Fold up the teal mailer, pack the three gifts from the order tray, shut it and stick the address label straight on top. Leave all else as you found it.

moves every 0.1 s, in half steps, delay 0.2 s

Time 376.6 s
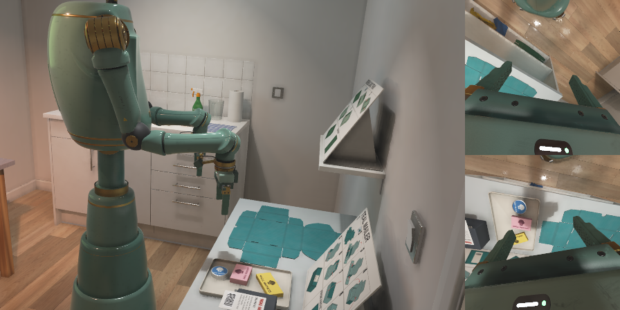C517 R499632547499600501483499598110e427578553 L472633635501600500483500598110e407578667

hold
L502498501
L510490499499502497500
L524478497498504495500e519494515
L539464496496506491500e535488528
L550450495495506488500e544480535
L557438495494508485500e553472540
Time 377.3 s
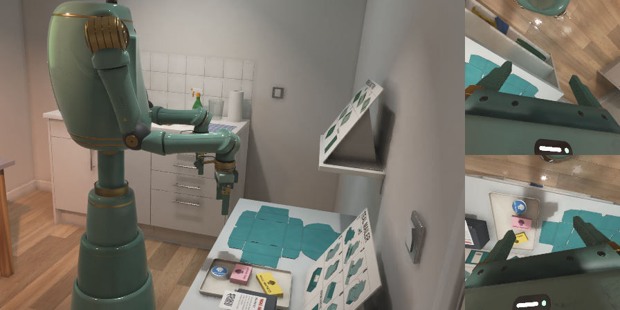C517 R499632547499600501483499599110e427578553 L475630635503600499484501599110e409578669

L561428497494512485500e563464548
L557418499494514485500e568454555
L553410503496514486500e571442561
L545406509499514490500e572428564
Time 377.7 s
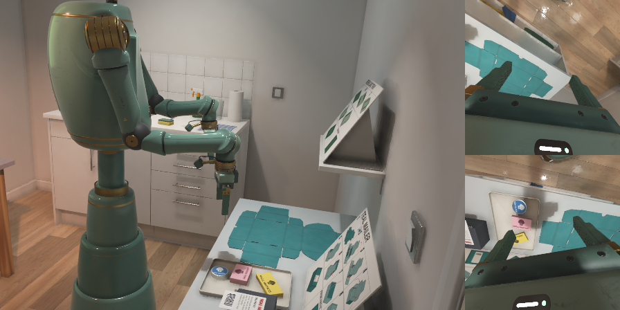C517 R499632547499600501483499598110e427578553 L487617634513599495492506599110e421572678

L534406516499514493500e569416567
L522406526501512498500e560404569
L510410537504508502500e551396569
L499414545504504505500e539390567
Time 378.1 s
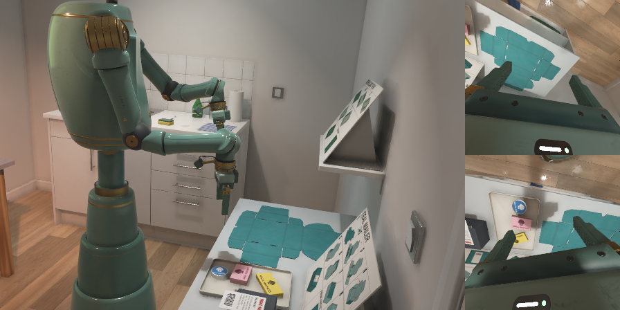C517 R499632547499600501483499598110e427578553 L497597636521597492503507600110e436556692

L488418552505500507500e525388563
L480422558506494510500e512388557
L472426560507490513500e501392553
L468432560504488514500e489400549
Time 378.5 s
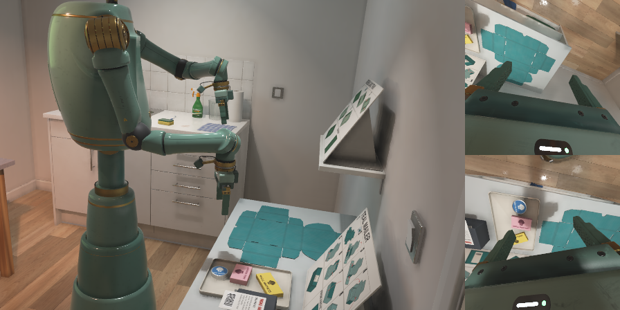C517 R499632547499600501483499598110e427578553 L497579646519598495507504600110e444533707

L463438555503486515500e481410544
L463444548501484514500e480416532
L464450542501484512500e475430530
L466458534499484511500e475448525
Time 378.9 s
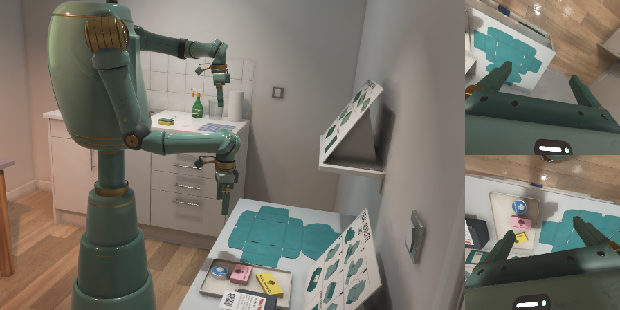C517 R499632547499600501483499598110e427578553 L490564659510600500498500600110e442511717

Re499496502 L471468525499486511500e479458518
L479476518500490509500e485468510
L486484513500494504500e490482506
L493492505e493492505
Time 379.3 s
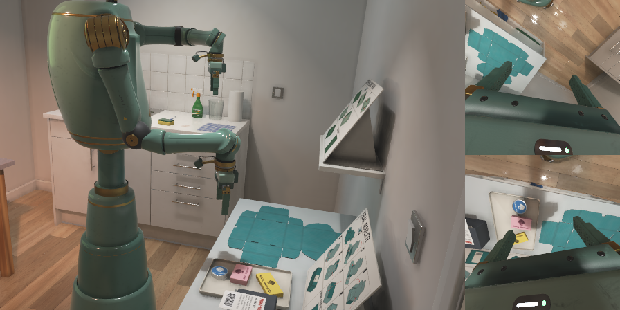C517 R499632547500600501483499598110e427577553 L483555666502600500486500599110e436498723

hold
hold
hold
hold
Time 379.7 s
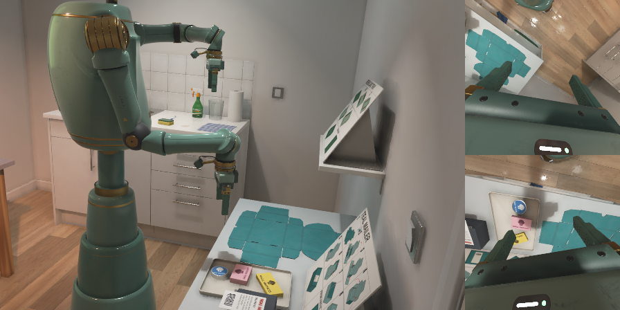C517 R499632547499600501483499599110e427578553 L481553668500600500483500599110e434496724

R500498500498496499500
R501500498494492499500
R504500497487486500500
R506500497480478498500
R511498497476472498500
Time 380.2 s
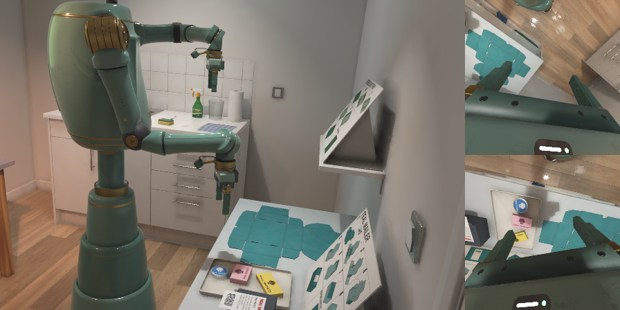C517 R499632547500600497478503598110e427578553 L481553668500600500483500599110e435496724

R515496497470466497500
R519492499465458497500
R524486502461450497500
R531478505454446496500
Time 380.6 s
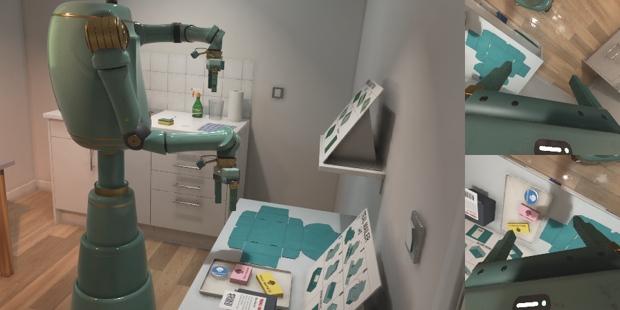C517 R502632546505597477456523587110e427578553 L481553668500600500483500599110e435496724

R536470513448440495500
R543460526442434494500
R549450540436428493500
R557434558431424490500
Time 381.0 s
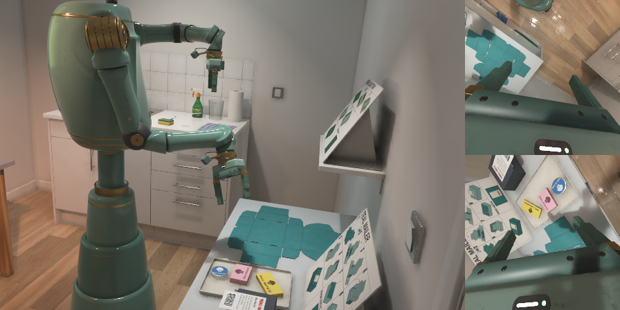C517 R510626548525583450427550547110e427578554 L481553668500600500483500599110e435496724

R567414577427418483500
R577390601425414475500
R585362625420410463500e532494465 L498498499
R583336645419404452500e554486443
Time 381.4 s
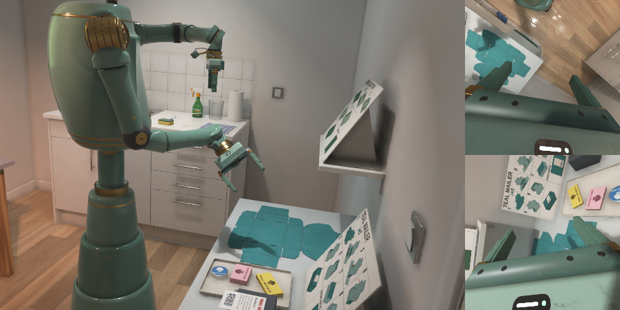C517 R524609563567546442429563468110e427578554 L481553668500600500483500599110e435496724

R562328654422404446500e568478425
R530340650424406447500e577466412
R496370639426408451500e580452402
R461408622426412456500e578438397
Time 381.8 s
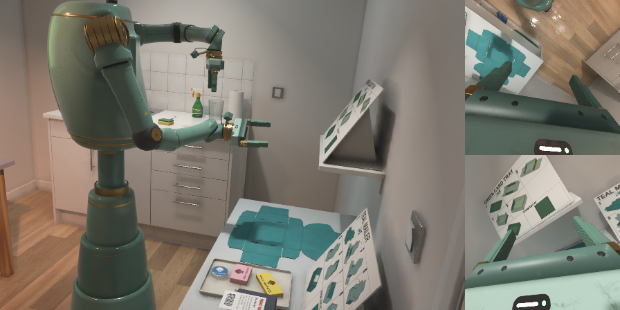C517 R539574596599491493497535406110e438575544 L481553668500600500483500599110e434496724

R435450599425418462500e570426399
R419486574424422468500e560418405
R413512548427426474500e551416418
R411524529430432478500
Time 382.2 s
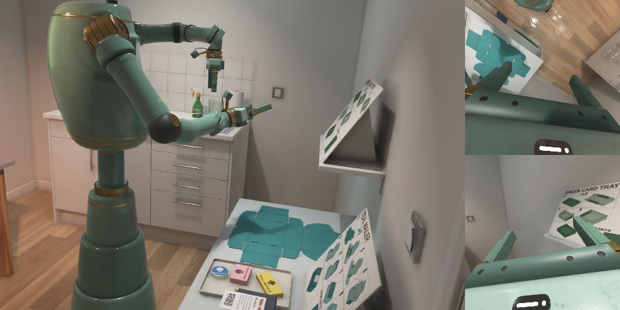C517 R528557621574478563557473423110e454563524 L481552668500600500483500599110e434496724

R416526516436436479500
R422520506442440482500e533430468
R429514496445444484500e539424478
R436508488448448483500e533432489
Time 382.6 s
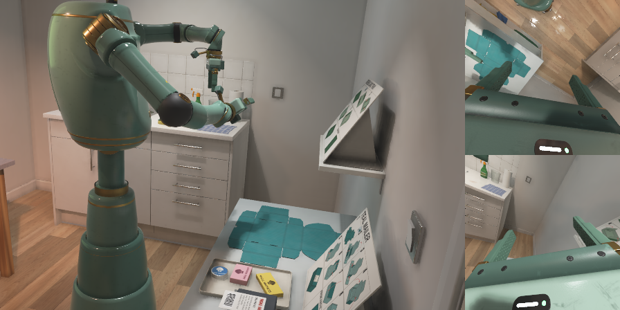C517 R509564627532510594573434482110e464547510 L481553668500600500483500599110e434496724

R445504479448450483500e529440497
R453502470450452484500
R459500458452456483500
R469496449452458483500
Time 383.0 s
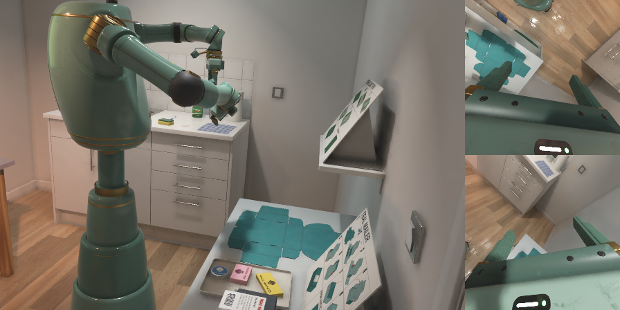C517 R497567623500546589559428537110e471532507 L481552668500600500483500599110e434496724

R478494440452460483500e519444503
R485492435455464482500e514448503
R492488430456468481500e511450501
R498482428458470482500e508454502
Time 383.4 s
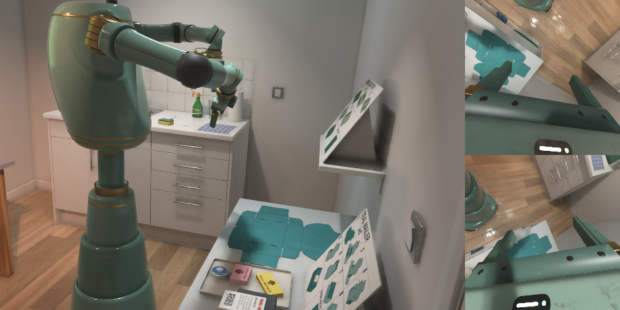C517 R491567611485575565532442575110e475519507 L481553668500600500483500599110e434496724

R503478431461472484500
R508476434463476484500
R511474438465480485500
R510472444468482487500e502466501
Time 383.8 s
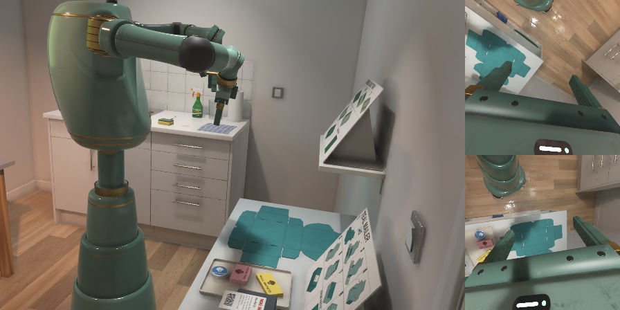C517 R492564595487593536506465593110e477509506 L481552668500600500483500599110e435496724

R511474451472484489500e502476501
R511474458476486489500
R510476465480488491500
R507478470485490494500
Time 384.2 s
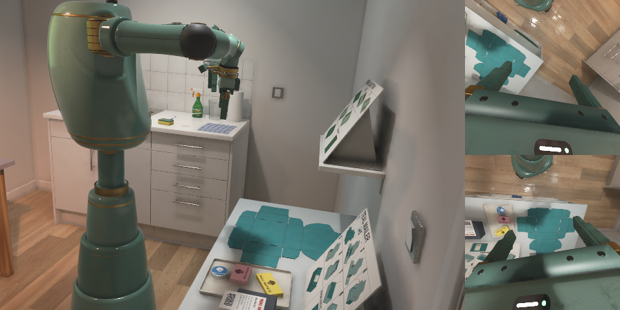C517 R495560583494599512490487599110e477501506 L481553668500600500483500599110e434496724

R505482478489494494500
R503486486491496495500
R502492492
hold
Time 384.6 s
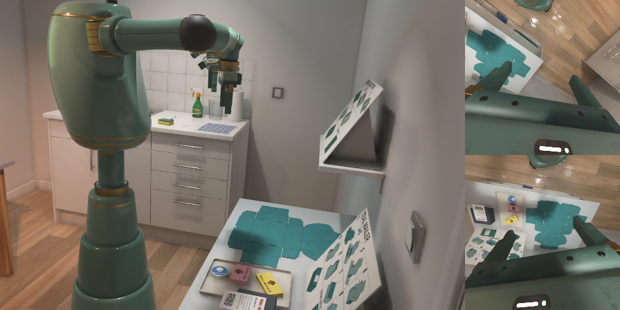C517 R497556577500600502483498599110e477497506 L481552668500600500483500599110e434496724

hold
hold
R497500501 L500502500
R497506501e502510501 L500506500e501504498
R500514500e502516501 L498514499e501508498
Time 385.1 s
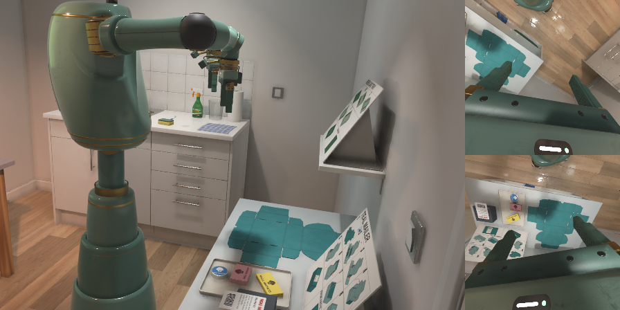C517 R497555576500600500483500599110e477496506 L481553668500600500483500599110e434496724

R500522500e502518501 L498522499e498514499
R500528500e502522501 L500528500e501524498
R498534499e502528501 L500534500e500528500
R500540500e502532501 L500540500e500534500
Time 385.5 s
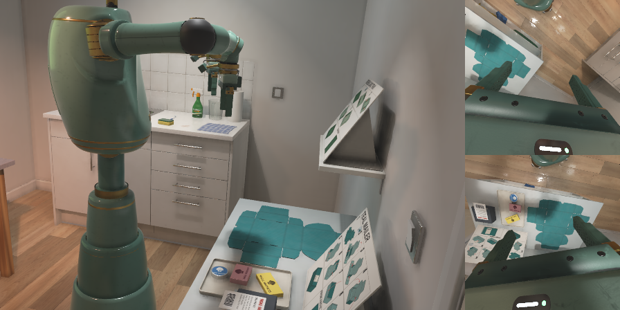C517 R497560576500600500483500599110e477499506 L481557668500600500483500599110e435498724

R497548501e502540501 L498548499e502544501
R500548500e504542502 L498548499e502544501
R500542500e504538502 L500542500e502538501
R498536499e502532501 L500534500e502532501
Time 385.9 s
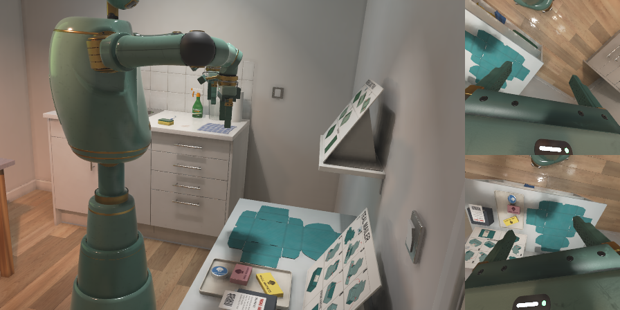C517 R497569576500600500483500599110e477506506 L481567668500600500483500599110e435506724

R498536499e502532501 L499534502e502532501
R500532500e502532501 L497532501e502532501
R500532500e502534501 L500534500e502534501
R500542500e504540500 L500542500499498502500e502540501
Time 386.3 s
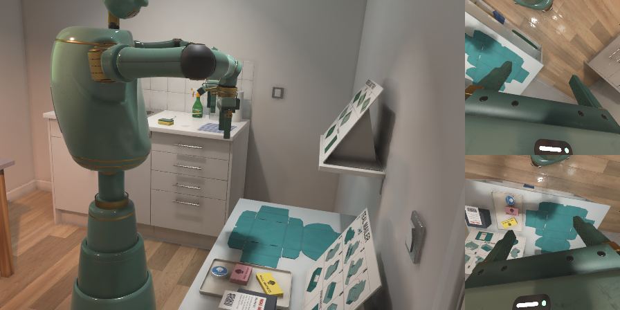C517 R497578576500600500483500599110e478514506 L481575668500600500483500599110e435514724

R498546499e504544500 L498546499e504544500
R498540499e504540500 L500542500500500500500e501540503
R500540500e504538500 L500540500e504540502
R500536500e504534500 L498536499e501534503
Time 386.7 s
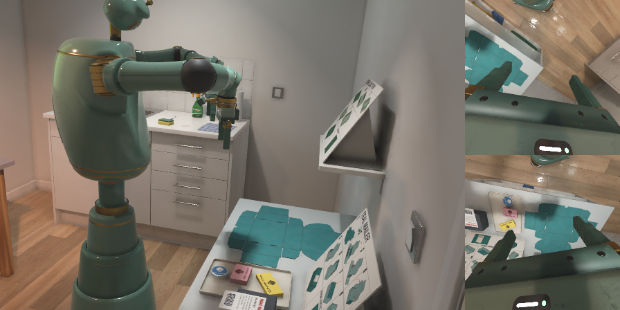C517 R497587576500600500483500598110e478523506 L481585668499600500482500598110e436523725

R500538500e504536500 L498538499e504536502
R498536499e504536500 L500536500e504538502
R498536499e504534500 L500536500e504536502
R500534500e504532500 L500532500e504532505
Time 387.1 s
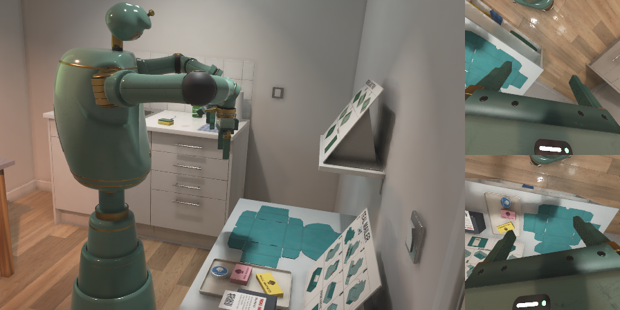C517 R497596576500600500483500598110e479531506 L481593668500600500483500598110e436531725

R500534500e506536501 L498534499e504534502
R498538499e506540501 L498540499e505540503
R498544499e507542499 L500544500e505544503
R500546500e509544500 L500544500e505544503
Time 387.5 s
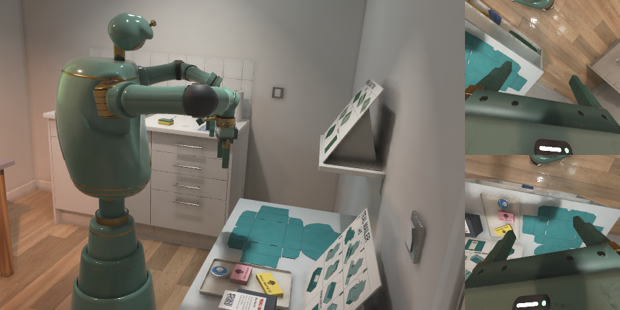C517 R497604576500600500483500599110e480538506 L481601668500600500483500598110e437539726

R500544500e509544500 L499544502e505542503
R499542502e509542500 L499542502e507542504
R497544501499500502500e509542500 L498544499e507544504
R498540499e509538500 L498540499e507540504
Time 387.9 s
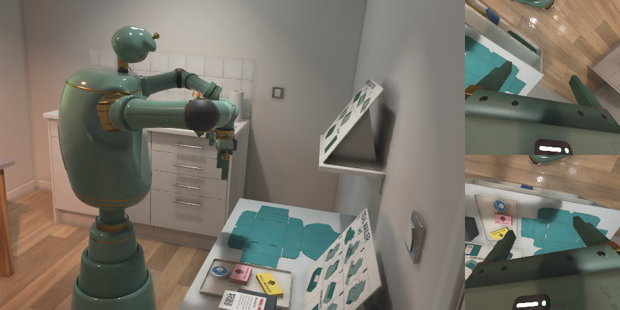C517 R497614576500600500483500599110e482548506 L481611668500600500482500598110e438548727

R500540500e508538498 L500540500e507540504
R500542500e508542498 L500544500e510544503
R500542500e508542498 L500542500e509542505
R500542500e510540499 L498540499e507540504
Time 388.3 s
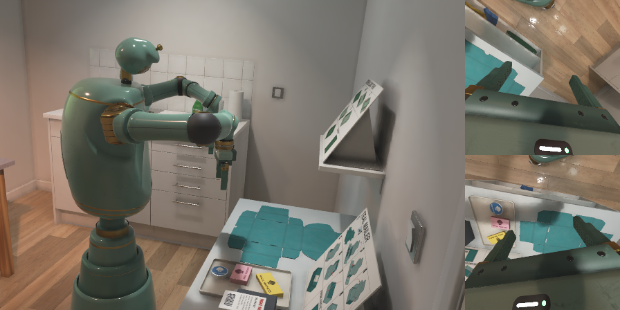C517 R497624576499600500483500599110e484557506 L481621668500600500483500598110e440558728

R498538499e508538498 L498538499e510540503
R498540499e510538499 L498540499e509540505
R500542500e510540499 L498542499e509540505
R499536502e510536499 L500538500e509536505
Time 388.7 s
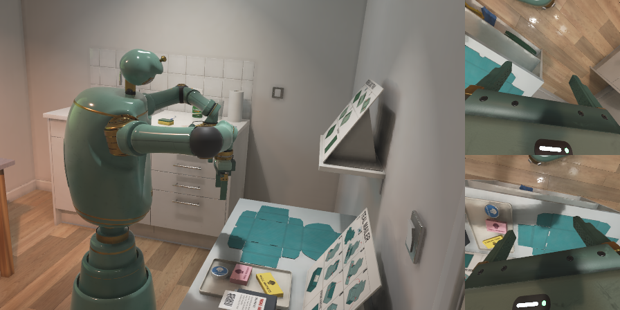C517 R497633576499600500483500599110e486566505 L481630668500600500483500598110e442567729

R497528501e508530498 L500530500e509534505
R498522499501500498500e506524497 L497522501e504526505
R498514499e504514497 L497514501e504518500
R497508501 L498506499e501506503
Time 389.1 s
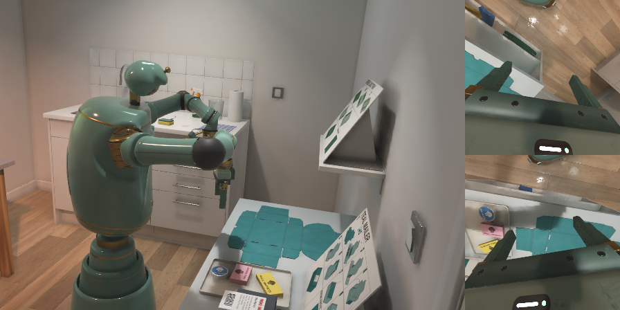C517 R497640576499600500483500599110e488574505 L481638668500600500483500598110e443575730

R497502501
R498500499
hold
hold
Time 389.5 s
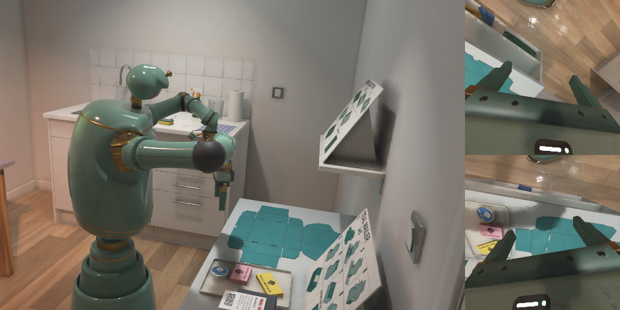C517 R497641576500600500483500599110e488576505 L481639668500600500483500598110e444577730

hold
B501501499
B503503495
B507505488
B511508482
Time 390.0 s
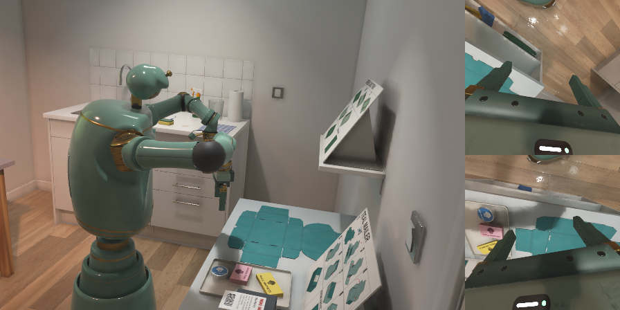C517 R497642576500600500483500599110e488576505 L481639668500600500483500599110e444577730

B514512477
B517514471
B520516467
B523517463
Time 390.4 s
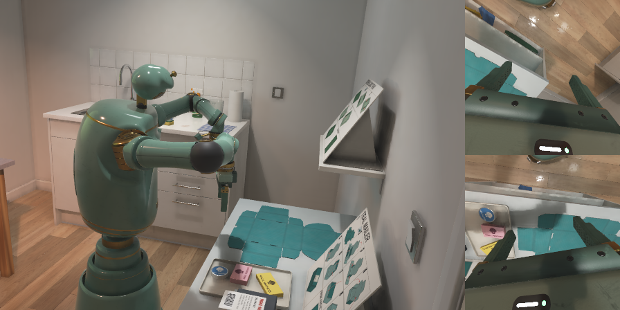C517 R500642575500600500489500599110e487576504 L490639667500600500489500599110e454577732

B525518461
B525519460
B525520459
B525519460
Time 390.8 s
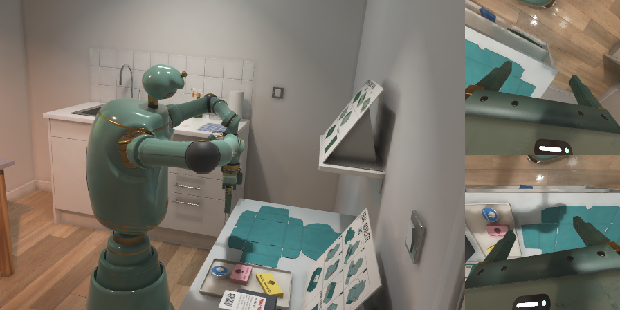C517 R505642572500600500501500600110e484576503 L506639665500600500500500600110e477577733

B524518461
B522517464
B519516468
B516513473
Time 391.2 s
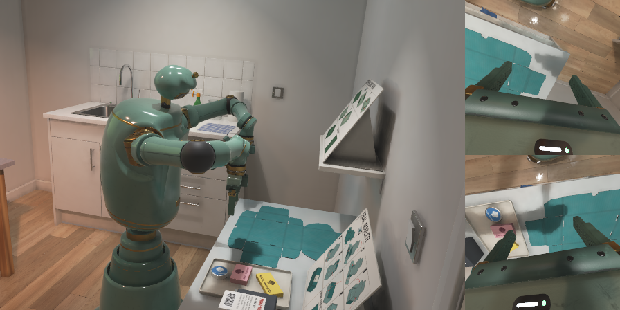C517 R510642568500600500513500599110e481576502 L522639660500600500513500599110e502577731

B514511478
B510508483
B506505490
hold
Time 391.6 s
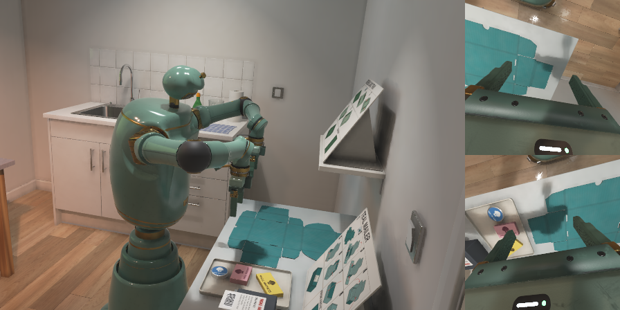C517 R513642565500600500521500598110e478576502 L532639657500600500520500598110e519577728

hold
hold
hold
R505502498500500500460 L505504498500500500460
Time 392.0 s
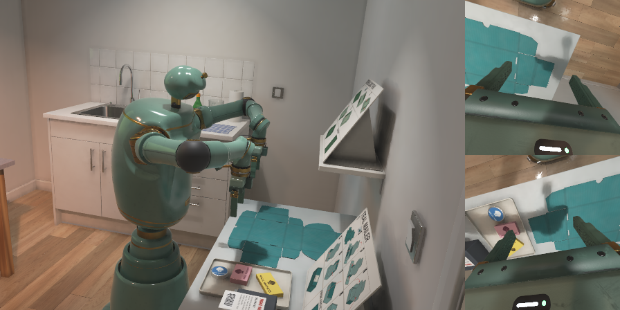C517 R513642565500600500522500598110e478576502 L533639656500600500521500598110e523577728

R531522489500500500460 L533522493500500500460
R560542482500500500460 L561544488500500500460
R574552476500500500460 L577556485500500500460
R577552476500500500460 L579556484500500500460
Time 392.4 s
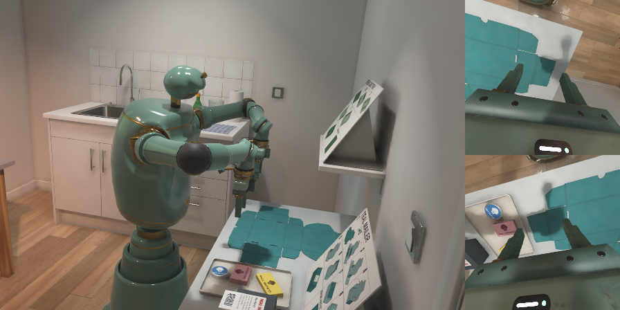C517 R518645564500600500522500598070e479577503 L538642655500600500521500598059e524578726

R574550476499500497463 L575554484499502497469
R574550476499502497500 L575556484499502497500
R574550476 L578556483
R574552476 L579556484
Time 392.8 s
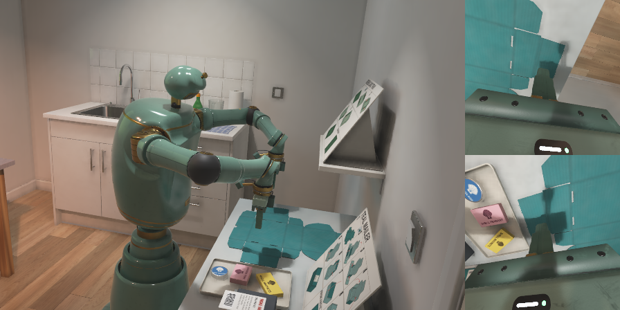C517 R535657559499600500522500598000e485586507 L556655652499600500522500598000e529586719

R571556477 L575558484
R567560482 L570562483
R558568486 L559570484
R546572491 L547574485
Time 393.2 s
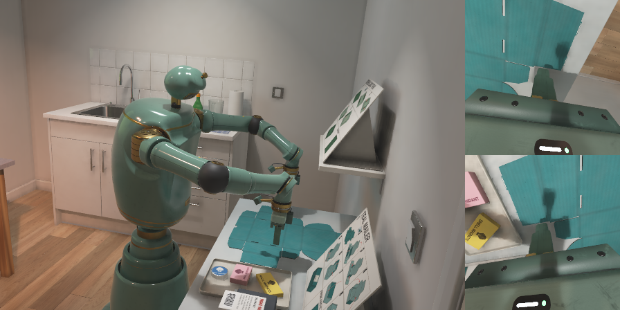C517 R551669554499600500522500597000e492594514 L572668648499600500522500598000e534595709

R527554496 L525554491
R509528500 L506528497
R500514500 L500516500
R498514499 L500514500
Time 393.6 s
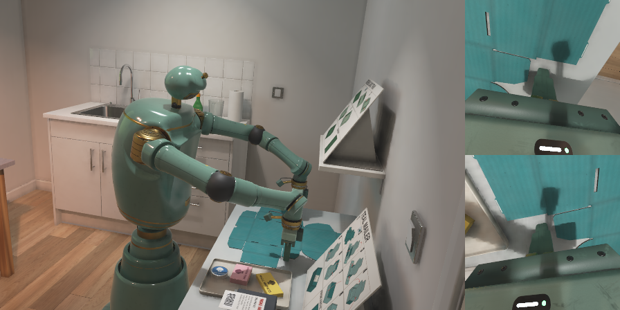C517 R560682553499600500522500597000e497604522 L581682646499600500522500598000e535605698

R498512499 L500510500
hold
hold
R501506507 L499506490
R504502518 L494502481
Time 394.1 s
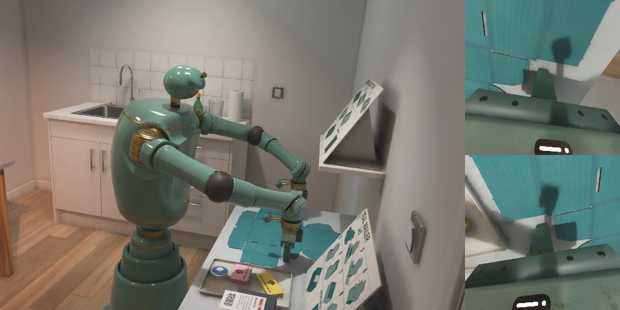C517 R559683553501600500522499597000e497605522 L581683646500600500522500597000e535606698

R506500526 L492500473
R506500526 L494500474
R502492517500500500500 L496494486
R501484510 L496484491
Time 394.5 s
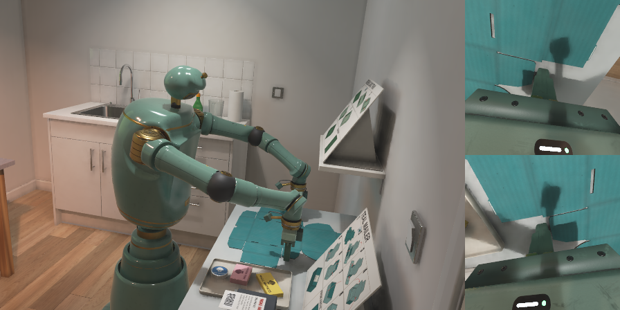C517 R560683555500600500523500597000e498605524 L580683642500600500522500598000e535606696

R501476512 L495474488
R501470514 L496468486
R502466517 L495466484
R503472515 L493472483
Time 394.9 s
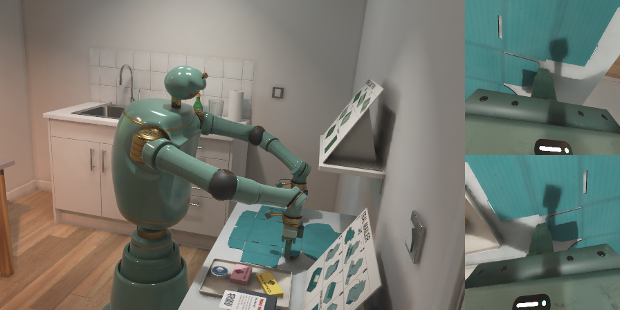C517 R560680557500600499522501597000e499604525 L580680642500600501522499598000e536605695

R501494503 L497494496
R497518489 L501518510
R496532486 L502532513
R497530494 L502530508
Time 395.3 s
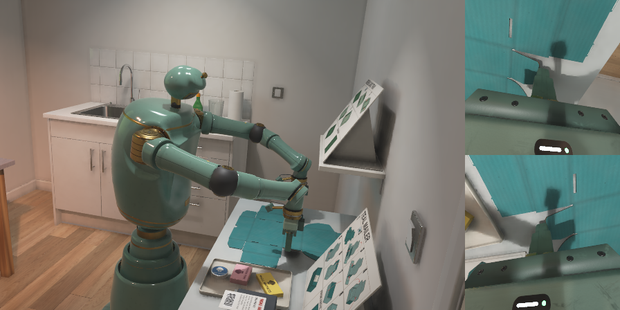C517 R561675558500600499522501597000e499601524 L579675640500600501522499598000e536602695

R499514502 L498514499
R501498510 L496498491
R501486514 L494486485
R503476520 L494476481
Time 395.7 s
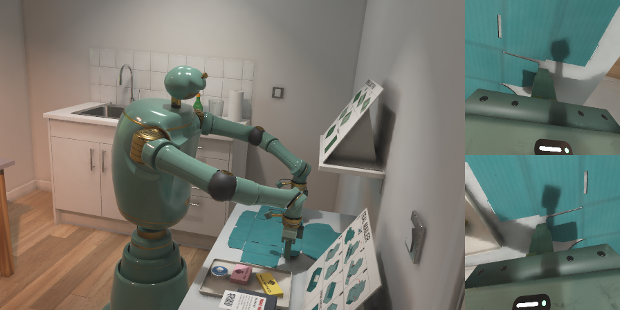C517 R560681556500600500523500597000e499604524 L580681642500600500522500598000e535606695

R505472525 L493470476
R507470533 L490470467
R509470546 L487472457
R512472557505500498500 L485472444495500502500
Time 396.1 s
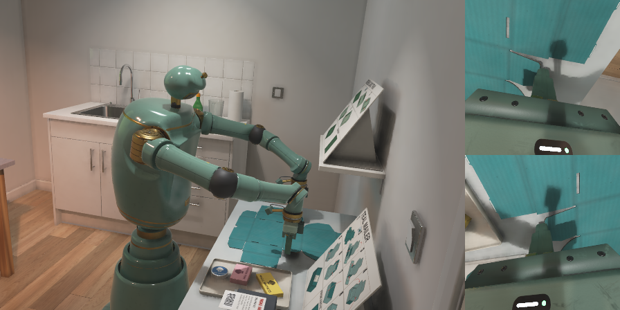C517 R561676558500600498522502597000e500602525 L579676640500600501522499597000e536603694

R515486565514500496500 L482486436486500504500
R517498561521500495500e507506513 L488496439479500505500e500502487
R514504558527500492500e502514505 L488504443475500505500
R511516556530502491500 L486514447470500504500
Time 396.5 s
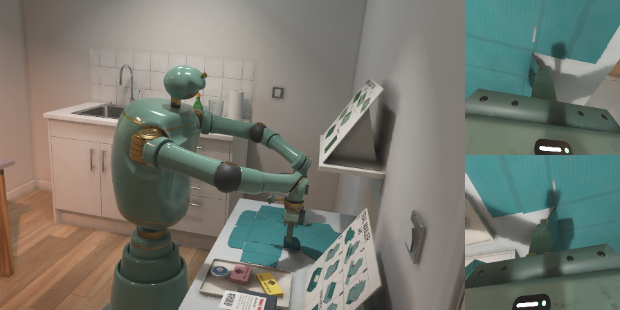C517 R563671568500600502522498598000e503600530 L577671630499600497522503597000e537601690

R510530549530502491500 L487528452469500506500
R509538541527500492500 L490536460472500505500
R507536533521500495500 L490536467479498505500
R504530527513500498500 L493530476487500502500
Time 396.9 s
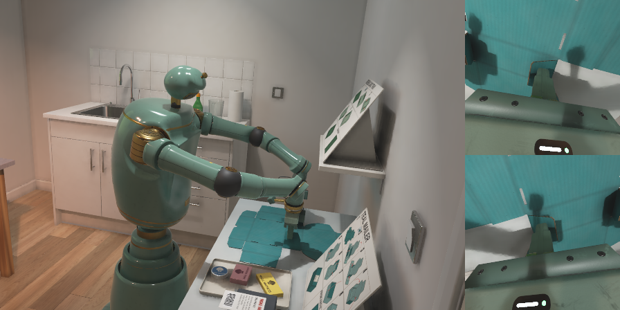C517 R566674580505597523522476595000e502605531 L574674618494597477522524595000e536606689

R503518515505500498500 L496518486495500502500
hold
hold
hold
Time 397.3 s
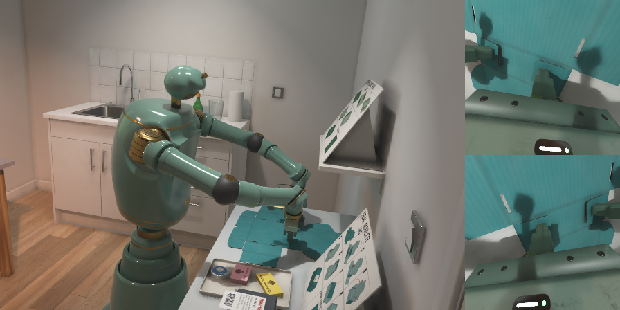C517 R567680586507594533521466592000e502611533 L573680613492594467521534592000e535612687

hold
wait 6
R488470475489500503500 L499470527513500498500
R471436448477500506500 L496436557523500494500
R448424440472500505500 L480424575529500493500
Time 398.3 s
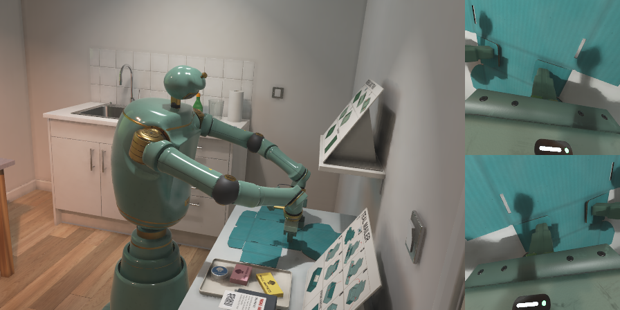C517 R567679585507595532522467592000e502611533 L573680613492594468521533592000e535612687

R426436448471500507500 L456436581528500495500
R410462456476500507500 L438462580525500495500
R398486465481500506500 L426486578520500497500
R393502471485500506500 L419502574514500499500
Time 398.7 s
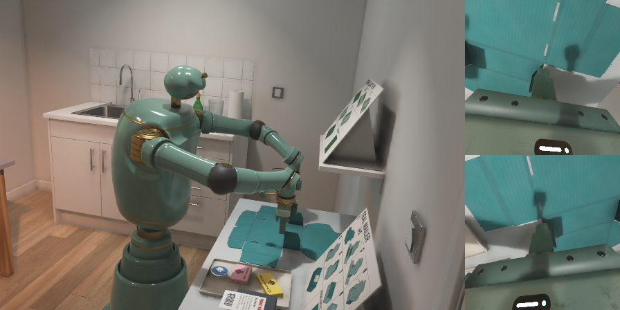C517 R554665573504599512522487597000e499598522 L567666629498599487522513597000e536600698

R392512476490500506500 L415512570512500499500
R395526480491500504500 L416526566509500500500
R400540480494500503500 L422540565509500500500
R412560482496500503500 L431560556
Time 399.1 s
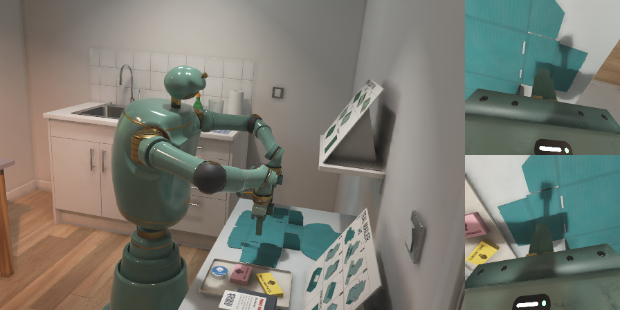C517 R532667567502600503523497597000e490594511 L549667644500600497522503597000e532595713

R429570484 L444570545
R459552492 L468552526
R486528497499500502500 L488528509
R499516502e508502507 L497518501
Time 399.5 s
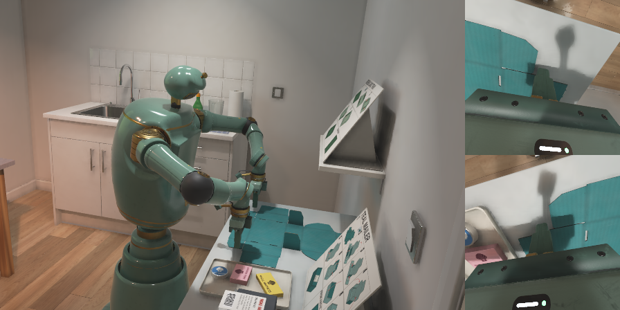C517 R515680564500600500523499597000e481600504 L536680655500600500522500598000e526601723

R501514503 L500514500
L500508500
R500508500
hold
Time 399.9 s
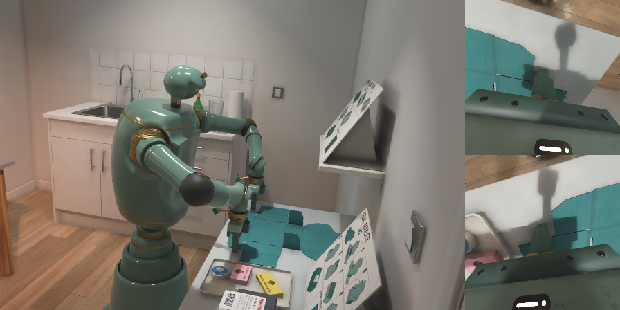C517 R514682564500600500523500597000e482601504 L535683655500600500522500598000e526603723

hold
R498504508 L497504496
R499502515 L493502492500502500500
R501500523 L492500482
R503500524 L492500477
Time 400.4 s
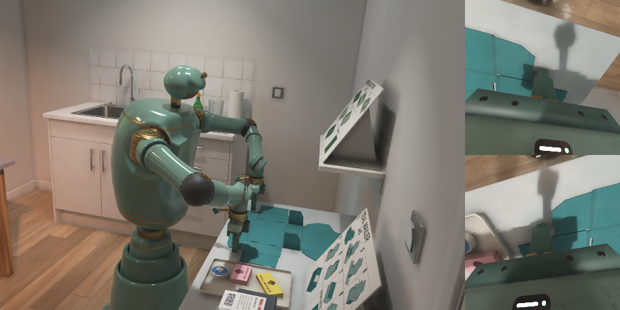C517 R514682564500600500523500597000e482601505 L535683655500600500522500598000e526603723

R504492514 L497494485
R502484508 L497484489
R503474511 L497474489
R501468514 L495470488
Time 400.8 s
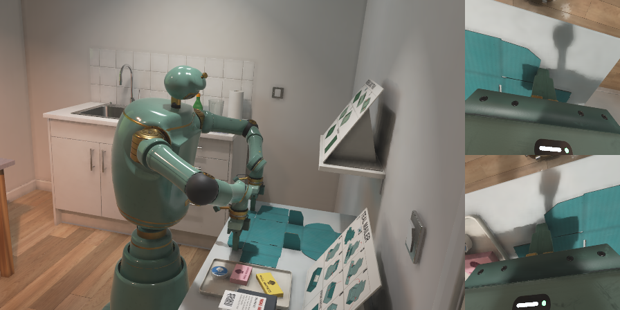C517 R514682567500600499523501597000e484601507 L534682653500600501523499597000e527603721

R503468515 L494468485
R503474515 L495472484
R499494502 L499494497
R496518486 L502518513
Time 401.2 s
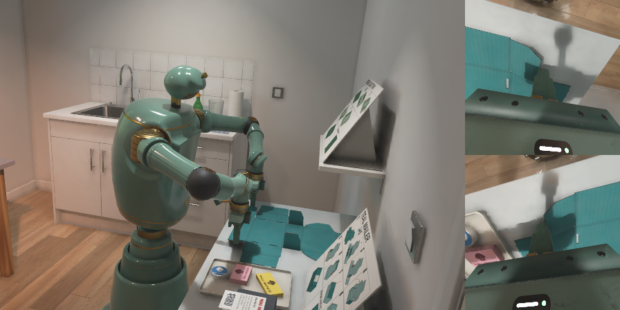C517 R515675569500600499522501597000e485597507 L534676651500600501523499597000e528600720

R496532486 L501532514
R498530492 L502530508
R499516502 L501516498
R501500510 L496500491
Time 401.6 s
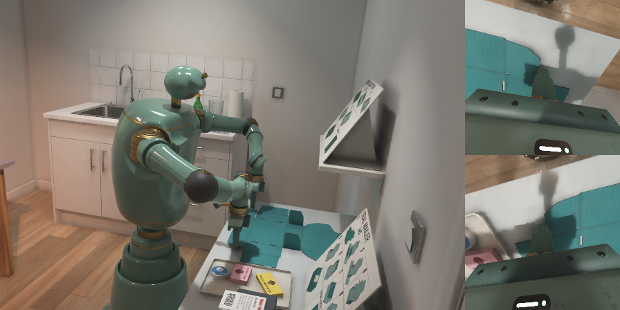C517 R514680567500600500522500597000e484599506 L534680653500600500523500597000e527602721

R504484514 L494486485
R504476518 L493476483
R505472525 L493470476
R507470533 L490470467
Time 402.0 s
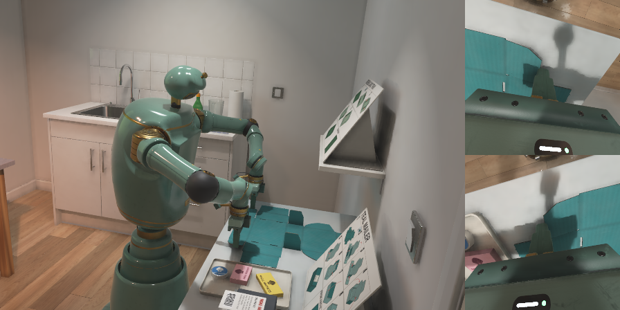C517 R515679568500600499523501597000e485600507 L534679652500600501523499597000e528602720

R510468544 L487470457
R512472554505502498500 L486472447495498502500
R514486562514502496500 L484486437486498504500
R517498561522500494500 L486498438479500505500
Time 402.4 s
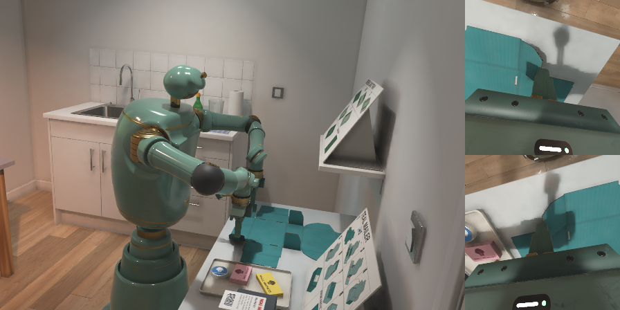C517 R516671574500600498522502597000e489595510 L532671646501600501523498597000e530598716

R514504558527500492500 L484504441472500505500
R512516554530500491500 L486516447469500506500
R511528547530500491500 L489528453469500506500
R510538540527500492500 L491536461472500505500
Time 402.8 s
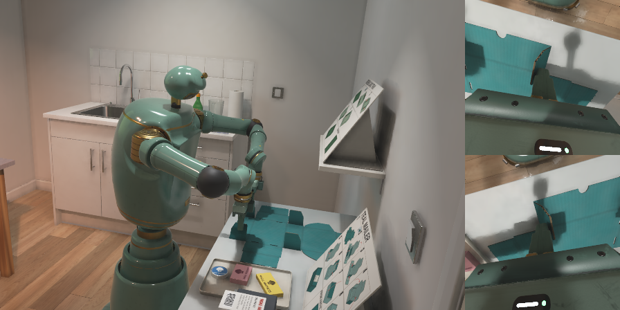C517 R519671587503599515522485596000e492598513 L529672633496599485522515596000e532601711

R508536532521500495500 L492536468479500505500
R505530525513500498500 L493532476487500502500
R501518514505500498500 L494518485493500501500
R500506504
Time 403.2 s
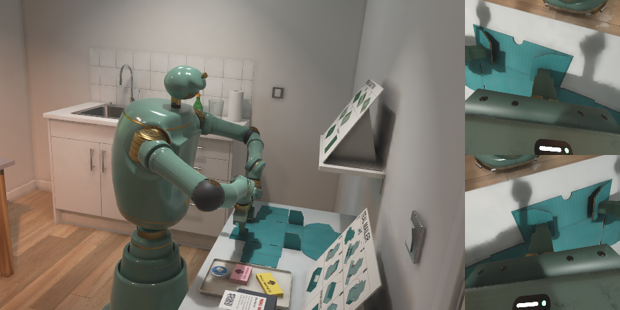C517 R521679595507595532522468592000e489608513 L527679624492595469522532592000e529611713

hold
hold
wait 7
R494470485491500500500 L505470516510500499500
R486434467479502500530 L515434535521500495520
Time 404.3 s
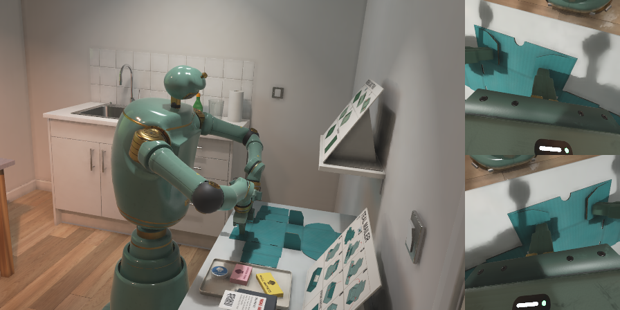C517 R521680596507594533521467592000e489610514 L527680623493594467522534592000e529612713

R479422464470504493500 L533420540526500494500
R471432473464504483540 L548426533529500493540
R474456486463504476500 L569448515524500490536
R479482493466504470500 L586472497517500486500
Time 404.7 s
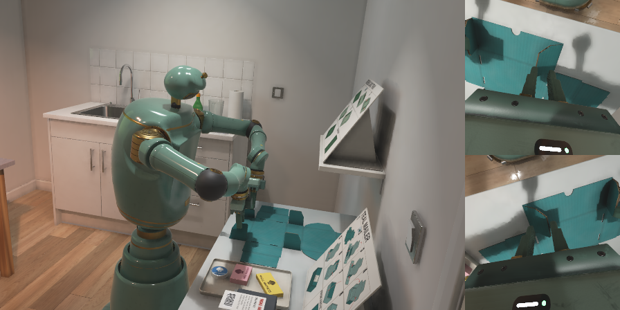C517 R518667590512598516522481596045e491600513 L532667630496598482522519596035e531602712

R488512498472504464500 L592492481510498485500
R499536497476502460500 L592504473506498485500
R515556485483500459500 L593510471504500484500
R523562474489500462500e490588501 L593512471502500483500
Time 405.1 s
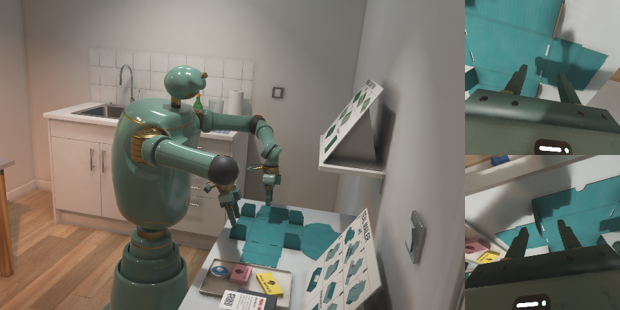C517 R514666589536593493523498597056e499592522 L551662628506600493523506597056e535594704

R516540479493500476500e482570490 L588518472503500486500
R503514490e491528495 L579530477505500496500
L554554497506500515500
L528570515508500527500
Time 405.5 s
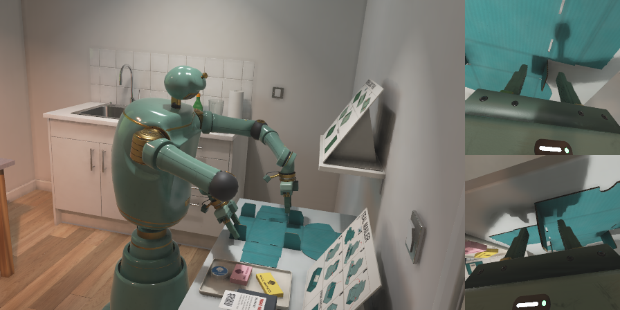C517 R518676585556582487523500597056e499605525 L571666622514599496523501597056e537598693

L511546513506500519500
L501514503
hold
L499498502
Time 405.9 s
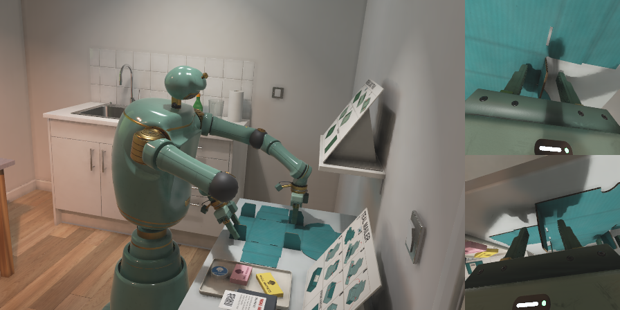C517 R518676585556582487523500597056e499606525 L577678624500600500523500597056e537605682

R500500500500500500460 L501500503500500500460
R500500500500500500460 L500500500500500500460
R500500500500500500462 L498498499500500500460
L498498499500500500480
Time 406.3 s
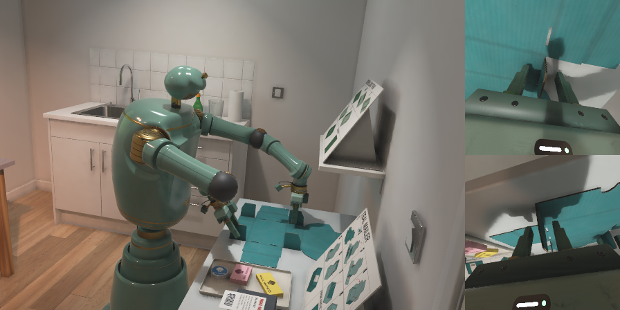C517 R518676585556582487523500597022e499606525 L577678624500600500523500597035e536605682

hold
hold
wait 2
R505496498504500518500 L496496503498498487500
R508492498509502534500 L494494503494498474500
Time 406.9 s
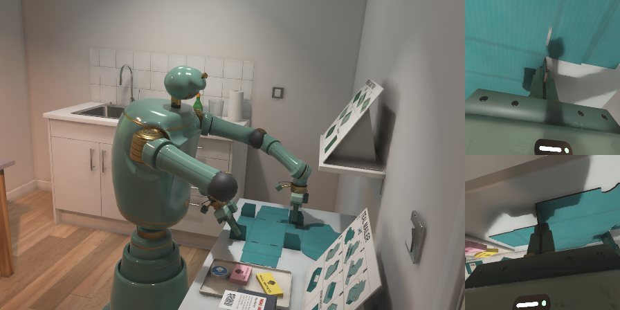C517 R518676585556582487522500597002e499606525 L577677624500600500523500597002e536605682

R511492497510502540500 L494492503493500471500
R511492497510502540500 L492492502492500473500e499488540
R511492497510504537500 L492494502492500473500e499490536
R514494496510504537500 L489494503492502473500
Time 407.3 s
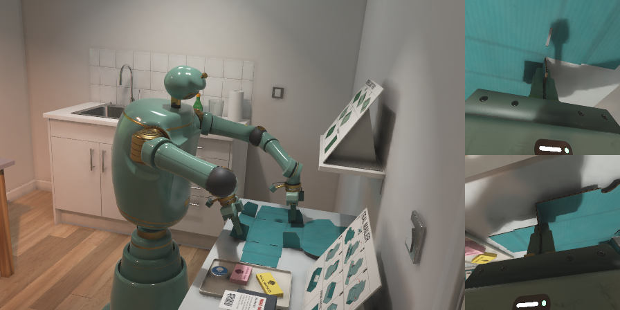C517 R520675585537592491522500598002e497600521 L576676624516599497522499597002e536604689

R514496496510502540500 L489494503493502471500
R515496497509504539500 L489494503493500471500
R515498497508504536500 L489496503492502473500
R515500497509504539500 L489498503492502473500
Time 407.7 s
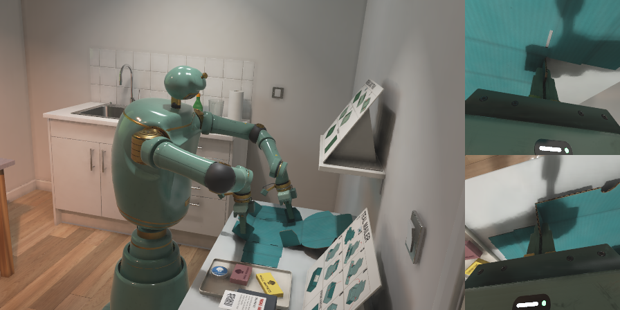C517 R522673584507600499521500598002e497596519 L574675625538592492522499598002e536603696

R516502495509504539500 L487498502495502472500
R514502496507502533523 L487498502495502475500
R511502497502502517500 L490498501496502486500
R504502500498502504500
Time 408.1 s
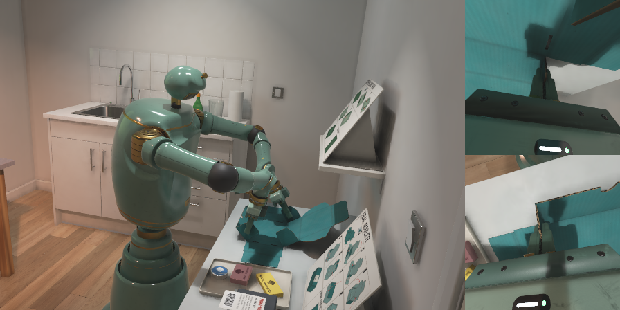C517 R525673583476597506522499598002e499597523 L572674625558580487522500598002e534606701

L500500500499500497500
R505500498 L500500500
R537498490 L500500500501500498500
R571498482499500497500
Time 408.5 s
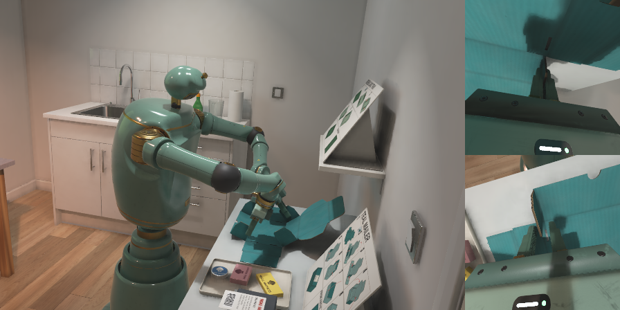C517 R527673583468594507522500597025e501598525 L571674625563577485523500597002e534608702

R585500478499500490500
R588504477495500484500
R590508476494500481500
R585508478494500481475
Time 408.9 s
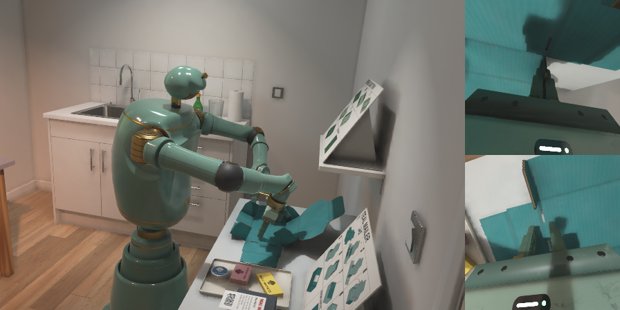C517 R540673580471595507522500597025e503599530 L571674625562577486522500597002e534608702

R552506487496500486500
hold
hold
hold
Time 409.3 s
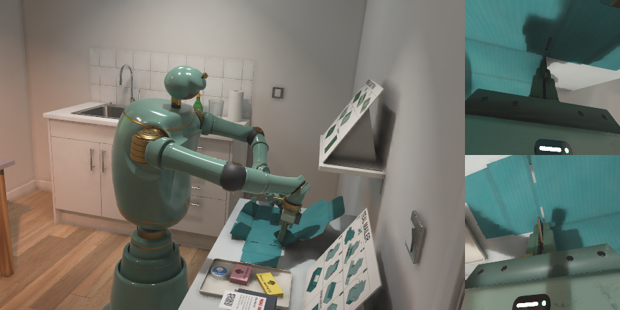C517 R556675577482598504522500598003e506601538 L571674625563577485522500597002e534608702

hold
L499500502500500500523
hold
hold
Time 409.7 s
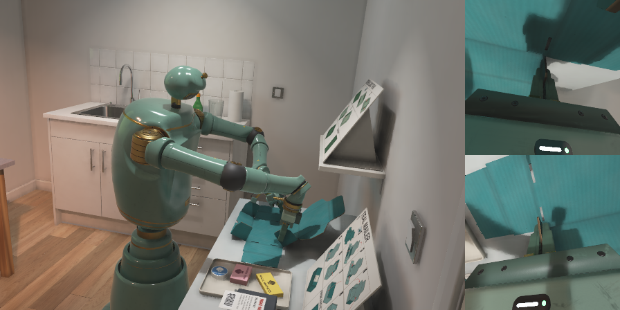C517 R556675576482598504522500598002e506601538 L571674625563576485522500597003e534608702

R501500498
L480486503501502503500
L446462512502502508500e501472514
L419458520e499472518
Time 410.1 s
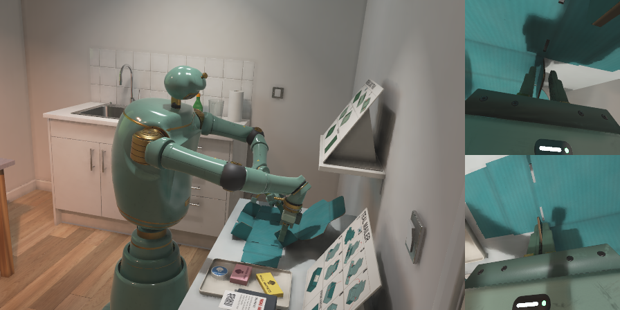C517 R556675576482598504522500597002e506601538 L570674625563576485522500597025e534608702

L406476522501498498500e497494514
L405498524500498491500
L405512524499500486500
L413522521496500482500
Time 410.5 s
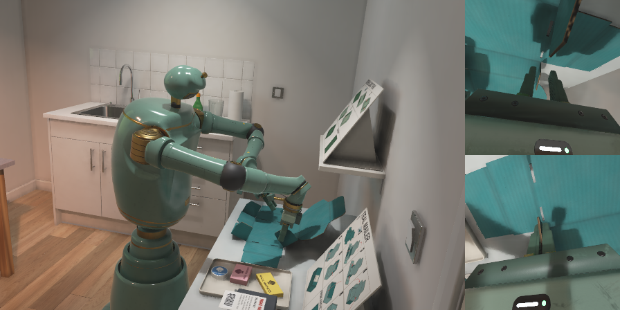C517 R557675576482598504523500597002e506601538 L553667629562577485523500597025e533605706

L424530518494500481500
L448526513497500485500
L477512506
L493502501
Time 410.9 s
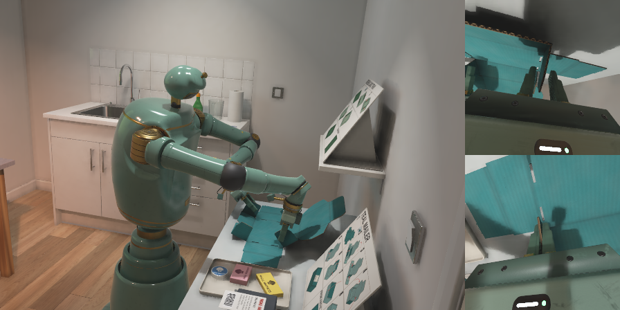C517 R557675576482598504523500597002e506601538 L535672634571568483523500597025e530617706

hold
L498500499500500500475
hold
hold
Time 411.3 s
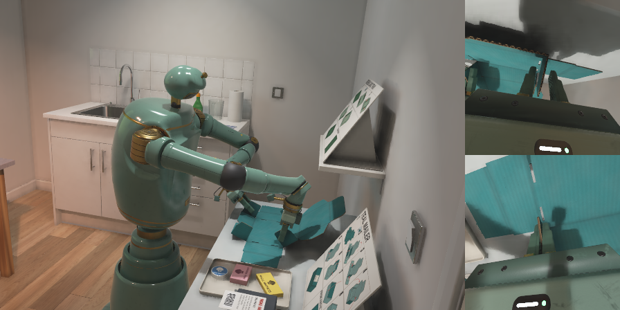C517 R557675576482598504523500597002e506601538 L534673634572567483523500597025e528620705

hold
hold
hold
R498502499496500486500 L509500500507498524500
R496504500492500473500 L516500500513498548500
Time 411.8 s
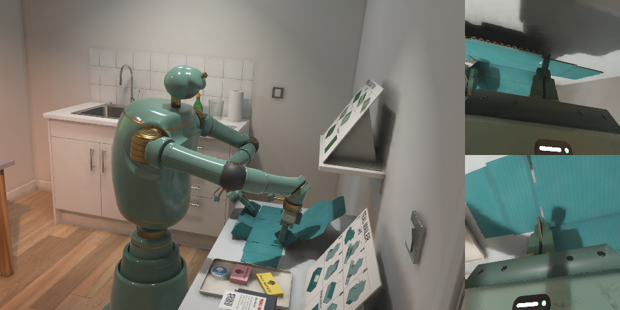C517 R556675576482598504522500597002e506601538 L534673634572567483523500597002e528620705

R494504499491500470500 L517502498513498555500
R494504499492500473500 L517504498514498553500
R494506499492500473500 L517506498514498553500
R494506499492500473500 L517510498513498555500
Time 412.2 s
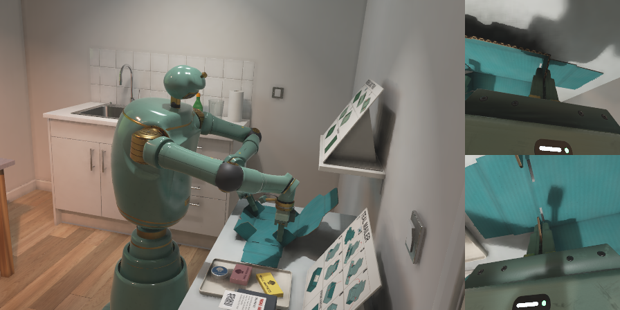C517 R555675577501600500523500597002e503600531 L537673633546588489523500597002e531611707

R494506499492500473500 L517512498513498555500
R496506500492500473500 L515514497514498553500
R496506500492498473500 L513516498514500551500
R496506500492500473500 L513518498513500548500
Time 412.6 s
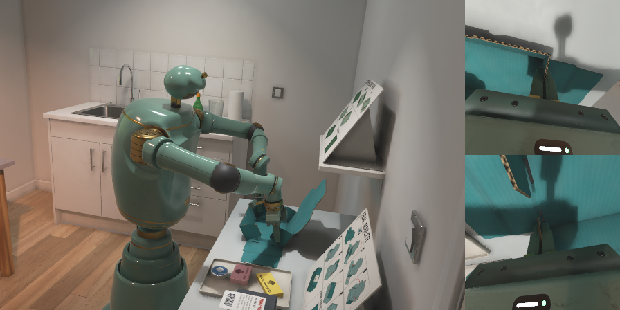C517 R554676577523597495523500597002e500599525 L541674632504600499523500597002e533604705

R496506500492500473500 L511520497513500548500
R496508498491500475500 L511520497510500544500
R496508498491500470500 L506516497506500523500
R494510499490500467500 L503510499
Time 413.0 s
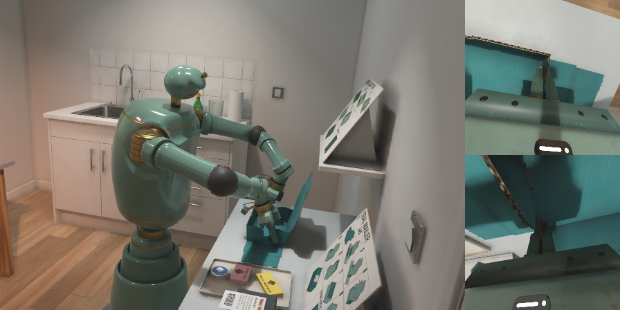C517 R553678577542590490523500597002e499600523 L543676632464593508523500597002e536605694

R495508502491500470500 L499508502499500497500
R496508503493500476500
R499504502496498486500
hold
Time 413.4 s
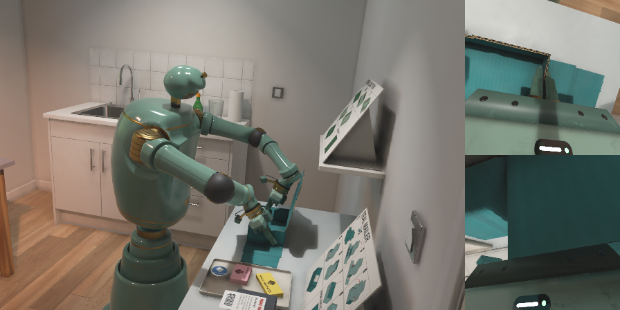C517 R552679577561578486524500597002e497606522 L544676631458590510522500597002e536606688

hold
L500500500500500500500
hold
hold
R501506503498498492500
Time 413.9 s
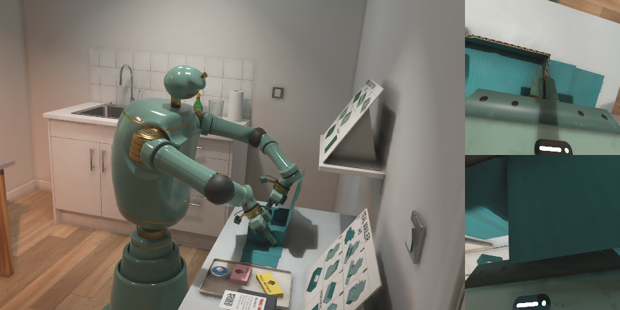C517 R552679577562577485524500597002e497607522 L544676631458590510522500597002e536606688

L500500500500500500523
hold
hold
hold
L500498500
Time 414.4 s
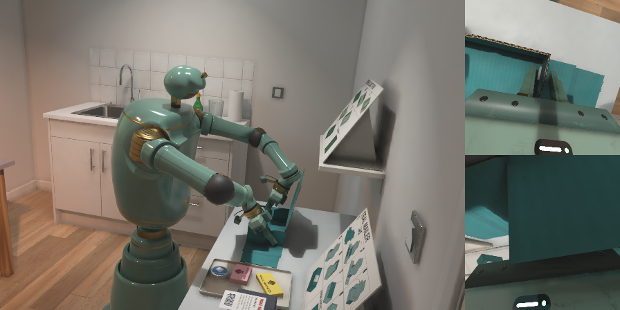C517 R552679577562577485523500597002e497607522 L544676631459591510522500597025e536606689

L496478503496500491500
L494452503494500478500
L494432503494500474500
L496428507495500472475
L514452533495500475500
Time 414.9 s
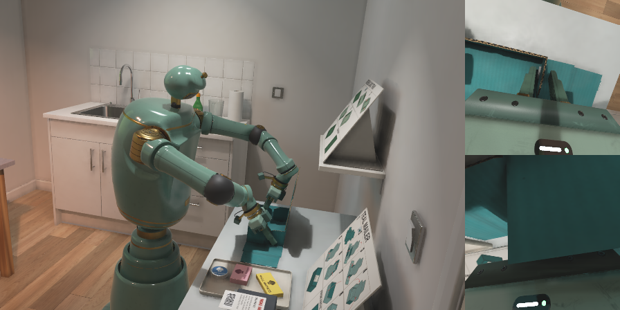C517 R552679577563577486523499597002e496607522 L543671632466594507522500597025e536602693

L534480568494500477500
L542496586495500479500
L545500590495500479500
L546508584495500484500
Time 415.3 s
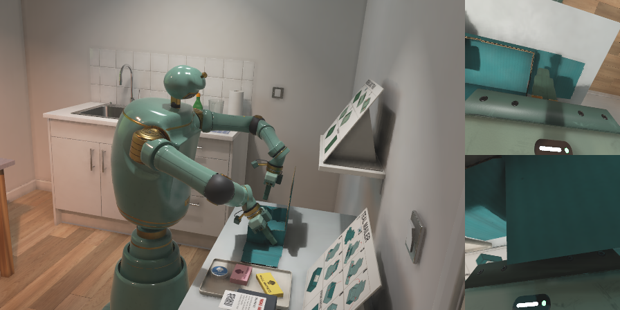C517 R552679577562577486523500597002e497607522 L546661639486599503522500597000e534595707

L547520582498500487500
L548536576
L545550568
L533568548501500498500
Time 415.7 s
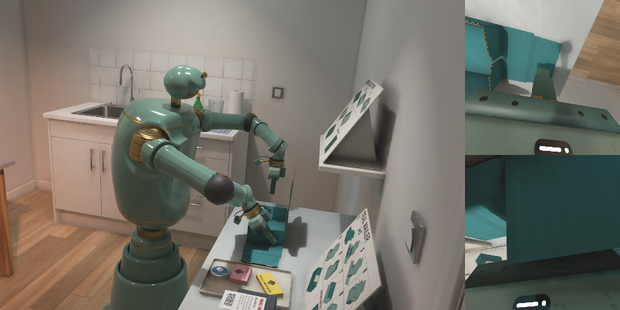C517 R552679577563577486523500597002e497607522 L556663658499600500522501597000e526596724

L518582526
L507570508
L502544501
L499522497
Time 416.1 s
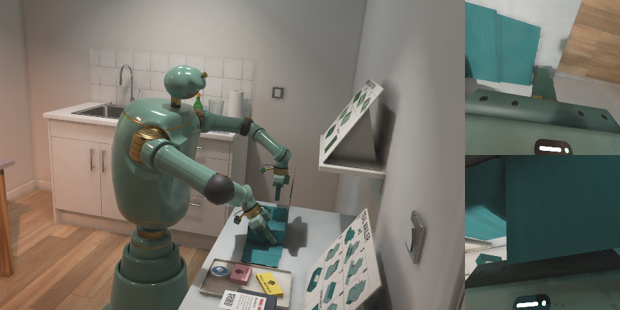C517 R552679577563577486523500597002e497607522 L564677669500600500523500597000e523604727

hold
hold
L498504495
L495502488
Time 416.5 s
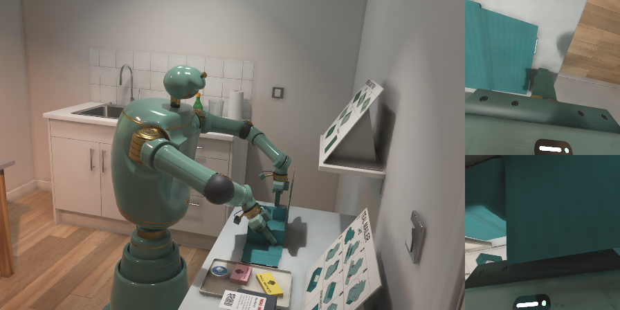C517 R552679577563576486523499597002e497607522 L564683670500600500523500597000e523606726

L493500480
L493498476
L495490484
L498478492
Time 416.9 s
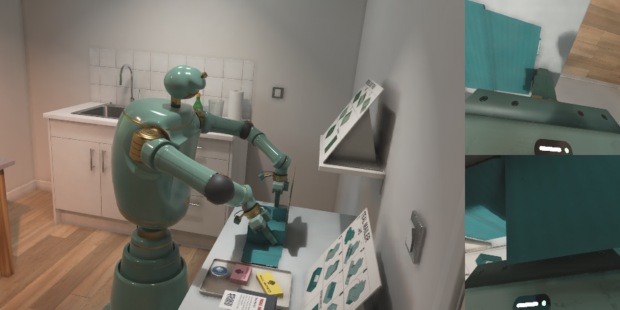C517 R552679577563577486523499597002e497607522 L563683668500600500523500597000e524606725

L497464489
L497454485
L494442477
L490434467
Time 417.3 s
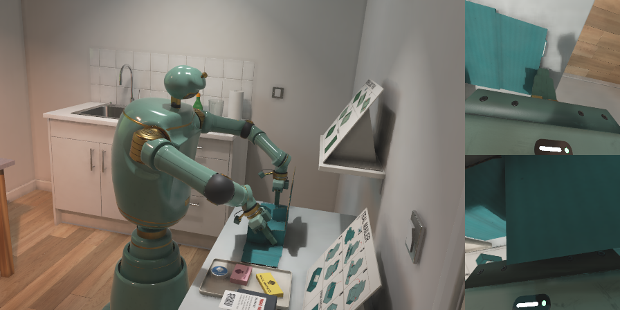C517 R552679577563577486523499597002e497607522 L563679666500600501522499597000e524605725

L488432455
L488444455
L499492502
L513544552
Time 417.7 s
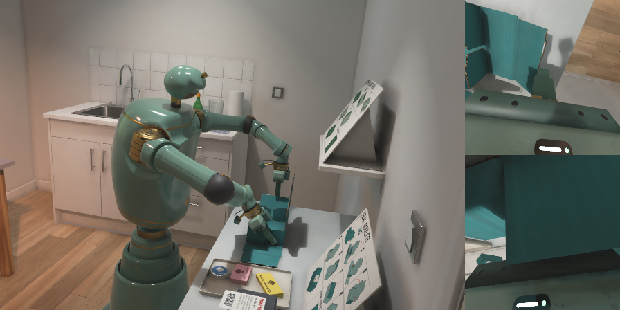C517 R552679577562577485523500597002e497607522 L562665660501600501522499597000e527598723

R500508500 L515574560
L509580541
L502566517
L499546502
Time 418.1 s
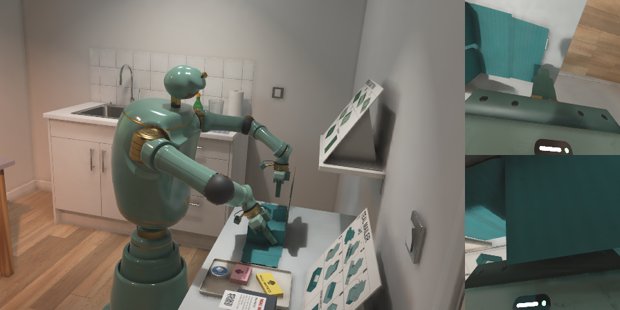C517 R552679577563577486523500597002e497607522 L563671666500600500523500597000e524601726

L498522487
L494498477
L494462474
L492432468
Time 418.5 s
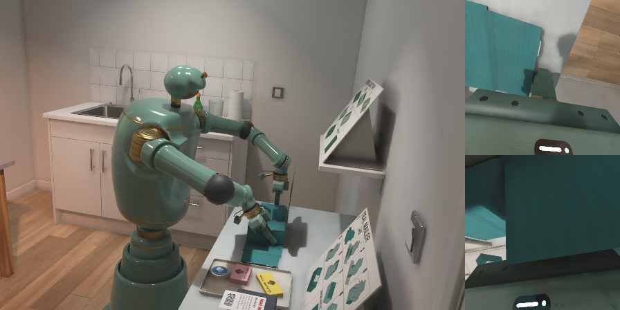C517 R552679577563577486523500597002e497607522 L563682668500600500523500597000e524607725

L488420455
L485424444
L482434436497502496500
L484448437496502491500
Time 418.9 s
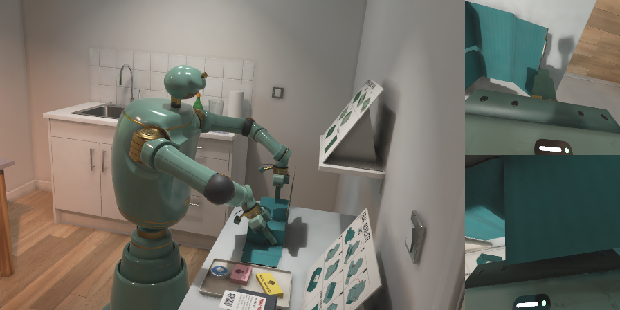C517 R552679577562577485523500597002e497607522 L562670661501600500522499597000e526601723

L490470460
hold
L499500497500500500500
hold
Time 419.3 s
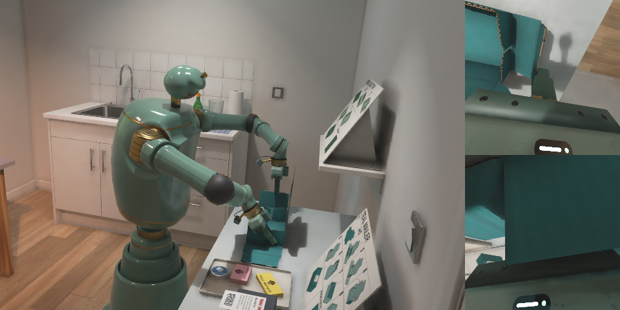C517 R552679577563577485523499597002e497607522 L559659650505600499523500597000e530596718

hold
L499494488482500495535
L501488478465498493500
L499492477461496492500
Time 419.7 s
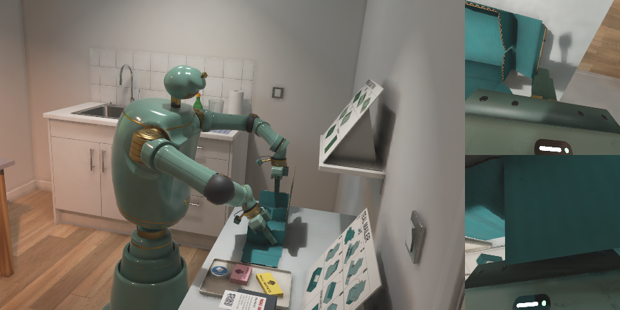C517 R552679577562577485523500597002e497607522 L559659650505600499523500597000e530596717

L495498475460496490535
L494504469460496490500
L491508466461494492525
L490516460468494492500
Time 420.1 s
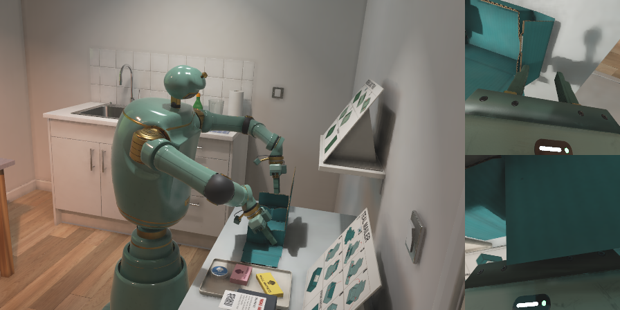C517 R552679577563577486523500597002e497607522 L559657644512595472522525594065e524601727

L490520456476494489505
L488524450486494488500
L485526448498494487490
L491530454512494486500
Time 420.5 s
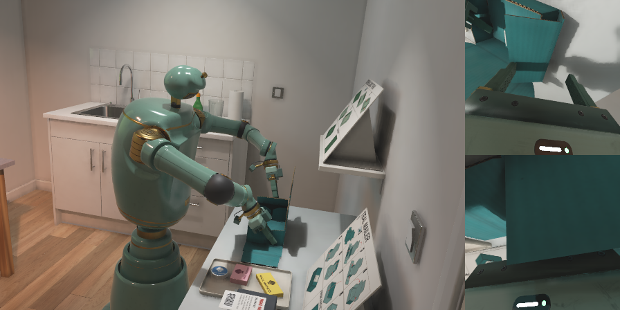C517 R552679577563577486522499597002e497607522 L557660636521584451520546587095e519608731

L499530463526494482486
L504526472535496478500
L505520482540496476486
L505526491545498476500
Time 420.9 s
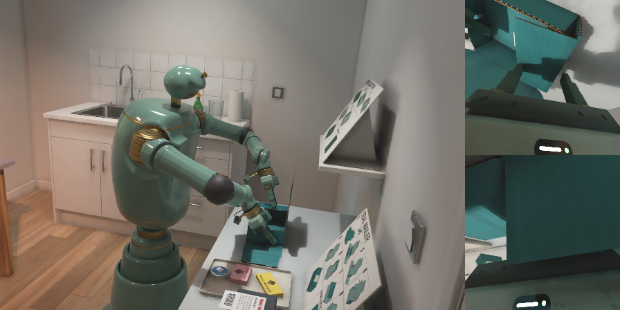C517 R552679577562577486523500597002e497607522 L555666626532585458521537590071e524614720

L510524499542498477492e527496426
L512524504528498479500
L512522507511500483490
L512520511501500489500
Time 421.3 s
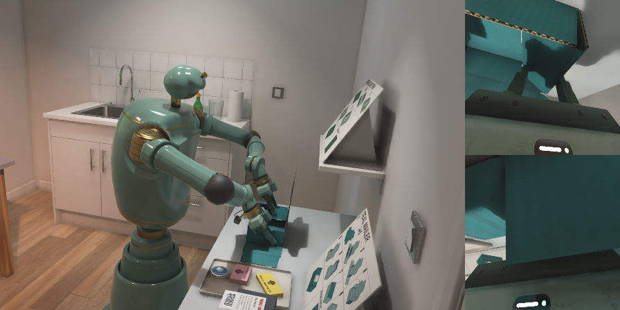C517 R552679577562577485523500597002e497607522 L556670624548586485523505597050e531614704

L511516513496500491490
L510510515496500491480
L509504514498500492482
L508500511
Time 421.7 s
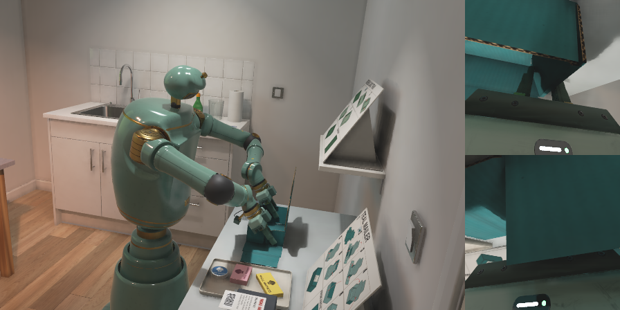C517 R552679577562577486523500597002e497607522 L559674625557581487523499597030e530617704

L505498507501500498491
L504494505
L504492502
hold
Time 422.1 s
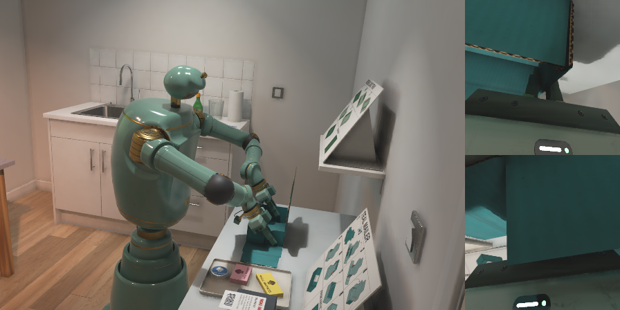C517 R552679577562577486523500597002e497607522 L560674627559579484523502597010e529617707

hold
hold
L502512501
L502526501
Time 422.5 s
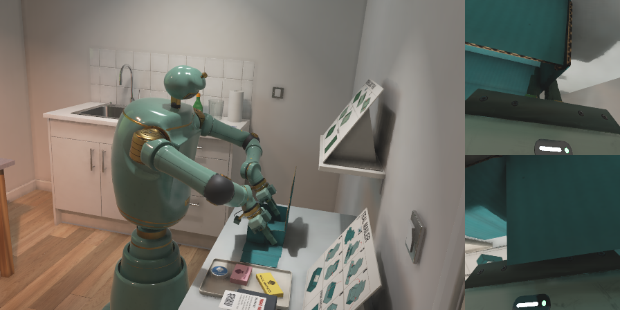C517 R552679577563577486523499597002e497607522 L560673627560579485523501597009e529617707

L499536502
L499540502502498501500
L499532502
L499520502
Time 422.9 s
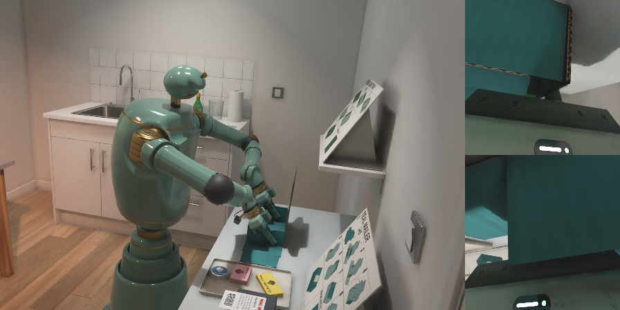C517 R552679577562577486523500597002e497607522 L560677627560578486523500597010e529619707

L499512502
L500506500
L500504500
hold
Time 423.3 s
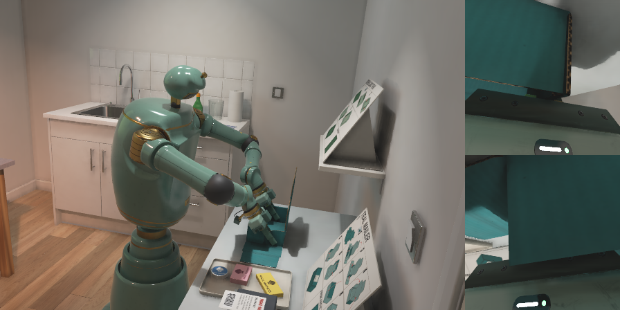C517 R552679577562577486523500597002e497607522 L560678627560579486523500597009e529619706

hold
R500500500500500500500
hold
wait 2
R500500500500500500500
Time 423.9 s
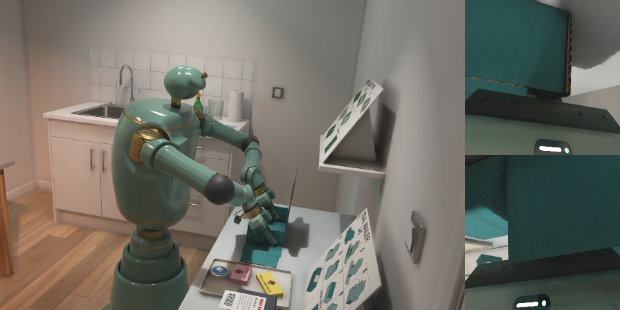C517 R552679577562577486523500597002e497607522 L560678627560579486523500597009e528620706

hold
hold
hold
R500500500500500500520
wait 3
R500492500500500500503
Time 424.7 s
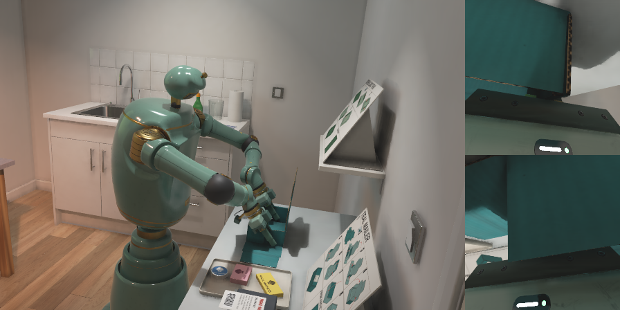C517 R552679577561578486523500597022e497607522 L560678627560579486523500597009e528619706

R498462499502500513500
R496432498507500533500
R494416499512500545500
R489416499512500545475
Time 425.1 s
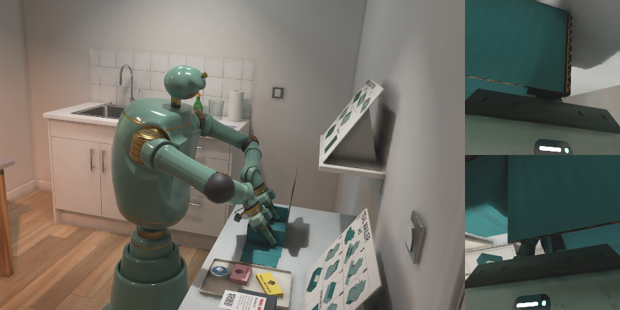C517 R552675577558580486523500597025e497604521 L560678627560579486523500597009e528620706

R476444489510500537500 L500500500
R465474481507500529500 L503496504
R461486475507500524500 L505496521
R460488474506500523500 L510496537
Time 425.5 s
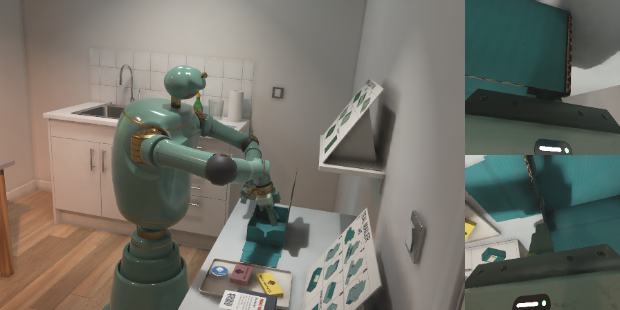C517 R549660576531595493523500597000e496589519 L560678627559579486523500597009e528619706

R460488474506500523500 L510498544
R460488474506500523500 L508500541
R458488473506500523500 L504504522
R461490475505500521500 L501506507
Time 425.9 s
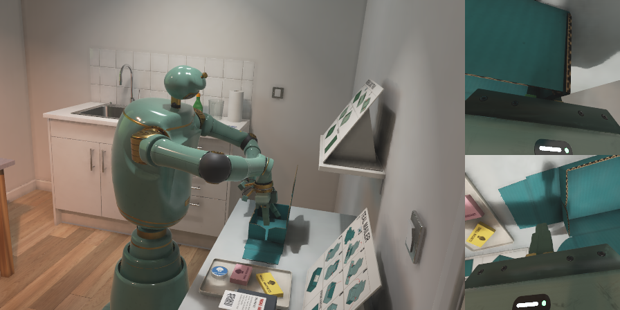C517 R540657570514599497523500597000e492587513 L562677634560579486522500597009e527618713

R477494483504500514500 L501506503
R493498496
hold
hold
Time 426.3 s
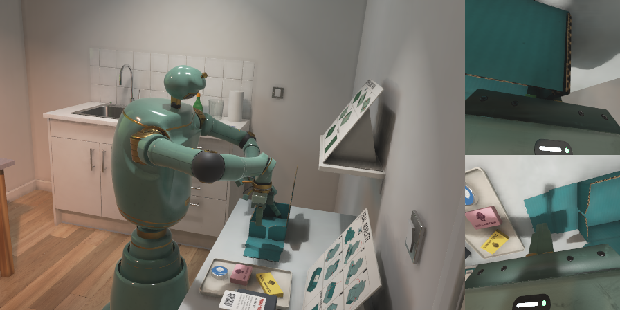C517 R533655565501600501523499597000e488585509 L562678637559579486523500597009e526618715

R504526468
R508554439
R509568430 L500504500
R508570439
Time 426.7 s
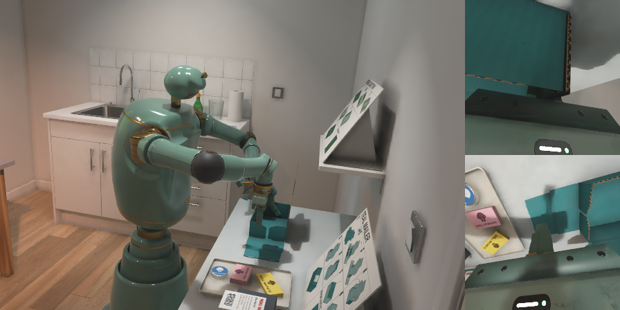C517 R534657562500600500523500597000e487586508 L562678637559579486522501597009e526618715

R507578458498500499500
R504582480
R501564494
R500538500
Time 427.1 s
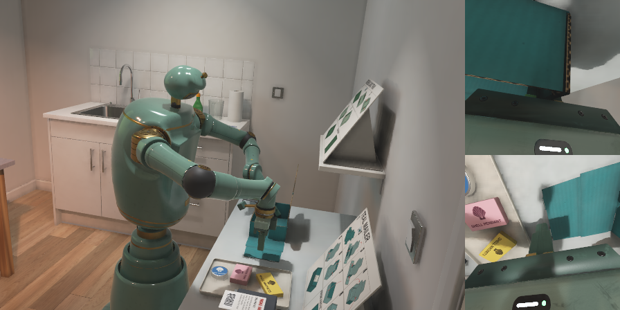C517 R536673549500600500523500597000e483596505 L562678637559579486522500597009e526618715

R499518502
hold
hold
R506504501
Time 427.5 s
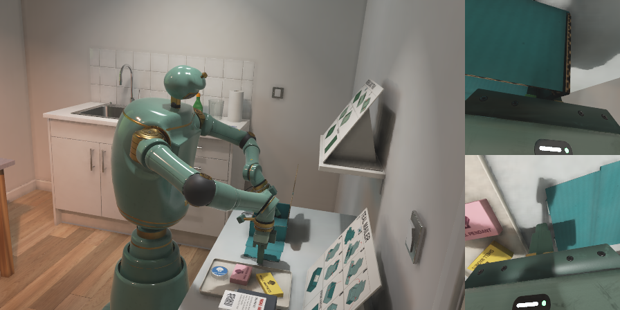C517 R536683548500600500523500597000e483602506 L562678637559579486522500597009e526618715

R514502503
R517500511
R511498517
R505490516
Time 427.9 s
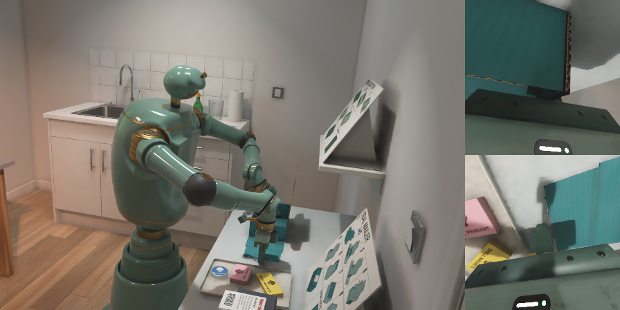C517 R537683549500600500523500597000e484602506 L562678637559579486522500597009e526618715

R501478507
R501466510
R504454514e504468500
R505440521
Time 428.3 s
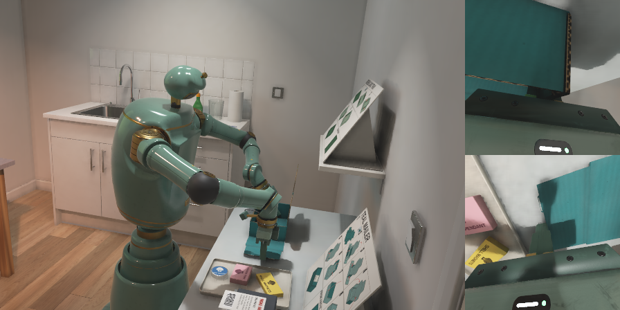C517 R538680551500600499523501597000e486601508 L562678637559579487522500597009e526618715

R506432531
R510432544
R512442545
R498490499
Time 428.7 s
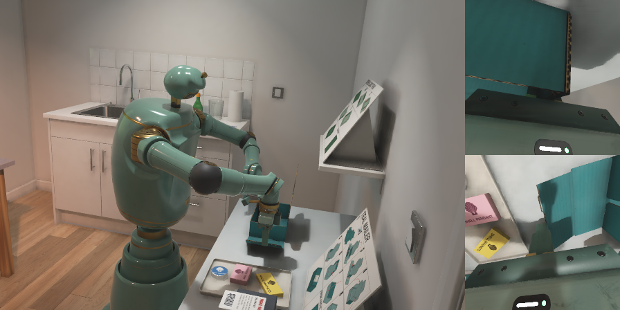C517 R540667555500600499523500597000e487593508 L562678637559579487522500598009e525618715

R485542448
R483574439
R490580460
R495566484
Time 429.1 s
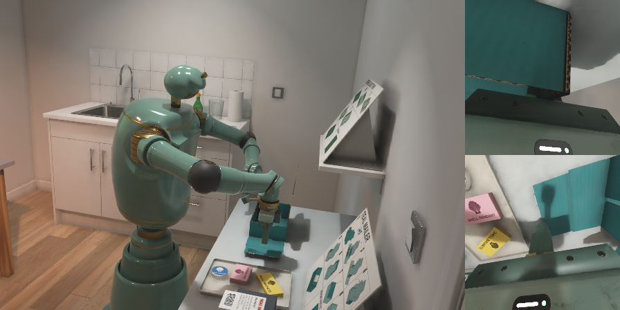C517 R539669552500600500523500597000e486592508 L562678637559579487522500597009e525618715

R498546499
R502520513
R505496521
R506462526
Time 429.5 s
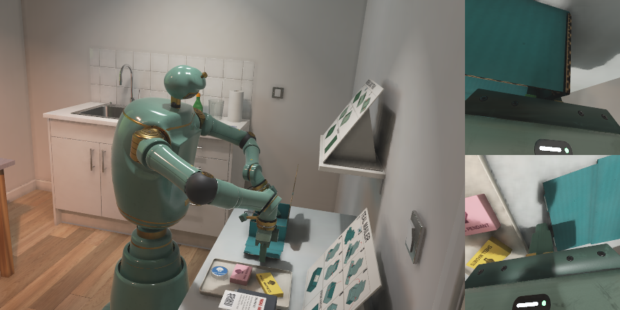C517 R538682549500600500523500597000e484601507 L562678637559579486522500597009e525618715

R508432532
R512420545
R513424555
R516434563500500496500
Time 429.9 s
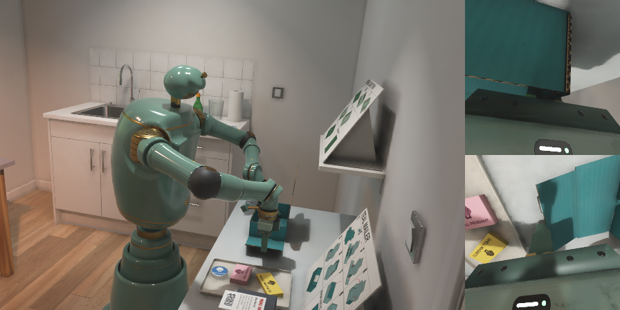C517 R539672554500600500523500597000e487597508 L562678637560579487522500598009e525617715

R516448563499500490500
R510470540
R504490514499500497500
hold
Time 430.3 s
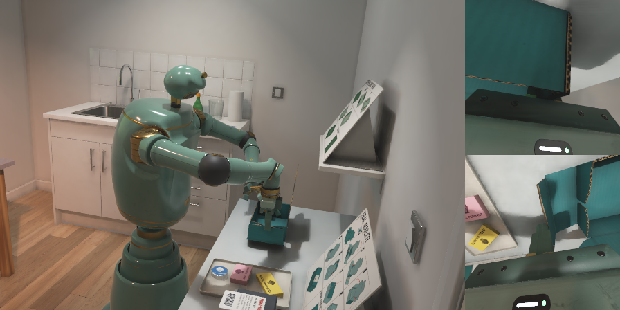C517 R542659567504600499522500597000e492589514 L562678637560579487522500598009e525618715

hold
R506494510514502487535
R510488519527502476500
R508492523532502474500
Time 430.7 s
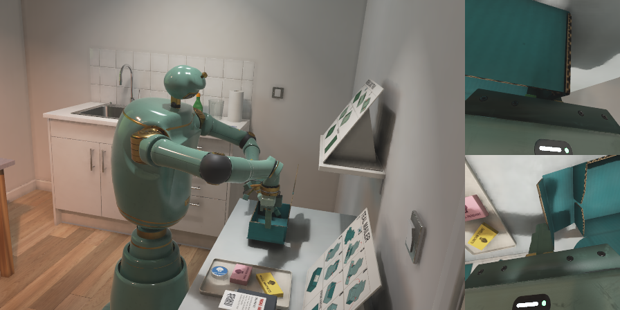C517 R543658568506600500523499597000e493588515 L562678637560579487522500598009e525618715

R507500524532504474540
R508506532532504474535
R508508536529504475525
R510514540524506477500
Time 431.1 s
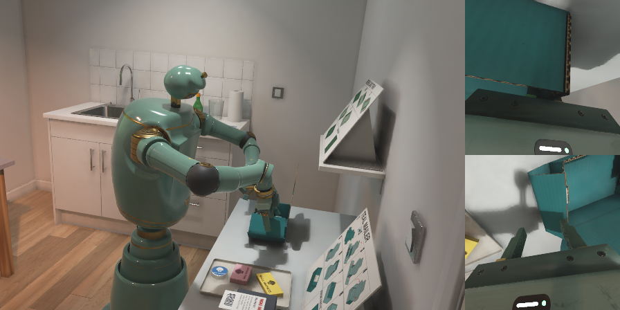C517 R545657573526594523522471593070e485594506 L562678637559579486522500597009e525618715

R510520544516508479505
R511524551507506483500
R511526551498506487490
R515528544484506491500e549514545
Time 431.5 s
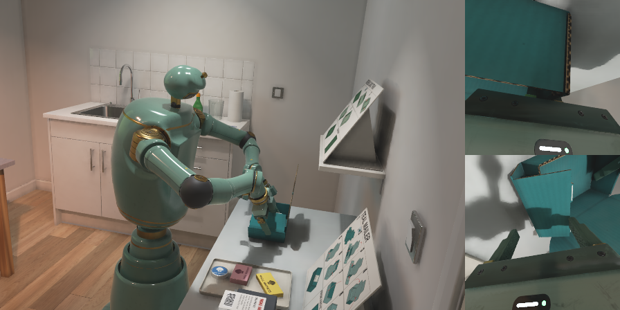C517 R547660582542584535520454586095e481603504 L562678637559579486523500597009e525617715

R516528534469504495487
R516524520458504498500
R514520512453504499485
R511522506451504498500
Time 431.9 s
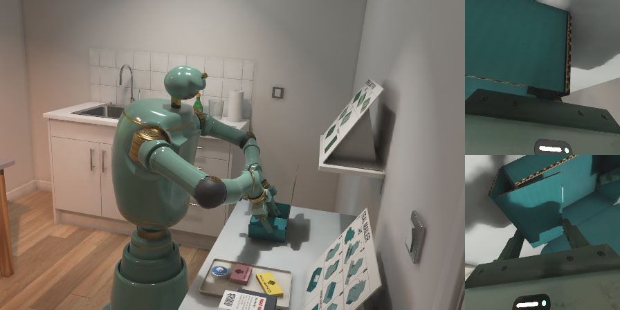C517 R550666591548585520521466592072e490606514 L562678637560579486523500597009e526618715

R510522499454502498491
R509526487464502494500
R508524486482500490491
R503518486495500488500
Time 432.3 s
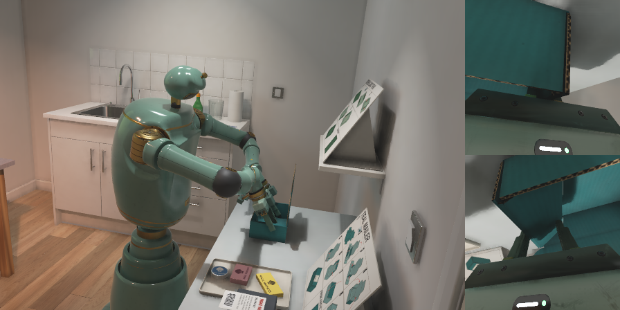C517 R552670592551586490523498597049e502604529 L562678637560579487522500598009e526618715

R502514483501500489479
R502508483500500491500
R501506485498502492490
R501504485
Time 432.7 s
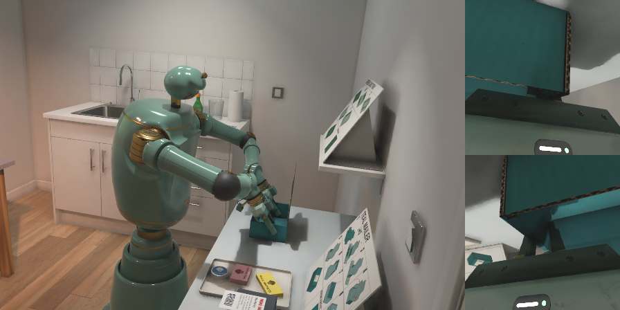C517 R553673589558581488522499598023e502607530 L562678637560579487522500598009e526618715

R502502488496502500490
R503500490
R504498493
R503498495
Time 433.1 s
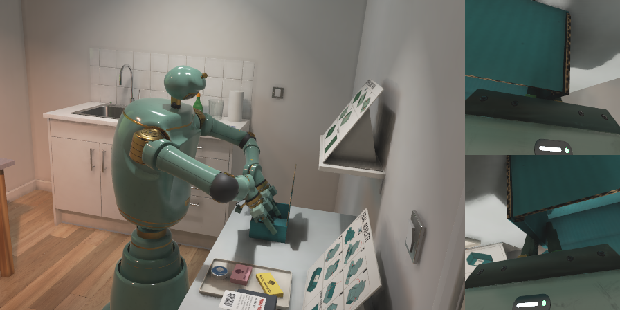C517 R553673588561579489521497598015e500607527 L562678637559579486522500598009e526618715

R503498495495504502494
hold
hold
R501514498e504500509
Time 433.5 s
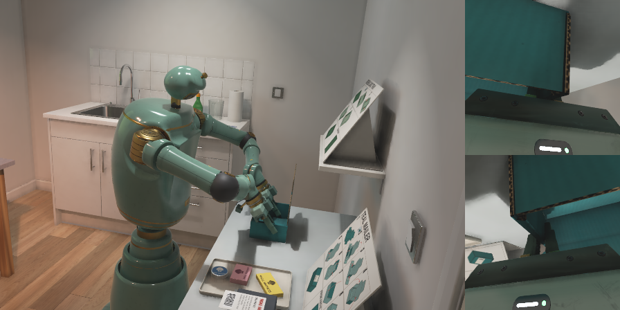C517 R553672587560579488522499598010e500607528 L562678637560579487522500598009e526618715

R501528498
R501542498
R501548498
R501538498
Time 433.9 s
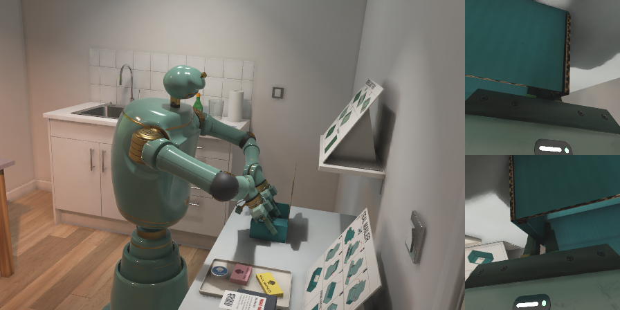C517 R553674587561578487522499598010e500607528 L562678637560579487522500598009e526618715

R501526498499504502503
R499512497499504502497
R501506498
R501502498
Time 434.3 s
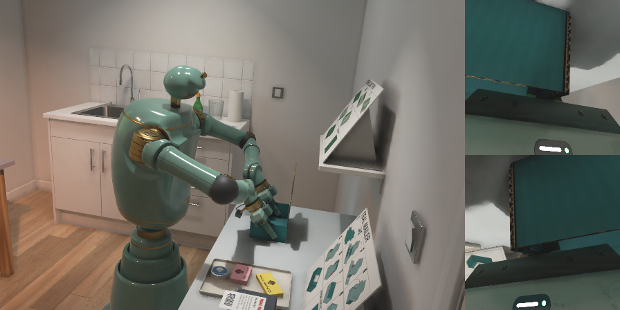C517 R553678587560579487522500598011e500609529 L562678637560579487522500598009e526618715

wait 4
R501496498500502500516 L498498499499502497516
R501484498499502502500 L498486499500502500500
R498460499502504513500 L496462500502500513500e512468499
R492438502506502523500 L491438500506500523500e520446497
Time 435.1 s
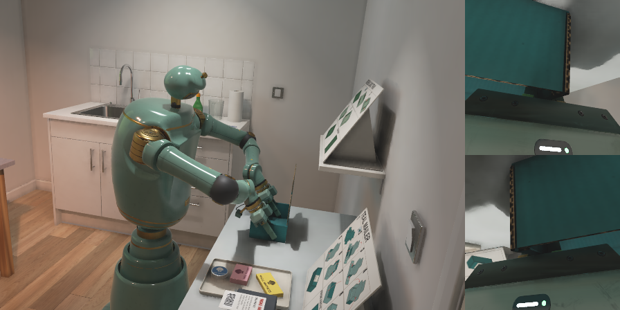C517 R553678587560579487522499598025e500609529 L562678637560579486522500597025e526618715

R487430502506500531500 L488428501507500529500e521440495
R481432497510502533540 L485428503507500533500
R459448462513516534540 L475432521509500539500
R435466422516530538516 L462436536509502541475
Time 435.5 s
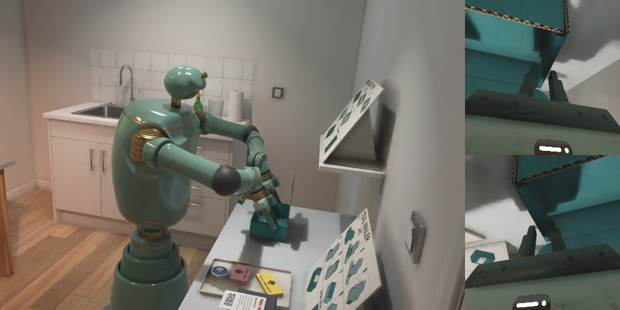C517 R551666587547587489523500597025e501600527 L561666637547587489522500597025e529608715

R434476399517538536500 L449446543501502539500
R445486391515542531500 L440456547494502536500
R471498386514546521500 L437468550487502532500
R491508382509548514500 L433474548483502527500
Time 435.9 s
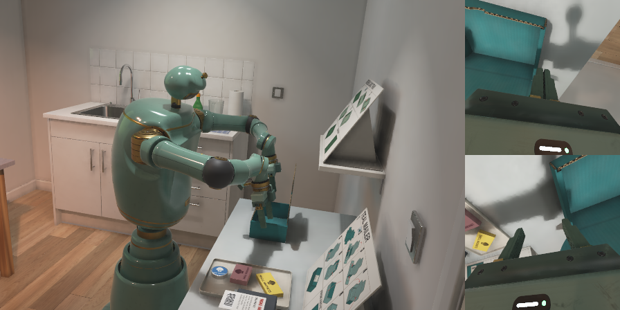C517 R541657572521597493541498591072e493591514 L553653644521598492523503597000e528597720

R501514380506548510500 L431476547479502525500
R506516380505550507500 L435478544480502524500
R508516379506550506500 L460486528488502514500
R510518380506548506500
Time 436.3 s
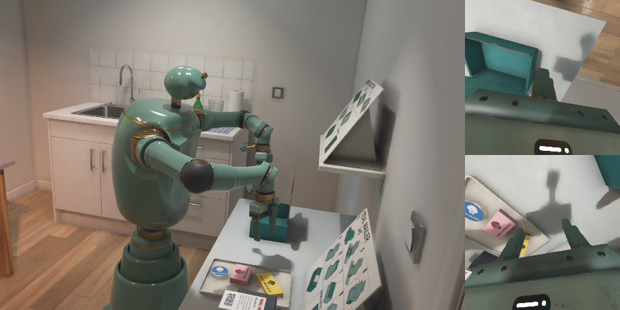C517 R538659547508600496570498571072e480591502 L539647655501598480523520595000e518594736

R510518380505548507500
R510514389503546506500
R504508434501528503500 L497500501
R500502479
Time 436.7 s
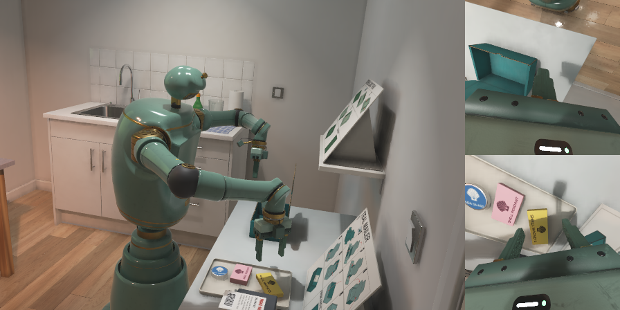C517 R541663520501600499592499540072e473593498 L534645658495597475522526594000e513594741

hold
hold
R500498500
hold
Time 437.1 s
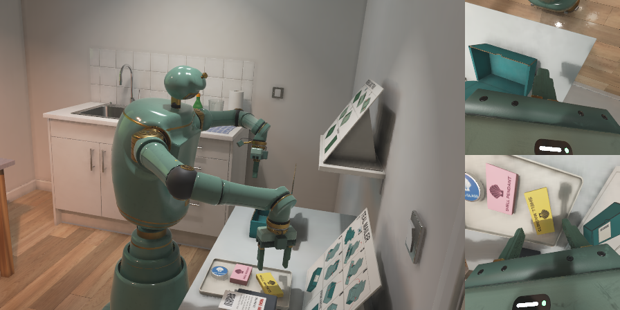C517 R542664512500600500596500528072e472593497 L534645658494597475522526594000e513594741

hold
hold
R500498500
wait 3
R496520503
R494542506
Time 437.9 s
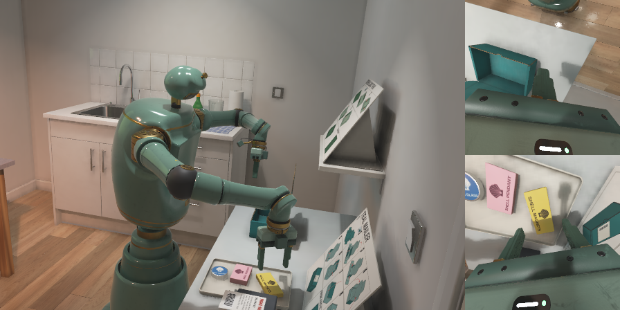C517 R542664511500600500596500528072e472593497 L534645658494597475522526594000e513594741

R495550504
R498550504
R498550504
R497546501
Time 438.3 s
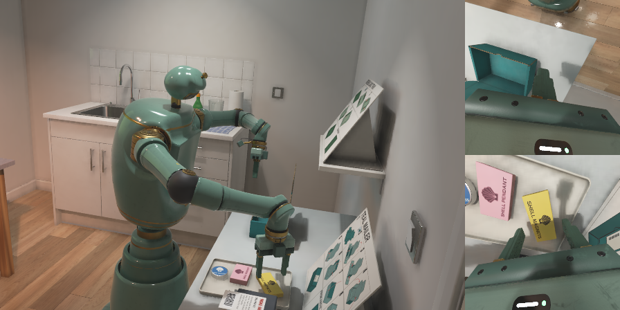C517 R541673512499600500596501528072e473597498 L534645658494597475522526594000e513594741

R498528499501502498500
hold
hold
R499498502500500500472
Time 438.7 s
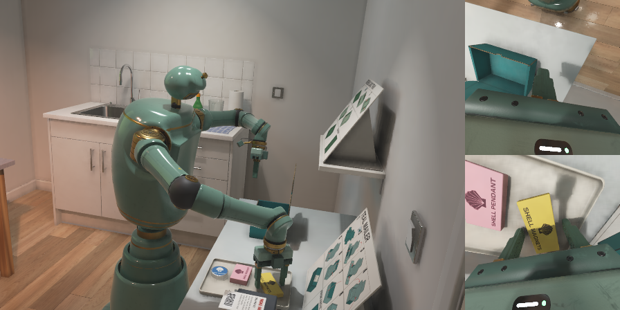C517 R541681512500600500596500527072e474601499 L534645658494597475522526594000e513594741

hold
hold
hold
hold
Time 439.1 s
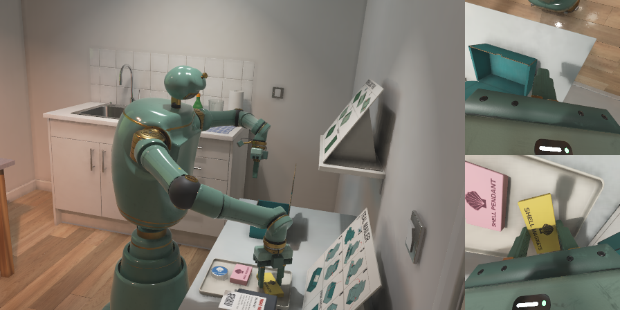C517 R541680513500600500596500527049e474601499 L534645658494597475522526594000e513594741

R498500499500500500493
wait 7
R499446502e495468493
R499396511500496500500
R497400548500486500500
R495432588500476500500
R498460613499470502500
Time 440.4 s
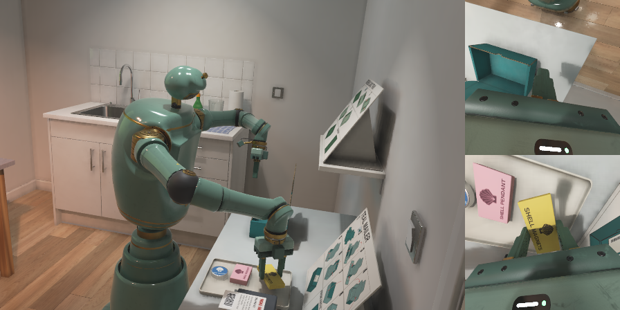C517 R541669513500600500596500529049e472595497 L534645658494597475522526594000e513594741

R497478623501468503500
R494484629502466501500
R494484629501464498500
R495484627500464500500
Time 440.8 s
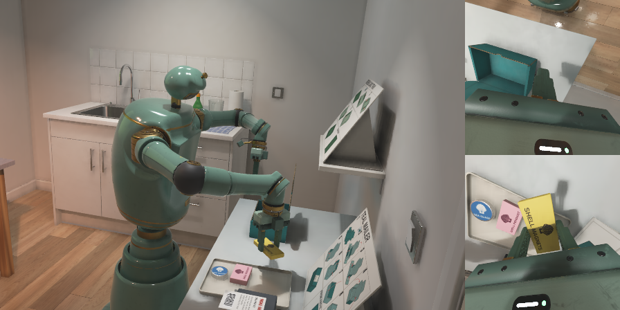C517 R540660536500600499588500548049e478591501 L534645658494597475522526594000e513594741

R499486627502466501500
R512490625502466501500
R524496624500466500500
R532500622501466498500
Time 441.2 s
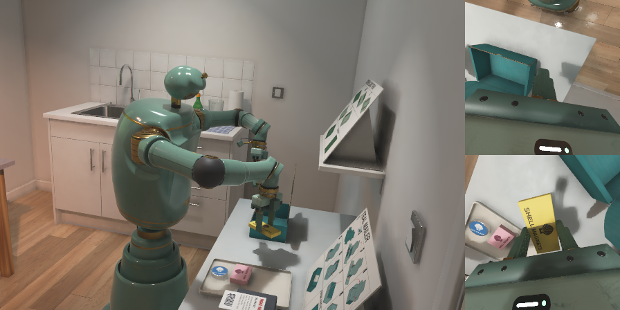C517 R538656564500600500572500570049e490589511 L534645658494597475522526594000e513594741

R537500620503466499500
R540500619503466499500
R541502622501466498500
R542504620499466497500
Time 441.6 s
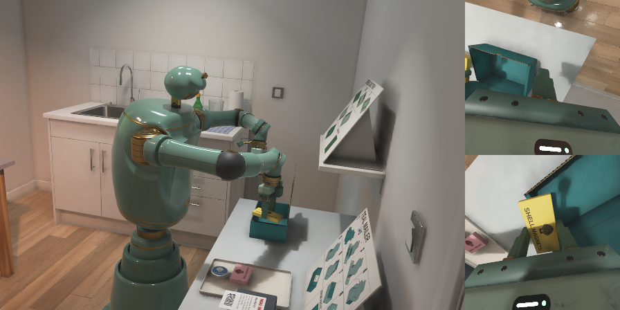C517 R545656592499600500551501586049e505590532 L534645658494597475522526594000e513594741

R538512614501468498500
R531552581501476498500
R523590542502486496500
R512594516
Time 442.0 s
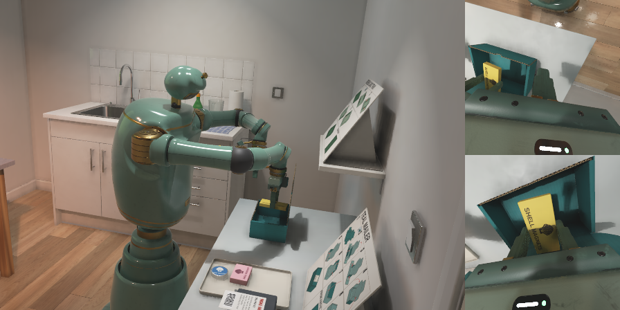C517 R553658618499600499527501596049e512594560 L534645658494597475522526594000e513594741

R504580502
R500554496
R501532494
R502514496
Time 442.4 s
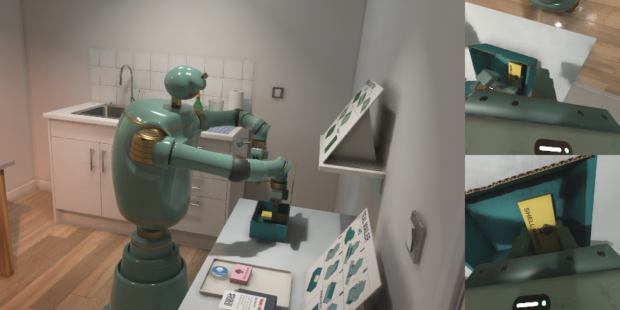C517 R555677625499600500521500598049e510607570 L534645658494597475522526594000e513594741

hold
hold
R498500499500500500513
hold
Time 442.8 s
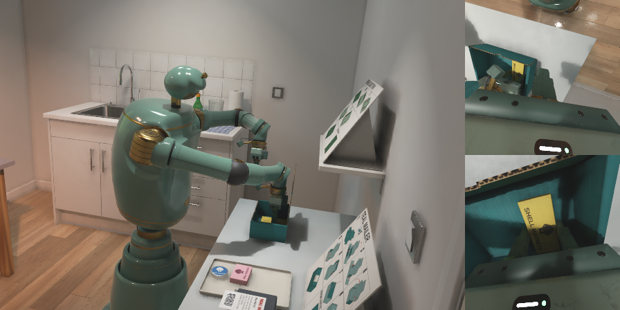C517 R556681624500600500521500598049e509609570 L534645658494597475522526594000e513594741

hold
hold
R498472499
R497420501
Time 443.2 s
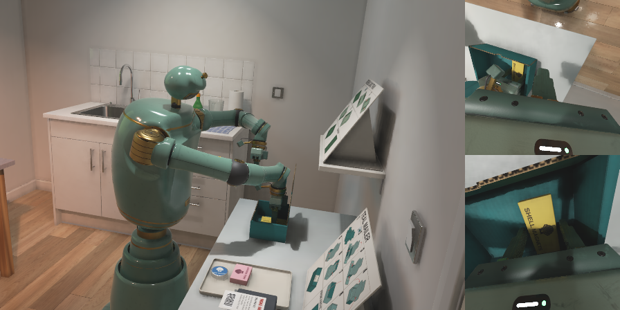C517 R556681624500600500521500598062e510609570 L534645658494597475522526594000e513594741

R493390492500500500516
R485392474
R477420442499504502500
R468462408499506502500
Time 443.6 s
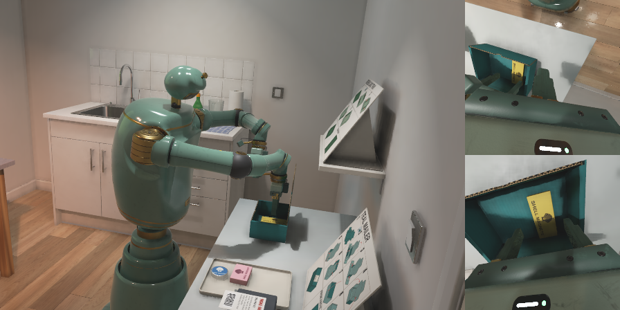C517 R555664623500600500521500598078e511601566 L534645658494597475522526594000e513594741

R462490386499506502500
R458498380499506502500
R457498381499506502500
R459498382499508502500
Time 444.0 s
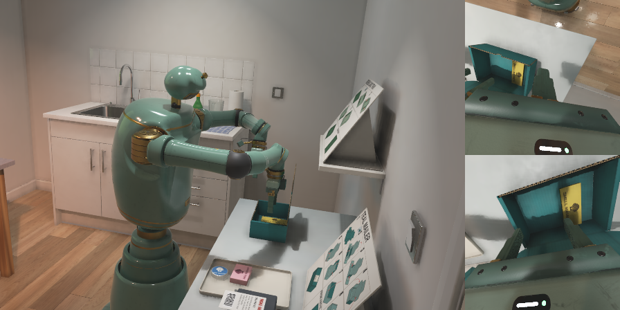C517 R548656602501600500525500597078e509593544 L534645658494597475522526594000e513594741

R457500381501508503500
R452502383501506503500
R443506387499506502500
R431512397499506502500
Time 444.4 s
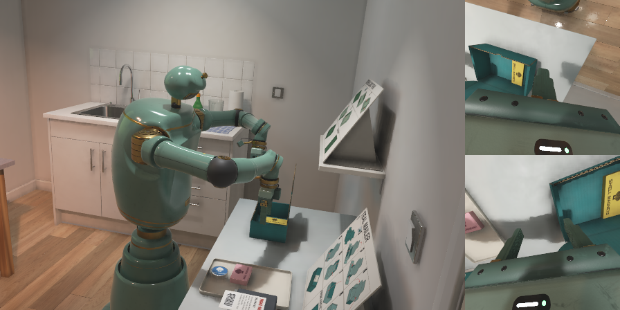C517 R539656576501600501530499595078e498592520 L534645658494597474522526594000e513594741

R423516404499506502500
R420518404499508502500
R418518403499508502500
R418518403499506502500
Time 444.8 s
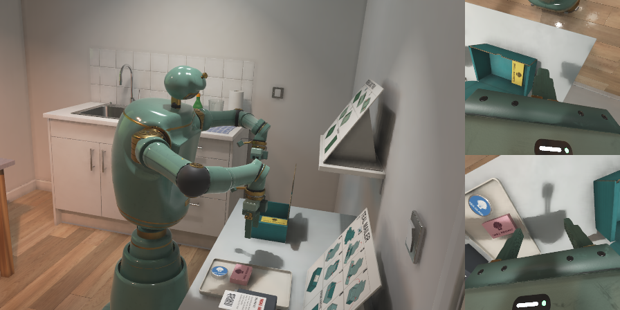C517 R525658553501600501535499594078e479593501 L534645658494597475522526594000e513594741

R419518406499506502500
R419518406499506502500
R435514426499506502500
R469506465
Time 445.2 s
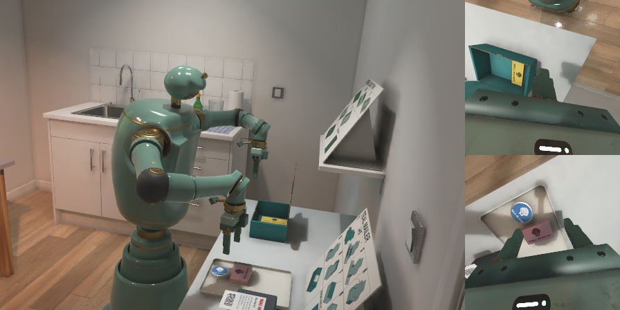C517 R508662532501600501539499592078e453594490 L534645658494597475522526594000e513594741

R493502492
hold
hold
R497522501
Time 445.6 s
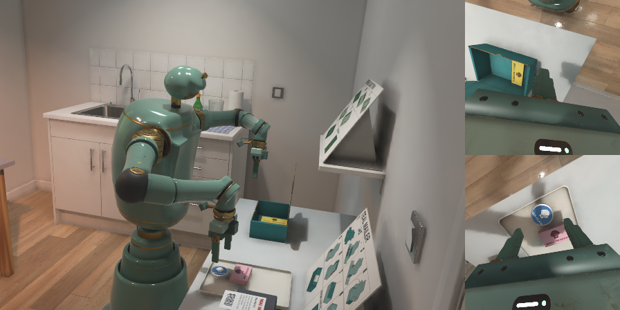C517 R502664525500600500541499591078e441594487 L534645658494597475522526594000e513594741

R496544503
R499550502
R499548502
R497548501
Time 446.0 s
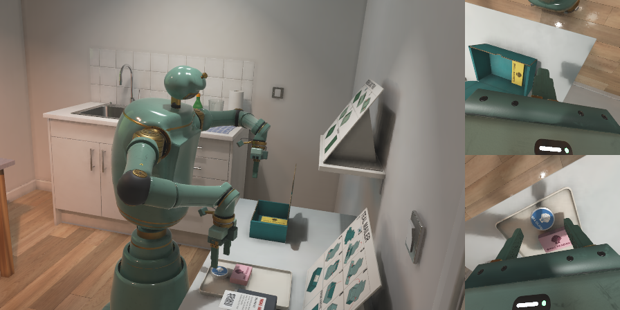C517 R502670525500600500541500591078e442596488 L534645658494597475522526594000e513594741

R498546499
R500528500
R499508502500500500500
hold
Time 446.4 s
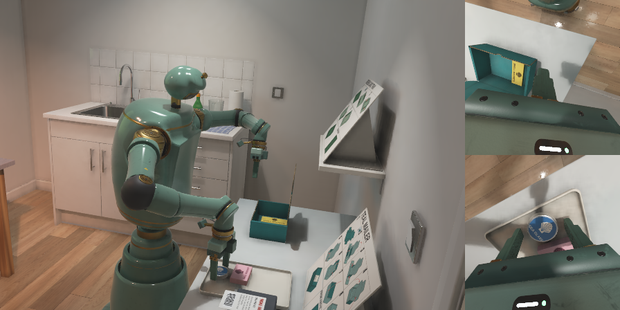C517 R502680525500600500541500591078e444599488 L534645658494597475522526594000e513594741

R500498500500500500472
hold
hold
hold
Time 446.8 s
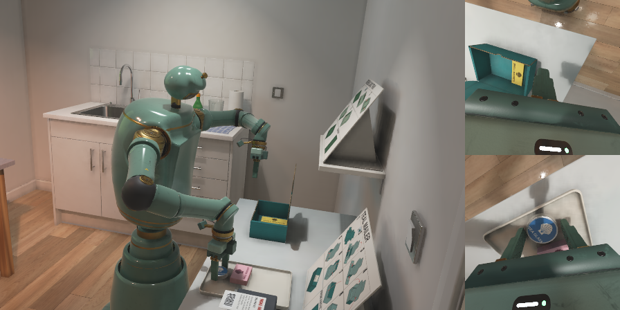C517 R502681525500600500541500591055e445600488 L534645658494597475522526594000e513594741

hold
R497498501500500500494
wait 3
R502448501
R506398506
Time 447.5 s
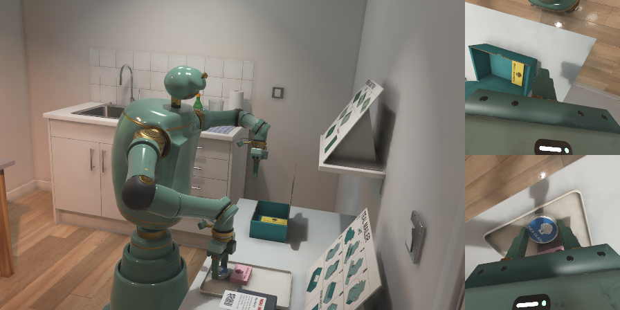C517 R501681525500600500541500591054e444599488 L534645658494597475522526594000e513594741

R526404532500496500500
R551432562499494502500e576482511
R570460581499494502500e607486521
R577478589500492500500
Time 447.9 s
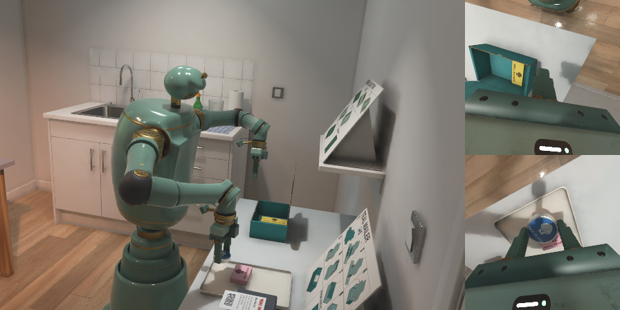C517 R504665528501600500540499592054e445595488 L534645658495597475522526594000e513594741

R578484592501492498500
R577484594501492498500
R577484594501492498500
R578486595501492498500
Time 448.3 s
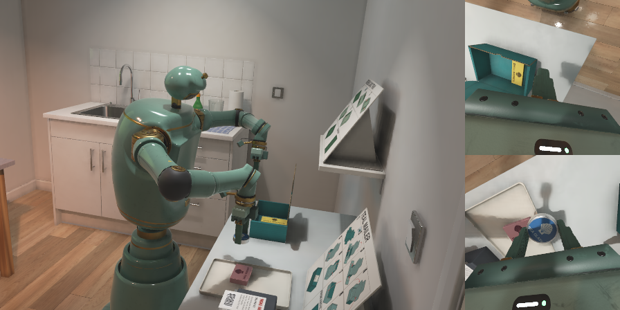C517 R520659547499600500535501594054e470593496 L534645658494597475522526594000e513594741

R572490598501492498500
R565494603501492498500
R556498607501492498500
R552502610502492496500
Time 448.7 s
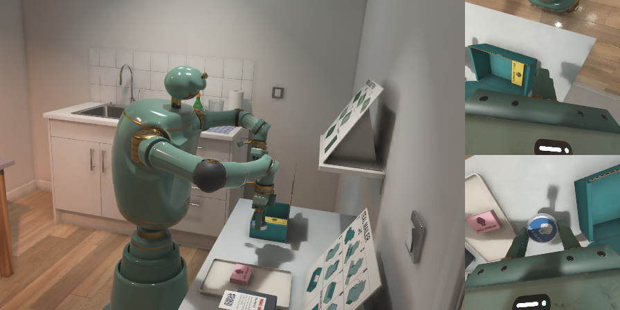C517 R536656569499600499529501596054e492592513 L534645658494597475522526594000e513594741

R549506611502492496500
R546516604501494498500
R535552574501496498500
R523590537
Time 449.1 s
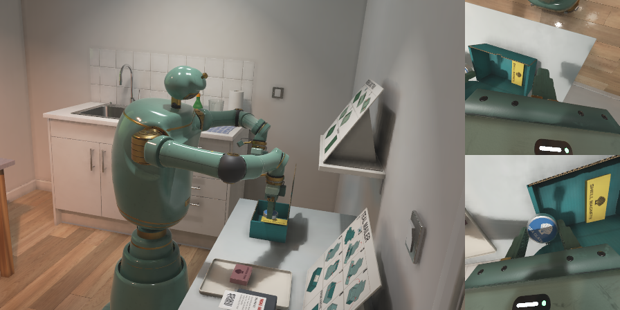C517 R548657593499600499523501597054e506593535 L534645658494597475522526594000e513594741

R511596513502498496500
R504580502
R499554497
R497532496
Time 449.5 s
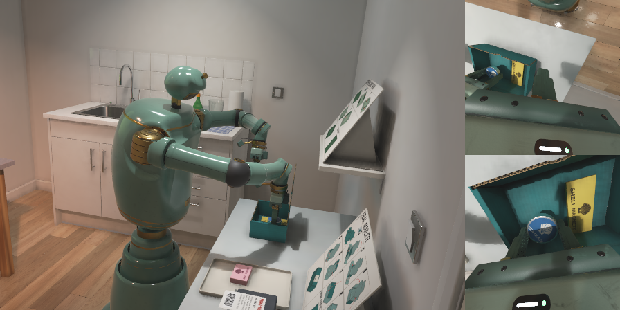C517 R553673604499600500521501598054e509603548 L534645658494597475522526594000e513594741

R499514497
hold
hold
hold
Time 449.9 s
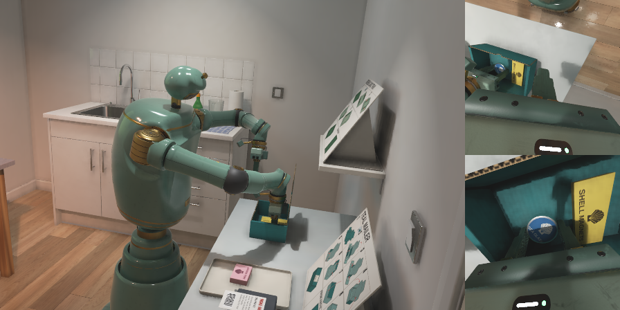C517 R553681604500600500521500598054e508609549 L534645658494597475522526594000e513594741

R498498499500500500514
hold
hold
hold
R497472501
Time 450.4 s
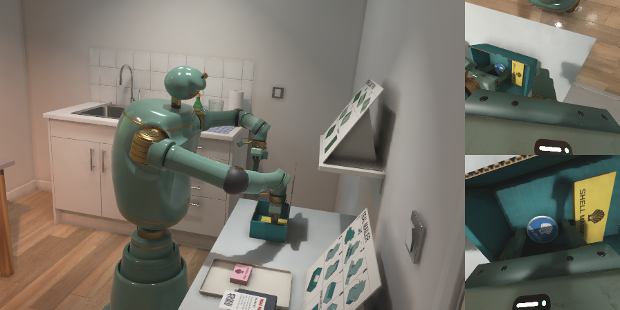C517 R553681604500600500521500598068e508609549 L534645658494597475522526594000e513594741

R497420501
R491390491500494500509
R482392474499486502500
R472420446499470502500
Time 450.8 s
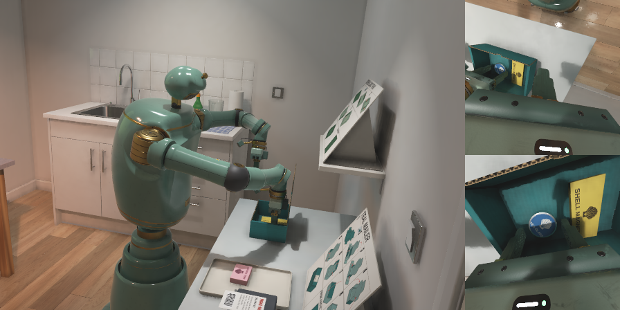C517 R553673604501600500521500598068e509604547 L534645658494597475522526594000e513594741

R459462412501452503500
R450490391501440503500
R446498385499438502500
R445504386499438502500
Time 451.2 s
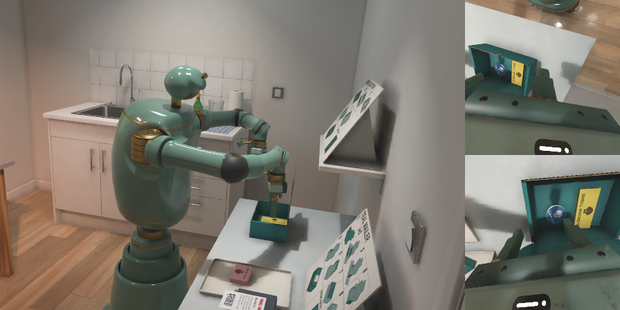C517 R547656592501600500498500600077e505594533 L534645658494597474522526594000e513594741

R448508386499436502500
R451514385498436504500
R451518385498436504500
R450520387499438502500
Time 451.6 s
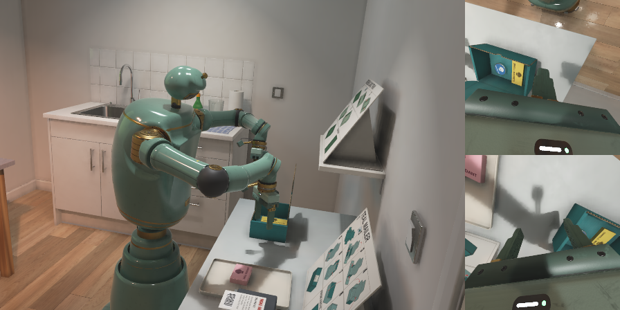C517 R537656567501600501452500588077e489598511 L534645658494597474522526594000e513594741

R450520387499438502500
R452520387499438502500
R452520387499438502500
R463514414499452502500
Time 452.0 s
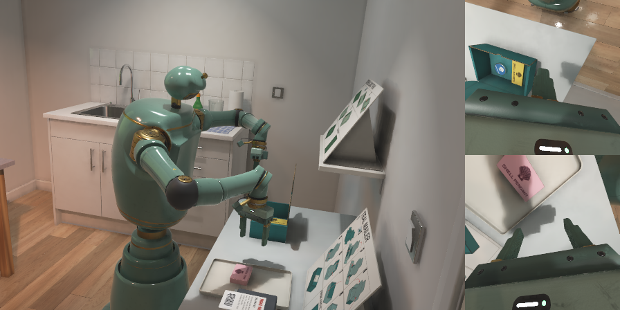C517 R527660542500600501417500556077e469602497 L534645658494597475522526594000e513594741

R482506458498478499500
R496502491498494499500
hold
hold
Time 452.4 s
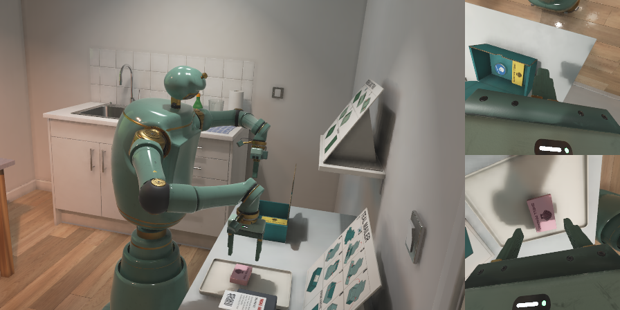C517 R520664524500600500403500525077e455602491 L534645658494597475522526594000e513594741

R498520499
R496542500500498500500
R494550499
R495550497
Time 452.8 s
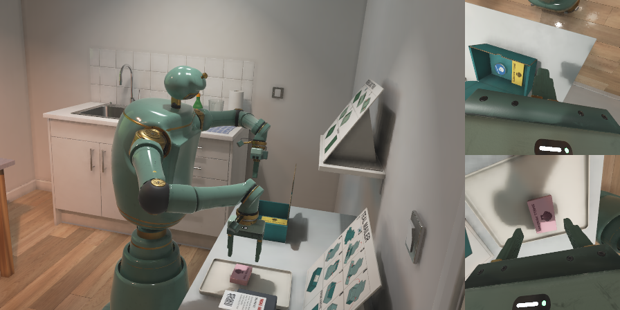C517 R520666524500600500403500524077e455603491 L534645658494597475522526594000e513594741

R498550499
R499546502
R499526502
R498508499
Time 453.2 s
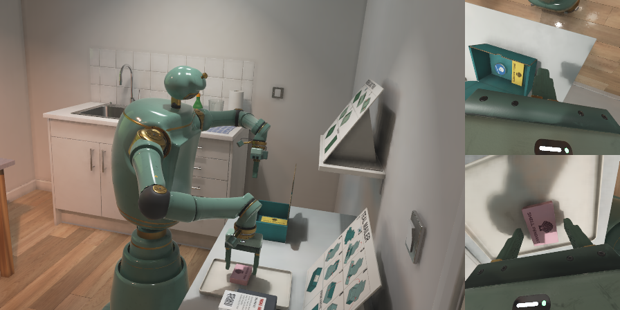C517 R519677523500600500403500524077e455607492 L534645658494597475522526594000e513594741

hold
R500498500500500500472
hold
hold
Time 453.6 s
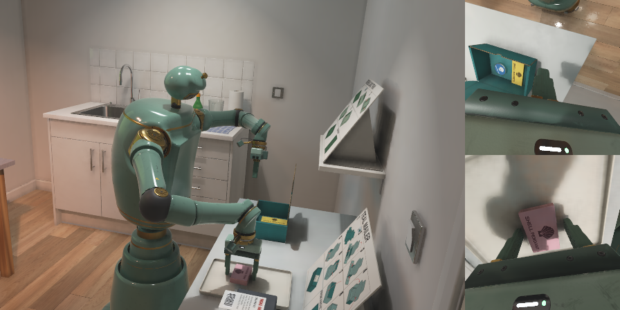C517 R519681523500600500403500524077e455609492 L534645658494597475522526594000e513594741

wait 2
R497498501500500500493
R497498501500500500504
hold
R500500500
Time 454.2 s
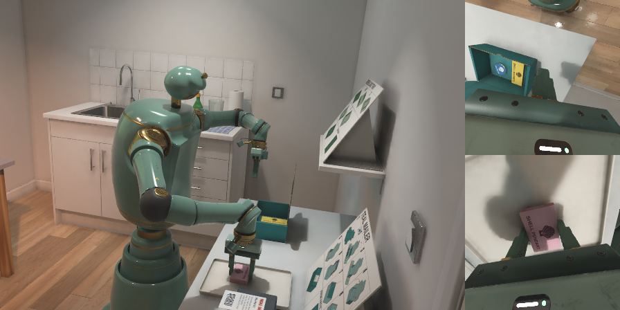C517 R519681523500600500403500524053e455609492 L534645658494597475522526594000e513594741

hold
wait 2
R501444503
R504392509500506500500
R517400544500524500500
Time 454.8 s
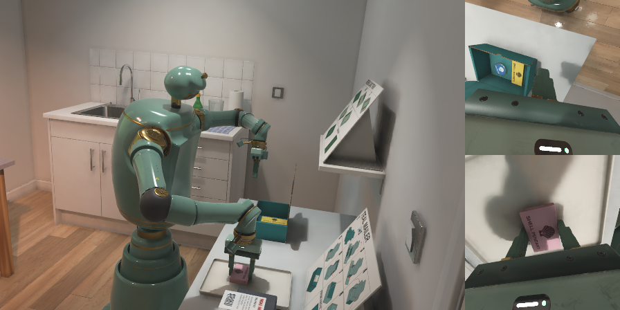C517 R519680524500600500403499524053e455609492 L534645658494597475522526594000e513594741

R535434583500544500500
R548460605499558502500
R549474615500564500500
R549480620501564498500
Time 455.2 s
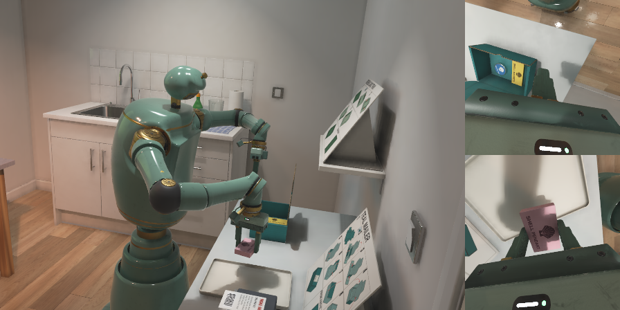C517 R524661536500600500411500546053e462603493 L534645658494597475522526594000e513594741

R550482618501564498500
R551486616501566498500
R552490619501566498500
R552496619501566498500
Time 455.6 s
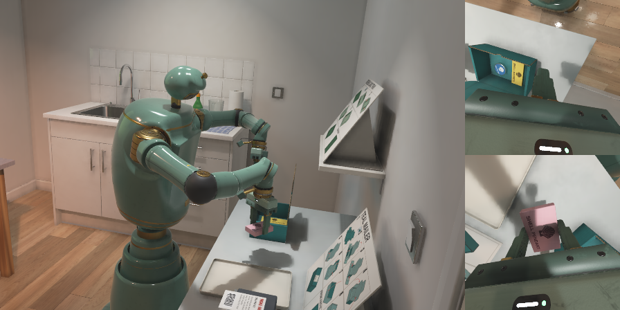C517 R535657562500600499444500583053e484600506 L534645658494597475522526594000e513594741

R550500618501566498500
R550504618502566496500
R551514612502562496500
R540554578501546498500
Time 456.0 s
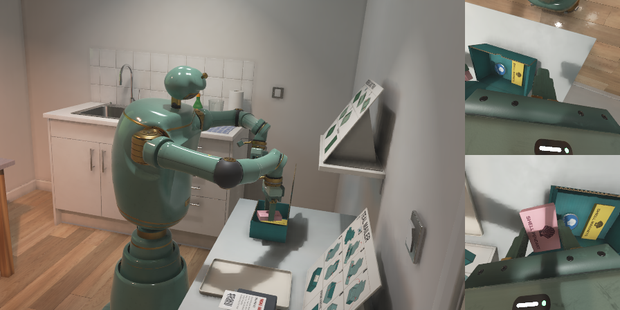C517 R546656588499600499491501600053e502595527 L534645658494597475522526594000e513594741

R525588543501526498500
R512582516502510496500
R504556502502502496500
R498536499
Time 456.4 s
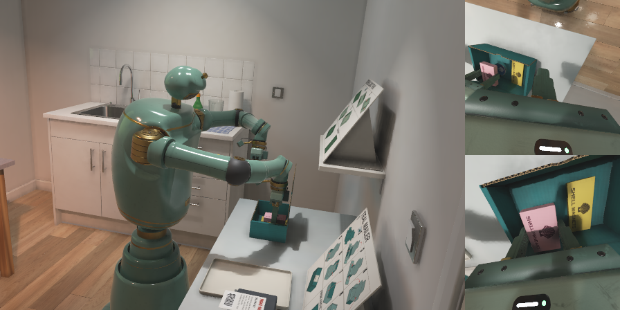C517 R553670604499600499521501598053e509600547 L534645658494597475522526594000e513594741

R498526499
hold
hold
R500498500
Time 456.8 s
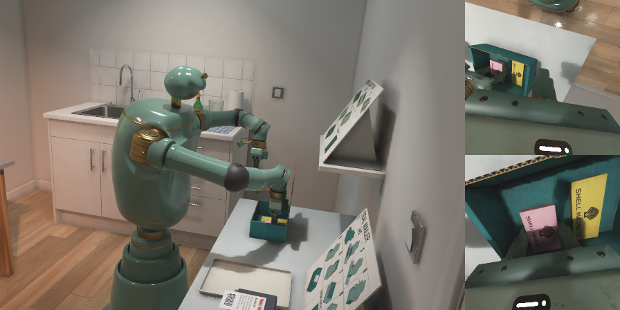C517 R553677604500600500521500598053e509606549 L534645658494597475522526594000e513594741

R500500500
R498500499500500500514 L504500502498504499500
L523500503489522492500
R500490500 L543500505477540483500
R499444502 L553500506473548479500
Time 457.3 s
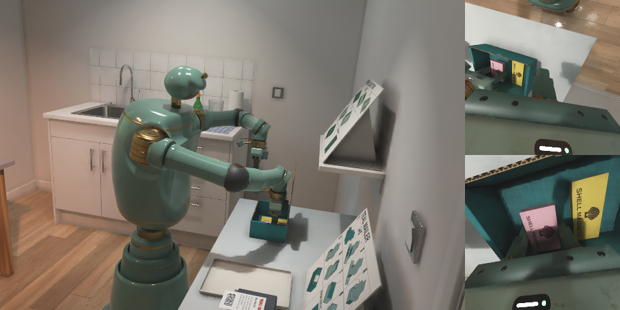C517 R553677604500600500521500598065e508607548 L534645658494596474523526594000e513594741

R492398498503498499473 L555498507473550479500
R479394471509482496500 L553498508473550479500
R468414442518464492500 L552498505474550477500
R456442417525448487500e432512365 L553498503472550476500
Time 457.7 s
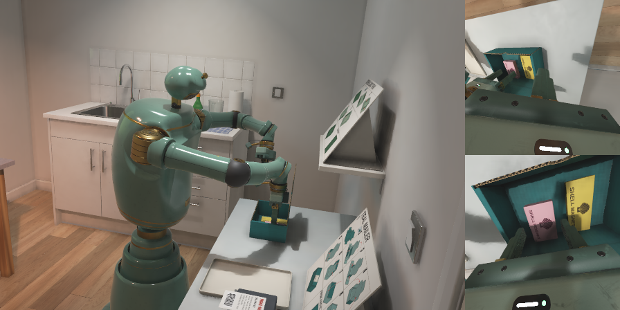C517 R553666604501600501520499598055e509600546 L545645660495591458557537574000e509598744

R452462404532438483500 L554498502472548476500
R461472404532434479500 L553498499471546473500
R479476413531436471500 L551500494470546472500
R505482432529440463500 L551502489469542469500
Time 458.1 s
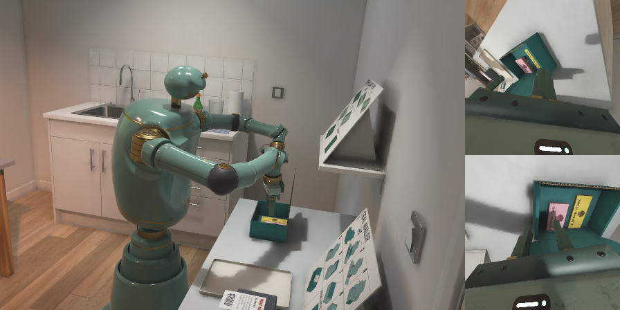C517 R545652587507598521483481597040e496600518 L557645661491581442585536539000e509602743

R529486450528444456500 L555500482467540469500
R542488459529446454500 L559500475466538466500
R546488461530448453500 L562502470465534468500
R546486461528448452500 L568500466475522475500
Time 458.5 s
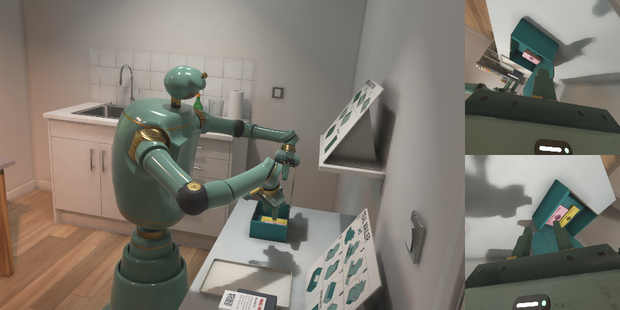C517 R545647572517586548436473572040e478609503 L569645659486568428598521500000e515609736

R544484469528450452500 L568498466487512486500
R542480507525458459500 L541498479
R540478551516470470500 L513500493499500497500
R533484586509484484500
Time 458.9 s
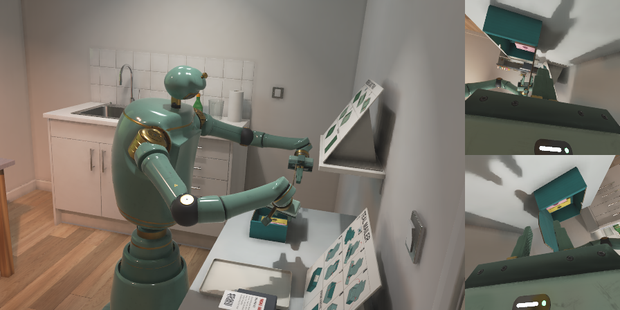C517 R556644564520565573407489535040e475618505 L584646652482556419598501479000e525614720

R526494603 L499498502
R524500606
R521498600498502499460
R512498566
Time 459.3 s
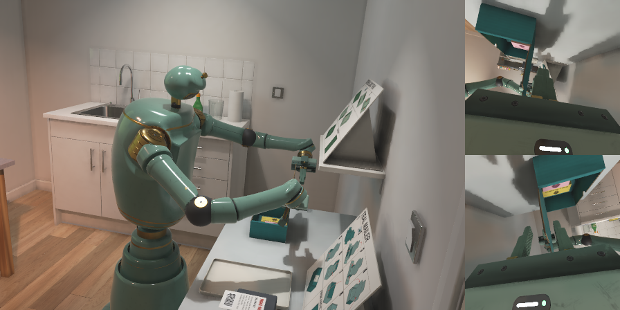C517 R563641580517556582402499520040e485622516 L586646651483555419598500479000e526614718

hold
hold
hold
hold
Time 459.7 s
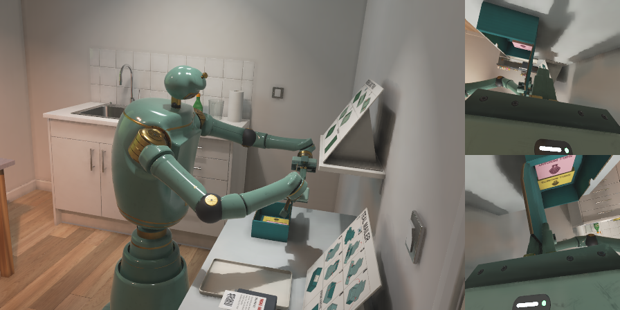C517 R566641594517556581402500521003e491623523 L586646651483556419598500479000e526614718

hold
hold
L497498501
hold
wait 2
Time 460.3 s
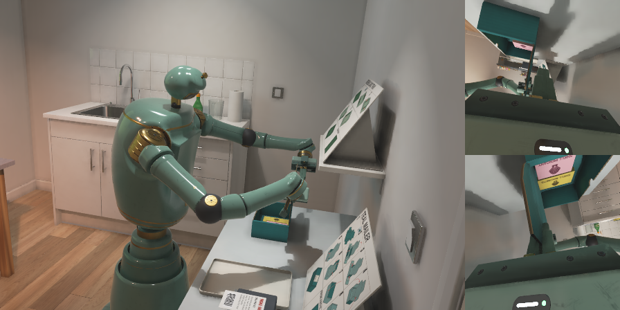C517 R566641594517556581402500521002e490623523 L585646651483556419598500479000e526614718

L486498476
L471498457
L464498474
L463498501
L468500505
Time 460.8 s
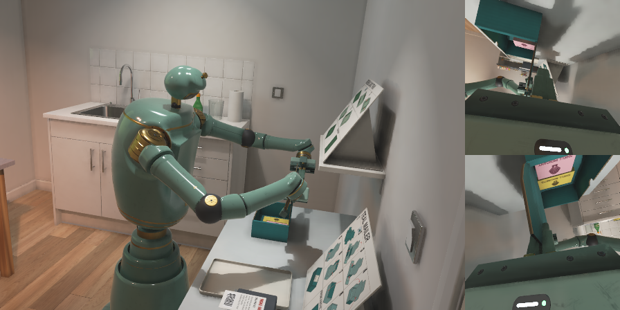C517 R566641594517556581402500521002e490623523 L583645646483556419598500479000e525615719

R500498500500500500500 L473500499500502500512
L477500492
L480500487500500500512
L483498482
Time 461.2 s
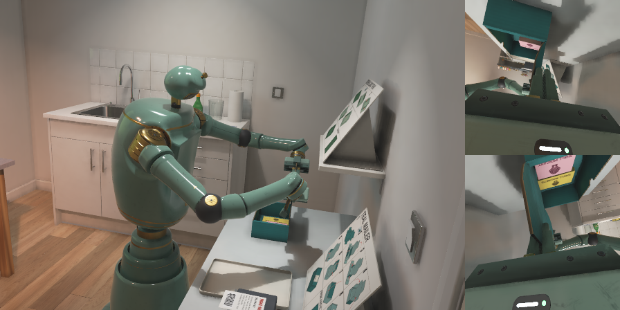C517 R566641594516556581402500520002e491623523 L576645646483556419598500479012e521617724

L485498478500500500512
L489498474
L490498472500502500511
L493498471
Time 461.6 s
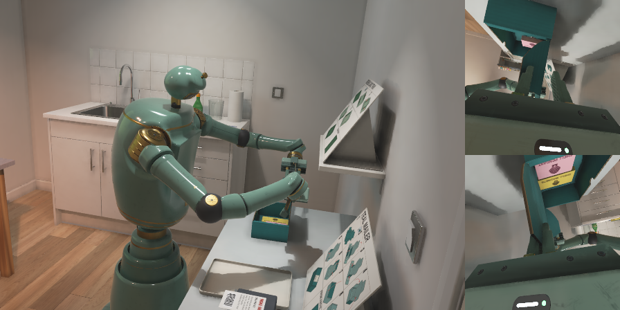C517 R566641594516556581402499520003e491623523 L572645642483556419598500480035e520617725

L496500470500500500506
L494500469
L493498471
L497498471
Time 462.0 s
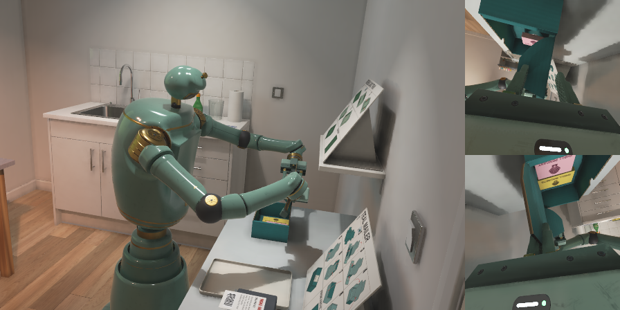C517 R566641594517556581402500520002e491623523 L571645636482556419598500479052e521618723

L499498472500498500490
L502500476
L503498477500502500484
L503500481500508500500
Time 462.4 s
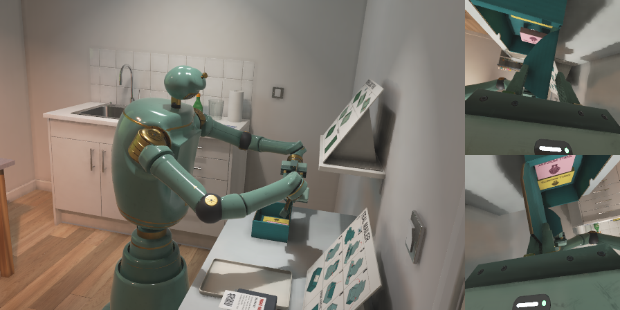C517 R566641594517556581402500521002e491623523 L571645630483556419598500479047e523619719

L503500486500512500500
L501498494500508500500
hold
hold
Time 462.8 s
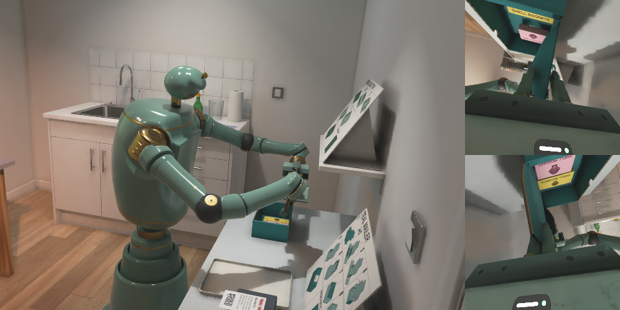C517 R566641594518556581402500521002e491623523 L571646626478556420596500474031e526619714

L498498499498500499469
R497500501
hold
hold
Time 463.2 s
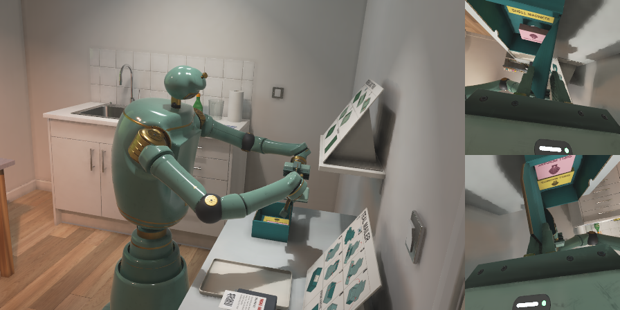C517 R566641594518556581402500521002e491623523 L571645626477556420596500472026e526619713

hold
hold
R500498500500502500518
hold
hold
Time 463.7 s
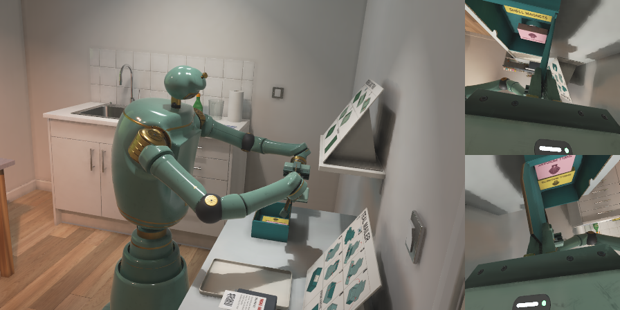C517 R566641594517556581402500520002e491623523 L572645626478556420596500473007e526619713

hold
R494502481
R486508449
R482510429
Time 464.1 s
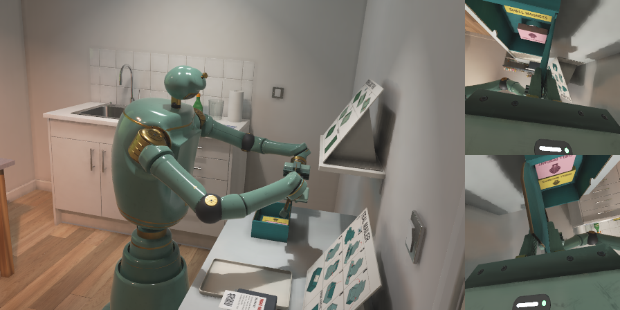C517 R566641594517556581402500521020e491623523 L571645626477556420596500473007e526619713

R480510423
R482510424
R482510424
R498510437500498500480
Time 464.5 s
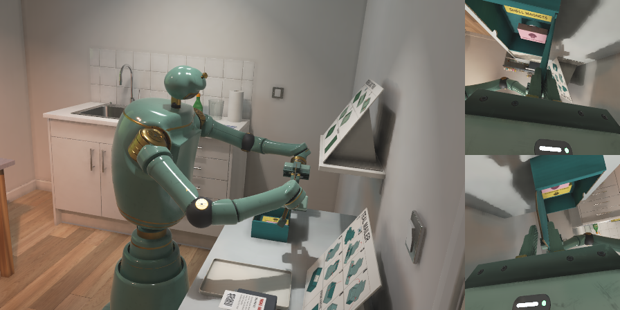C517 R563643578518556581402500521020e484623516 L571645626477556420596500472007e526619713

R530506462
R539502499
R522500535
R495500543
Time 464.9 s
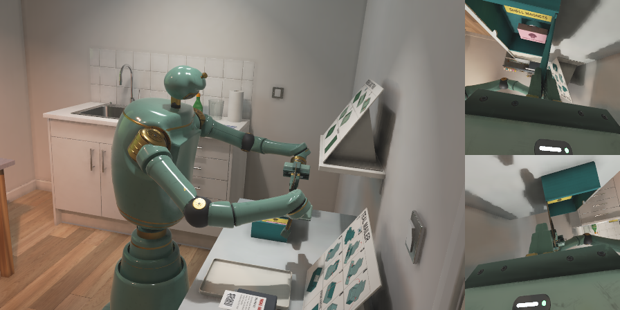C517 R566645567517555581402500521000e483622514 L571645625477556420596500472007e526619713

R475498525
R469498511
R474498511e478502481
R481498515500500500512
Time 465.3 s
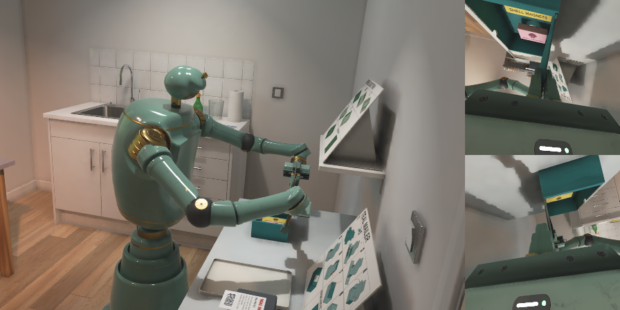C517 R564645573517556581402500521000e484623516 L571645626477556420596500472007e526619713

R485498519
R488500523500500500513
R495500527
R500500530502500501512
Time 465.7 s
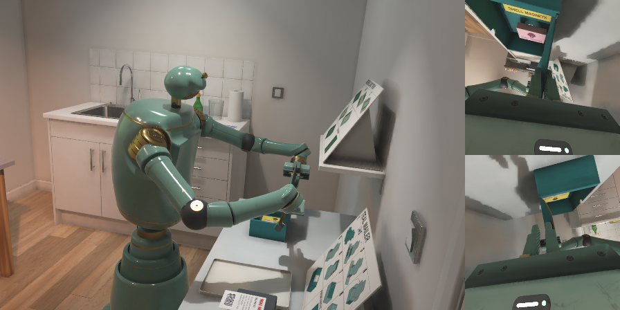C517 R560645576518556581402500521023e481624513 L571645626476556421596500471007e526619713

R503498531
R504498530500500500510
R508498532
R509498530501500498506
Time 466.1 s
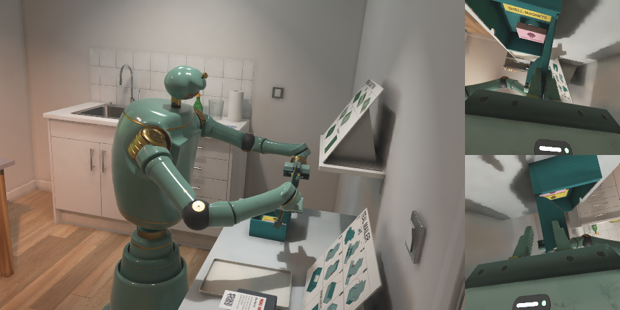C517 R560645582517556581402499521046e482625514 L571645626476556421596500471007e526619713

R509498530
R507498529
R511500526
R512500525500500500491
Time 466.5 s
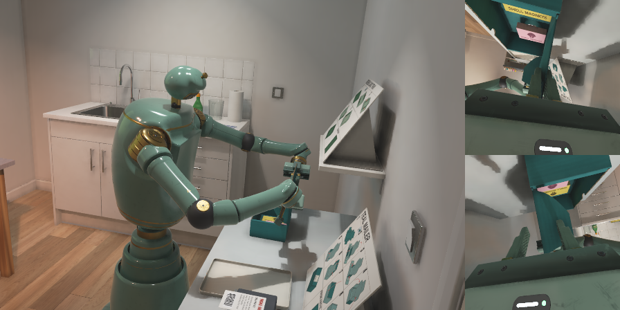C517 R562645588517556581402500521052e485625518 L572645626477556420596500472007e526619713

R514498521
R514498517500498500484
R511498513500490500500
R506498510500488500500
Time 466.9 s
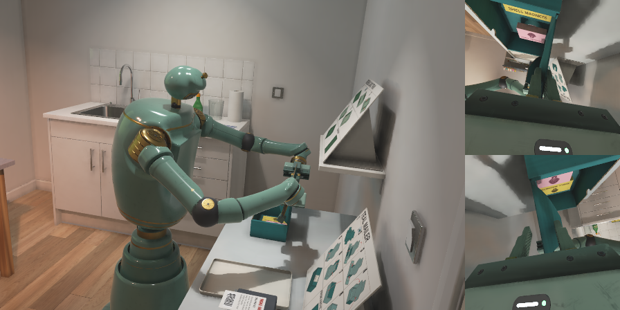C517 R564645593516556581402500520032e488625521 L572645626478556420596500473007e526619713

hold
hold
hold
R498500499500500500469
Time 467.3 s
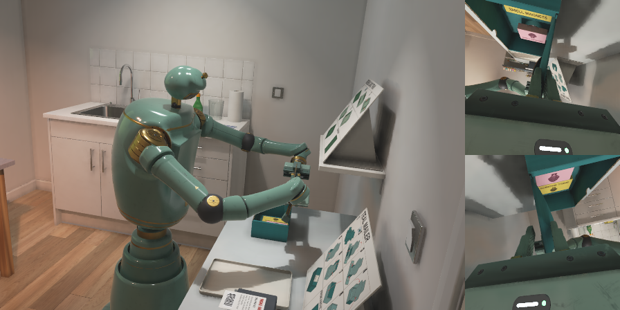C517 R566645595511556582401500514031e492624525 L572645626478556420596500473007e526619714

hold
hold
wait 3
L497500505500492500538e493494517
L494500515500486500540
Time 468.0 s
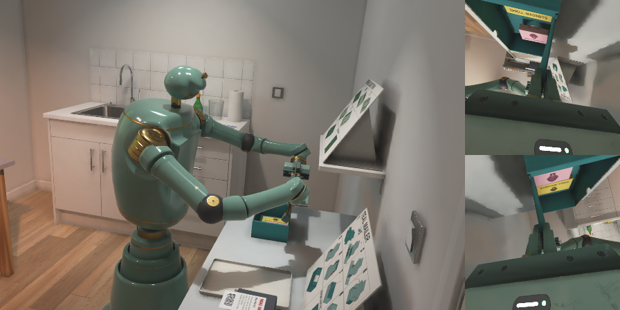C517 R566645595511556582401500514006e492624525 L571645626477556420596500473007e526619713

L487498536500490500540
L486498556500496500525
L492498569
L501492573503500499500
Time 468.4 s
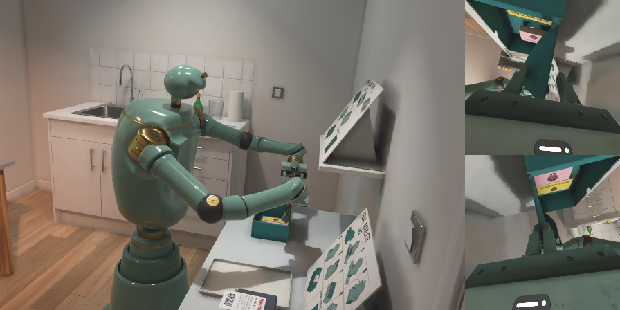C517 R566645595511556582401500514006e491624525 L570645629483556419598500479056e523618720

L502456556515498494500
L497420530527494487460
L495402518535492485460
R497498501499500497500 L493400508536492483460
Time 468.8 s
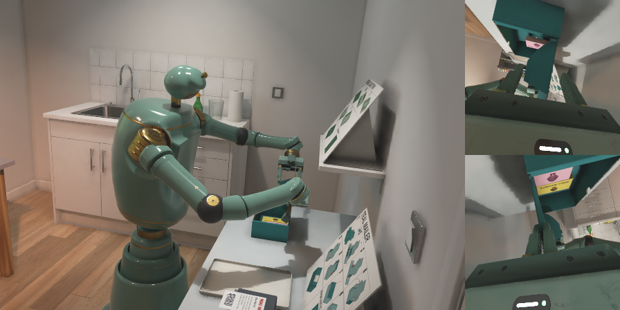C517 R566645595511556582401500514006e491624525 L569641644485560421598499480070e518614729

R493500501497500489500 L492408485537492482466
R487500502496500482500 L488414459536492479500
R485500503495500479500 L484422441536494479500
R484502505495500479500 L483436431536494481500
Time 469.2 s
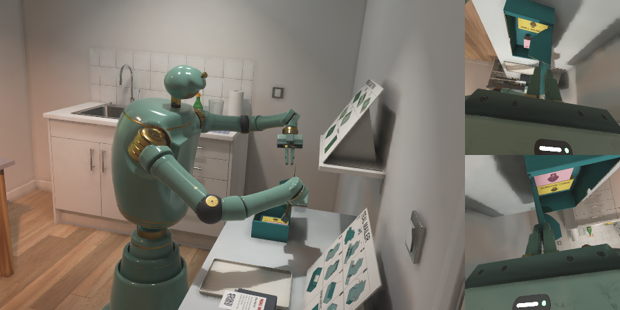C517 R565645595514556582401504514006e490625524 L568621645499580440599491486000e523598729

R484502505495498479500 L483466418529498484500
R485502503495498479500 L481492405523502487500
R490502501 L479506400520502488500
R495500502500500496500 L479514404517502489500
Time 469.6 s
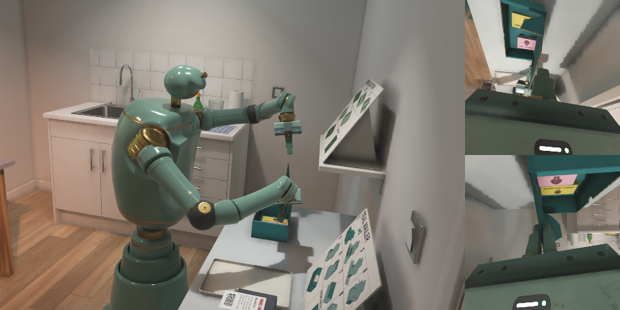C517 R562646596523556580403520514006e485628521 L565608630513592463597480486000e532583713

R497500501 L484540425514502491500
L487560448510502494500
L492544473
hold
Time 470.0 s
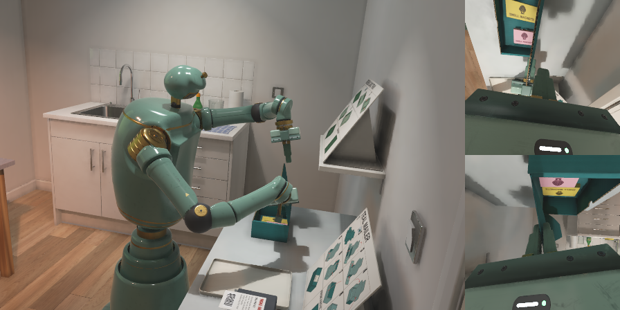C517 R561646596526555579404526514006e483630520 L561612610520595476595475481000e536578692

hold
hold
L482504504
L467510507
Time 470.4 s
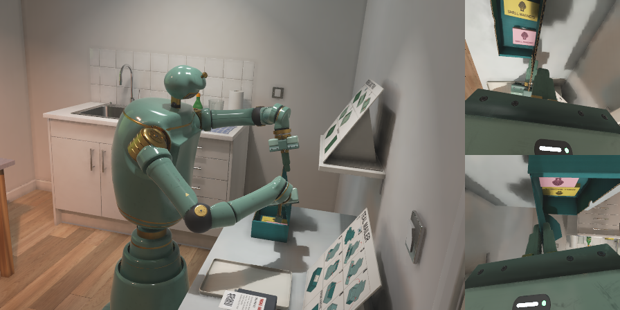C517 R561646596526555579404526514006e483630520 L561618606521595478594474480000e537581688

L464514508
L469518506
R500500500499500502500 L481524506
L492528502501500503518
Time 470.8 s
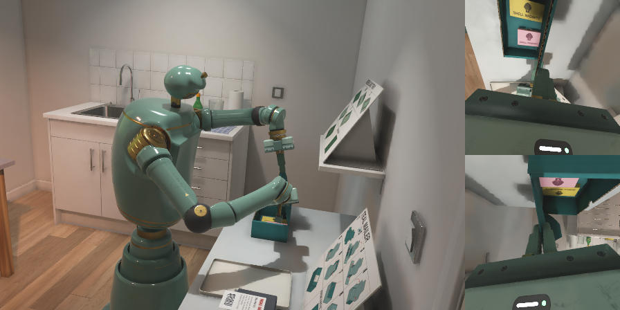C517 R560646596526555579404526514006e483630520 L555619607522595477594474480000e537581691

L497532501503500506500
L498534499503502511517
R503498499 L505536498504502514500
L509536496504504514512
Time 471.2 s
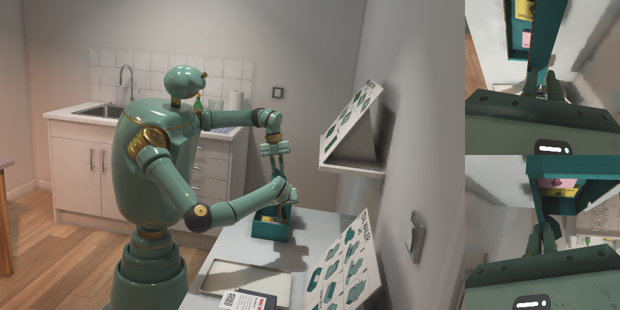C517 R560646596526556579404526513006e483630520 L553624608520595478595476480018e537583692

L514538496504504514500
L511534497505502516506
L511530497505502521500
L509526496506504523500
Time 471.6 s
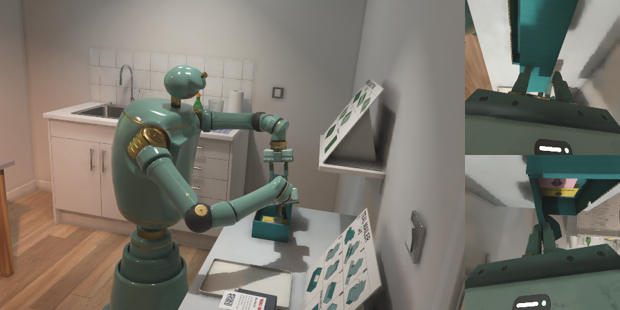C517 R561646596526556579404526513006e483630520 L554632607509598481596487477042e538588689

L506522497506506526500
L505518498506506526494
L503512499503502515500
L503506499
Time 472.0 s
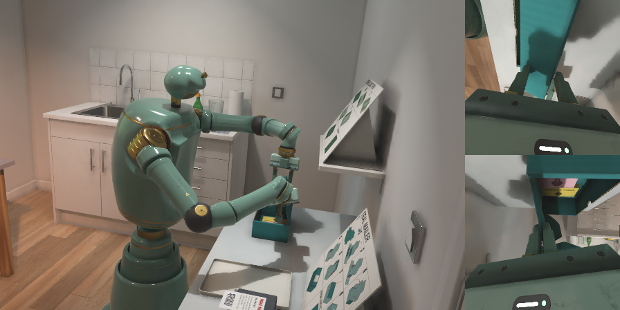C517 R561646596526556579404526514006e483630520 L556637607490598485596506474048e538590683

hold
hold
hold
R497498501500500500539 L500502500
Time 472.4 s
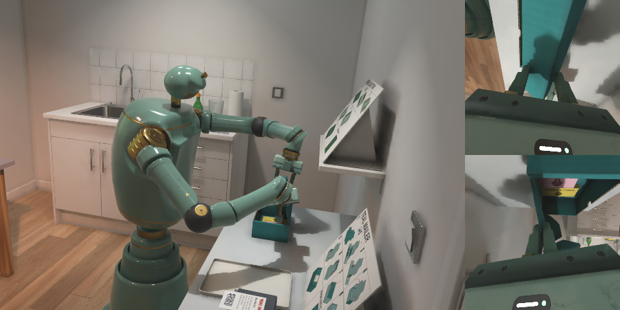C517 R561646596526556579404526514006e483630520 L556638607482598487595514473048e538591681

R494500499503506499500
R489502492504512500540
R475504475503510499525
R462506457
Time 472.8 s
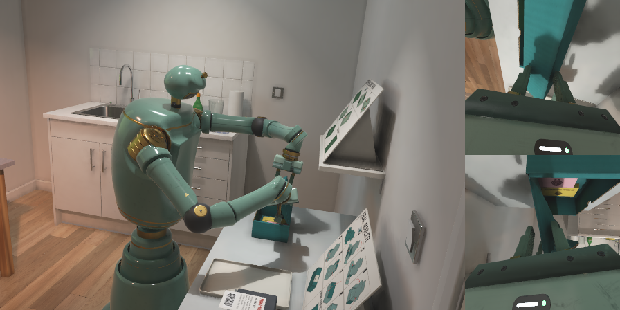C517 R560646596528555579405526516045e482630519 L556638607483598487595513473042e538591681

R463506442
R475506429501500503460
R504522420505498525460
R535542419510498544460
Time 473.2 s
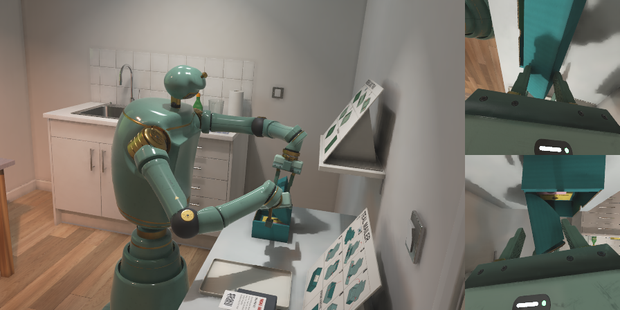C517 R554647586532554578406526521070e473631511 L556638607483598487595513473042e538591681

R560558448510500535470
R569570485504500518500
R565572526
R558566556 L497504501499502497497
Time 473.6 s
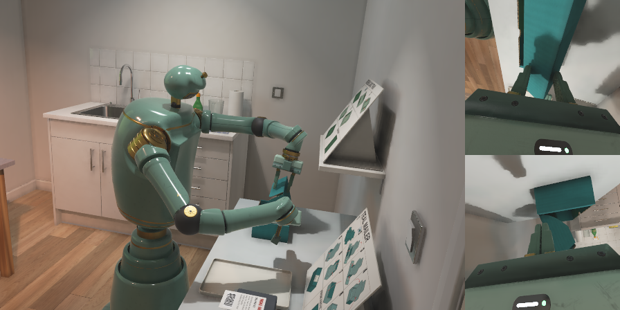C517 R560656571519555581402503521000e478628514 L556638607483598487595513473042e538591681

R542554582 L481518506497502480496
R525540593498502499500 L460532510494500460500
R499522565 L451542515491500450500
R480506528 L454546514490502447497
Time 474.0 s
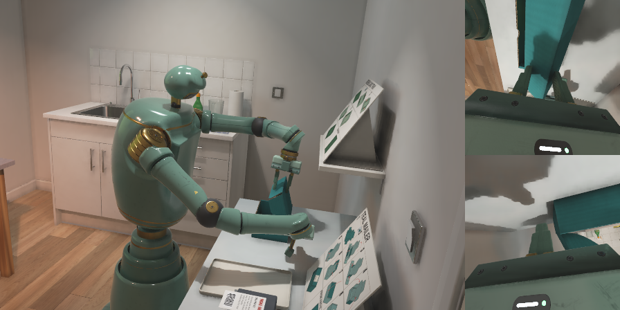C517 R572670582516555582402499520000e491630531 L555639607489598486596507472039e538592683

R483500507 L460550510490502447500
Re497500489 L467552507489502449500
R501500503 L477546506492502457500
L482538504493502467500
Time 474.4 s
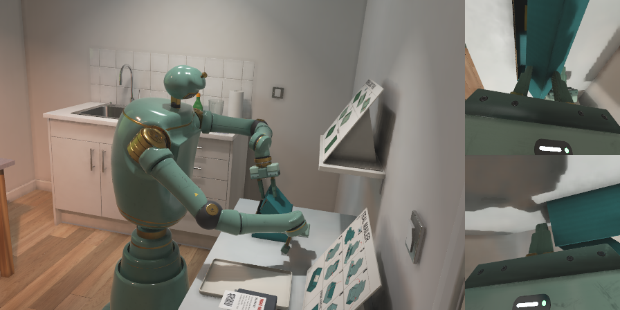C517 R570673590517556581402500521000e490634533 L545649609529594479590466473037e537598693

L487528502494500474500
L492522502495500479500
L496512500
hold
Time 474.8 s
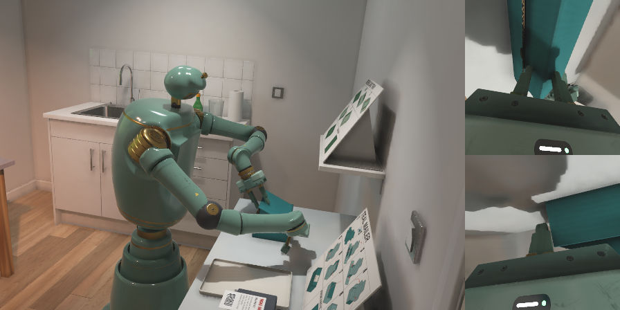C517 R570673591517556581402500521000e490633532 L541657610553581473577441475037e536606693

L500502500500500500500
hold
hold
L497500501497484519508
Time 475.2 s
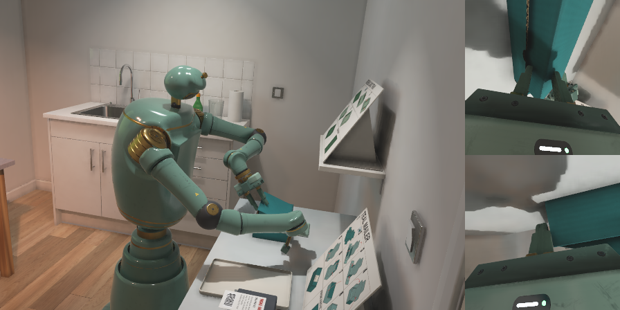C517 R571673591517556581402500521000e490633533 L540659610557578472574437476037e535608693

R498494492 L495502502497472539523
R496472457 L486508504513480552500
R491448420498500499528 L477512506527498560500
R474436409488504496500 L478514504530504557500
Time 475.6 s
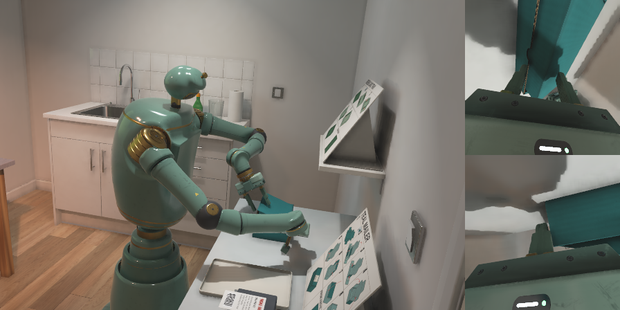C517 R570673590517556581402500521000e490633532 L540659610548585477584448485060e536607692

R460436419476510494500 L485518503527502547500
R443440442460516490500 L490518501517502532500
R430444462450520487500 L496518500506502519500
R420442468445524484500 L497512501501500510500
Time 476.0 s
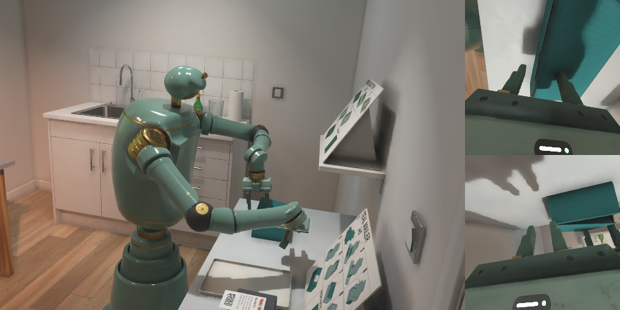C517 R566660572523563575403505525028e482627516 L536663611510599497597490480060e537602686

R414438465441524484500
R439454474458518489500
R476480489482508495500
hold
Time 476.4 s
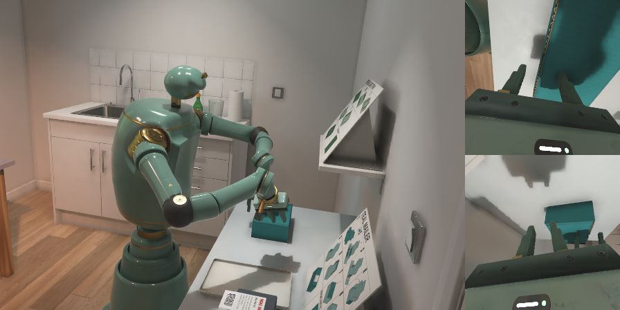C517 R549647563542582538411529534028e469615500 L536665611500600500598500479060e537604684

R499500502
hold
hold
L501472503499498502500
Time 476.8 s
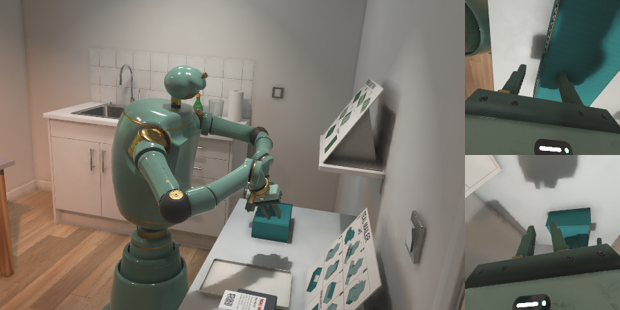C517 R546645562545584530413534535028e468612498 L535665611500600500598500479060e537604684

L502434508499494502460
L513428530498476504460
L526450557496452507460
L534470575494440511476
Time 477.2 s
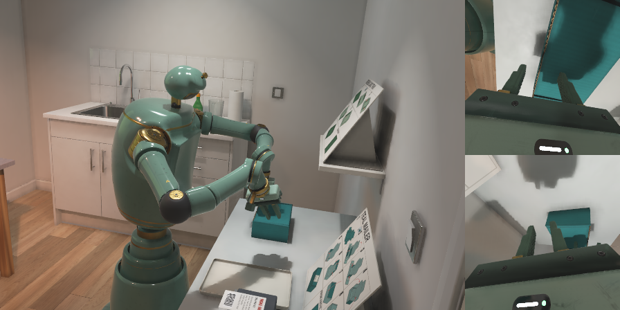C517 R546645562545584530413534535028e468612498 L536659612500600499598500481055e537599685

L539482580493434512500e485492592
L539486580493434512500
L537488579494434511500
L537488579494434511500
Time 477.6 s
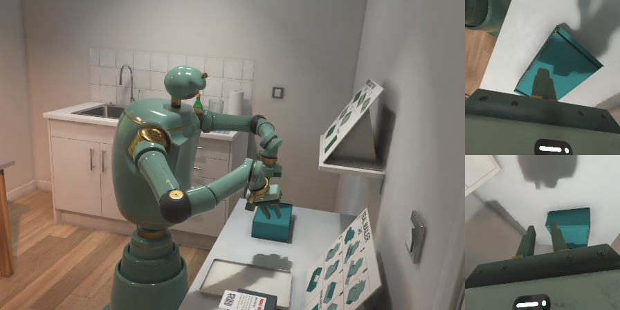C517 R546645562545584530413534535028e468612498 L543651627494600494597507524000e535593703

L539488580494434511500
L539486580494434511500
L539486580494434511500
L539488580494434511500
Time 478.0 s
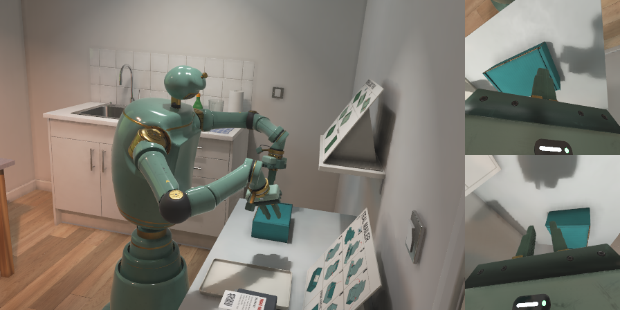C517 R546645562545584530413534535028e468612498 L551648645492598485572517567000e528592721

L540488578494436511500
L527490555496456507500
L511496522498482504500
hold
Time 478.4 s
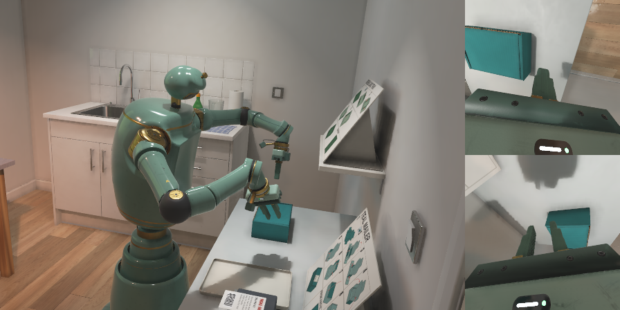C517 R546645562545584530413534535028e468612498 L560645663494597476529525592000e519590734

hold
hold
hold
B498499500
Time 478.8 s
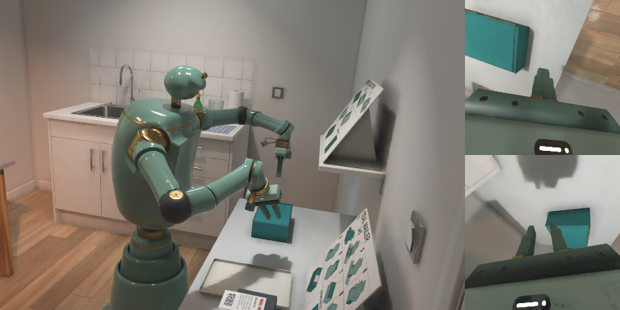C517 R546645562545584530413534535028e468612498 L561645665494596474521526594000e518590736

B491495500
B479488501
B468482502
B462478503
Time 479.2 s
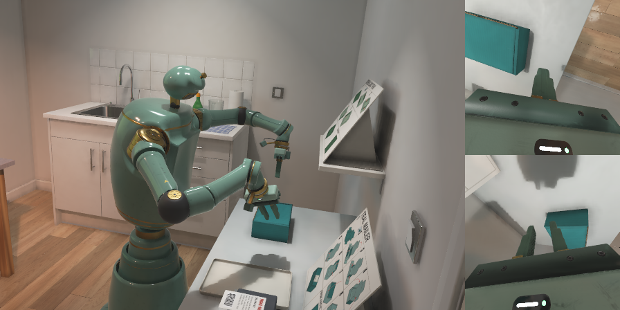C517 R544645561545584530413534535028e466612498 L559646665494596474521526594000e516590735

B461478502
B466480501
B475486501
B487493501
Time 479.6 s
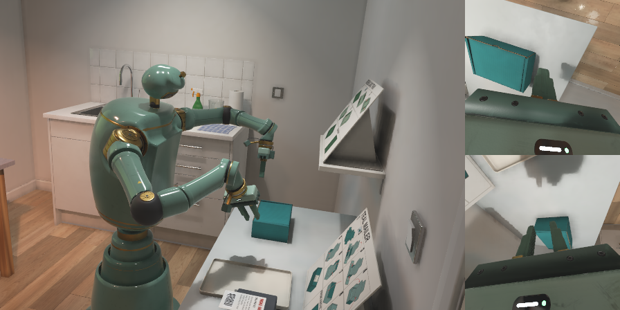C517 R525645556545584531413534534028e449612493 L540645660494597475520526594000e498590730

hold
hold
hold
hold
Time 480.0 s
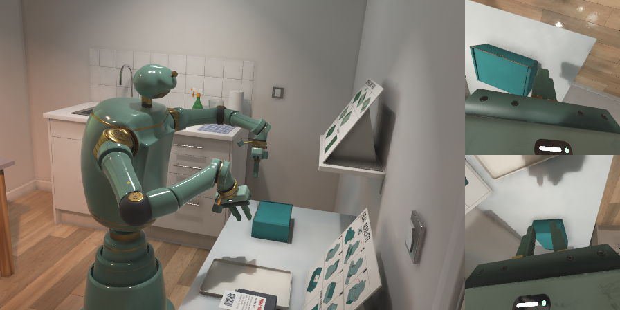C517 R521645555545584531412534534028e442612490 L535645658494597474520526594000e491590728

hold
hold
hold
hold
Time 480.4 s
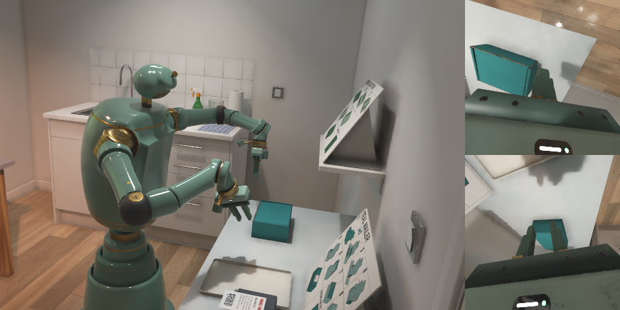C517 R520645555545584531413534534028e442612490 L535645658494597474520526594000e491590728

R514502487474506481500
R529504472448510463500
R531498464440512456500
R524496452442512455500
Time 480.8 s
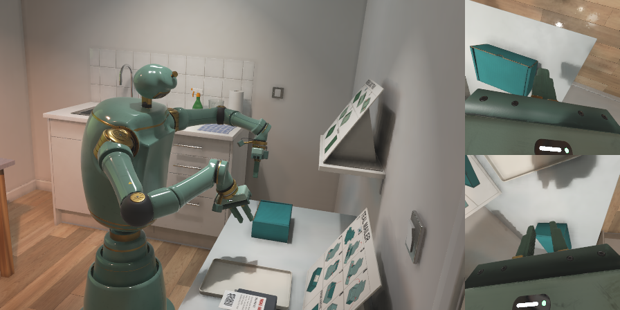C517 R523646553554582518417547531028e443612491 L535645658494597475520526594000e491590728

R500496425458508457500
R472500396474500463500
R456502383487496470500
R452504383494494474500
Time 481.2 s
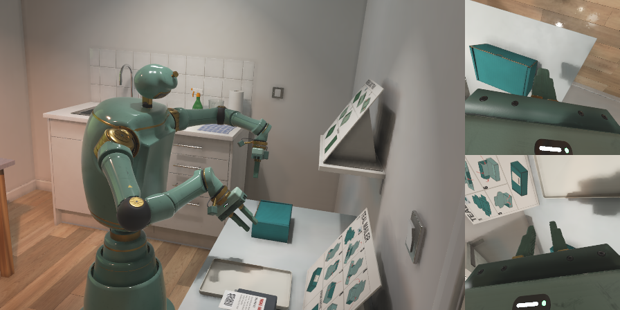C517 R525646539578562488440578514028e440616491 L535645658494596474520526594000e491590728

R452504387495492475500
R452502387496492478500
R455502394497492480500
R459502403497492480500
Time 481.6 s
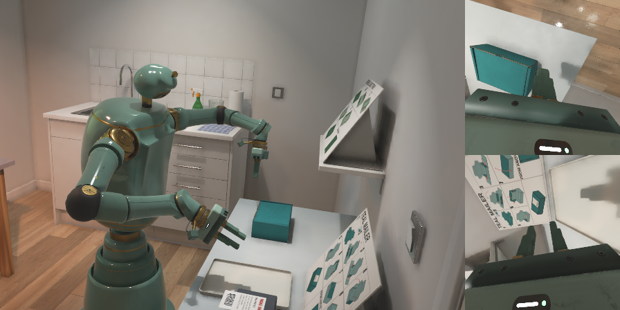C517 R516647513589545489456590507028e411606480 L535645658494596474520526594000e491590728

R460502410497492480500
R462502416498492483500
R463502416498494483500
R462502411497494480500
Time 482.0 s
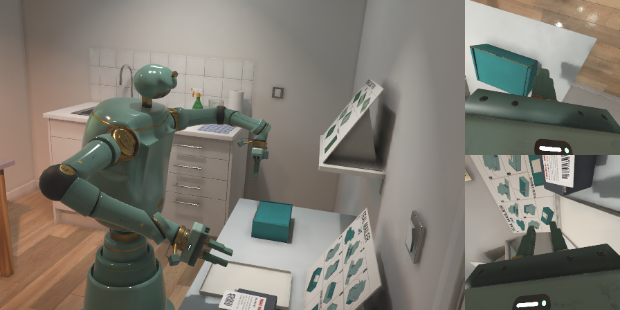C517 R507648491595531493469595503028e396592480 L535645658494597474520526594000e491590728

R457500406497492480500
R467502435500492487500
R487502475
R499498497
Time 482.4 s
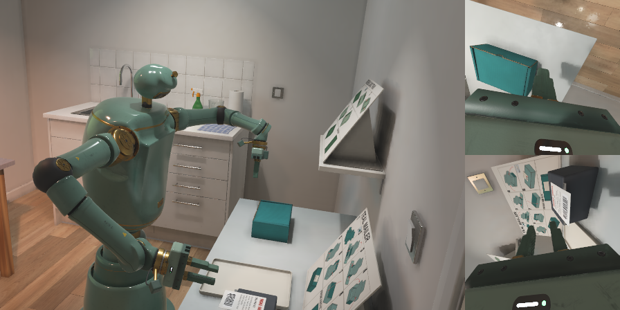C517 R498648471598519497481598500028e392588480 L535645658494597474520526594000e491590728

hold
hold
hold
hold
R499498502
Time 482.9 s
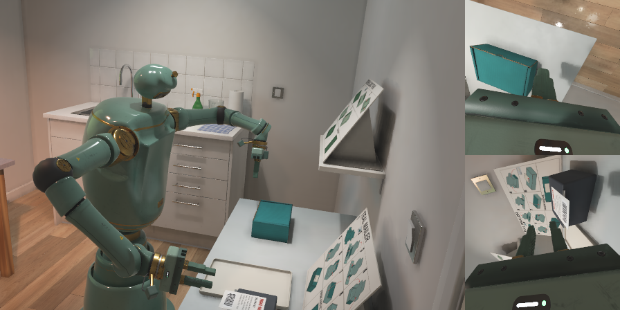C517 R498649470598517498483598501028e392588480 L535645658494597475520526594000e491590728

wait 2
R502524501
R504550500
R507560499
R512556499
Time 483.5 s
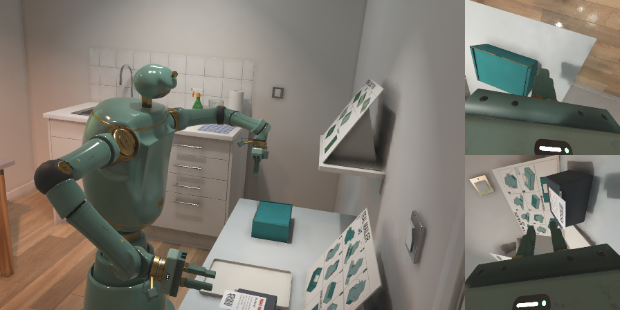C517 R498652470598517498483598501028e393589480 L534645658494597474520526594000e491590728

R530536500
R544516499
R530506498
R510500499
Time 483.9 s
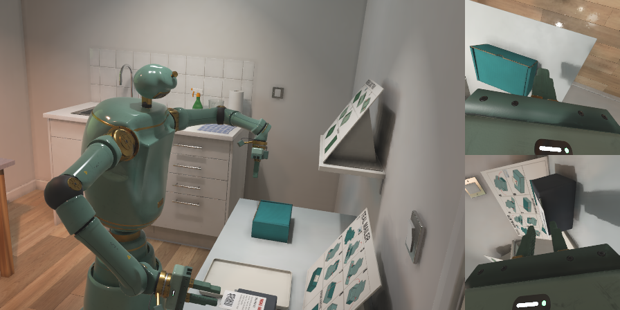C517 R503662470599517498483599501028e399599480 L535645658494597475520526594000e491590728

hold
R497498501498500499472
hold
R500500500
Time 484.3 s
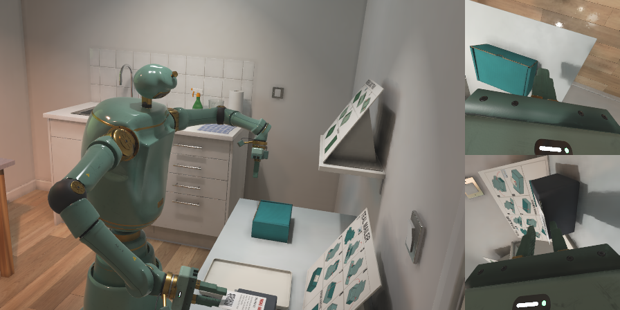C517 R506662469598517498483599501028e401602480 L535645658494597475520526594000e491590728

hold
hold
hold
R492492502
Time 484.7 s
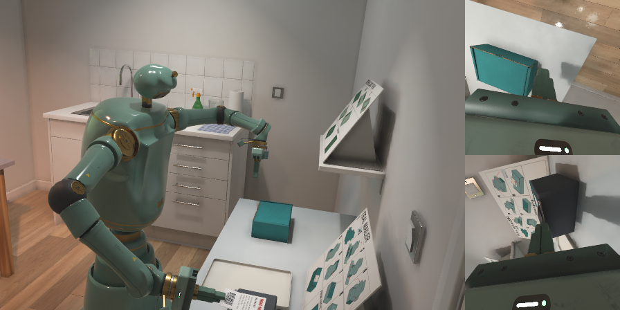C517 R506663469599517498483599501000e401602480 L535645658494597475520526594000e491590728

R484484505497500501500
R471472507
R467460511
R479440527
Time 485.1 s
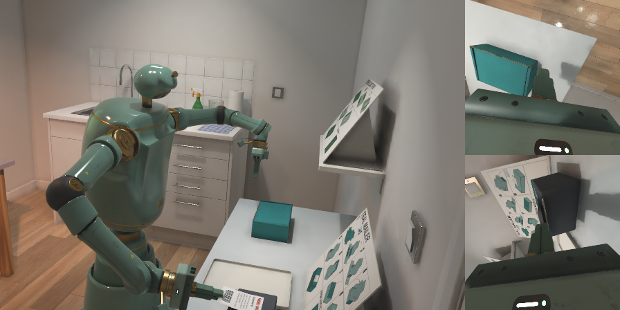C517 R503660470599517498483599501000e400600480 L535645658494597475520526594000e491590728

R497426548
R519448578
R536480601
R546496609
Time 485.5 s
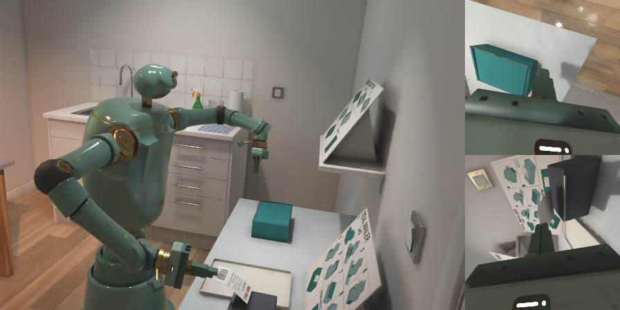C517 R500647478598517497483599500000e393589480 L535645658494597474520526594000e491590728

R547500612
R547498612
R545498611e558560502
R545500611
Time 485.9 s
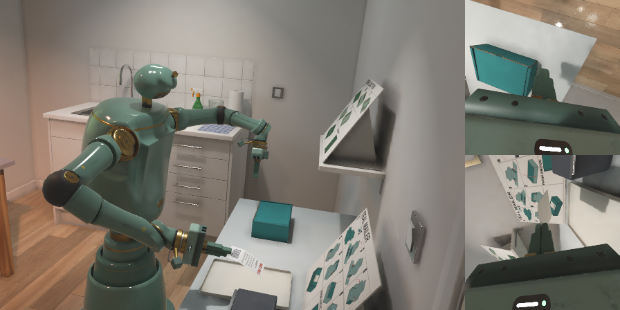C517 R510646503599517498483599501000e398596480 L535645658494597475520526594000e491590728

R547500612
R544500612
R545498611
R545498611e593564543
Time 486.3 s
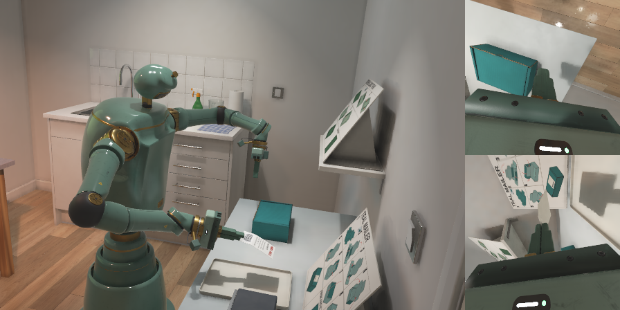C517 R520646528599517498483599500000e412610482 L535645658494597475520526594000e491590728

R545498611
R544500612
R542500611
R537502613e579548581
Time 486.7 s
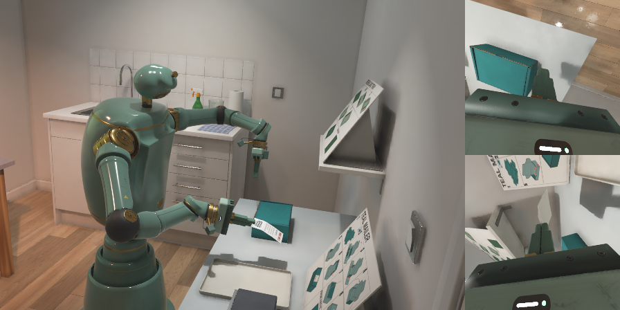C517 R530646552599517498483599500000e432626492 L535645658494597475520526594000e491590728

R531504615499498502500
R528506617
R523510617e554536602
R521510616e548528605
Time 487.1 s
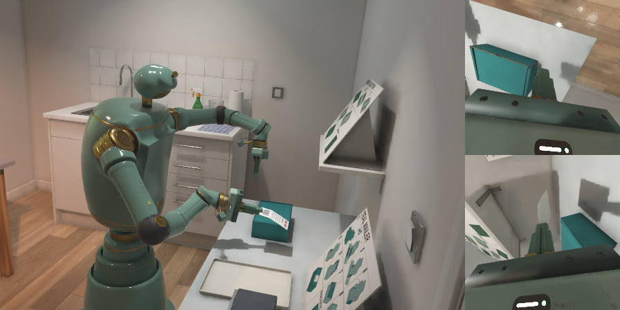C517 R537647578598518499482598500000e450637510 L535645658494597475520526594000e491590728

R523508617e541520609
R523510617e536512610
R519510608e529504602
R510504565
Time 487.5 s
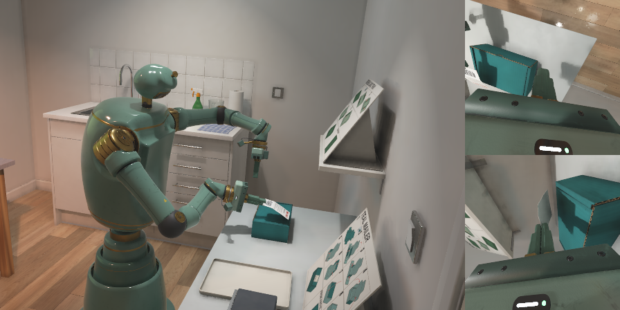C517 R543649604598518499482598500000e460644535 L535645658494597475520526594000e491590728

R503500520
hold
hold
hold
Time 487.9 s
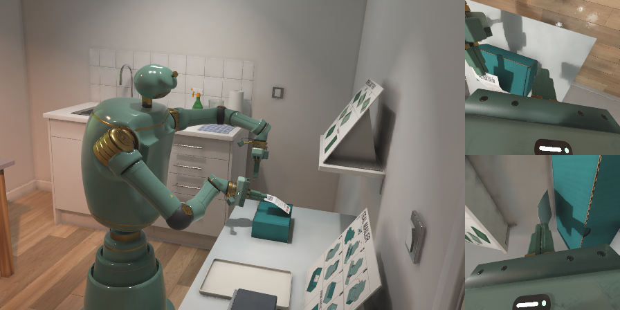C517 R545650616598518499482598500000e464644549 L535645658494597475520526594000e491590728

hold
R498502499
hold
R498500499
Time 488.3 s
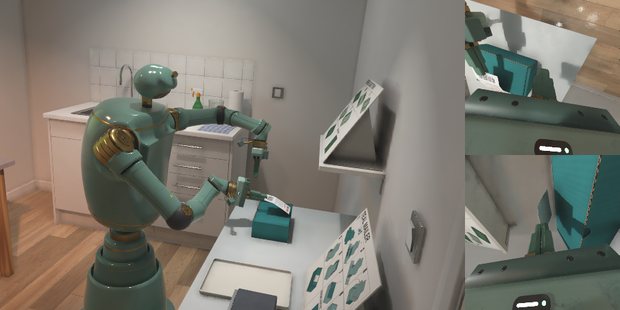C517 R545650616598518499482598500000e464644549 L535645658494597474520526594000e491590728

hold
hold
R498514499 L526500464508500493535
R498530499 L552500428517500486500
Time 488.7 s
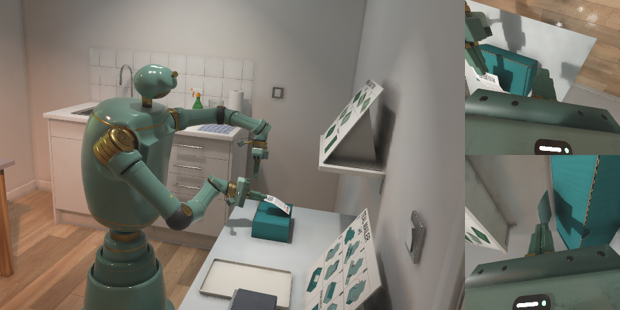C517 R544650616598518499482598500000e464644549 L535645658494597474520526594000e491590728

R499534497 L561500412518498484500
R496530500 L560500414518498483500
R492528502 L559500416518498483500
R493526501 L557506415516500484500
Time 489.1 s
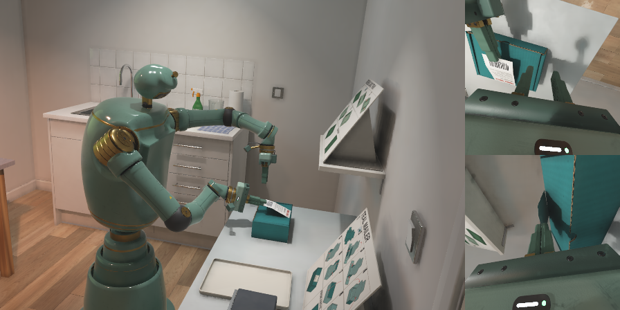C517 R544656616598518499482598500000e463646549 L546646644503599485521514597035e501589714

R496514500 L551522414511500488500
L544538415507500492500
L537550415503500495500
L528554422
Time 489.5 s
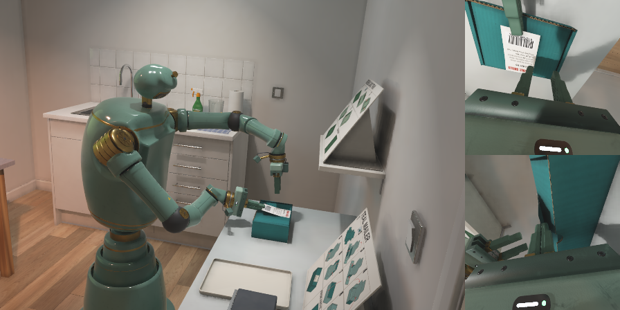C517 R543661616598518499482598500000e461647550 L558649625512599496522501598035e510588690

L517552452
L506546485
L501536498
L500526500
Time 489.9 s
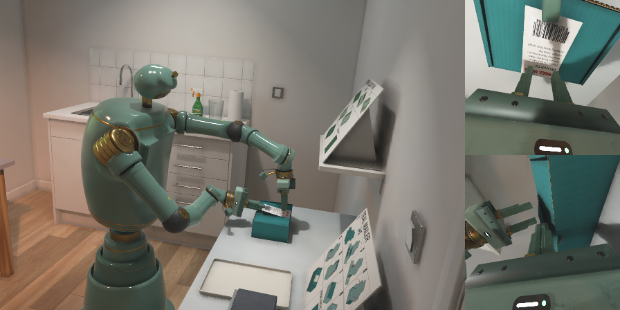C517 R543661616598518499482598500000e461647550 L563661612512599497522500598035e511596670

L500512500
R500500500
hold
hold
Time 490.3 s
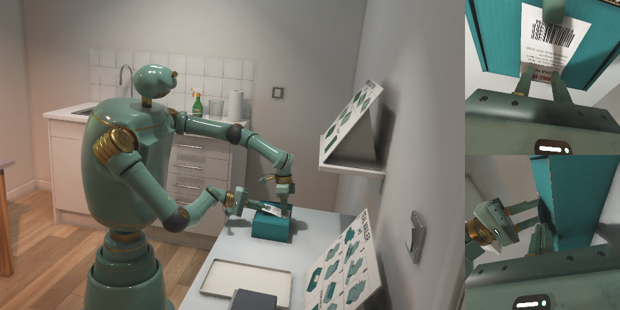C517 R543661616598518499482598500000e461647550 L563665612513599496522501598035e510599670

R500500500500500500510
R500500500500500500509
hold
R500498500
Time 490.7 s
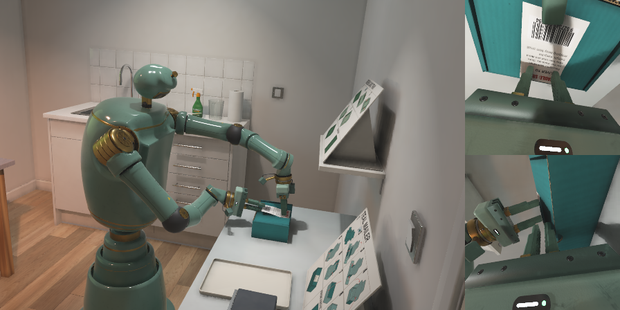C517 R543661616598518499482598500010e461647550 L563665612513599496522501598035e510599670

R488498501
R470498500
R456498501e482512490 L500506500
R452496501e482514490
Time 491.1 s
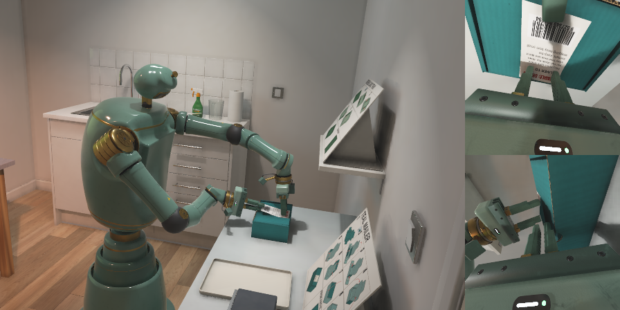C517 R542661616598518499482598500008e461648549 L563665612513599497522500598035e510599670

R458492484
R463486455
R468476433 L495500502
R469476427e475492428 L486488504
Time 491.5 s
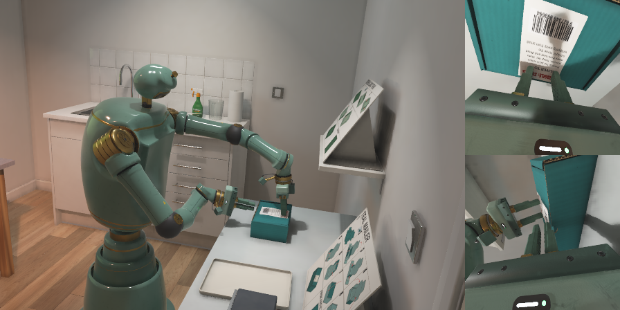C517 R532659613598518499482598500008e456651546 L563665612513599497522500598035e510599670

R469474427e475488428 L468484508
R469472427e471486427 L448488513
R476480444e477488446 L452504513
R489490474 L477518506
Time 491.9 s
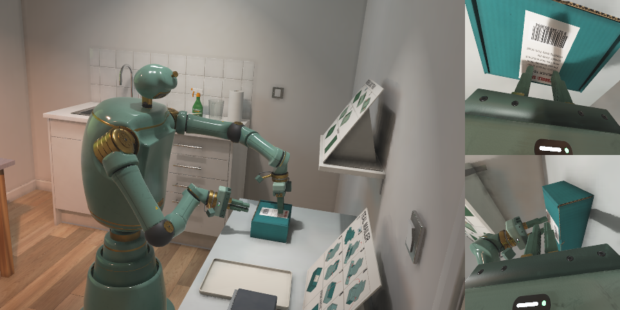C517 R525654597598518500482598500008e451650530 L558663613514599497522500598035e511598674

L495520502
L500510500
L495500502
L485486503
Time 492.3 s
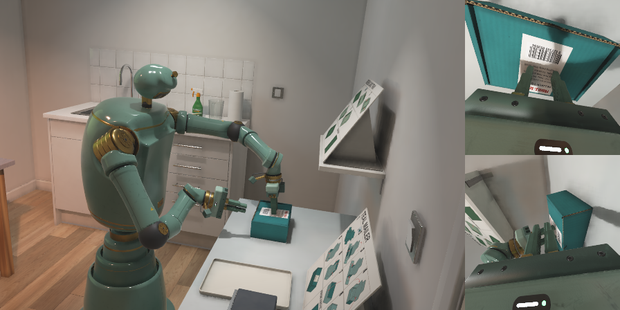C517 R523652592598518499482598500008e448648523 L553665614514599497522500598035e511598679

L468480508
L448488513e499478531
L452504513e499488522
R498500499 L477518506
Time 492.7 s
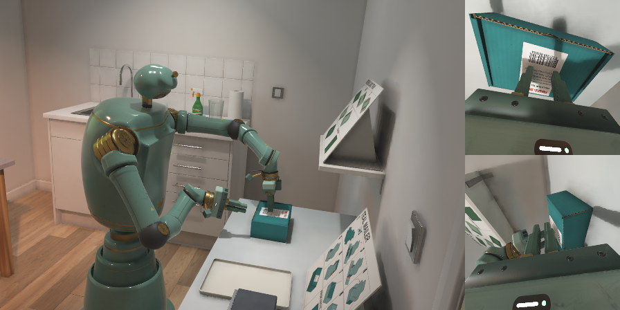C517 R523652592598518499482598500008e448648523 L548663615514599496522500598035e511596681

L495522502
L500510500
hold
hold
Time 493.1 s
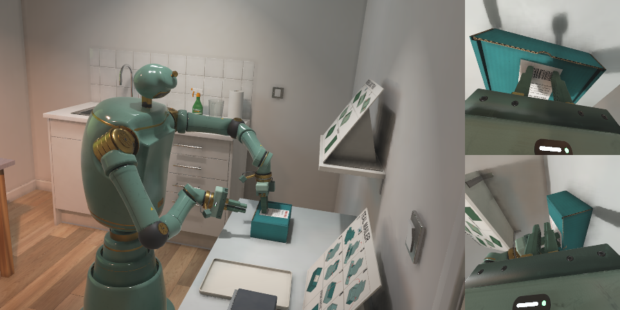C517 R523652592598518499482598500008e448648523 L544665617514599497522500598035e510596685

R500500500500500500540 L496464512499500502525
R500498500500500500540 L492428527496500503500
R499496502500500500534 L487428554492500507500
L480448578487500511500
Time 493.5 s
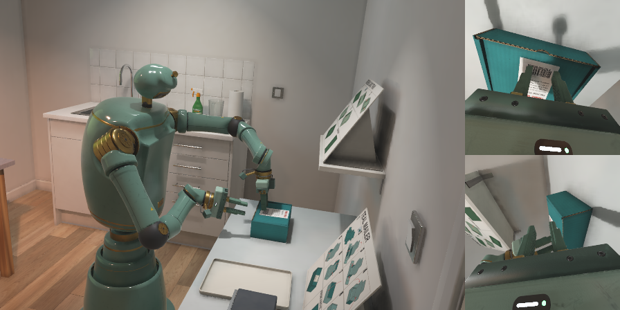C517 R523652592598518499482598500042e448648523 L543660618513599496522501598053e510594686

L478460591486500513500
L477464592486502513500
R498500499 L477464592487502511500
L476464594486502513500
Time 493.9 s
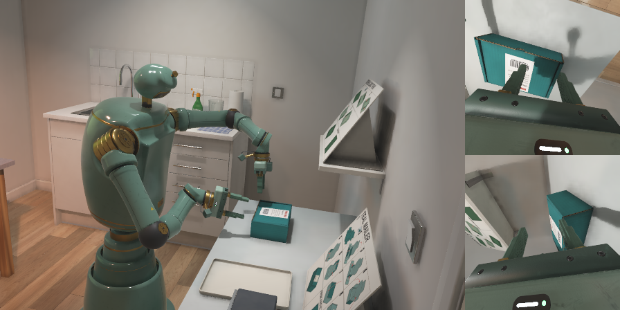C517 R523652592598518499482598500060e448648523 L539649635506599487522512597060e505589705

L476464594486502513500
L478468586489502512500
L488478552493500508500
L495492518498500504500
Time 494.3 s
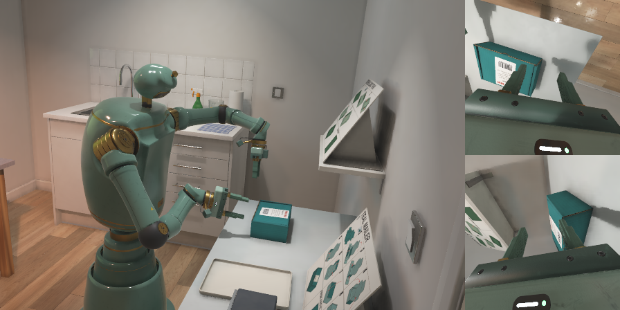C517 R523652592598518499482598500060e448648523 L534642655497597476521524595060e493588725

L499498502
hold
hold
hold
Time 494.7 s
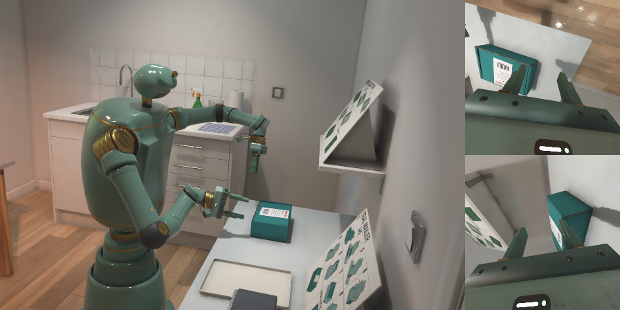C517 R523652592598518499482598500060e448648523 L533640660495597474521526594060e489588730

hold
hold
hold
hold
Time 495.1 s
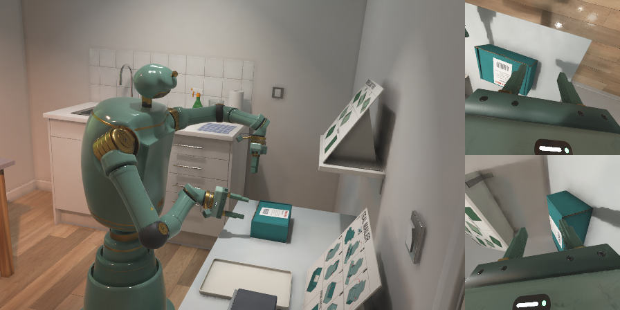C517 R523652592598518499482598500060e448648523 L533640660495597475521526594060e489588730

hold
hold
hold
hold
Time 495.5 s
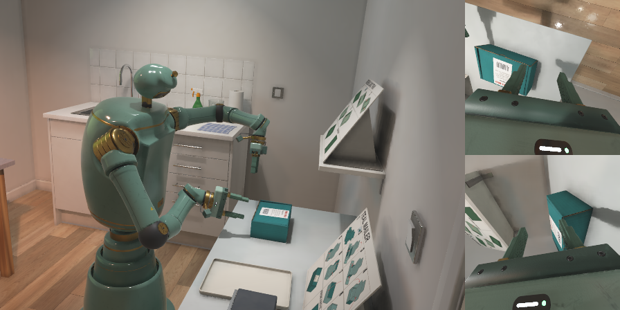C517 R523652592598518499482598500060e448648523 L533640660495597475521526594060e489588730

done
